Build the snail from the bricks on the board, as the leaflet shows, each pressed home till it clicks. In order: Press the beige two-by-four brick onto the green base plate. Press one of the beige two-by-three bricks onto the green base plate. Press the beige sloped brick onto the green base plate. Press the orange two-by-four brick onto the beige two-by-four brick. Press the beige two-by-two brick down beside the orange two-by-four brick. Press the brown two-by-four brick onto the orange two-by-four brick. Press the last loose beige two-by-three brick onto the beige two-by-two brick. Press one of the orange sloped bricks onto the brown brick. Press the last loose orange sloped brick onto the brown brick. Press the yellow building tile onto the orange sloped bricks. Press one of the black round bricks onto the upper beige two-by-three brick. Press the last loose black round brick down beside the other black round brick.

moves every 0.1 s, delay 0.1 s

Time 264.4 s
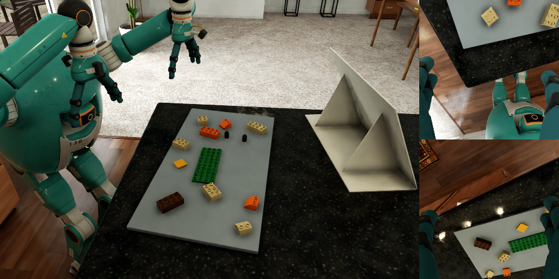C535 R427606433500600500548500587126t500425646i512574647m488574647e378582388 L479606504499600500451500413126t500575645i512426647m488426647e472582570

hold
R500496500 L499496500
R499487501500500499500e498489502 L499487501500500499500e498490500
R498478501e495479503 L498477501e496480501
R498472501499500499500e494473505 L498471501499500499500e494473501
R499474501e497476506 L499474501e494475500
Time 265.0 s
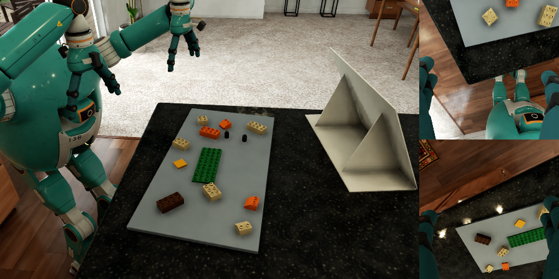C535 R427599433501600499548500587126t500425646i512574647m488574647e377578389 L478599505501600500451500413126t500575645i512426647m488426647e471577570

R500477500e497478505 L500478500e494478499
R501483499e495481504 L502484499e495481499
R503495498501500501500e496488502 L503496498501500501500e497489500
R503503499 L503504498
R502504499 L502504499500500501500
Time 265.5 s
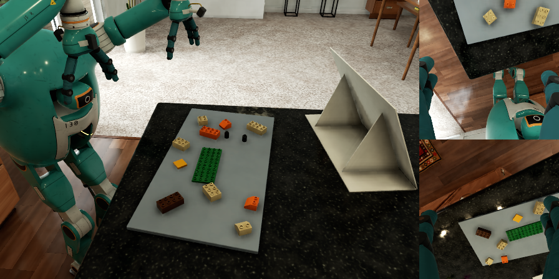C535 R427591433500600500548500587126t500425646i512574647m488574647e375567392 L479591504500600500451500413126t500575645i512426647m488426647e468566569

hold
hold
hold
B501500503
B502500512
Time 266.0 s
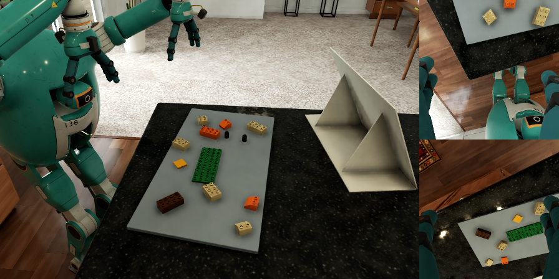C535 R427592433500600500548500588126t500425646i512574647m488574647e375567392 L479591504499600500451500413126t500575645i512426647m488426647e468567569

B505500523
B507500535
B509500546
B511500556
B513500563
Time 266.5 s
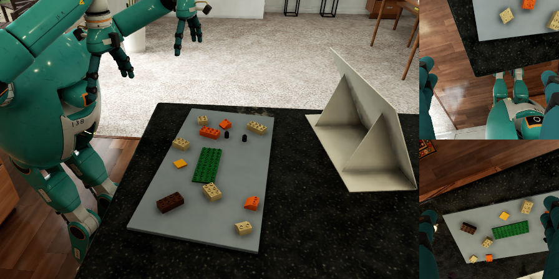C535 R440592441500600500538500593126t500425646i512574647m488574647e390567393 L482591518499600500462500407126t500575645i512426647m488426647e465567579

B515500569
B516500574
B516500577
B516500580
B516500579
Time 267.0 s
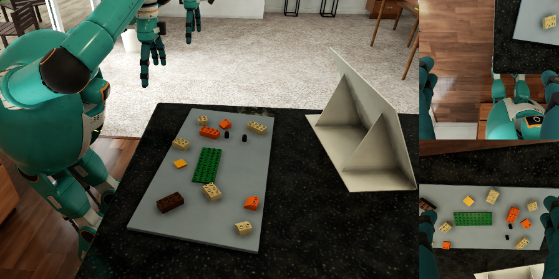C535 R464592463500600500511500599126t500425646i512574647m488574647e427567403 L485591549499600500488500401126t500575645i512426647m488426647e452567603

B516501576
B515501572
B513500566
B512500559
R499499499500500500500 B510500550
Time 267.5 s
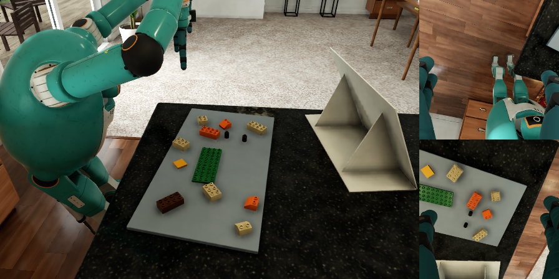C535 R482592494500600500482500598126t500425646i512574647m488574647e467567429 L477591582500600500517500401126t500575645i512426647m488426647e427567626

B508500540
B506500529
R499500500 B504500517
hold
hold
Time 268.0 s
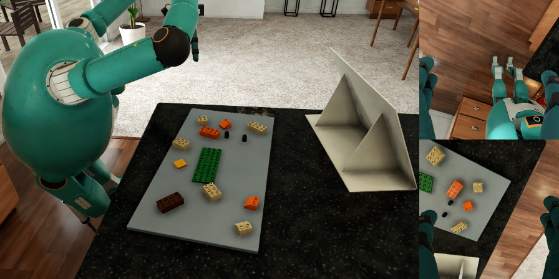C535 R486592505500600499473500596126t500425646i512574647m488574647e477567439 L473591592500600499526500404126t500575645i512426647m488426647e419567631

R504499500502505500500e498497496 B500500500
R511499502505510501500e493492491 Le499500500
R519498503508517501500e490488487
R526497503510523501500e492493487
R531493502512527501500
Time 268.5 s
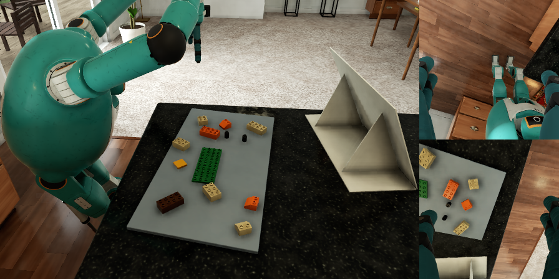C535 R492591506500600508492492599126t500425646i512574647m488574647e475564436 L473592592499600500526500404126t500575645i512426647m488426647e419567631

R534496502513529502500
R538495501514532502500
R540493501515533501500
R542493499515533501500
R543493497514533502500
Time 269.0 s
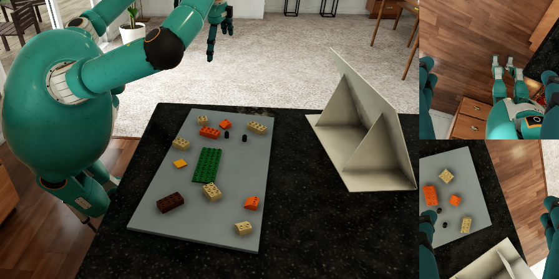C535 R512588507508595531547469583126t500425646i512574647m488574647e474566431 L473591592500600500526500404126t500575645i512426647m488426647e419566631

R544492495514533502500
R545492494515533501500
R545492492515533501500
R545491491515532500500
R546490489516531500500
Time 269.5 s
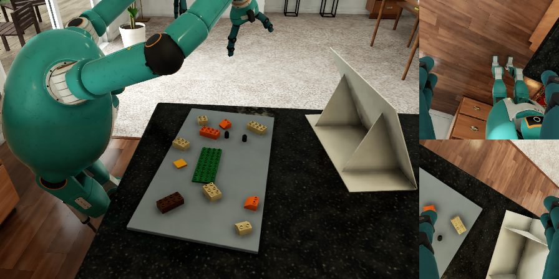C535 R536584504529585544584456531126t500425646i512574647m488574647e474568429 L473591592500600500526500404126t500575645i512426647m488426647e419566631

R545490488516531500500
R545489486516530499500
R545488484516530498500e501498502
R547487481517531497500e500498504
R547484480518531496500e502498506
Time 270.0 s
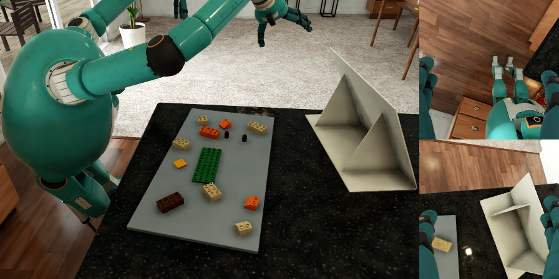C535 R561577496556571543583455468126t500425646i512574647m488574647e475569430 L473591592500600500527500404126t500575645i512426647m488426647e419566631

R547485478518530495500
R546479477519529493500
R545480474519528492500
R543478474519527491500
R542476473519526490500
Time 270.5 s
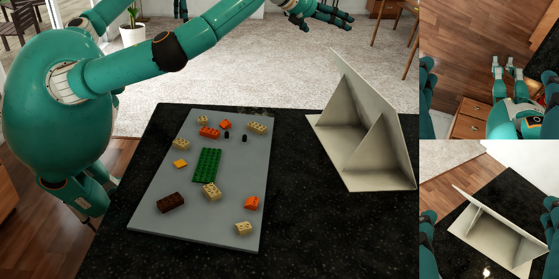C535 R586567482582551527547468418126t500425646i512574647m488574647e477569435 L473591592500600500526500404126t500575645i512426647m488426647e419566631

R540475473518525489500
R532478477515520489500
R524481482512515490500
R517485487508510493500
R510491493505506495500
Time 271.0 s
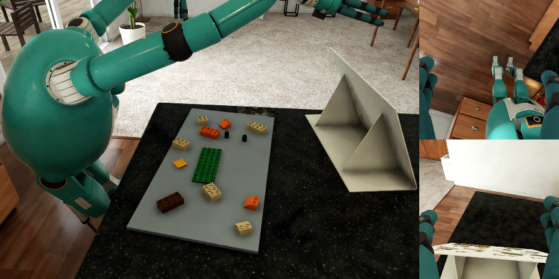C535 R604556469595530506510489401126t500425646i512574647m488574647e480568451 L473591592500600500526500404126t500575645i512426647m488426647e419566631

R504497498
R502499498500502499500
hold
hold
R496494509496496500500t500504500i500496500m500496500
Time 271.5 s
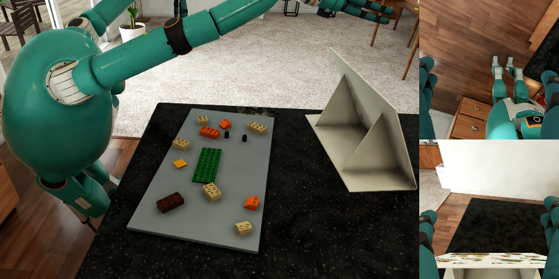C535 R605554467596527503505492400126t500425646i512574647m488574647e480567460 L473591592500600500526500404126t500575645i512426647m488426647e419566631

R491488516492492500500t500512500i500488500m500488500
R485482524487489500500
R479481530482485499500t500510499i500489499m500489499
R470483537477481499500t500507500i500489500m500489500
R463489538473478500500t500506500i500489500m500489500
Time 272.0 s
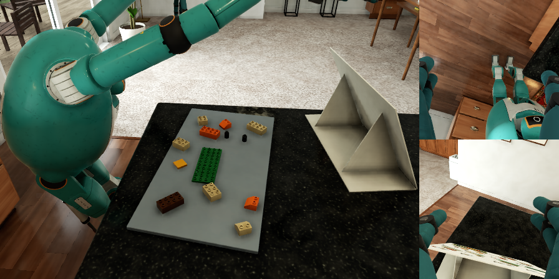C535 R598547480595529515524470408104t500438646i512559647m488559647e479565454 L473591592500600500526500404126t500575645i512426647m488426647e419566631

R460498536472478500500t500506500i500488500m500488500e491489476 Le500500501
R460508531471478501500t500506500i500489500m500489500
R462522524470479503500t500507500i500488500m500488500
R462527520470479504500t500508500i500488500m500488500
R465542515470479506500t500509500i500488500m500488500
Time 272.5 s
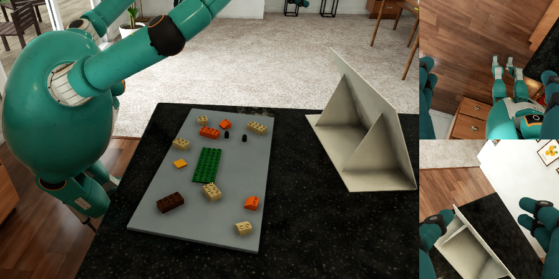C535 R577550497584544531554432451077t500448646i512542647m488542647e475561441 L473591592500600500526500404126t500575645i512426647m488426647e419567631

R469549509472480507500t500509500i500489500m500489500
R474554504473481509500t500509500i500495500m500495500e500505490
R478556499474482511500t500509500i500495500m500495500 Le501503501
R480559495476483512500t500511500
R483567492477484514500t500502499
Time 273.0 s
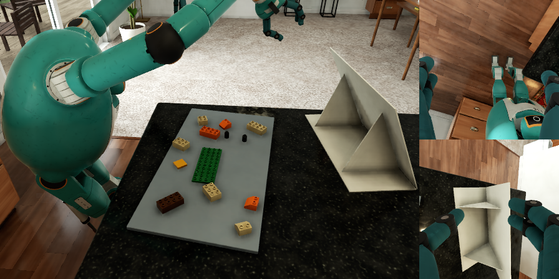C535 R562578500564571529572431510052t500461646i512531647m488531647e474564435 L473591592500600500526500404126t500575645i512426647m488426647e419566631

R485560490480484514500t500509498i500491498m500491498
R485560488482485515500t500502500i500499500m500499500e507513503
R485559486484486516500t500510499i500494499m500494499e506513503
R484559485485485517500t500502501i500504501m500504501
R484560484486485518500
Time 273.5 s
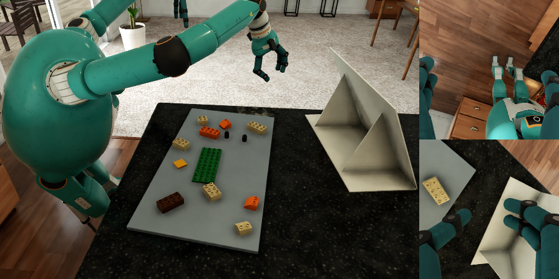C535 R552611493535593515578463550037t500471645i512525646m488525646e478572434 L473591592500600500526500404126t500575645i512426647m488426647e419567631

R484557483488486518500
R485547484491488516500t500499500i500502500m500502500
R486536487493491513500
R489526491495494509500e503507504
R493519494497495506500
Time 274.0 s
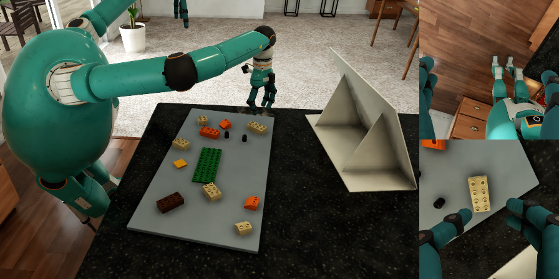C535 R543637485505600501571496571042t500470645i512529647m488529647e482582437 L473591592500600500526500404126t500575645i512426647m488426647e419567631

R496509497499497504500
hold
hold
hold
hold
R501508500
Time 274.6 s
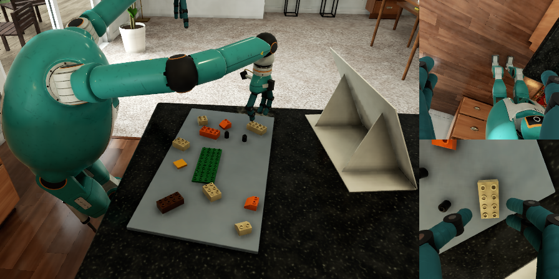C535 R542641483500600500568500573042t500470645i512529647m488529647e482584438 L473591592500600500526500404126t500575645i512426647m488426647e419567631

R501517499500499500500
R501520499
R500516499
R500514500
R500514500
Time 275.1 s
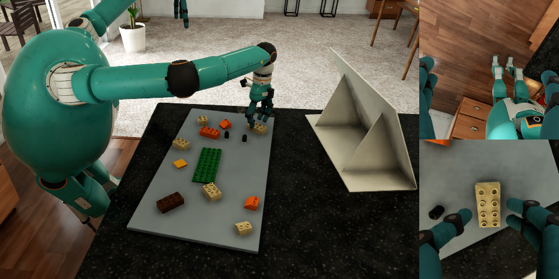C535 R542648483500600500567500574042t500470645i512529647m488529647e483587437 L473591592500600500526500404126t500575645i512426647m488426647e419567631

R500510500
R500505500
hold
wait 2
Rt500508500i500491500m500491500
Rt500512500i500488500m500488500
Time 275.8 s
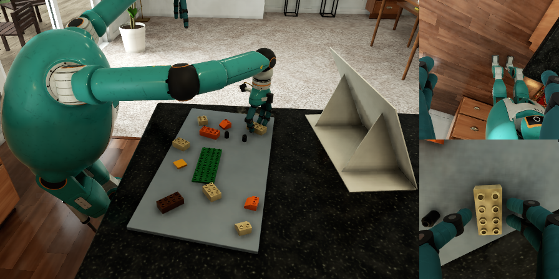C535 R542652483500600500567500574042t500470645i512529647m488529647e483589437 L473591592500600500526500404126t500575645i512426647m488426647e419567631

Rt500511500i500488500m500488500
Rt500505499i500496499m500496499
Rt500513494i500490496m500490496
Rt500522490i500484493m500484493
R500497500t500523490i500483493m500483493
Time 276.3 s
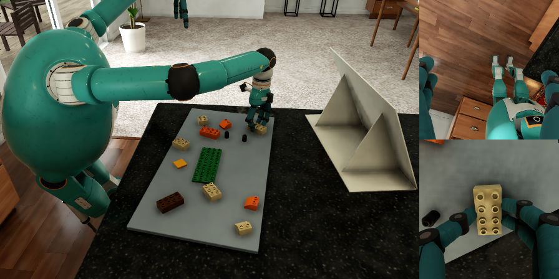C535 R542652483500600500567500574027t500477646i512521647m488521647e483589437 L473591592500600500526500404126t500575645i512426647m488426647e419567631

R500491500t500523490i500481493m500482493
R497484496500504500500
R492478490500510500500
R483478480500515500500
R474484469500518500500e481484461
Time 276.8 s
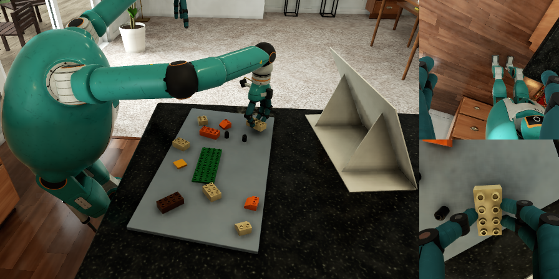C535 R540646481500600500572500569026t500478645i512521646m488521646e482586434 L473591592500600500526500404126t500575645i512426647m488426647e419567631

R469491462500520500500
R467496459500521500500
R467500459500521501500
R467501460500521501500
R467500461500520501500
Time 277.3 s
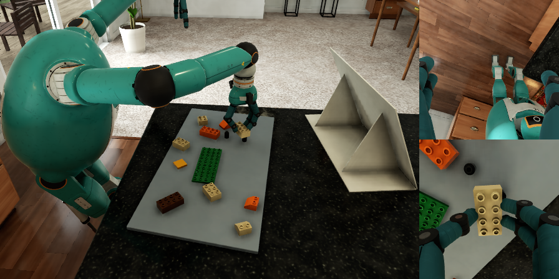C535 R524641462501600500592499538026t500478645i512521646m488521646e468580411 L473591592500600500526500404126t500575645i512426647m488426647e419567631

R467500460500520501500
R467500460500521501500
R467501459500521501500
R470503463500519501500
R476506470500516501500
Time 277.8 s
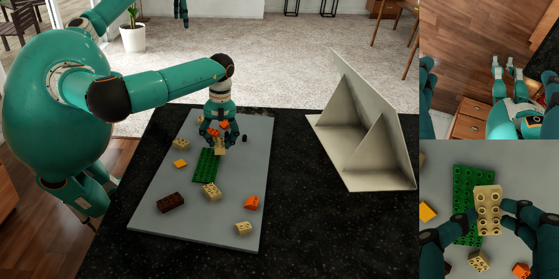C535 R506641440501600500600499501026t500478645i512521646m488521646e448579393 L473591592500600500526500404126t500575645i512426647m488426647e419567631

R484509480500511501500
R492511491500506501500
R498509498500503500500
R500505500
hold
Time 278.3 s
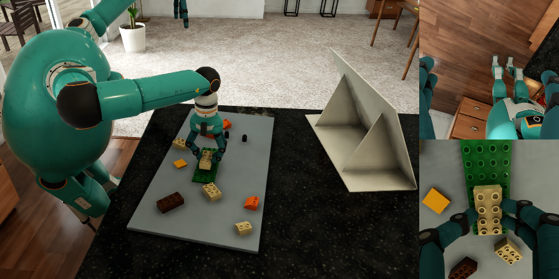C535 R499646431500600500598500482026t500478645i512521646m488521646e438578388 L473591592500600500526500404126t500575645i512426647m488426647e419567631

hold
R500502500500500498500
R500503501500500497500
R500504501
R500504500
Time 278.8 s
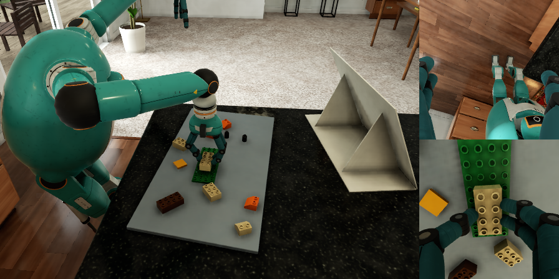C535 R499647431503600500598498482026t500478645i512521646m488521646e437578387 L473591592500600500526500404126t500575645i512426647m488426647e419567631

R500503500
hold
hold
R500502500
R500504500
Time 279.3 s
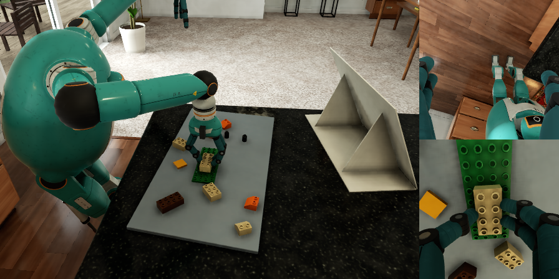C535 R499648432503600500598497482026t500478645i512521646m488521646e437578387 L473591592500600500526500404126t500575645i512426647m488426647e419567631

R500507500
R500509500
R500511500
R500513499500500500500
R500512499
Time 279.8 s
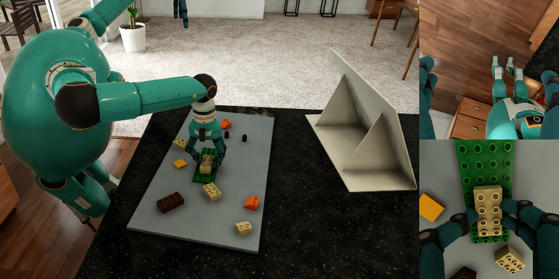C535 R499650432504600500598496482025t500478645i512521646m488521646e437579387 L472591592500600500526500404126t500575645i512426647m488426647e419567631

hold
hold
R500505499t500512497i500491498m500491498
R500501499t500500501i500499500m500499500
R500501500t500498500i500501500m500501500
R500501500t500498500i500502500m500502500
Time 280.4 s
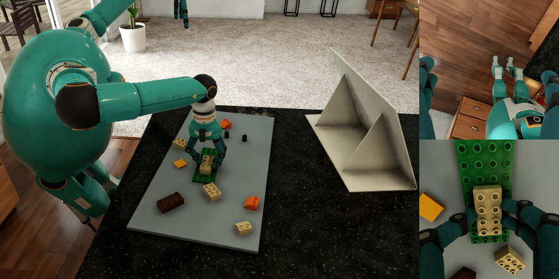C535 R499650431503600500598497482028t500477645i512522646m488522646e437579387 L473592592499600500526500404126t500575645i512426647m488426647e419567631

Rt500497499i500503500m500504500
Rt500495500i500506500m500506500
Rt500495500
R500499500
R500495500
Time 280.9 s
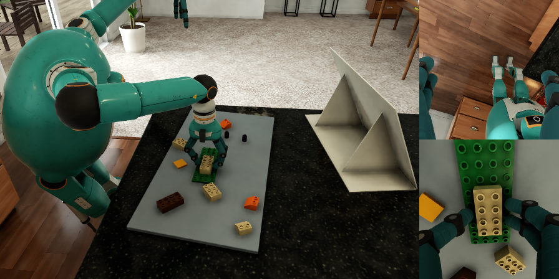C535 R499650431503600500598497482040t500471645i512528646m488528646e437579387 L473591592500600500526500404126t500575645i512426647m488426647e419567631

R500489499500499500500
R500481498500496500500
R501478493500492500500
R503485479500483501500
R505495464499475501500
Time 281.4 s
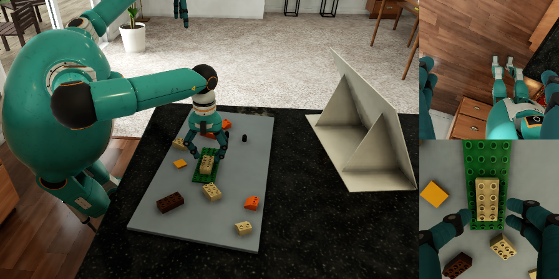C535 R499642429503600501600497491041t500470645i512528646m488528646e435578387 L473591592500600500526500404126t500575645i512426647m488426647e419567631

R506500457499471501500
R506501457499471501500
R505502463499475501500
R504504472499480500500
R503505482499486500500
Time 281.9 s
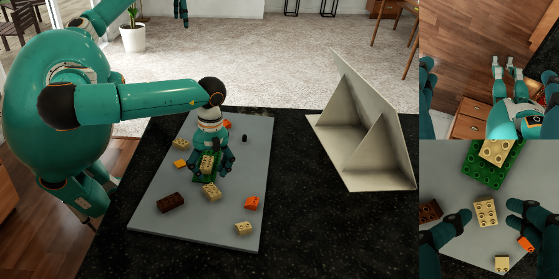C535 R501642408500600500592500539041t500470645i512528646m488529646e430577385 L473591592500600500526500404126t500575645i512426647m488426647e419567631

R502505491500492500500
R501504497
R500502499499499500500
hold
R500500500500500500500
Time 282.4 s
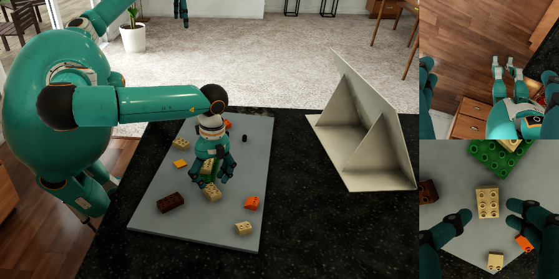C535 R502644404500600500587500549041t500470645i512528646m488529646e430577385 L473591592500600500526500404126t500575645i512426647m488426647e419567631

hold
R500501500
R499507500
R498514500500499500500
R499516500
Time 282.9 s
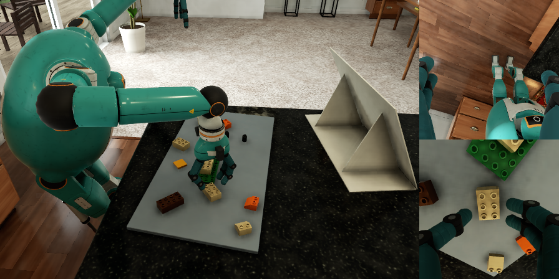C535 R502646404500600500587500549041t500470645i512529646m488529646e430577385 L473591592500600500526500404126t500575645i512426647m488426647e419567631

R500514500
R500510500
R500506501
hold
hold
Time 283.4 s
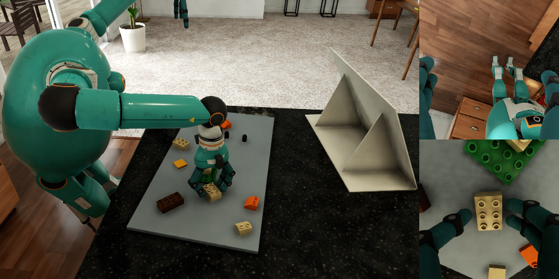C535 R502652405500600500587500549041t500470645i512529646m488529646e430578385 L473591592500600500526500404126t500575645i512426647m488426647e419567631

hold
Rt500507500i500492500m500493500
Rt500511500i500488500m500489500
Rt500511500i500489500m500489500
Rt500501500i500498500m500499500
Rt500509496i500493497m500494497
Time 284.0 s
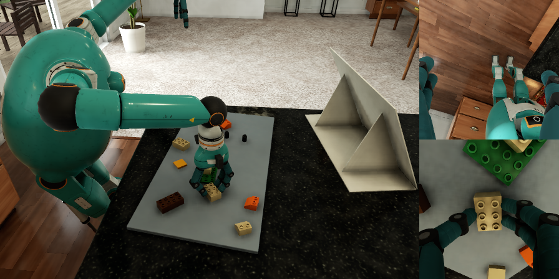C535 R502652405500600500587500549028t500477646i512521647m488522647e430578385 L473591592500600500526500404126t500575645i512426647m488426647e419567631

Rt500518492i500487494m500487495
Rt500522490i500484493m500484494
Rt500520492i500484494
R500497500t500521491i500482494m500483494
R500492500t500521492
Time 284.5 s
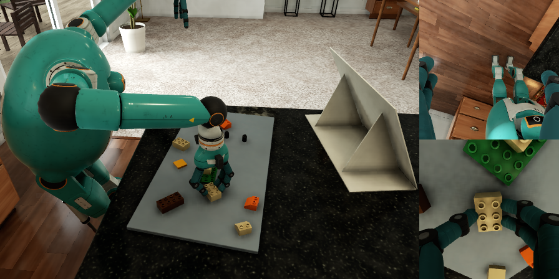C535 R501652405500600500587500549026t500478644i512521646m488521646e430578385 L473591592500600500526500404126t500575645i512426647m488426647e419567631

R500484503500503500500
R500477510500509500500
R499475522500515500500
R499479535500518501500
R499486544500520501500
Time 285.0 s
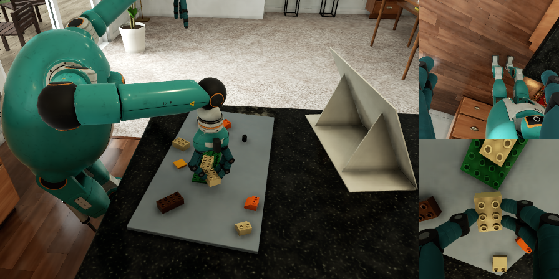C535 R501642411501600500594499535026t500478644i512521646m488521646e430577385 L473591592500600500526500404126t500575645i512426647m488426647e419567631

R499492548500521501500
R499496549500521501500
R499499549500521500500
R499503544500519500500
R499506537501516500500
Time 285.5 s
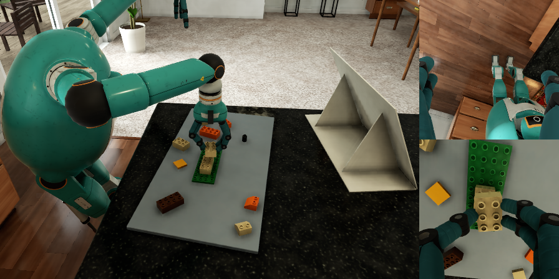C535 R501638437500600499600500498026t500478644i512521646m488521646e441578389 L473591592500600500526500404126t500575645i512426647m488426647e419567631

R499509525501512500500
R500511511501507500500
R500510502500503501500
R500505500500501500500
hold
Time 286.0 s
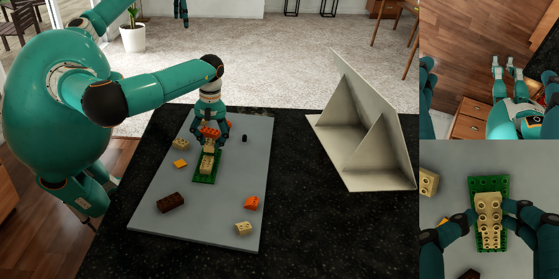C535 R501643446500600500598500483026t500478644i512521646m488521646e448580393 L473591592500600500526500404126t500575645i512426647m488426647e419567631

hold
R500503500500501499500
R500507500500502498500
R500510500
R500510500
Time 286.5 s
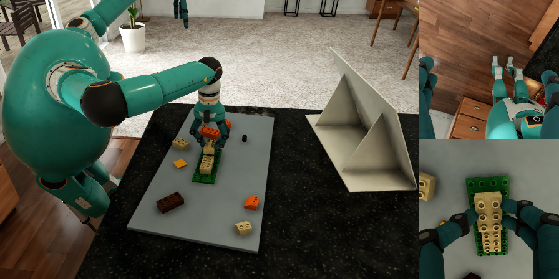C535 R501645446502600500598498481026t500478644i512521646m488521646e448580392 L473591592500600500526500404126t500575645i512426647m488426647e419567631

R500508500499500500500
R500506499
hold
hold
hold
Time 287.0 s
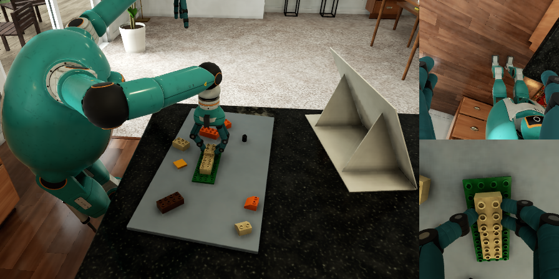C535 R501648446502600499598498481026t500478644i512521646m488521646e448581392 L473591592500600500526500404126t500575645i512426647m488426647e419567631

R500502500
R500504500
R500506500
R500508500e500497501
R500509500
R500511500501500500500
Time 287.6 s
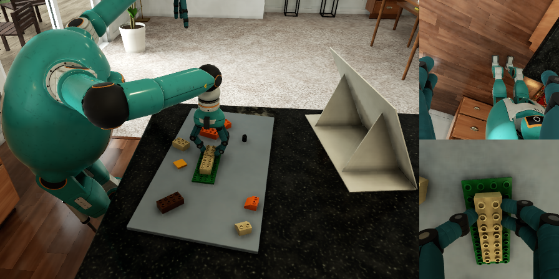C535 R501650446502600499598498481026t500478644i512521646m488521646e448581393 L473591592500600500526500404126t500575645i512426647m488426647e419567631

R500511499
hold
hold
R500504500t500516494i500487496m500487496
R500501500t500506498i500495499m500496499
R500500500t500499500i500501500m500501500
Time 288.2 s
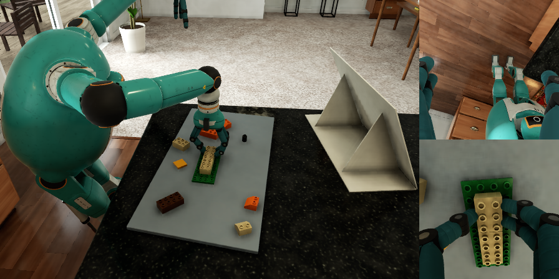C535 R501651446503600500598497481026t500478644i512521646m488521645e448581392 L472591592499600500526500404126t500575645i512426647m488426647e419567631

Rt500498500i500502500m500502500
Rt500497500i500503500m500503500
Rt500496500i500504500m500504500
hold
Ri500504500
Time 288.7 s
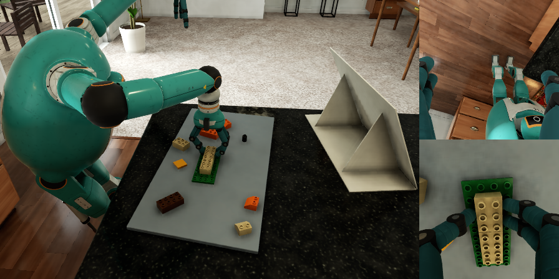C535 R501651446502600500598498481033t500474644i512524646m488525646e448581392 L473591592500600500526500404126t500575645i512426647m488426647e419567631

R501494500t500498500m500502500
R500487500t500498501m500502501
R500476500t500498501
R500467498499499500500
R504467485499495500500
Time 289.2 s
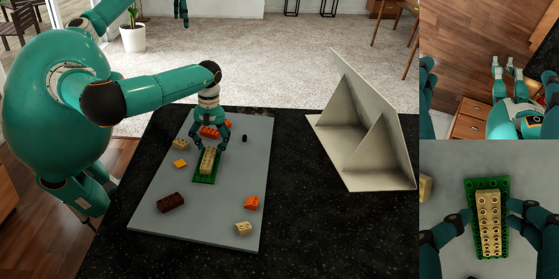C535 R501645446502600500598498481041t500471645i512528646m488528646e447580392 L473591592500600500526500404126t500575645i512426647m488426647e419567631

R509472469500492501500
R512483455500491501500
R514494448500490500500
R515500446500490500500
R516500446500490500500
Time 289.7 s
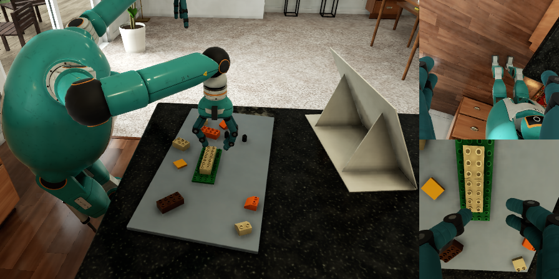C535 R506633428502600500600498494041t500470645i512528646m488529647e440578389 L473591592500600500526500404126t500575645i512426647m488426647e419567631

R516500446499490500500
R515500446499491500500
R515500446499491500500
R515501446500490500500
R515505447500490500500
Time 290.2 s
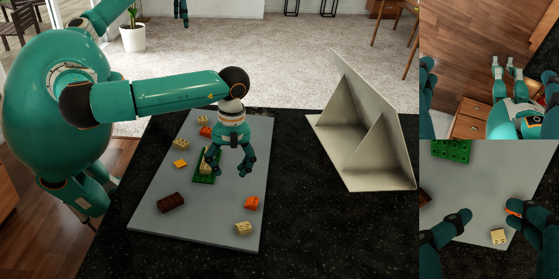C535 R514633395501600500599499513041t500470645i512528646m488529647e440579389 L473591592500600500526500404126t500575645i512426647m488426647e419567631

R515510449499490500500
R512517461499491499500
R508522475499493499500
R504521488499496500500
R502515497
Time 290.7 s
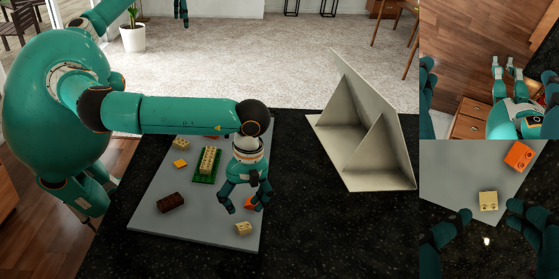C535 R520640375500600501596500528041t500470645i512528646m488529647e446583391 L473591592500600500526500404126t500575645i512426647m488426647e419567631

R501508501
R500503501
hold
hold
R499508500
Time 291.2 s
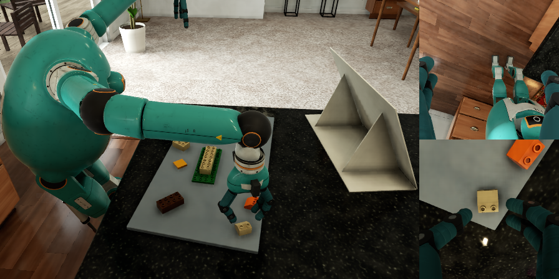C535 R520644375500600500596500529041t500470645i512528646m488529647e447584391 L473591592500600500526500404126t500575645i512426647m488426647e419567631

R498516500500499500500
R499518500e499498501
R500515500e500499501
R501509501
R499506500
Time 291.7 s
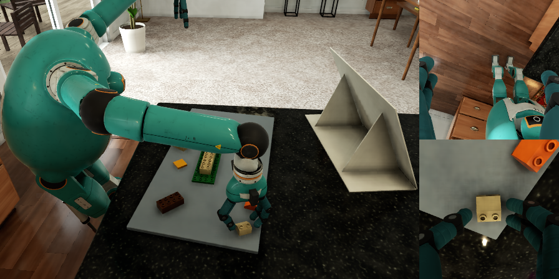C535 R520651374500600500595500530041t500470645i512528646m488529647e447584391 L473591592500600500526500404126t500575645i512426647m488426647e419567631

hold
hold
hold
Rt500508500i500492500m500491500
Rt500512500i500489500m500488500
Rt500511500i500489500m500489500
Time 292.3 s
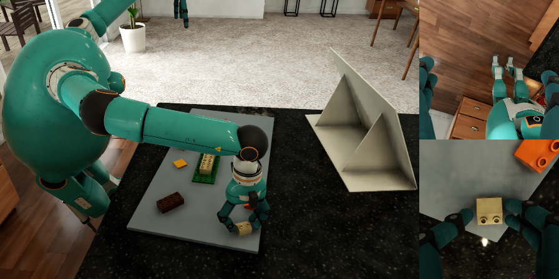C535 R519652375500600500595500530034t500474645i512525646m488525647e447584391 L473591592500600500526500404126t500575645i512426647m488426647e419567631

Rt500505498i500497499m500496498
Rt500512495i500493497m500490496
Rt500521490i500487494m500483493
R500497500t500521490i500486495m500482493
R500492500t500516494i500490497m500484495
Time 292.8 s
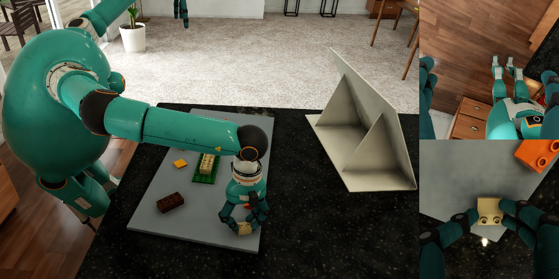C535 R519652375500600500595500530024t500480644i512519645m488522647e447584391 L473591592500600500526500404126t500575645i512426647m488426647e419567631

R500487500500494500500t500514495
R499484502500485500500
R497483507500476499500m500483494
R493484513499470499500
R490485517499467500500t500516494i500489496
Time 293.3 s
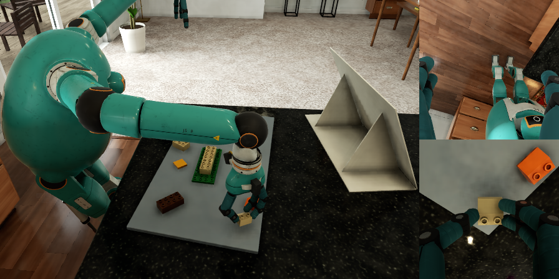C535 R519644377500600500585499553024t500480644i512519646m488522647e445583390 L473591592500600500526500404126t500575645i512426647m488426647e419567631

R489488520500466500500m500482494
R490491521500466500500t500518493i500488496m500481493
R489493521500466500500i500487496
R488495522500466500500
R488497522500466500500t500519493m500480493
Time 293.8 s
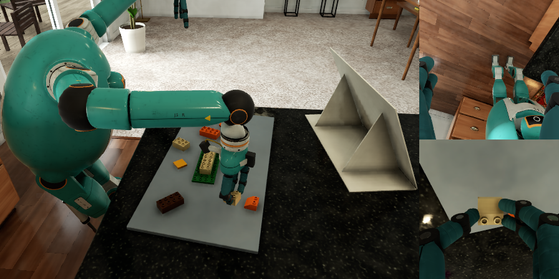C535 R512639389500600500530500595024t500480644i512519646m488522647e437579387 L473591592500600500526500404126t500575645i512426647m488426647e419567631

R488499523500466500500
R488500523500466500500t500519492i500486495m500479492
R489500523500467500500t500520492i500485495
R489500522500467500500
R488500522500466500500
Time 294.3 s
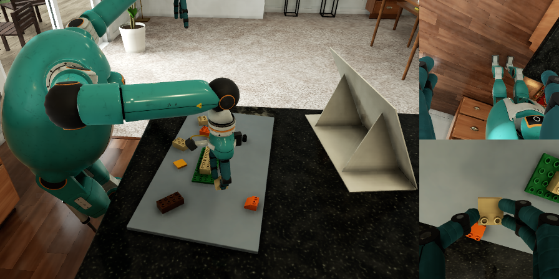C535 R507638400501600500474501597023t500480644i512519646m488522647e433578386 L473591592500600500526500404126t500575645i512426647m488426647e419567631

R488500522500466500500
R488500522500467500500
R488501522500467501500
R488501523500466501500
R489502522500466500500
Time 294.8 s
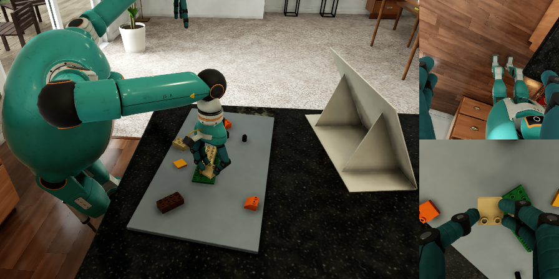C535 R501638412500600500422500563023t500480644i512519646m488522647e430576386 L473591592500600500526500404126t500575645i512426647m488426647e419567631

R490504519500469500500
R492507515500474500500
R495509510501481500500
R498509505501489500500
R500507501501495500500
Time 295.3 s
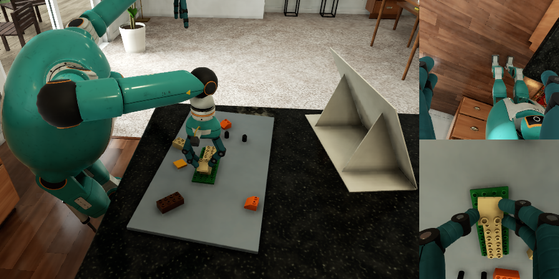C535 R497642420500600500402500520023t500480644i512519646m488522647e430576386 L473591592500600500526500404126t500575645i512426647m488426647e419567631

R500504500
R500501500500500500500
hold
hold
R501504499496496505500
R502508498493493510500
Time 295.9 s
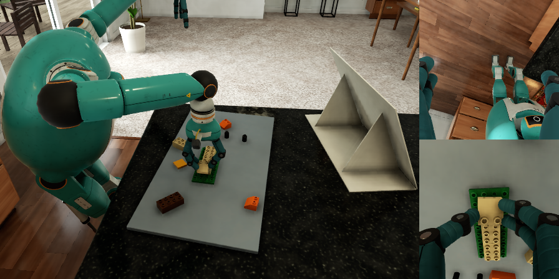C535 R497643420499600500401500517023t500480644i512519646m488522647e430576386 L473591592500600500526500404126t500575645i512426647m488426647e419567631

R503510499494495508500
R502509500
R499507500
R499506500
hold
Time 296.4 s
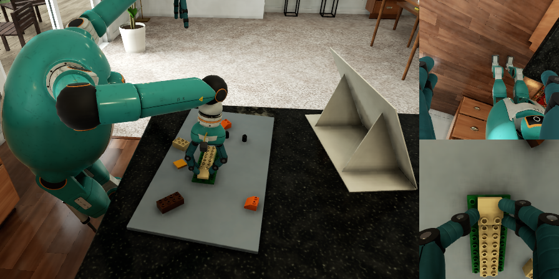C535 R497648420491599493401491511023t500480644i512519646m488522647e437579387 L473591592500600500526500404126t500575645i512426647m488426647e419567631

hold
hold
hold
R500501501500500501500
R500502502500499502500
R500502501
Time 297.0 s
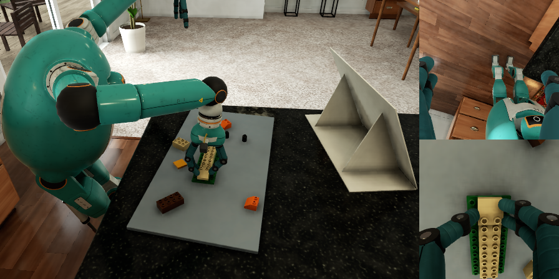C535 R497648420490599493401491511023t500480644i512519646m488522647e438579388 L473591592500600500526500404126t500575645i512426647m488426647e419567631

R500502500t500519492i500484493m500478491
R500505500
R500507500
R500508500501500500500
R500510499503500500500
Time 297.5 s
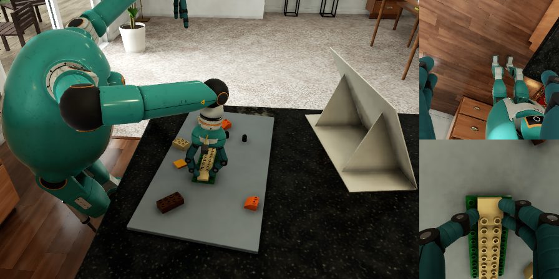C535 R497650420489599493401490510023t500480644i512519646m488522647e439580388 L472591592500600500526500404126t500575645i512426647m488426647e419567631

R500508499
hold
hold
R500504500t500515495i500488496m500484494
R500500500t500505499i500496499m500494499
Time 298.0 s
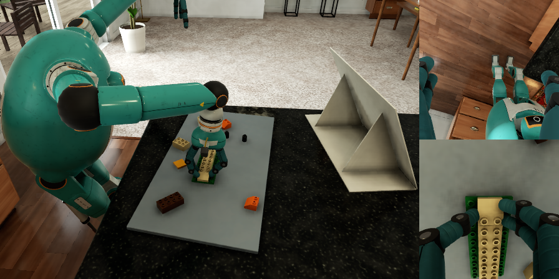C535 R497651420489599495401490510023t500480644i512519645m488522646e438580388 L472591592500600500526500404126t500575645i512426647m488426647e419567631

Rt500499500i500501500m500501500
R500500500t500498500i500502500m500502500
Rt500497500i500504500m500502500
Rt500496500i500505500m500503500
Rt500493501i500506501m500504500
R500499500i500505501
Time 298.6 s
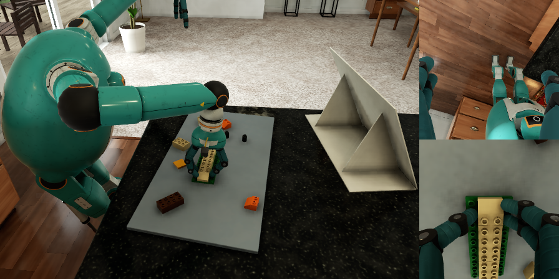C535 R497650420489599495401490510030t500477645i512523645m488525647e438580388 L473591592500600500526500404126t500575645i512426647m488426647e419567631

R500494500t500494501i500504501
R500487501500501500500t500497500
R500482505500509500500t500499500i500502500
R501481511499518500500
R502485521498526500500
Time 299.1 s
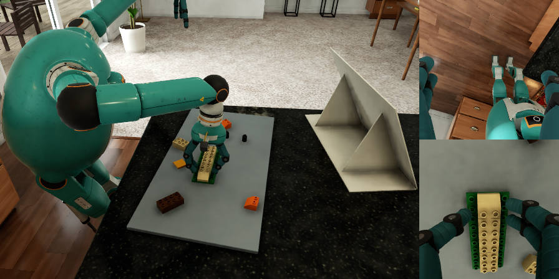C535 R497646421489599496402490515041t500470645i512528646m488529647e438579388 L473591592500600500526500404126t500575645i512426647m488426647e419567631

R502491531498532500500
R502496536498535500500
R502499537498536499500
R501499537498536499500
R501500537498536499500
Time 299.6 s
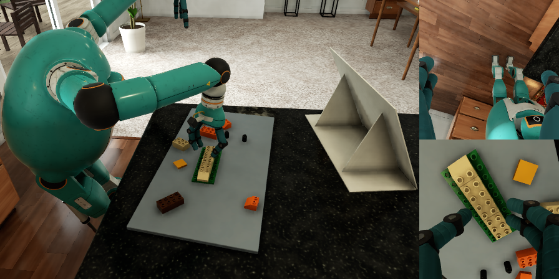C535 R498641437489599499426493567042t500470645i512529646m488529647e446581391 L473591592500600500526500404126t500575645i512426647m488426647e419567631

R502500537498536498500e519501513
R502500538498536498500
R502500537499535498500
R501501537499535497500
R501501537498536497500
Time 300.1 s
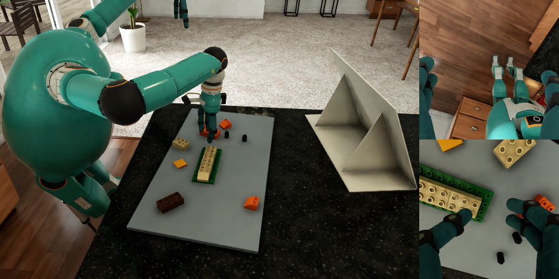C535 R499641457493600501482498598042t500470645i512529646m488529647e456582398 L473591592500600500526500404126t500575645i512426647m488426647e419567631

R502501536498535497500
R502503531499530497500
R501505524499524498500
R500507514500516499500e508499510
R500507506500509499500
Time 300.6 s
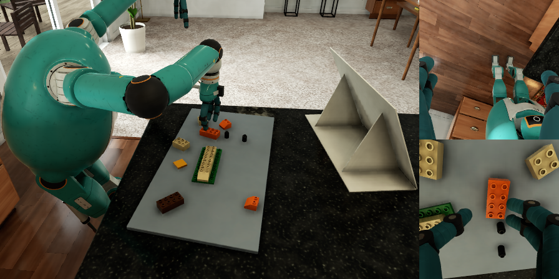C535 R500642474499600500538500592042t500470645i512529646m488529647e467584408 L473591592500600500526500404126t500575645i512426647m488426647e419567631

R500504502500505499500
hold
hold
hold
R501508500500499500500
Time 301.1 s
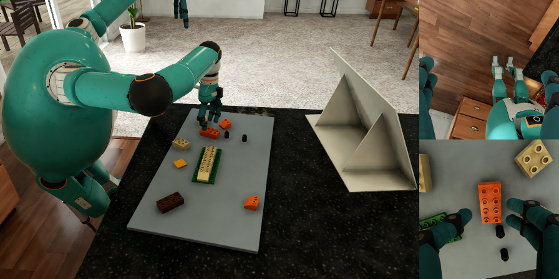C535 R500644476500600500547500588042t500470645i512529646m488529647e468584409 L473591592500600500526500404126t500575645i512426647m488426647e419567631

R502516501
R502518501
R501515501
R500510500
R500505500
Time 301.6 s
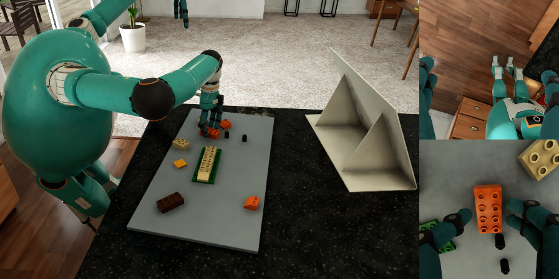C535 R501651477500600500546500589042t500470645i512529646m488529647e469587409 L473591592500600500526500404126t500575645i512426647m488426647e419567631

R500502500
hold
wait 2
Rt500508500i500492500m500491500
Rt500512500i500488500m500487500
Rt500511500i500488500
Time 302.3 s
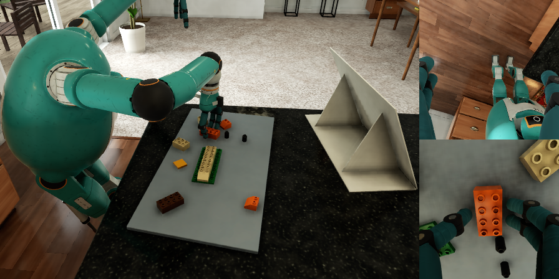C535 R501652477500600500546500589039t500472645i512528646m488527647e469587409 L473591592500600500526500404126t500575645i512426647m488426647e419567631

Rt500505498i500497499m500496498
Rt500513494i500492496m500490495
Rt500522490i500485494m500484493
R500497500t500522490i500484494m500483493
R500490500500501500500t500522491i500483495m500482494
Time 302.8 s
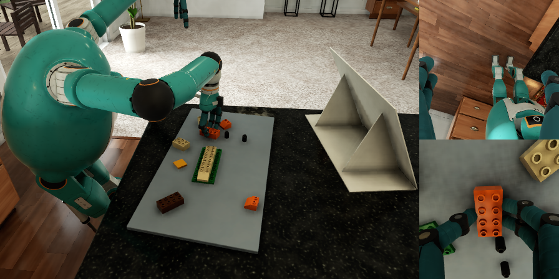C535 R501652476500600500546500589026t500478645i512522646m488521646e469587409 L473591592500600500526500404126t500575645i512426647m488426647e419567631

R500482496500507500500i500483494
R499476489500516500500
R498475477500525500500
R498477463500532500500
R498482454500536500500
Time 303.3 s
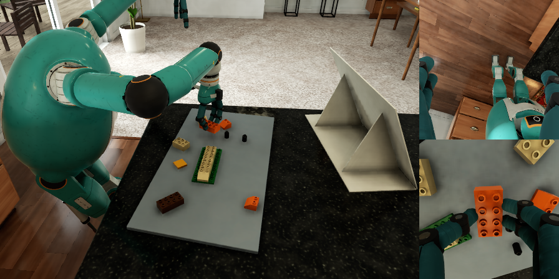C535 R501642472500600500564500577026t500479644i512522646m488521646e465583406 L473591592500600500526500404126t500575645i512426647m488426647e419567631

R498489451500536501500
R498494450500536501500
R497498449500536500500
R498501452500534500500
R498503459500529501500
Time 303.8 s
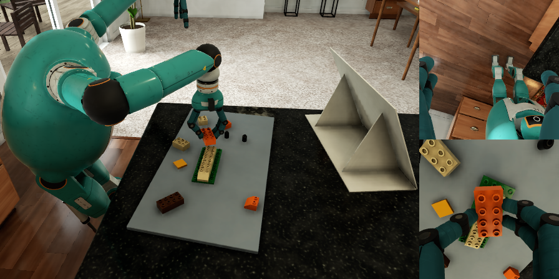C535 R499637445500600500598500520026t500479644i512522646m488521646e446579392 L473591592500600500526500404126t500575645i512426647m488426647e419567631

R499506470500522500500
R500509482499515500500
R500511491499509500500
R500511497
R500509499
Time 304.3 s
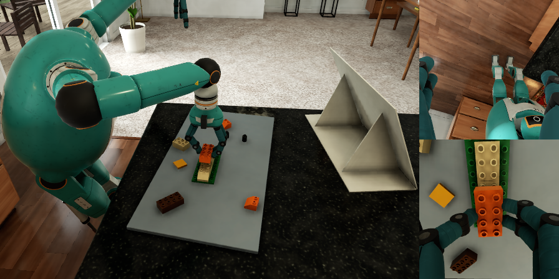C535 R499641431500600500598500482026t500479644i512522646m488521646e437578388 L473591592500600500526500404126t500575645i512426647m488426647e419567631

R500506500
R500504501
hold
hold
hold
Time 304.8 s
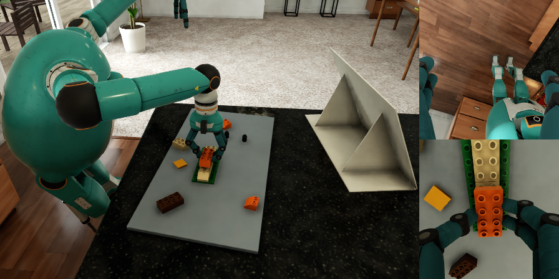C535 R499644431500600500598500483026t500479644i512522646m488521646e437578388 L473591592500600500526500404126t500575645i512426647m488426647e419567631

R499500501501500499500
R499501503501499498500
hold
R500500501500500499500
hold
hold
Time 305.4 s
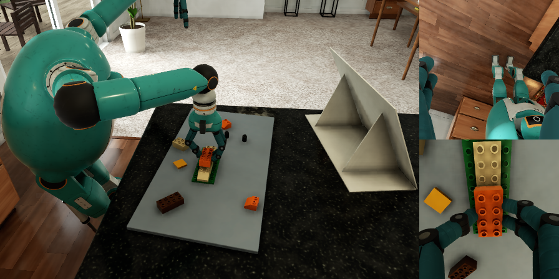C535 R498644432502600501599498484026t500479644i512522646m488521646e437578387 L473591592500600500526500404126t500575645i512426647m488426647e419567631

R500502499
R500504499
R500507499
R500509500
R500510500
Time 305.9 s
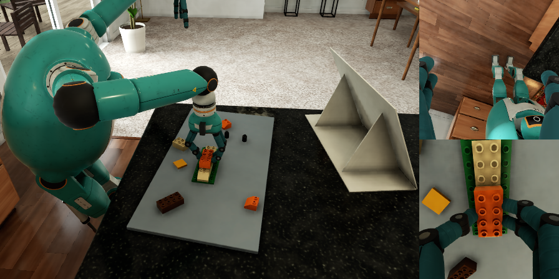C535 R498645432503600501599498483026t500479644i512522646m488521646e436578387 L473591592500600500526500404126t500575645i512426647m488426647e419567631

R500513500
hold
R500510500
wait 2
R500505500t500511497i500491498m500491498
R500501500t500499500i500499500m500499500
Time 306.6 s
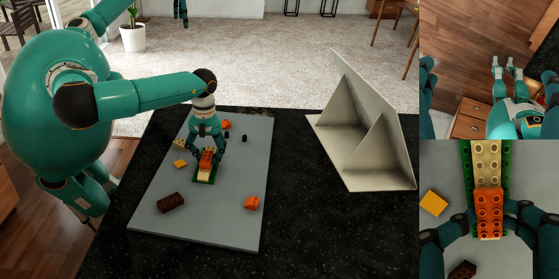C535 R498646432503600501599497483025t500479644i512521645m488521646e437578387 L472591592500600500526500404126t500575645i512426647m488426647e419567631

R500501500t500498500i500501500m500501500
R500501500t500498500i500503500m500503500
Rt500497500i500504500m500504500
Rt500496500i500505500m500506500
Rt500495500
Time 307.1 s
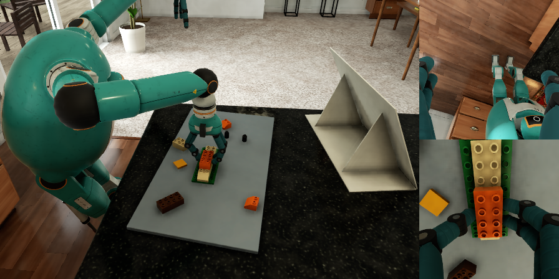C535 R498646432503600501599498483032t500475645i512524646m488524646e437578387 L473591592500600500526500404126t500575645i512426647m488426647e419567631

hold
R500499500t500498501i500502501
R500493500
R500485500
R500474500
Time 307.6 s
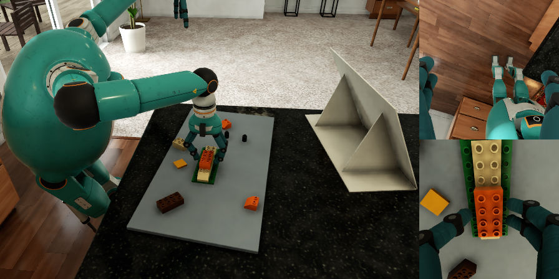C535 R498645432502600501599498483042t500470645i512529647m488529647e437578387 L473591592500600500526500404126t500575645i512426647m488426647e419567631

R499466504500498500500
R498470522500495500500
R497481544500493501500
R497492556499492501500e537503519
R497498560499491501500e540501524
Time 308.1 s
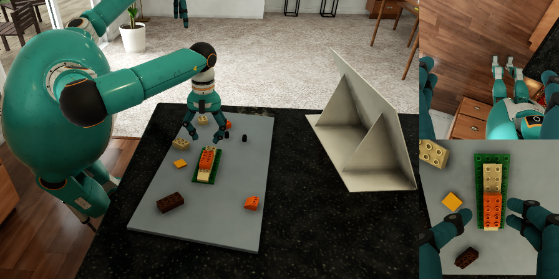C535 R498631441502600501599498489042t500470646i512529647m488529647e441578390 L472591592500600500526500404126t500575645i512426647m488426647e419567631

R496500560500491501500e540499529
R495500560500491501500e540501532
R495500559500491500500
R496501559500491500500
R497505559500491501500
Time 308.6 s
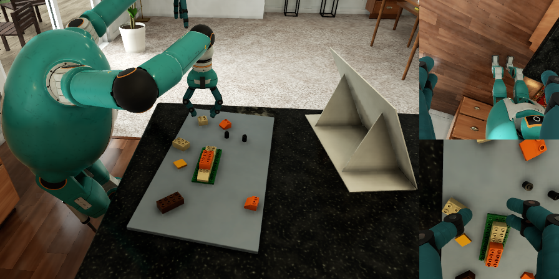C535 R496631473501600500600499506042t500470646i512529647m488529647e463579406 L473591592500600500526500404126t500575645i512426647m488426647e419567631

R497512555500492501500
R498522536501494501500
R499529516501495500500e509511512
R500526503e503508502
R499518500
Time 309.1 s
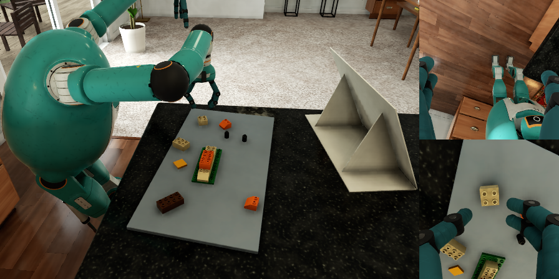C535 R495639496500600500598500519042t500470646i512529647m488529647e477583423 L473591592500600500526500404126t500575645i512426647m488426647e419567631

R500509499
R500502500
hold
hold
R501509501500499500500
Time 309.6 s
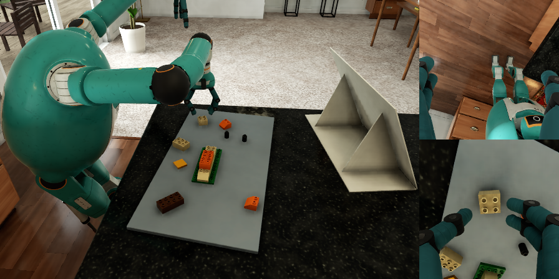C535 R495644496500600500598500520042t500470646i512529647m488529647e477585423 L473591592500600500526500404126t500575645i512426647m488426647e419567631

R501517501500498500500
R501518501
R500513500500499500500
R500510500
R500506500
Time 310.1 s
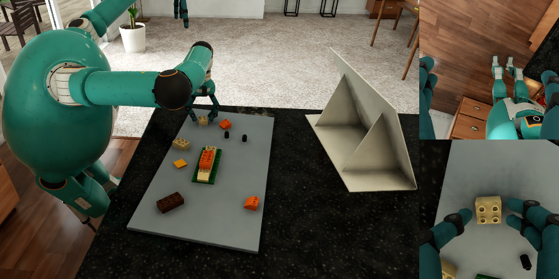C535 R495651496500600500598500522042t500470646i512529647m488529647e478588423 L473591592500600500526500404126t500575645i512426647m488426647e419567631

hold
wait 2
Rt500509500i500491500m500492500
Rt500513500i500487500m500488500
Rm500488500
Rt500505498i500496498m500496499
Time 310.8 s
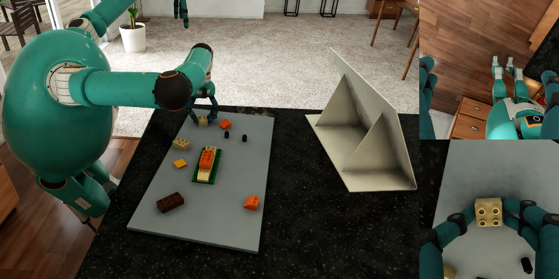C535 R495652496500600500598500522030t500477646i512523647m488523647e478588423 L473591592500600500526500404126t500575645i512426647m488426647e419567631

Rt500514494i500490496m500491496
Rt500522489i500484493m500485493
R500497500t500523490i500483494m500484494
R500491500t500523490i500481493m500481494
R501482496500502500500
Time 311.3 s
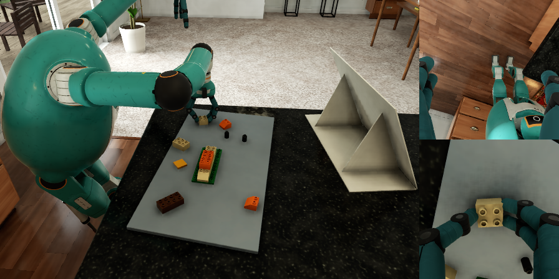C535 R495652496500600500598500522026t500479645i512522647m488522646e478588423 L473591592500600500526500404126t500575645i512426647m488426647e419567631

R502474488500505500500
R504472475500508500500
R505476460500510500500
R506482451500511500500e471488462
R507489446500512500500e468490463
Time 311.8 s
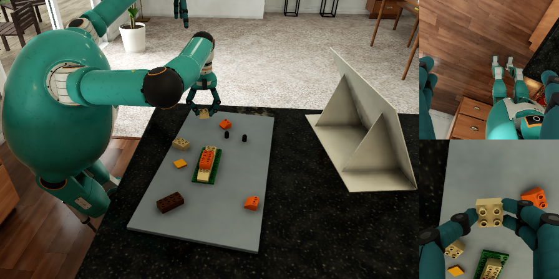C535 R496640486500600500599500512026t500479645i512522647m488522646e472583415 L473591592500600500526500404126t500575645i512426647m488426647e419567631

R508495446500512501500
R508499446500511501500
R508501450500510500500
R507503456499509500500
R505506467499507500500
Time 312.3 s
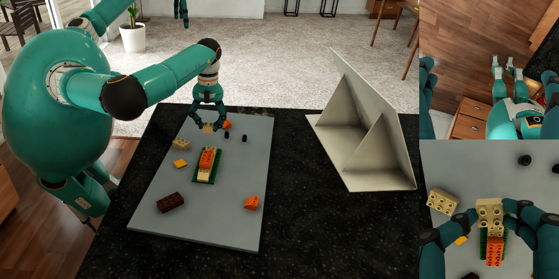C535 R500637457500600501600500491026t500479645i512522647m488522646e454580397 L473591592500600500526500404126t500575645i512426647m488426647e419567631

R503509480499505500500
R501511491500503500500
R501511497
R500509499
R500507500
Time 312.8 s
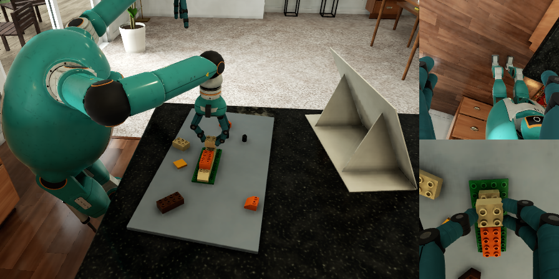C535 R502641447500600500598500482026t500479645i512522647m488522646e449580393 L473591592500600500526500404126t500575645i512426647m488426647e419567631

R500504501
hold
hold
hold
R500502500499501498500
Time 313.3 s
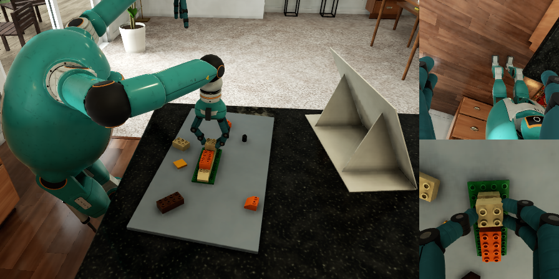C535 R502643447500600500598500483026t500479645i512522647m488522646e449581393 L473591592500600500526500404126t500575645i512426647m488426647e419567631

R499505501498501497500
R499508501
R500509500
R500508500
R500510499
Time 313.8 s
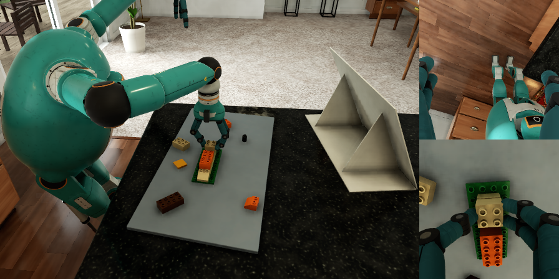C535 R501646448503600499598497482026t500479645i512522646m488522646e449581393 L472591592500600500526500404126t500575645i512426647m488426647e419567631

hold
hold
R500503500t500517494i500485495m500485495
R500501500t500506499i500495499m500495499
R500500500t500499500i500501500m500501500
Rt500498500i500502500m500502500
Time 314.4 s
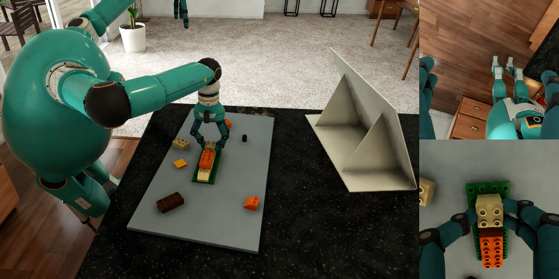C535 R501646448503600499598497482026t500479645i512522646m488522646e449581393 L473591592499600500526500404126t500575645i512426647m488426647e419567631

Rt500497500i500503500m500503500
Rt500496500i500504500m500504500
Rt500494500i500505500m500505500
hold
R500498500i500502500m500502500
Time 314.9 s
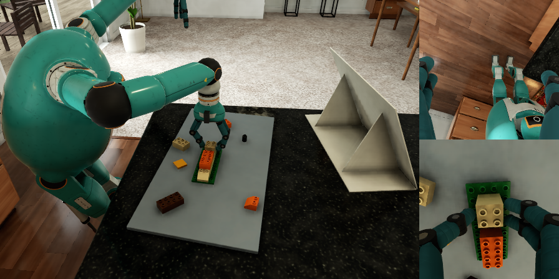C535 R501646448503600499598497482037t500474645i512527647m488527647e449581393 L473591592500600500526500404126t500575645i512426647m488426647e419567631

R500492499
R500483498500501500500t500499500
R498473496500504500500
R494468489500509500500
R485472471500514500500
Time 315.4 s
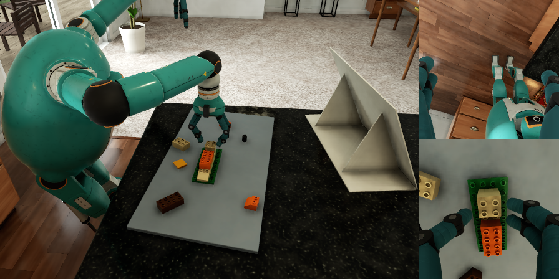C535 R501639447503600499598497479042t500470645i512529647m488529647e448580393 L473591592500600500526500404126t500575645i512426647m488426647e419567631

R477482455500518501500
R473492447501520501500
R473499446501520501500e446496483
R474502447501520501500
R474505449501519501500
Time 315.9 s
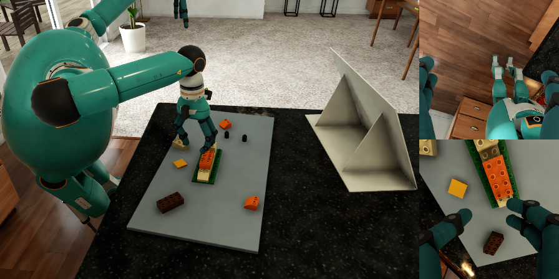C535 R488631421502600499584498446042t500470645i512529647m488529647e420576383 L473591592500600500526500404126t500575645i512426647m488426647e419567631

R474512448500520501500
R476518452500519501500
R482522463500516501500
R489523475500512500500
R495520487500508500500
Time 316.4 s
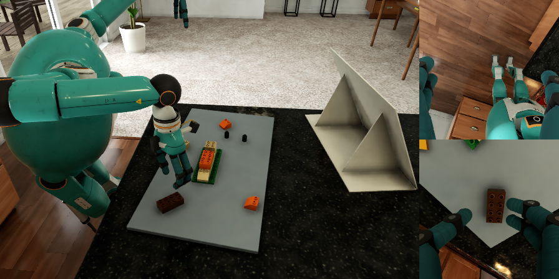C535 R476639398500600500562500422042t500470645i512529647m488529647e402573383 L473591592500600500526500404126t500575645i512426647m488426647e419567631

R498514495500505500500
R499507499
hold
hold
R501507499
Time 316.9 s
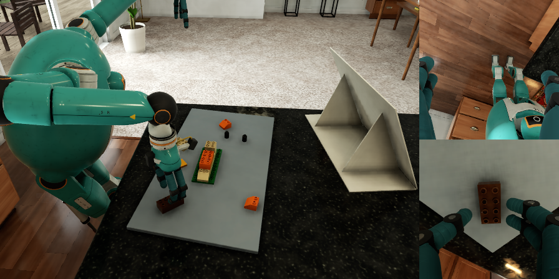C535 R475644395500600500557500418042t500470645i512529647m488529647e401573383 L473591592500600500526500404126t500575645i512426647m488426647e419567631

R501514499e504504499
R501517499
R500514500
R500509500
R500505500
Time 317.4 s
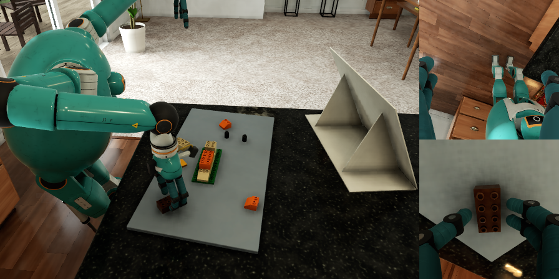C535 R475650395500600500557500418042t500470645i512529647m488529647e403574383 L473591592500600500526500404126t500575645i512426647m488426647e419567631

hold
hold
hold
Rt500508500i500491500m500491500
Rt500512500i500488500m500488500
Rt500512500i500488500m500488500
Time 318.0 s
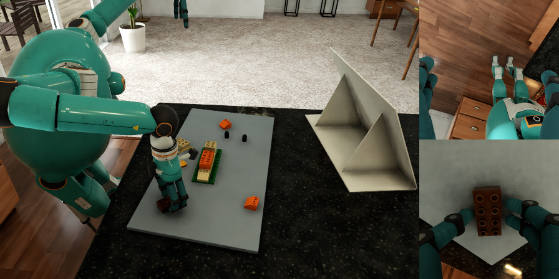C535 R475652395500600500558500418035t500474645i512525647m488525647e403574383 L473591592500600500526500404126t500575645i512426647m488426647e419567631

Rt500505499i500496499m500496499
Rt500513495i500490496m500490496
Rt500521490i500484493m500484493
R500498500t500522489i500483493m500483493
R500492500t500524490i500481493m500481493
R502484503500496500500
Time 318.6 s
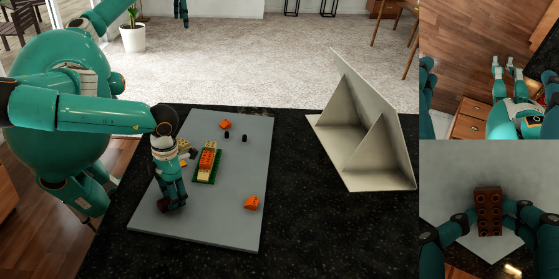C535 R475651395500600500558500418026t500478645i512521646m488521646e403574383 L473591592500600500526500404126t500575645i512426647m488426647e419567631

R505476508500490500500
R511472517500484500500
R517473528500480500500
R523478535500478500500
R525484539500478500500
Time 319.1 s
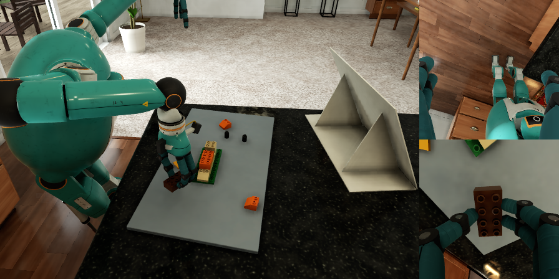C535 R481638404500600500576500435026t500479645i512521646m488521646e407574383 L473591592500600500526500404126t500575645i512426647m488426647e419567631

R526490541500478500500
R527494542500478500500
R525497539500480500500
R522499534500482500500
R517501526500486500500
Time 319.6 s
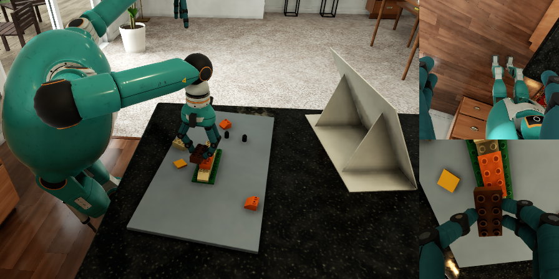C535 R495634425500600500595500470026t500479645i512521646m488521646e429576385 L473591592500600500526500404126t500575645i512426647m488426647e419567631

R511503516500491500500
R505505508500495499500
R502508503
R500509501
R500507500
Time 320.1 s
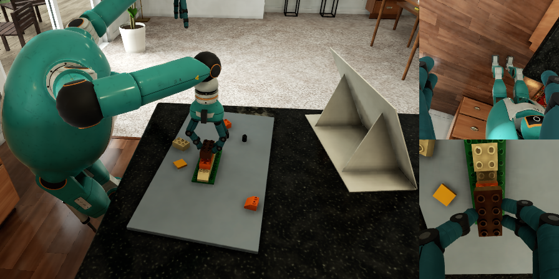C535 R499637432500600500598500482026t500479645i512521646m488521646e438578388 L473591592500600500526500404126t500575645i512426647m488426647e419567631

R500504500
R500502500
hold
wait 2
R499501499
R498503499500500499500
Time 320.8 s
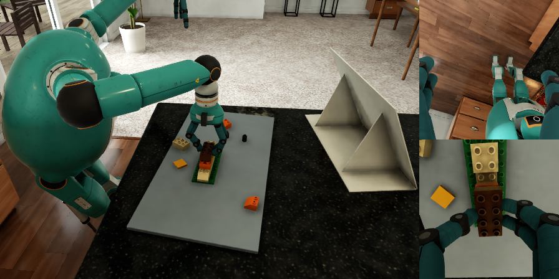C535 R499638432500600500598500482026t500479645i512521646m488521646e438578388 L473591592500600500526500404126t500575645i512426647m488426647e419567631

R499504499
R500504500
R500506500
R500508500
R500510500
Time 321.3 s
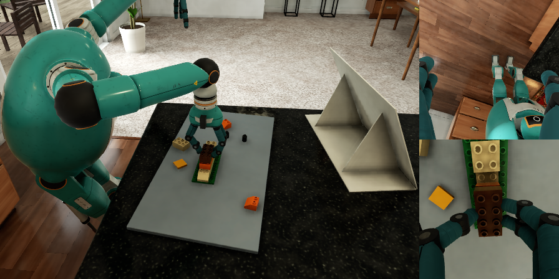C535 R499640432501600500598499482026t500479645i512521646m488521646e437578388 L473591592500600500526500404126t500575645i512426647m488426647e419567631

R500513500
R500513500
hold
hold
R499505500t500512496i500490497m500490497
R499501500t500499500i500499500m500499500
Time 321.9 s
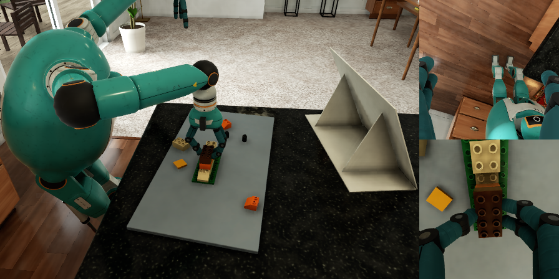C535 R499641432502600500598498482025t500479645i512521646m488521646e437578388 L472591592500600500526500404126t500575645i512426647m488426647e419567631

R500501500t500498500i500501500m500501500
R500501500t500497500i500502500m500502500
R499501500t500497500i500504500m500504500
Rt500495500i500506500m500506500
hold
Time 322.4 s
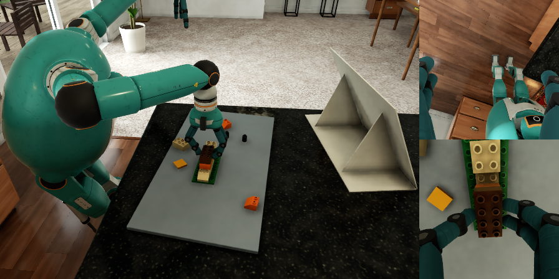C535 R499641432501600500598499482032t500475645i512524646m488524646e437578388 L473591592500600500526500404126t500575645i512426647m488426647e419567631

hold
R500493500
R500485500t500499500
R500473500500497500500
R498467502500493500500
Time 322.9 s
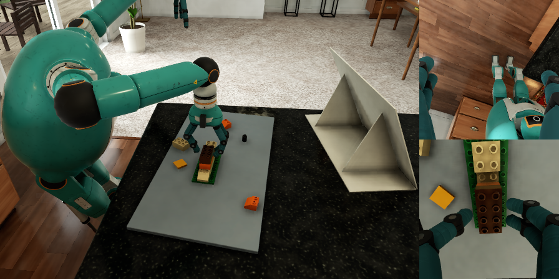C535 R499638432501600500598499482041t500471645i512529646m488529646e437578388 L473591592500600500526500404126t500575645i512426647m488426647e419567631

R489474515500481500500
R479486529499469500500
R473501536499464501500
R472511538499464501500
R473519537500463501500
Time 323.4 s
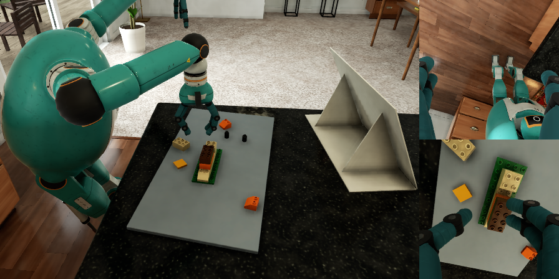C535 R491628442501600500598499522042t500470645i512529646m488529646e438577389 L473591592500600500526500404126t500575645i512426647m488426647e419567631

R476524533500464501500
R481526525500469501500e512501506
R487525518501475500500
R494519510501483500500
R498515503500490501500
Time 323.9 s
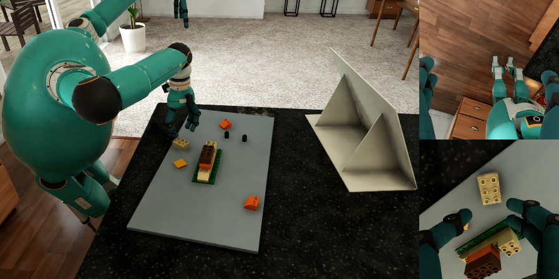C535 R480640458501600500568500574042t500470645i512529646m488529646e445578391 L473591592500600500526500404126t500575645i512426647m488426647e419567631

R500508500
hold
hold
hold
R500507501
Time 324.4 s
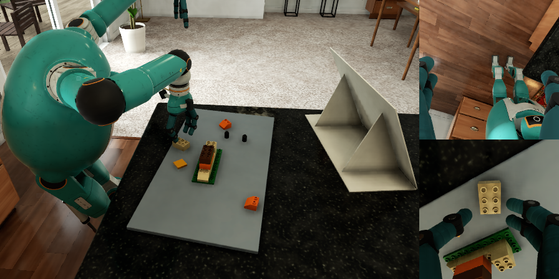C535 R479644459500600500561500579042t500470645i512529646m488529646e446579392 L473591592500600500526500404126t500575645i512426647m488426647e419567631

R500515501
R500517501
R500514501
R500510500
R500506500
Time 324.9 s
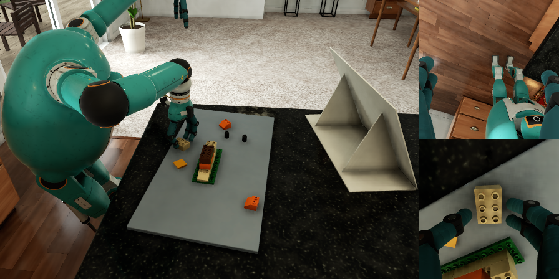C535 R479651459500600500561500579042t500470645i512529646m488529646e447580392 L473591592500600500526500404126t500575645i512426647m488426647e419567631

hold
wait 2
Rt500508500i500492500m500492500
Rt500511500i500488500m500488500
Rt500511500i500488500m500488500
Rt500504499i500497499m500497499
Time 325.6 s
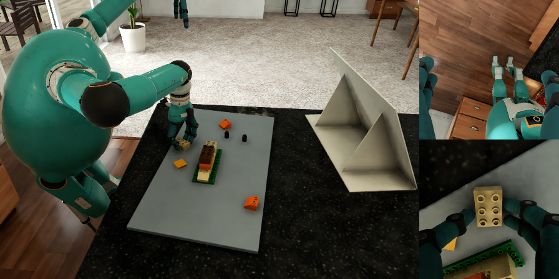C535 R479652459500600500561500579030t500476645i512523647m488523647e448581392 L473591592500600500526500404126t500575645i512426647m488426647e419567631

Rt500512495i500492496m500492496
Rt500521491i500485494m500485494
R500497500t500522490i500484494m500484494
R500492500500501500500t500522491i500482494m500482494
R501486499500506500500
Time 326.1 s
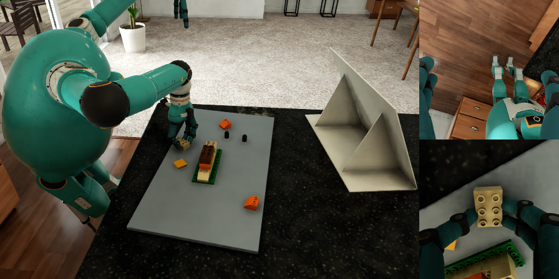C535 R479651459500600500561500579026t500478645i512522646m488521646e447580392 L473591592500600500526500404126t500575645i512426647m488426647e419567631

R503481498500514500500
R508478496500522500500
R514478493500527500500
R520480490500530500500
R524482488500532500500
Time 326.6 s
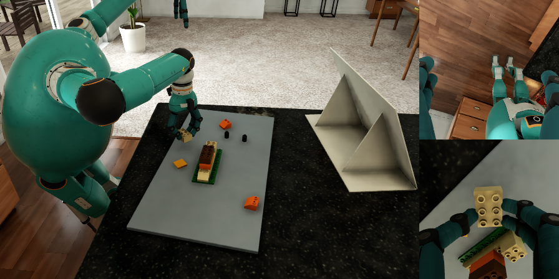C535 R483641457500600500581500558026t500479645i512521646m488521646e446579392 L473591592500600500526500404126t500575645i512426647m488426647e419567631

R526486487500532500500
R527490486500531500500
R526493487500529500500
R523496489500525500500
R518499492500519500500
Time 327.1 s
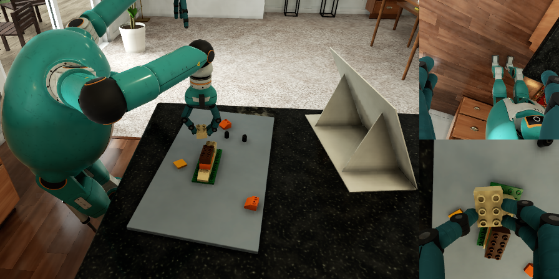C535 R496635450500600500600500504026t500479645i512521646m488521646e447579393 L473591592500600500526500404126t500575645i512426647m488426647e419567631

R511502494500513500500
R505505497500507500500
R502508499e500498501
R500509500
R500507500499500499500
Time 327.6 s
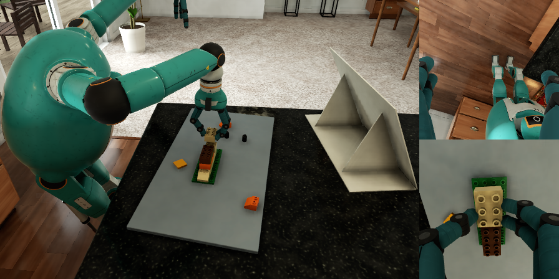C535 R502637447500600500598501482026t500479645i512521646m488521646e449579394 L473591592500600500526500404126t500575645i512426647m488426647e419567631

R500504500
hold
hold
R500502501
R500504501500500499500
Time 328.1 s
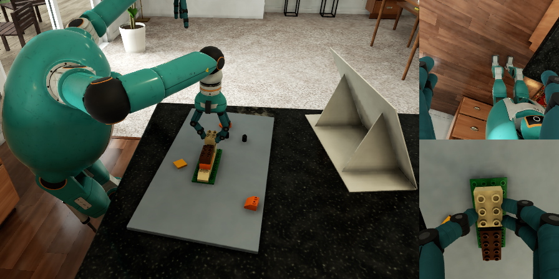C535 R502638447500600500598500482026t500479645i512521646m488521646e449579394 L473591592500600500526500404126t500575645i512426647m488426647e419567631

R500504501
R500504500
R500506500
R500507500
R500508500
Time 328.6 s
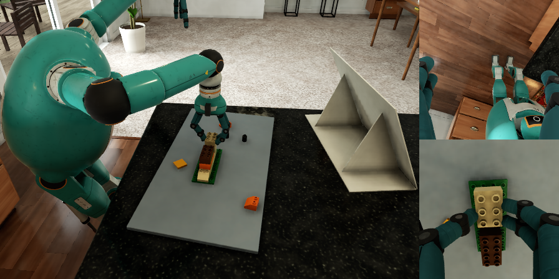C535 R502640448501600500598499482026t500479644i512521646m488521646e449579394 L473591592500600500526500404126t500575645i512426647m488426647e419567631

R500510500
hold
R500507500
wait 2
R500504500t500511497i500491498m500491498
R500501500t500499500i500499500m500499500
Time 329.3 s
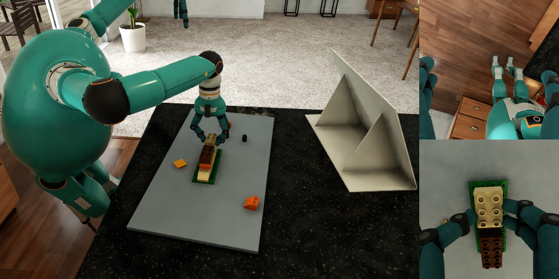C535 R502641448502600500598498482026t500479644i512521646m488521646e449580394 L472591592500600500526500404126t500575645i512426647m488426647e419567631

R500500500t500498500i500501500m500501500
R500501500t500498500i500503500m500503500
Rt500497500i500504500m500504500
Rt500495500i500505500m500505500
Ri500504500m500504500
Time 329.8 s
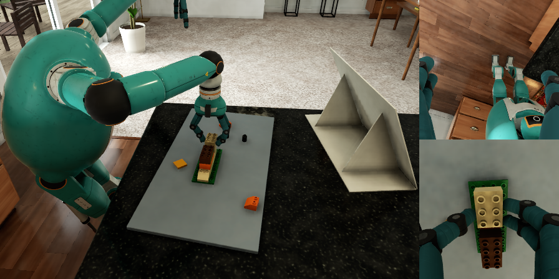C535 R502641448501600499598499482033t500475645i512525646m488525646e449580394 L473591592500600500526500404126t500575645i512426647m488426647e419567631

Ri500503500m500503500
R500499500t500498500
R500494500
R500487500
R500476500500498500500
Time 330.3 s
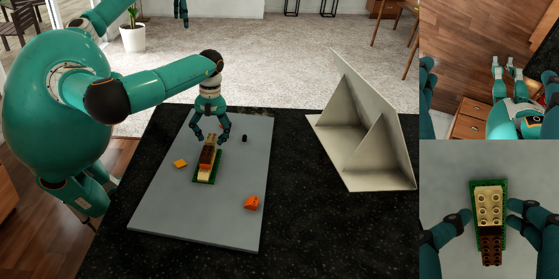C535 R502639448501600500598499482041t500470645i512529646m488529646e449580394 L473591592500600500526500404126t500575645i512426647m488426647e419567631

R501467498500495500500
R508470483500485500500
R517479465500473500500
R523489453500467500500
R526497450499466500500
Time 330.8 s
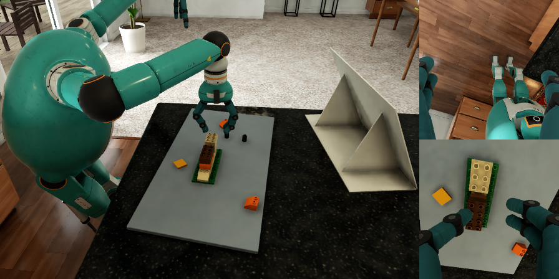C535 R507626438501600500599499510042t500470645i512529646m488529646e447578393 L473591592500600500526500404126t500575645i512426647m488426647e419567631

R527500449499466499500
R526501449499466499500
R526503448499466499500
R527507449499465500500e511501507
R526517452499465500500e513503508
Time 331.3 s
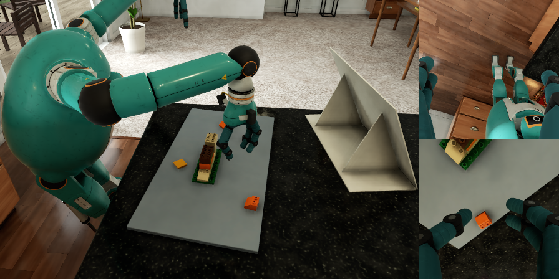C535 R520626410500600501575499566042t500470645i512529646m488529646e447579392 L473591592500600500526500404126t500575645i512426647m488426647e419567631

R523525458499466499500e515509507
R514533473499473499500
R507534489499481499500
R502527498499489499500
R500518501
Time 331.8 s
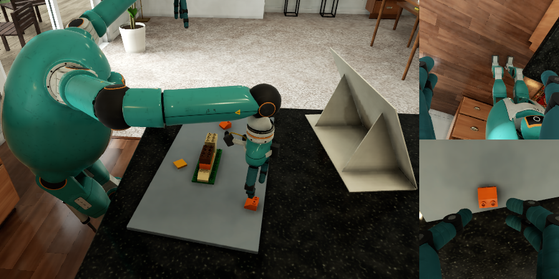C535 R528641394500600500535500594042t500470645i512529646m488529646e453583395 L473591592500600500526500404126t500575645i512426647m488426647e419567631

R500509501
hold
hold
hold
R499509499
R498517499
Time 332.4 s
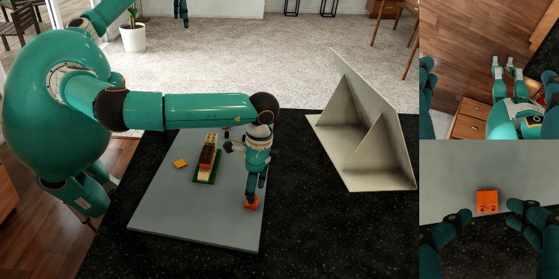C535 R528644395500600500534500594042t500470645i512529646m488529646e453585395 L473591592500600500526500404126t500575645i512426647m488426647e419567631

R498519499
R499514499
R500510499
R501505500
hold
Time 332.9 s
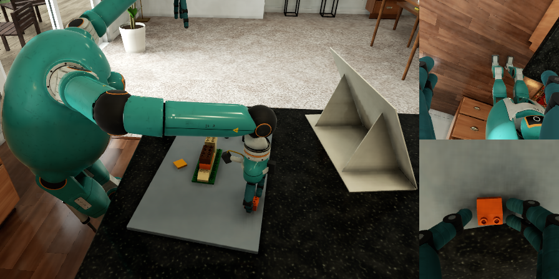C535 R527652394500600500534500594042t500470645i512529646m488529646e452586394 L473591592500600500526500404126t500575645i512426647m488426647e419567631

hold
hold
Rt500507500i500492500m500492500
Rt500511500i500488500m500489500
Rt500511500i500488500m500488500
Rt500501500i500498500m500498500
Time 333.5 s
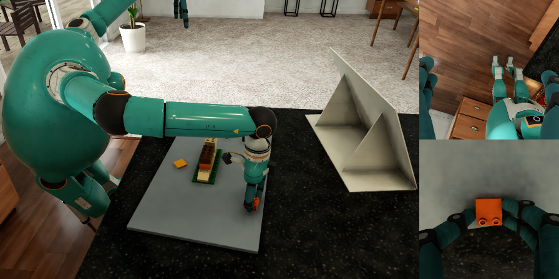C535 R527653394500600500534500594028t500477645i512522647m488522647e452586394 L473591592500600500526500404126t500575645i512426647m488426647e419567631

R500501500t500509496i500494497m500493497
Rt500518492i500487494m500487494
Rt500522491i500484494m500484494
hold
R500497500t500522491i500483494m500483494
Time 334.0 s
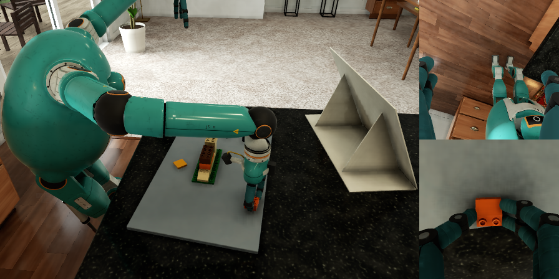C535 R527653394500600500534500594026t500478644i512521646m488521646e452586394 L473591592500600500526500404126t500575645i512426647m488426647e419567631

R500491500
R498483502500506500500i500485495m500482494
R495476507500515500500
R489473514500523500500
R483472524500529501500t500520492m500480492
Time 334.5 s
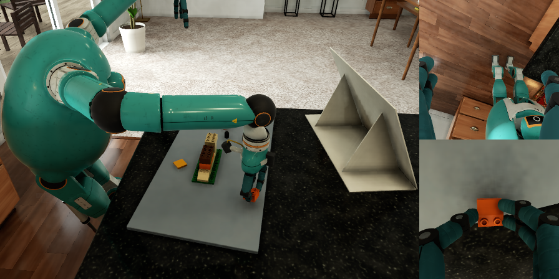C535 R526645396500600500547500588024t500480644i512519645m488522647e451585393 L473591592500600500526500404126t500575645i512426647m488426647e419567631

R478474530500532501500
R476478534501534501500
R475483535501534501500
R474486537501534501500
R473490537500534501500
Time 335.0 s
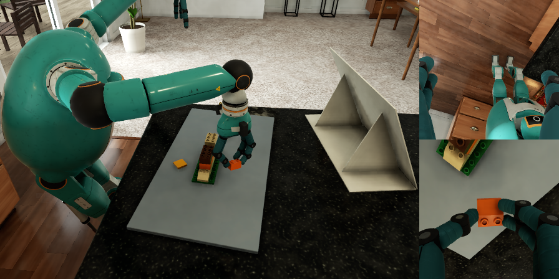C535 R514633413501600500589500547023t500480644i512519646m488522647e443580390 L473591592499600500526500404126t500575645i512426647m488426647e419567631

R473493538500534501500
R475496536501532501500
R478498531501528501500
R484501523501521501500
R490503515501514501500
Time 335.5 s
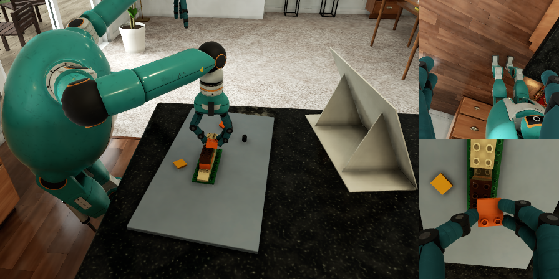C535 R501630432500600499600500492023t500480644i512519646m488522647e440578389 L473591592500600500526500404126t500575645i512426647m488426647e419567631

R495506508501508501500
R498509503
R499509500500501500500
R500507500
hold
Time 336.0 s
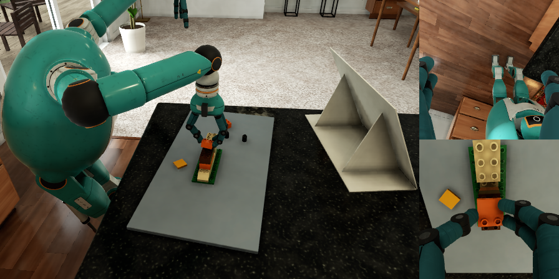C535 R499633435500600500598500482023t500480644i512519646m488522647e440578389 L473591592500600500526500404126t500575645i512426647m488426647e419567631

hold
R500500500
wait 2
R499501500504499495500
R498502500507497491500
R498502499505498493500
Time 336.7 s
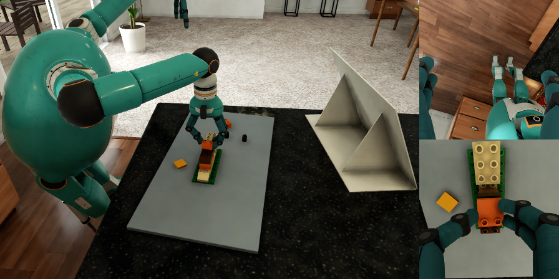C535 R499634435505600504598496483023t500480644i512519646m488522647e438578388 L473591592499600500526500404126t500575645i512426647m488426647e419567631

R499503500
R501506500t500519493i500487496m500479492
R501508500
R500510500499500501500
R500513500498500501500
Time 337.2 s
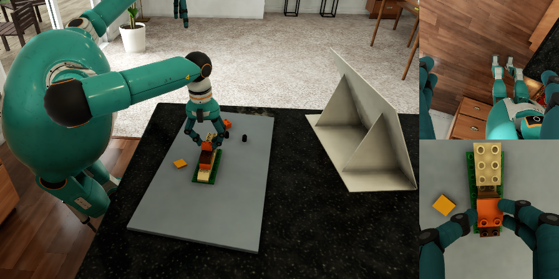C535 R499635435510599507598491484024t500479644i512518645m488521646e433577387 L472591592500600500526500404126t500575645i512426647m488426647e419567631

R500513499498500502500t500520491i500486495m500482494
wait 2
R500512499
R500511499
R500506499
R500500499
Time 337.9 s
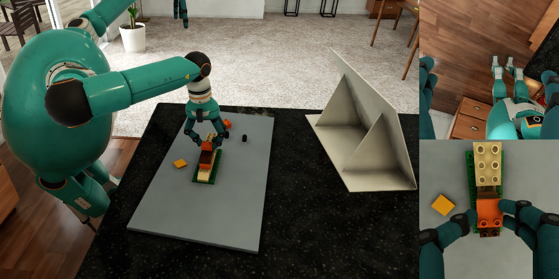C535 R499636435510599505598491484024t500479644i512519644m488521646e434577387 L472591592500600500526500404126t500575645i512426647m488426647e419567631

R500497499
R500496499
hold
hold
hold
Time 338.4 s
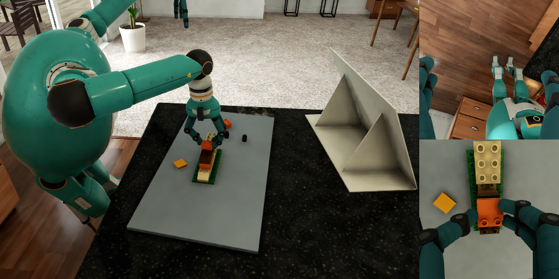C535 R499634435508600505598492484024t500480644i512518645m488522647e434577387 L473591592500600500526500404126t500575645i512426647m488426647e419567631

hold
R500501500500498497500
R500502500501497494500
R500502500501498495500
R500503500
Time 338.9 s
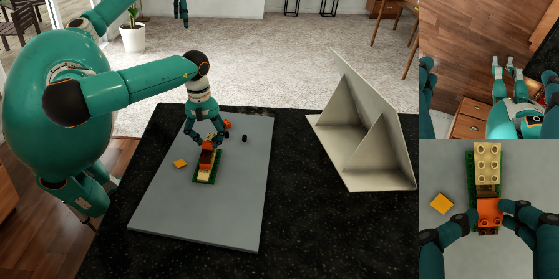C535 R499635435513599506598488487024t500480644i512518645m488522647e432576386 L473591592500600500526500404126t500575645i512426647m488426647e419567631

R500506500
R500509500
R500510500499500500500
R500511500497500501500
hold
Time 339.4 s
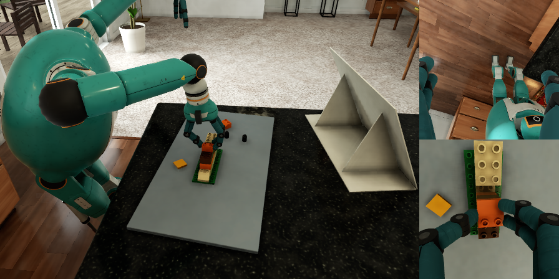C535 R499637435515599505598486487023t500480643i512519645m488522647e431576386 L472591592500600500526500404126t500575645i512426647m488426647e419567631

R500509500
hold
hold
R500505500t500510497i500492498m500490497
R500501500t500499500i500499500m500499500
R500500500t500498500i500501500m500501500
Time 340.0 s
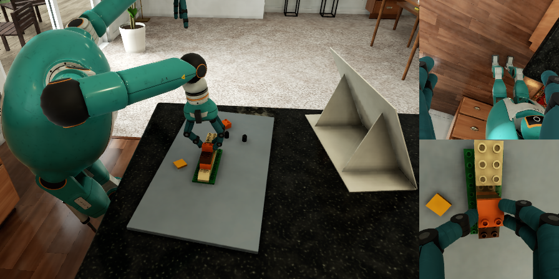C535 R499637435515599504598486487024t500480643i512519645m488523647e432576386 L472591592499600500526500404126t500575645i512426647m488426647e419567631

Rt500497500i500503500m500502500
Rt500497500i500505500m500503500
Rt500495501i500508501m500506500
Rt500495501i500509501
Rt500495501i500506501m500503499
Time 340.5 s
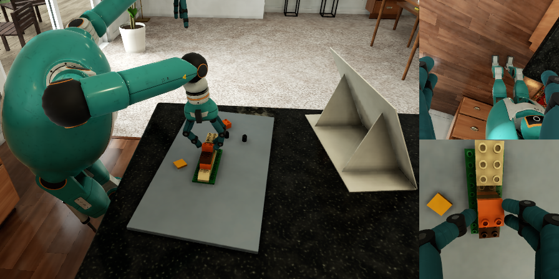C535 R499637435514599504598487488035t500475644i512525645m488528647e432576386 L473591592500600500526500404126t500575645i512426647m488426647e419567631

R500499500t500497501i500503501
R500494500t500498501
R500487500500498500500
R501481502499491500500
R502476506499483499500
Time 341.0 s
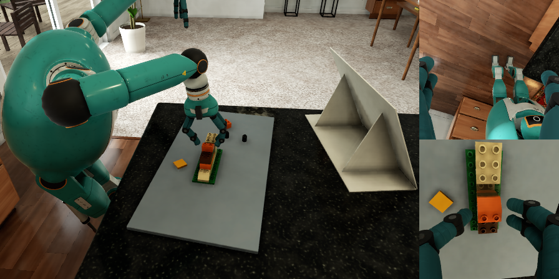C535 R499633435514599504599487490042t500470645i512529647m488529646e432576386 L473591592500600500526500404126t500575645i512426647m488426647e419567631

R505476516499475499500
R507478525498469499500
R509483532498466499500
R510488535498466499500
R510493536498466499500
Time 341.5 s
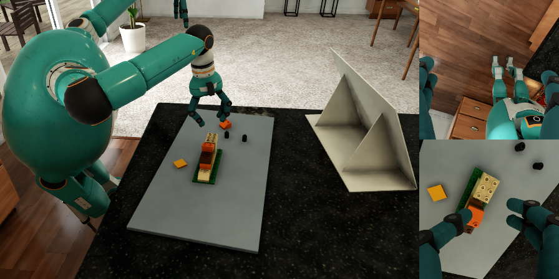C535 R503622447512599508590486541042t500470645i512529647m488529646e441577390 L473591592500600500526500404126t500575645i512426647m488426647e419567631

R510495536497466499500
R510498536497466499500e532503523
R511500537497466499500e530502524
R511501537497466499500
R511502537497466500500
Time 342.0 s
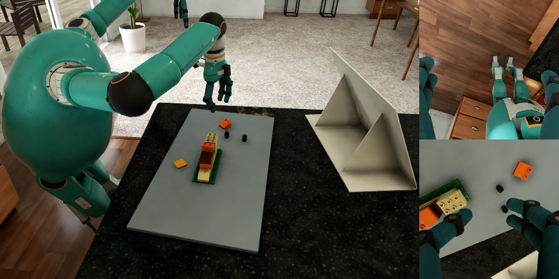C535 R508620467508599509547488587042t500470645i512529647m488529646e459579401 L473591592500600500526500404126t500575645i512426647m488426647e419567631

R511505536496467500500
R511508536496466499500
R509514534496466500500
R508520530496466500500
R506528520496467500500e513510520
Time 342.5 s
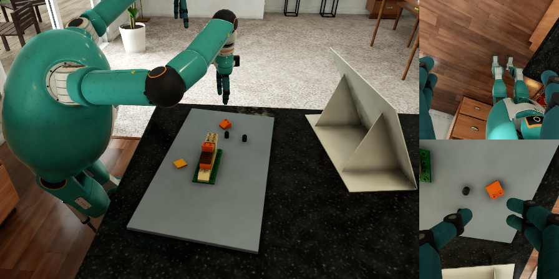C535 R514626487502600504480496598042t500470645i512529647m488529646e476585422 L473591592500600500526500404126t500575645i512426647m488426647e419567631

R504534510496469501500
R502534504497479500500
R500532501499490500500
R500524500500496500500
R500516500
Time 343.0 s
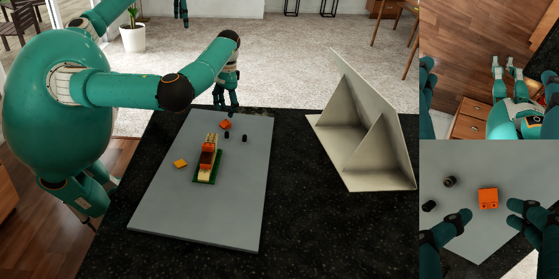C535 R515642490500600500450500586042t500470645i512529647m488529646e479591425 L473591592500600500526500404126t500575645i512426647m488426647e419567631

R500508500
hold
hold
hold
R500508500500499500500
R501516500500497500500
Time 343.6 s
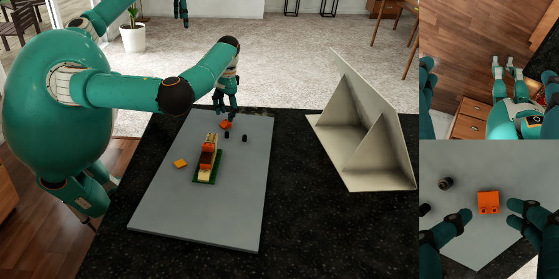C535 R515645490500600500449500586042t500470645i512529647m488529646e479593424 L473591592500600500526500404126t500575645i512426647m488426647e419567631

R501519500
R500515500
R499510500
R500505500
hold
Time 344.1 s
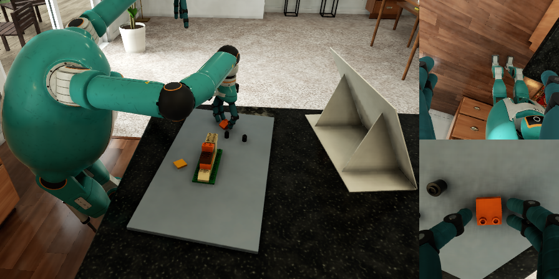C535 R515652490500600500447500585042t500470645i512529647m488529646e479596424 L473591592500600500526500404126t500575645i512426647m488426647e419567631

hold
hold
Rt500508500i500492500m500492500
Rt500512500i500488500m500489500
Rt500511500i500488500m500489500
Rt500503499i500498499m500498499
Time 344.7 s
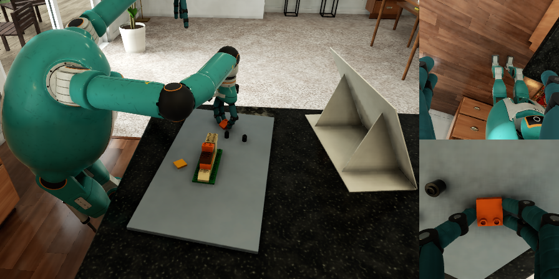C535 R515653490500600500447500585028t500477646i512522647m488523647e479596424 L473591592500600500526500404126t500575645i512426647m488426647e419567631

Rt500510496i500493497m500493498
Rt500519491i500486494m500487495
Rt500523490i500483494m500483494
Rt500521491
R500497500t500521491i500482494m500482494
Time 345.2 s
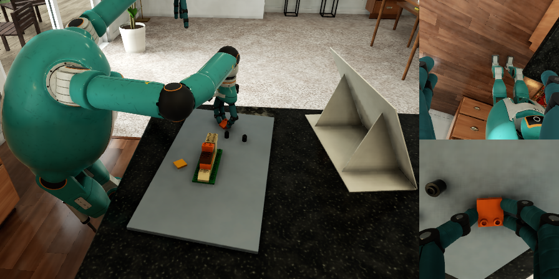C535 R515653490500600500447500585025t500480644i512522646m488522646e479596424 L473591592500600500526500404126t500575645i512426647m488426647e419567631

R500492500
R499483497500497500500i500485495m500481493
R497475490500492500500
R494470480500488500500e490482484
R492469468500485500500
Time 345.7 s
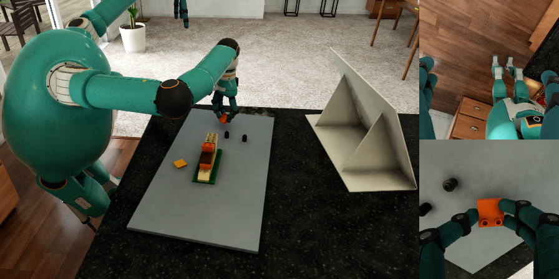C535 R514642486500600500438500579024t500480644i512519646m488523646e477591420 L473591592500600500526500404126t500575645i512426647m488426647e419567631

R489471460500483500500
R488475455500483500500
R487481453499483500500
R487484452499483500500
R487487450500483500500
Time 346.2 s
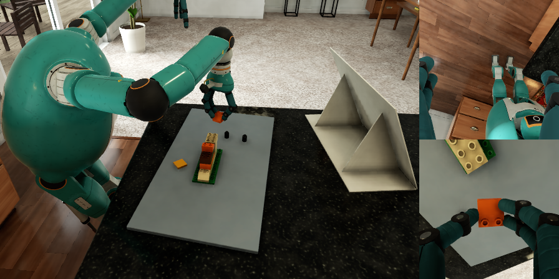C535 R508631465500600500419500558023t500480644i512519646m488523646e466586406 L473591592500600500526500404126t500575645i512426647m488426647e419567631

R487491449500483500500
R486494450500483500500
R486497450500482500500
R488499454500484500500
R490500461499487500500
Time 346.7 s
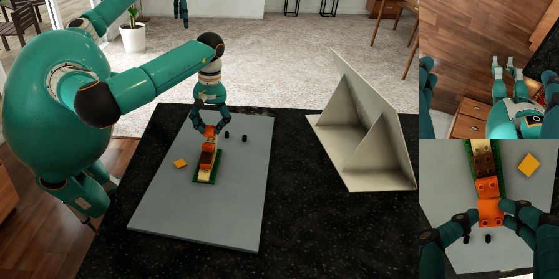C535 R501627437501600501405500530023t500480644i512519646m488523646e445580391 L473591592500600500526500404126t500575645i512426647m488426647e419567631

R493502473499490500500
R497507486499494500500
R499508496t500520492i500486495m500480492
hold
hold
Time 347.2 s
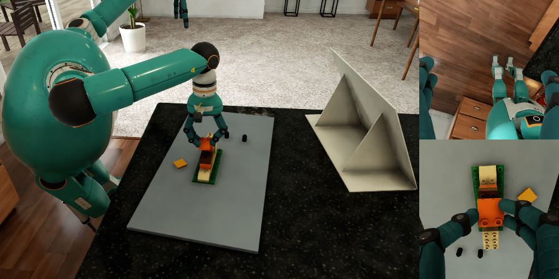C535 R498629428500600500402500518023t500480644i512519646m488523646e435577387 L473591592500600500526500404126t500575645i512426647m488426647e419567631

hold
R503501499495498506500
R505504499491497511500
R505509500493498508500
R502512500
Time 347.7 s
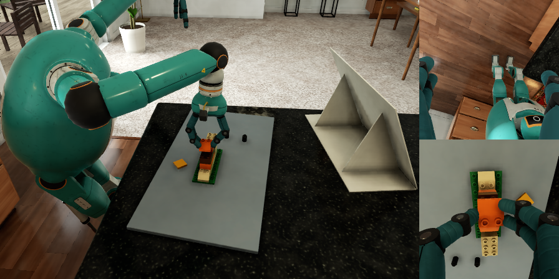C535 R499630427491599492402492516023t500480644i512519646m488523646e441579389 L473591592500600500526500404126t500575645i512426647m488426647e419567631

R499510500
R499507500
hold
hold
hold
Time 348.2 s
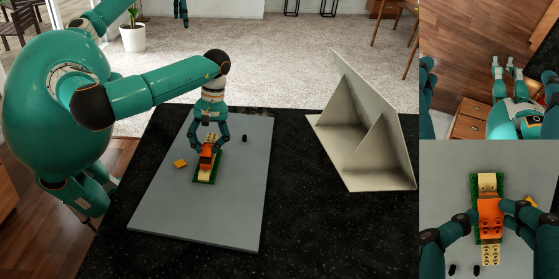C535 R499634427490599491402492516023t500480644i512519646m488523646e443581390 L473591592500600500526500404126t500575645i512426647m488426647e419567631

hold
R500501501500499503500
R500502502500498505500
R501503502
R500503501
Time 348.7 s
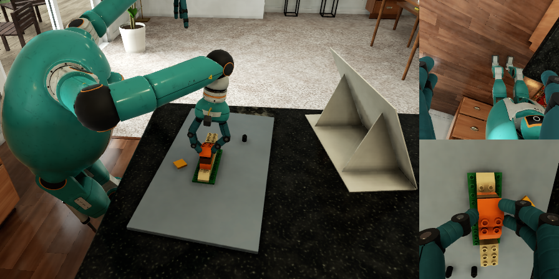C535 R499635428486599491402488514023t500480644i512519646m488523646e445581390 L473591592500600500526500404126t500575645i512426647m488426647e419567631

R499505500
R500507499
R500508499501500500500
R500510500502500500500
R500508500502500500500
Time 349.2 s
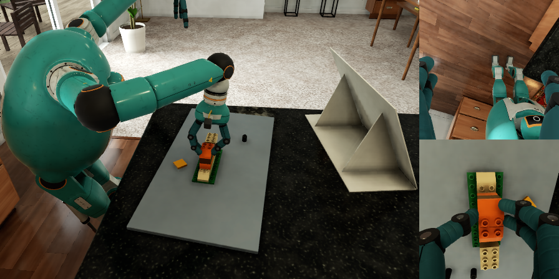C535 R499637428486599492402488514023t500481644i512519645m488523646e445582390 L472591592500600500526500404126t500575645i512426647m488426647e419567631

hold
hold
R500504500t500510497i500493499m500489497
R500500500t500499500i500499500m500499500
Rt500498500i500501500m500501500
Rt500497500i500503500m500502500
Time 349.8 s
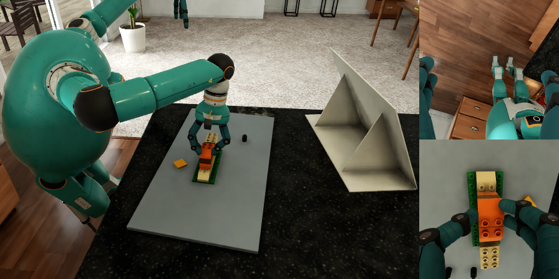C535 R499637428486599493402487514025t500480644i512519646m488523647e445582390 L473591592499600500526500404126t500575645i512426647m488426647e419567631

R500500500t500497500i500505500m500503500
Rt500494501i500508501m500505500
Rt500494501
Rt500489503i500510503m500509502
Rt500476505i500520504m500522504
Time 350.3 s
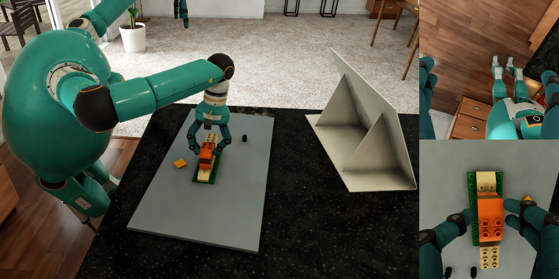C535 R499637428486599493402487514037t500473645i512526646m488529647e444582390 L473591592500600500526500404126t500575645i512426647m488426647e419567631

Rt500466503i500535503m500531502
Rt500464499i500536499m500537498
Rt500473496m500526496
Rt500485496i500516496
Rt500493497
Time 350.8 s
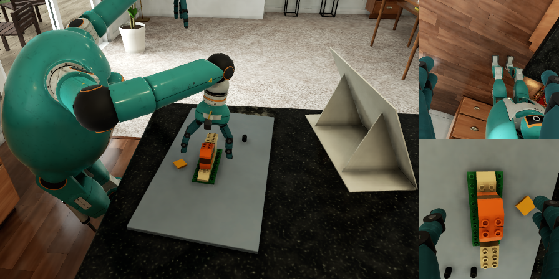C535 R499637428486599493402487514119t500432648i512566649m488568648e444582390 L473591592500600500526500404126t500575645i512426647m488426647e419567631

Ri500505499m500502499
Rt500503500i500496500m500497500
R500495500t500512500i500488500m500488500
R499488500500501500500t500512500
R495481502500507499500t500510499i500490499m500490499
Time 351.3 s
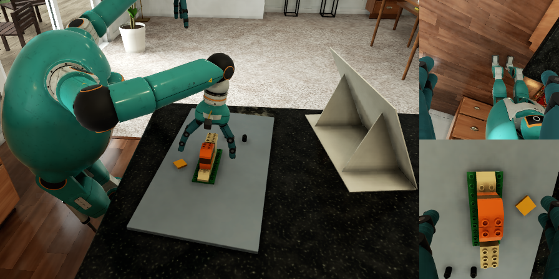C535 R499636428486599493402487514121t500430646i512568647m488568647e444582390 L473591592500600500526500404126t500575645i512426647m488426647e419567631

R489478504499515497500t500507499i500489499m500490499
R476483509498523496500t500506500i500488500m500489500
R466492514499529495500t500506500i500488500m500488500
R461502515500532494500t500506500i500487496m500487497
R463512514500532494500t500507500i500488492m500488493
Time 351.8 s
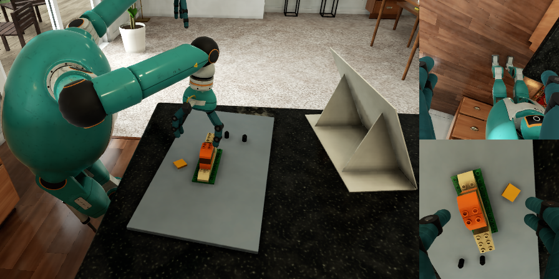C535 R490627432491599495410494544090t500443646i512550646m488551647e437577388 L473591592500600500526500404126t500575645i512426647m488426647e419567631

R473525511501533494500t500508500i500487485m500487487e473493493
R486535506502530494500t500509498i500488488m500488487
R495536502502520496500t500509495i500490492m500489491
R498532500501509498500t500510491i500497497m500497496
R500523500t500511487i500497499m500498498
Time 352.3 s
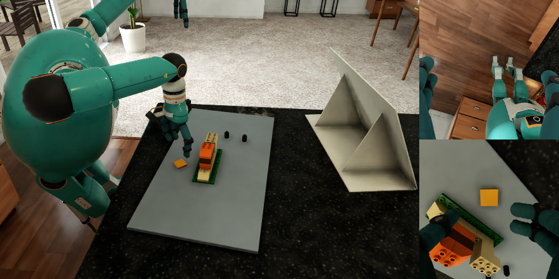C535 R478641437500600498445502583057t500456644i512530631m488530632e425573385 L473591592500600500526500404126t500575645i512426647m488426647e419567631

R500515500500500500500t500512489m500498500
R500507500t500509493i500499500m500499500
Rt500501503i500497499m500496499
Rt500494504i500499500m500499500
Rt500499498
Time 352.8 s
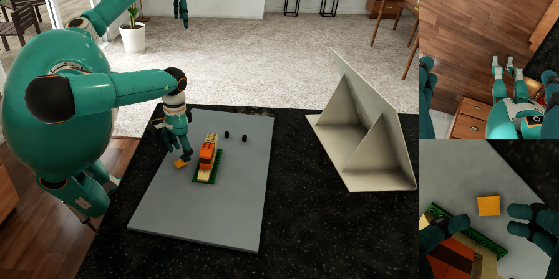C535 R478648437501600498446502584040t500470631i512527630m488527631e426574385 L473591592500600500526500404126t500575645i512426647m488426647e419567631

Rt500503496
Ri500501500
hold
Rt500502500
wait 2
R501511500
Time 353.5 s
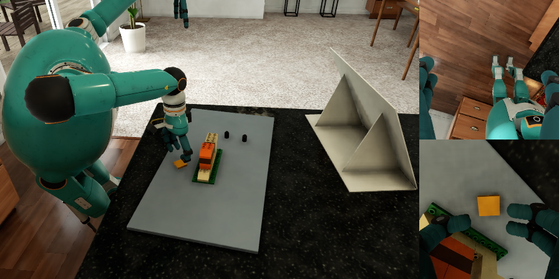C535 R478648436501600498446502584039t500471630i512527630m488527631e426574385 L473591592500600500526500404126t500575645i512426647m488426647e419567631

R501520500
R501521500
R501516500
R500511500
R500507500
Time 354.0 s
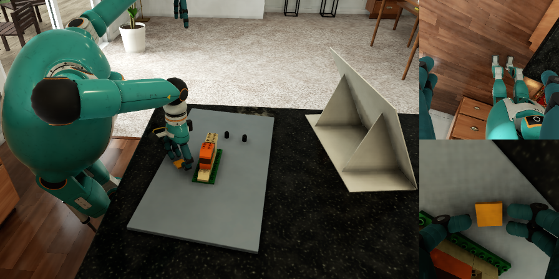C535 R478656436501600498446502584038t500472630i512527630m488527631e428575386 L473591592500600500526500404126t500575645i512426647m488426647e419567631

R500504500
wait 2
R500502500
R500503500m500501500
hold
Ri500500501
Rm500501501
hold
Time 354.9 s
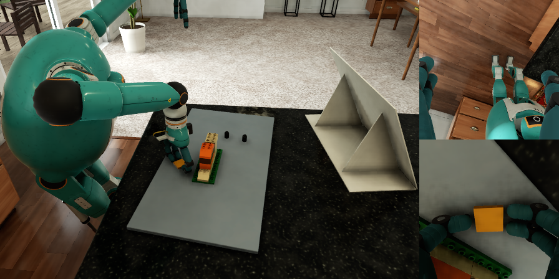C535 R478658437501600499446502584038t500472630i512527630m488526630e429575386 L473591592500600500526500404126t500575645i512426647m488426647e419567631

Rt500504500i500497501m500497501
R500500500t500505500i500496501m500496501
R500499500i500496501m500496501
Rt500503500i500495500m500495500
R500499500t500502500i500495500m500495500
Rt500498500i500495500m500498500
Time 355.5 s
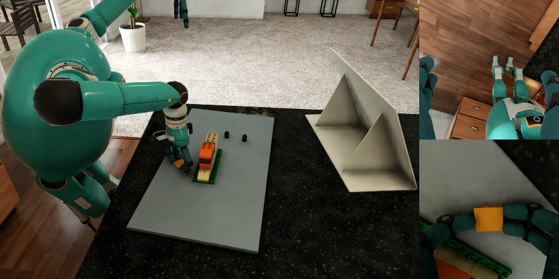C535 R478657437501600499446502584028t500477630i512522631m488521631e429575386 L473591592500600500526500404126t500575645i512426647m488426647e419567631

Rt500499499i500500499
Rt500502498i500499499m500499499
Ri500500499m500498499
Rt500504499i500497500m500497499
Ri500497499m500497499
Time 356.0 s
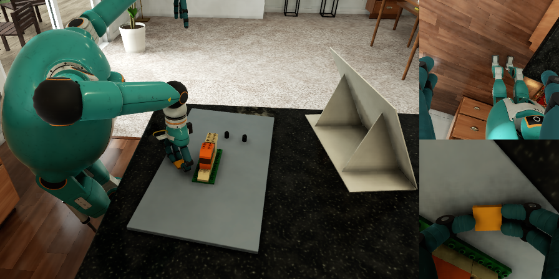C535 R478657437501600498446502584027t500476629i512521630m488520631e429575386 L473591592500600500526500404126t500575645i512426647m488426647e419567631

R500497500m500497499
R500492500i500497499
R500482500t500503499m500497499
R500473500500499500500
R500464499500493500500i500497499
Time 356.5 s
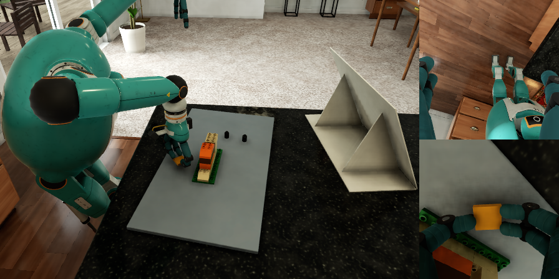C535 R478652437501600498446502584026t500477629i512519630m488519630e427574386 L473591592500600500526500404126t500575645i512426647m488426647e419567631

R501459499500486500500
R510462497500478500500
R520469495500471500500
R530477494500468500500
R534485493500469500500
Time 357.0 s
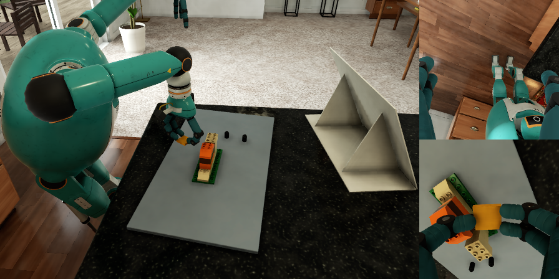C535 R484633435502600499419502559025t500477630i512519630m488519630e426573385 L473591592500600500526500404126t500575645i512426647m488426647e419567631

R532491492499472500500
R527495493499477499500
R519499496500483499500
R511504498500490499500
R505508499500495500500
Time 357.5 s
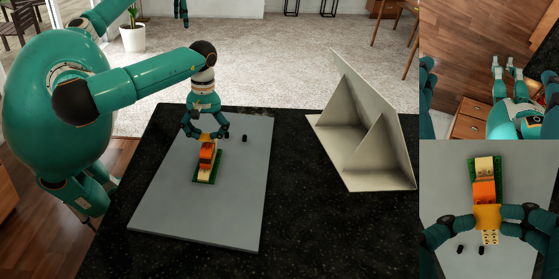C535 R498630432502600500402502521025t500477630i512519630m488519630e436577388 L473591592500600500526500404126t500575645i512426647m488426647e419567631

R502509499
R500508500
R500505500
R500503500
hold
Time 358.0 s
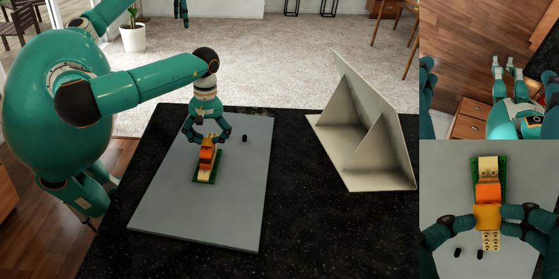C535 R499633432502600500402502518025t500477630i512519630m488519630e437577388 L473591592500600500526500404126t500575645i512426647m488426647e419567631

hold
hold
R499501499497501500500
R498502498495501501500
R499502500497501501500
R501503501
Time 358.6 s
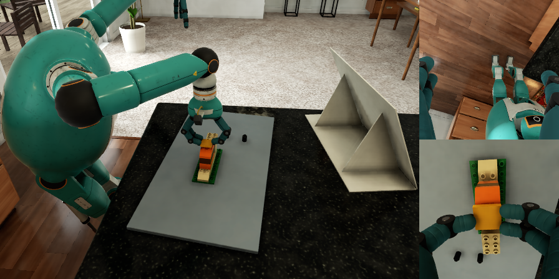C535 R498634431501600496402502519025t500477630i512519630m488519630e438578388 L473591592500600500526500404126t500575645i512426647m488426647e419567631

R501503501
R500503501
R500504500
R500506500502500500500
R500507499503500499500
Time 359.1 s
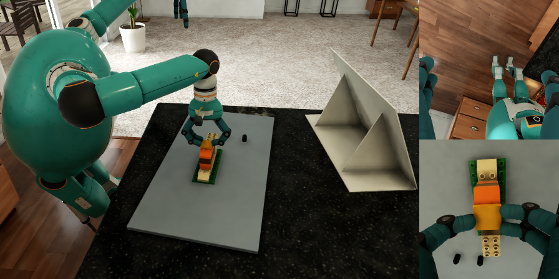C535 R498635431501600496402502520025t500477630i512519630m488519630e438578388 L473591592500600500526500404126t500575645i512426647m488426647e419567631

R500509499503500499500
hold
Rt500504499m500498501
hold
hold
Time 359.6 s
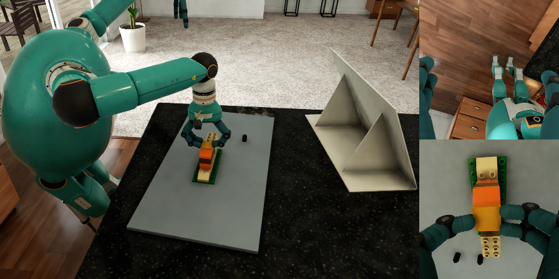C535 R498637431502600499402502519026t500476629i512519629m488519629e436577388 L472591592500600500526500404126t500575645i512426647m488426647e419567631

R500503499t500502500i500499500m500499501
R500500499t500499500i500499500m500499500
Rt500498500i500502500m500501500
Rt500497500i500503500m500503500
R500500500t500496500i500505500m500505500
Rt500496500i500507500m500507500
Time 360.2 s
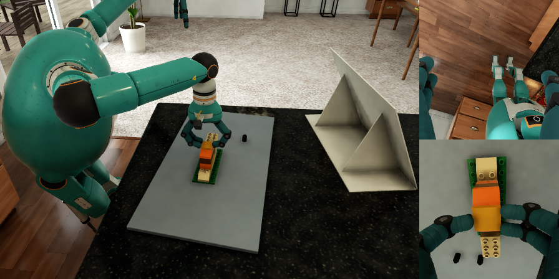C535 R498637431502600499402502520030t500474629i512521629m488520630e436577388 L473591592500600500526500404126t500575645i512426647m488426647e419567631

Ri500506501m500506501
hold
hold
R500494500t500503500i500498500m500499500
R501487502500502500500i500498500m500498500
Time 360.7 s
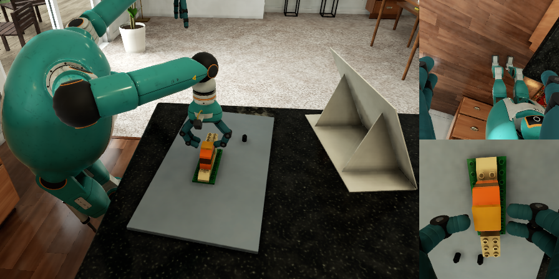C535 R498636431502600499402502520039t500471629i512527630m488527630e436577388 L473591592500600500526500404126t500575645i512426647m488426647e419567631

R508481509501509500500
R517481519501517500500
R527488532500524501500e542513519
R535498540500529501500e549514527
R539506544500531501500e551514534
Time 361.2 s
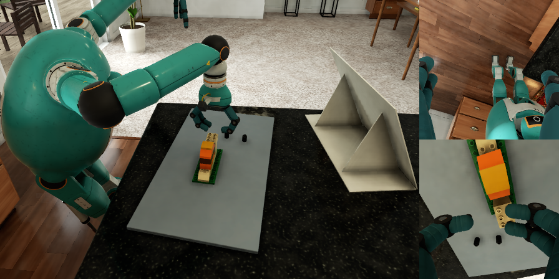C535 R507628441502600500411501546034t500474629i512525630m488525630e447580392 L473591592500600500526500404126t500575645i512426647m488426647e419567631

R537512544501531501500
R536518543501531500500
R533525539500530500500
R526527530500526500500
R518527521501520500500
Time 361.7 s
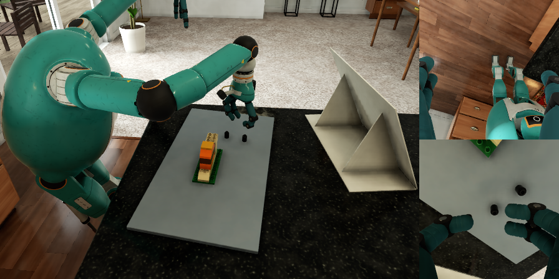C535 R526638463500600500450500586034t500474629i512525630m488525630e471589411 L473591592500600500526500404126t500575645i512426647m488426647e419567631

R510522510501514500500
R504516504500508500500
R501508501500504499500
hold
hold
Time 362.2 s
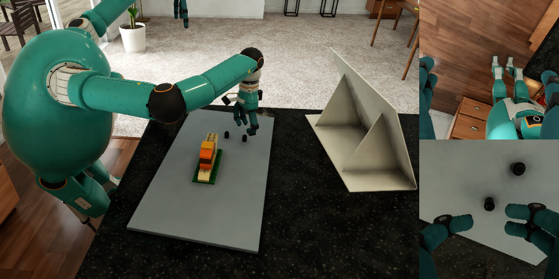C535 R530646468500600500467500594034t500474629i512525630m488525630e475593417 L473591592500600500526500404126t500575645i512426647m488426647e419567631

R499511499t500503500i500496500m500496500
R498521498m500495500
R498522499t500503500i500496500
R500515500t500503500i500496500m500497500e500501500
R500509500t500503500
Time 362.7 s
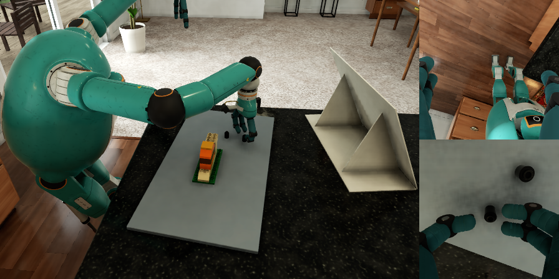C535 R529653467500600500467500594027t500477629i512521630m488521630e475596416 L473591592500600500526500404126t500575645i512426647m488426647e419567631

R500504500t500499500i500499500
Rt500503498i500497499m500495499
R500501500t500501499i500499500m500499500
Rt500505498i500496499m500497499
Rt500500501i500501501m500502501
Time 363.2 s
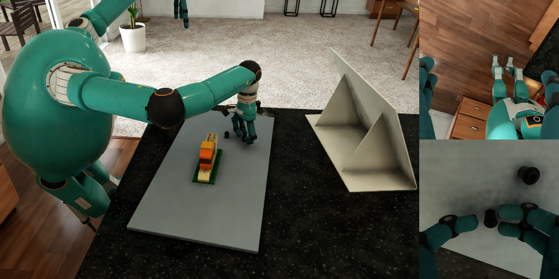C535 R529655467500600500466500594021t500480628i512518630m488517630e475596416 L473591592500600500526500404126t500575645i512426647m488426647e419567631

Rt500503502i500497501m500497501
Rt500503502i500496501m500496501
Rt500504500m500495500
Rt500505500i500495500m500495500
Ri500496500m500496500
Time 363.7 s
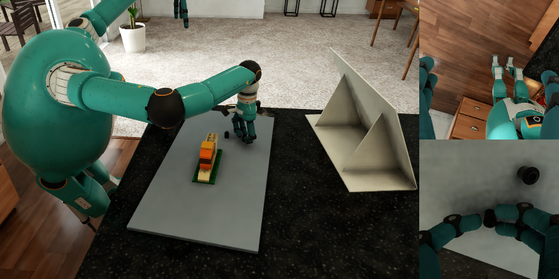C535 R529655467500600500466500594013t500484630i512514631m488514631e475596416 L473591592500600500526500404126t500575645i512426647m488426647e419567631

Rt500504500
Rt500503497i500497498m500496497
Rt500507494i500494496m500492495
R500500500t500509493i500493495m500490493
R500495500t500507496i500496498m500491495
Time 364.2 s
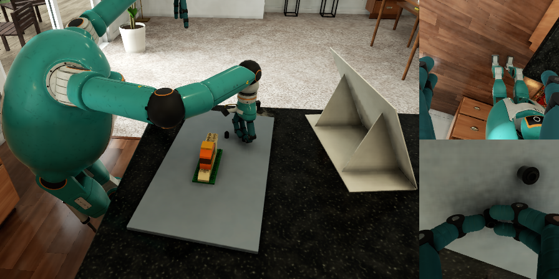C535 R529655467500600500466500594006t500487628i512507628m488512631e475596416 L473591592500600500526500404126t500575645i512426647m488426647e419567631

R499487499t500507497i500497500m500489495
R496477497501500500500i500499501
R491471493502500499500t500506497i500500501m500490495
R481467485502500498500t500505498i500501501m500491496
R472468478502500498500t500503498i500502501m500493496
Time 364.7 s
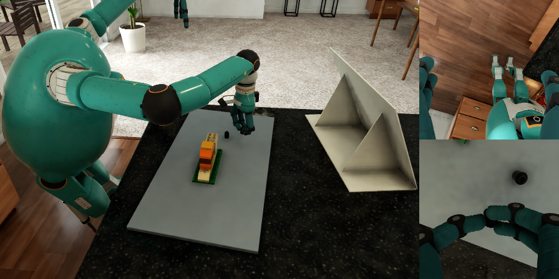C535 R527645465501600502466499594004t500488629i512505628m488512631e473592413 L473591592500600500526500404126t500575645i512426647m488426647e419567631

R466473474502500499500t500502499i500503502
R464480472503500499500m500494497
R466487474t500501500
R471492478502500500500
R479498485m500495497
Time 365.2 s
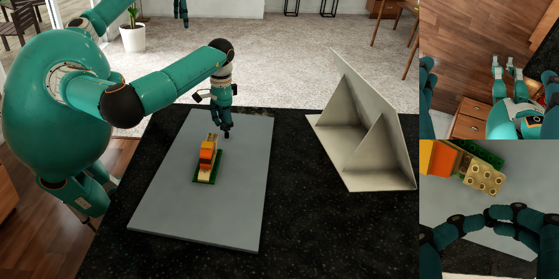C535 R509633452505600506466496594006t500487629i512508630m488512631e455584397 L473591592500600500526500404126t500575645i512426647m488426647e419567631

R488503491501500500500
R495507496i500499499m500495497
R499509498t500502499i500499500
R500508499
R500506500
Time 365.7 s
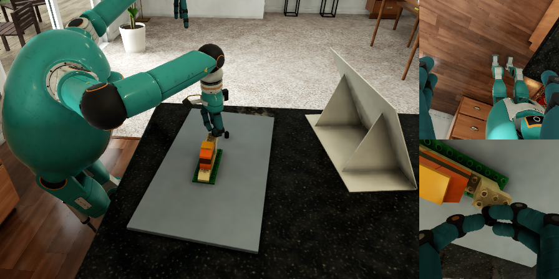C535 R504636448505600507466495594006t500487630i512508630m488511631e447582392 L473591592500600500526500404126t500575645i512426647m488426647e419567631

hold
hold
hold
R500499500504500499500m500496498
R501498501507500498500
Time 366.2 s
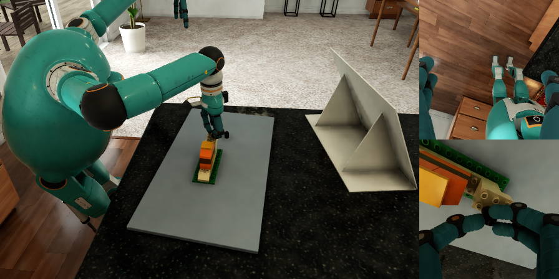C535 R504637448505600508466494594006t500487630i512508630m488511631e447582392 L473591592500600500526500404126t500575645i512426647m488426647e419567631

R501497500509500498500
R500498501510500498500
R500500501509500498500
R500502500506500498500
hold
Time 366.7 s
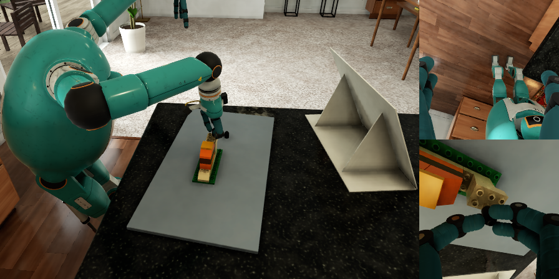C535 R504636449509597523466481592006t500487630i512508630m488511631e441579389 L473591592500600500526500404126t500575645i512426647m488426647e419567631

hold
hold
R499501500501500500500
R498503499
R499504499
R500503500
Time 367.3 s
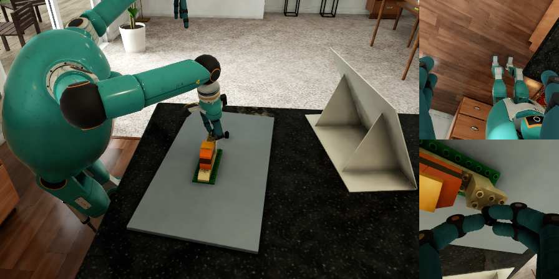C535 R504637449510596525466479592006t500487630i512508630m488511631e439579388 L473591592500600500526500404126t500575645i512426647m488426647e419567631

R502503501
R502503501
R501504501
R500505500
R500506500
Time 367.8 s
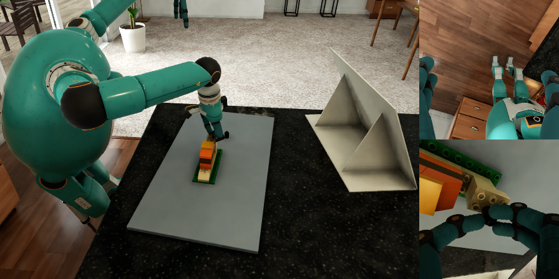C535 R505638449510596525466479592006t500486629i512508630m488511631e439579388 L473591592500600500526500404126t500575645i512426647m488426647e419567631

R500505500
Rm500495498
Rt500503499
Ri500499500
Rt500504499
Rt500503499m500496498
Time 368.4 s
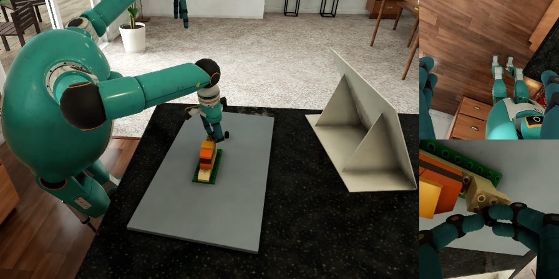C535 R504639449510596526466479592006t500486629i512508629m488511630e439579388 L472591592500600500526500404126t500575645i512426647m488426647e419567631

R500502500t500501500m500499500
R500500500t500499500i500501500m500501500
Rt500497500i500502500m500502500
Rt500496500i500504500m500504500
Rt500495500i500505500m500505500
Rt500496500i500509501m500506500
Ri500508501m500505500
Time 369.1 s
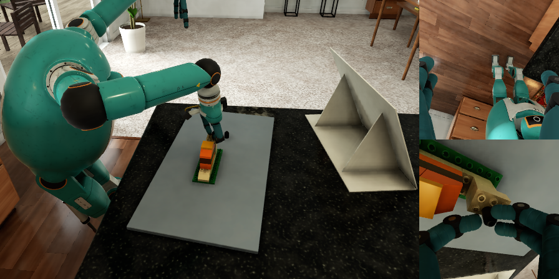C535 R504639449510596525466479592013t500482629i512511629m488514630e439579388 L473591592500600500526500404126t500575645i512426647m488426647e419567631

hold
R500499500
R500495500
R500489500
R501481503499500500500
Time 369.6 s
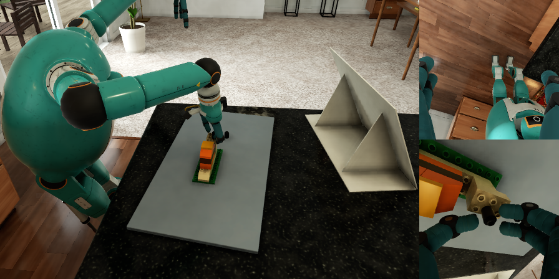C535 R504638449509596525466479592022t500480629i512519631m488519631e439579388 L473591592500600500526500404126t500575645i512426647m488426647e419567631

R504476508497500501500
R510486523493500503500
R517501538490500504500e552516529
R520515545489499504500
R519523542489500504500
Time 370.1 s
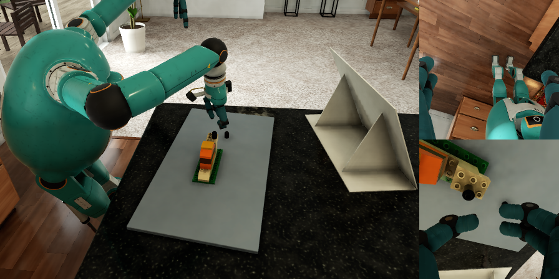C535 R508631458506598517466486593022t500480629i512519631m488519631e453583395 L472591592500600500526500404126t500575645i512426647m488426647e419567631

R514528531491500503500
R508528520493500502500
R504522510495500501500
R502515504497500501500
R500508501
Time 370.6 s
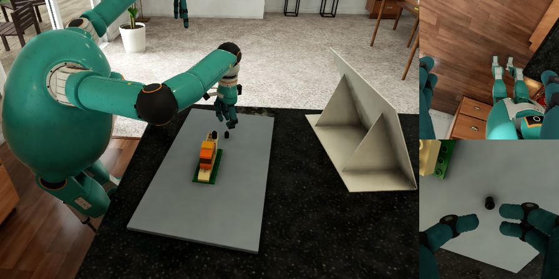C535 R515644472500600502466499594022t500480629i512519631m488519631e471591411 L473591592500600500526500404126t500575645i512426647m488426647e419567631

hold
hold
hold
R501511500
R501522500
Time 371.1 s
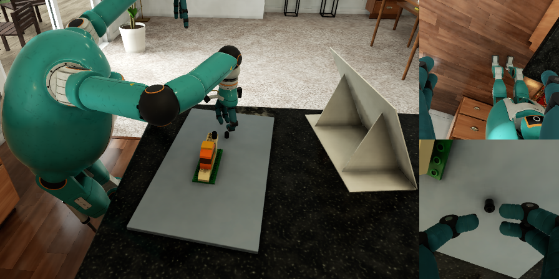C535 R515647473500600501466499594022t500480629i512519631m488519631e471592411 L473591592500600500526500404126t500575645i512426647m488426647e419567631

R501522500
R500516500
R500510500
R500506500
hold
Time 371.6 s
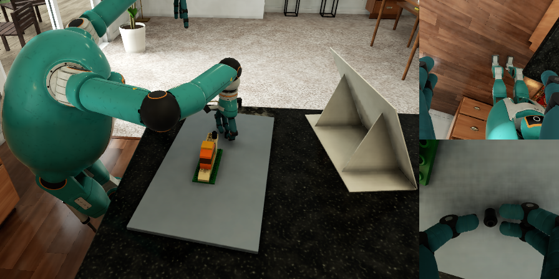C535 R515656472500600500466499594022t500480629i512519631m488519631e472595411 L473591592500600500526500404126t500575645i512426647m488426647e419567631

hold
R500500500
hold
Rt500505500i500496500m500496500
Rt500506500i500495500m500495500
Ri500495500m500495500
Rt500503500i500495500m500495500
Rt500502500i500495500m500495500
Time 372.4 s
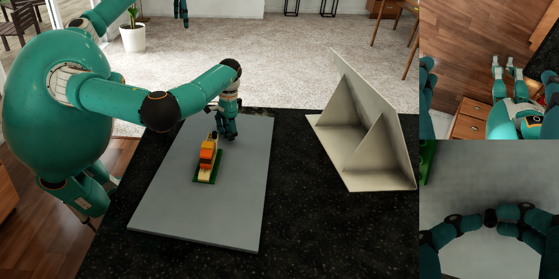C535 R515656473500600501466499594012t500485629i512514631m488515631e472596411 L473591592500600500526500404126t500575645i512426647m488426647e419567631

Rt500503500
Rt500500499i500499499m500499499
Rt500504497i500497498m500497498
R500499500t500506495i500495496m500494496
R500494500i500496497m500495497
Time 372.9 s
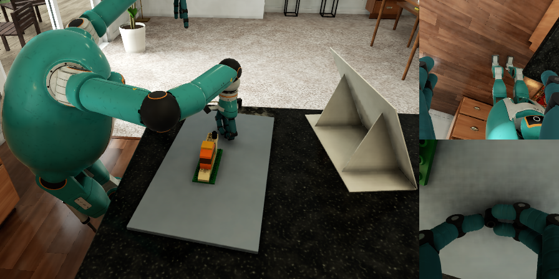C535 R515656473500600501466499594008t500486629i512511630m488512630e472596411 L473591592500600500526500404126t500575645i512426647m488426647e419567631

R499487499t500505497i500495498m500494497e499491500
R497477496500501499500t500505498i500496499m500494498
R494469491501502499500
R489465482502502499500
R483464473503502498500t500504498m500495497
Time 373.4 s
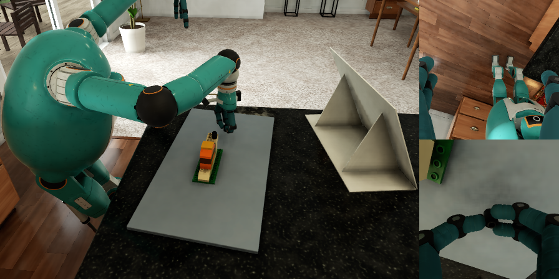C535 R514647471501600501468499595006t500487628i512510630m488511631e470591409 L473591592500600500526500404126t500575645i512426647m488426647e419567631

R478468466503503498500t500503499i500497499m500496498
R476474462502503498500i500498499
R478484465502502499500
R481492471502501500500t500502499m500497498
R489501483501501500500
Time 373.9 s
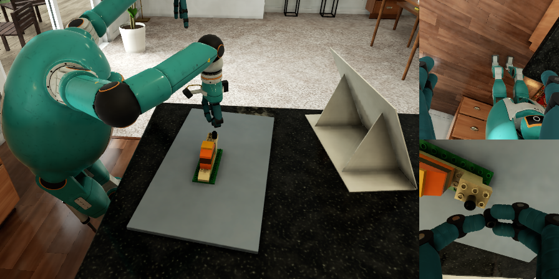C535 R503631454505600506472496596006t500487629i512510630m488511631e451582394 L473591592500600500526500404126t500575645i512426647m488426647e419567631

R496506493i500499499
R499506498
hold
R500500500
hold
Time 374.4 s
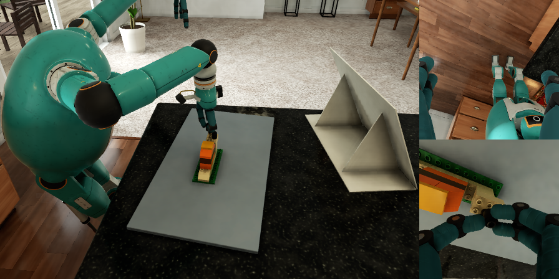C535 R500633449505600507473495596006t500487629i512510630m488511631e445580391 L473591592500600500526500404126t500575645i512426647m488426647e419567631

hold
R501502501501500502500
R502504502502500504500
R502508501
R501512501
R500510500
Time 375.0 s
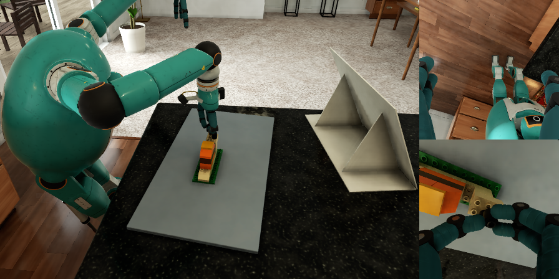C535 R501634449502600509473492596006t500487629i512510630m488511631e446581392 L473591592500600500526500404126t500575645i512426647m488426647e419567631

R500506500
Rm500496498
hold
hold
R499501499501500500500
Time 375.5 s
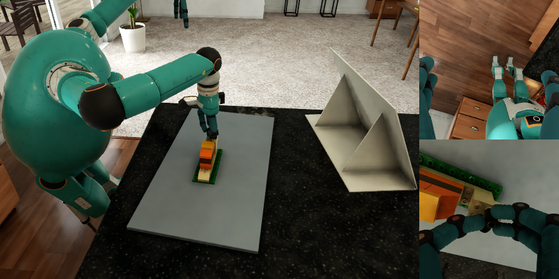C535 R501637450502600509473492596006t500487629i512510630m488511631e447582391 L473591592500600500526500404126t500575645i512426647m488426647e419567631

R498502499502500501500
R499503500
R501503500
R502503501
R502503501
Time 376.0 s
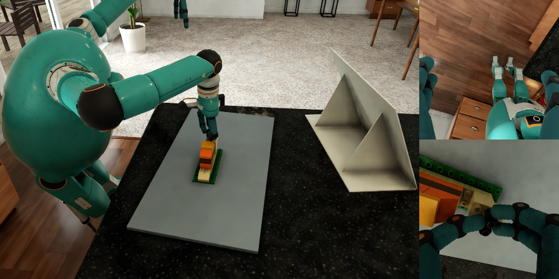C535 R500639449501599510473490596006t500487629i512510630m488511631e446582391 L473591592500600500526500404126t500575645i512426647m488426647e419567631

R501504500
R500504500
R499505500t500503499i500497499m500495497
R500505500t500504499i500496499m500494497
Rt500505499
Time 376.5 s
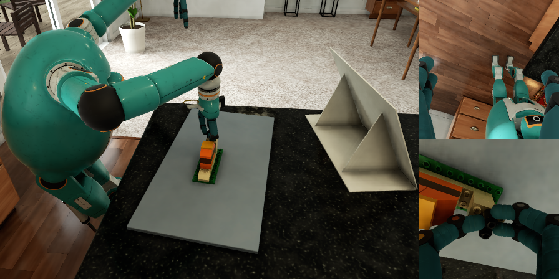C535 R501640450501599510473490596006t500487628i512510630m488511630e446582391 L473591592500600500526500404126t500575645i512426647m488426647e419567631

Rm500494497
Rt500505498
hold
Rt500504499i500497499m500495497
R500502499t500501500i500499500m500498499
R500500499t500499500i500501500m500501500
Rt500498500i500502500m500502500
Rt500496500i500504500m500503500
Rt500495501i500505500m500504500
Rt500495500i500508500m500507500
hold
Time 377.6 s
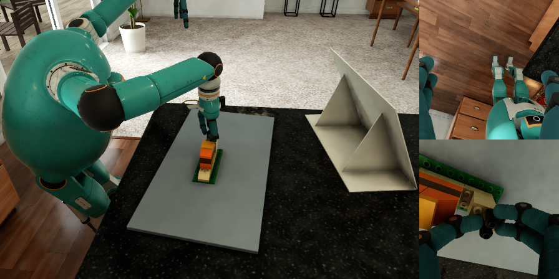C535 R501640449501599510473490596013t500484629i512513630m488514630e446582391 L473591592500600500526500404126t500575645i512426647m488426647e419567631

Rt500498500i500504500m500503500
R500499500t500497500i500503500m500503500
R500494500t500489501i500510500m500510500
R500487500t500487502i500512500m500512500
R499477500t500490502
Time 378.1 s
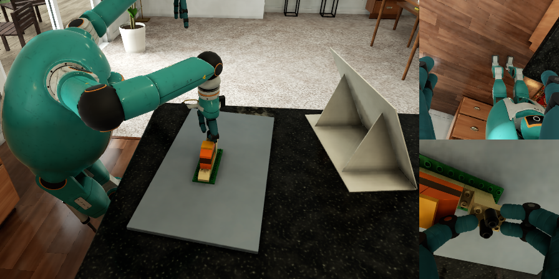C535 R501639449501599510473490596027t500477629i512521630m488521630e446582391 L473591592500600500526500404126t500575645i512426647m488426647e419567631

R499468499499500500500
R497460493498500500500
R494456487497500501500t500500499
R490457479496500501500
R487461473496500500500
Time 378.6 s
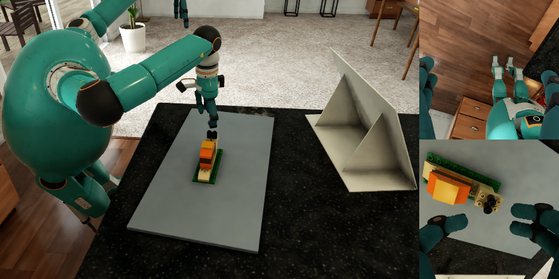C535 R499621447501600508473493596047t500467631i512531630m488531630e446579392 L473591592500600500526500404126t500575645i512426647m488426647e419567631

R484471465496500500500
R483484463497500501500
R487506471497500501500
R493523482497500500500
R497527492
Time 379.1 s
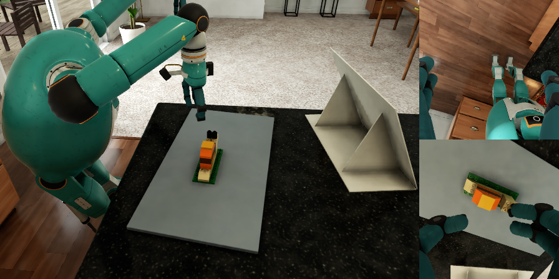C535 R492610430500600502473498596047t500468630i512531630m488531630e434575387 L473591592500600500526500404126t500575645i512426647m488426647e419567631

R499522498
R500512501
hold
R500500500
hold
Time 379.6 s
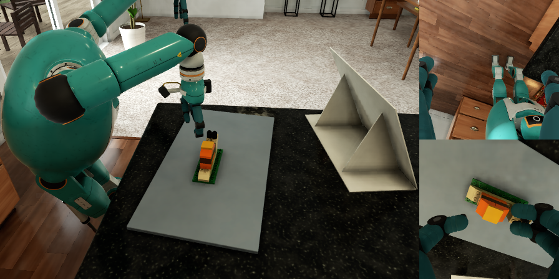C535 R491619428500600500473500596047t500468630i512531630m488531630e429574386 L473591592500600500526500404126t500575645i512426647m488426647e419567631

hold
hold
hold
hold
hold
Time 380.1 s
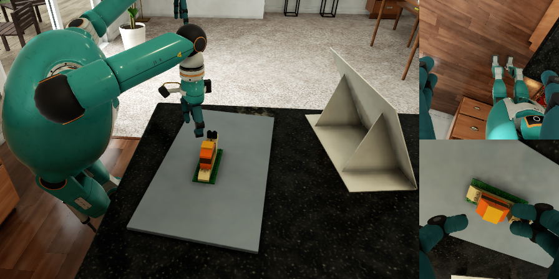C535 R491619428500600500473500596047t500468630i512531630m488531630e429574386 L473591592500600500526500404126t500575645i512426647m488426647e419567631

hold
hold
hold
hold
hold
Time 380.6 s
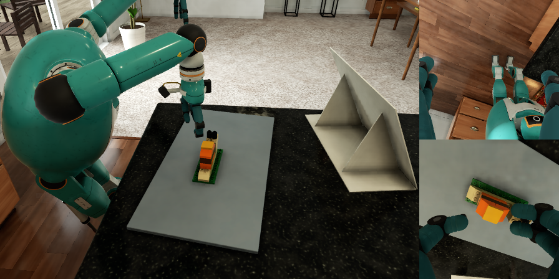C535 R491619428500600500473500596047t500468630i512531630m488531630e429574386 L473591592500600500526500404126t500575645i512426647m488426647e419567631

done
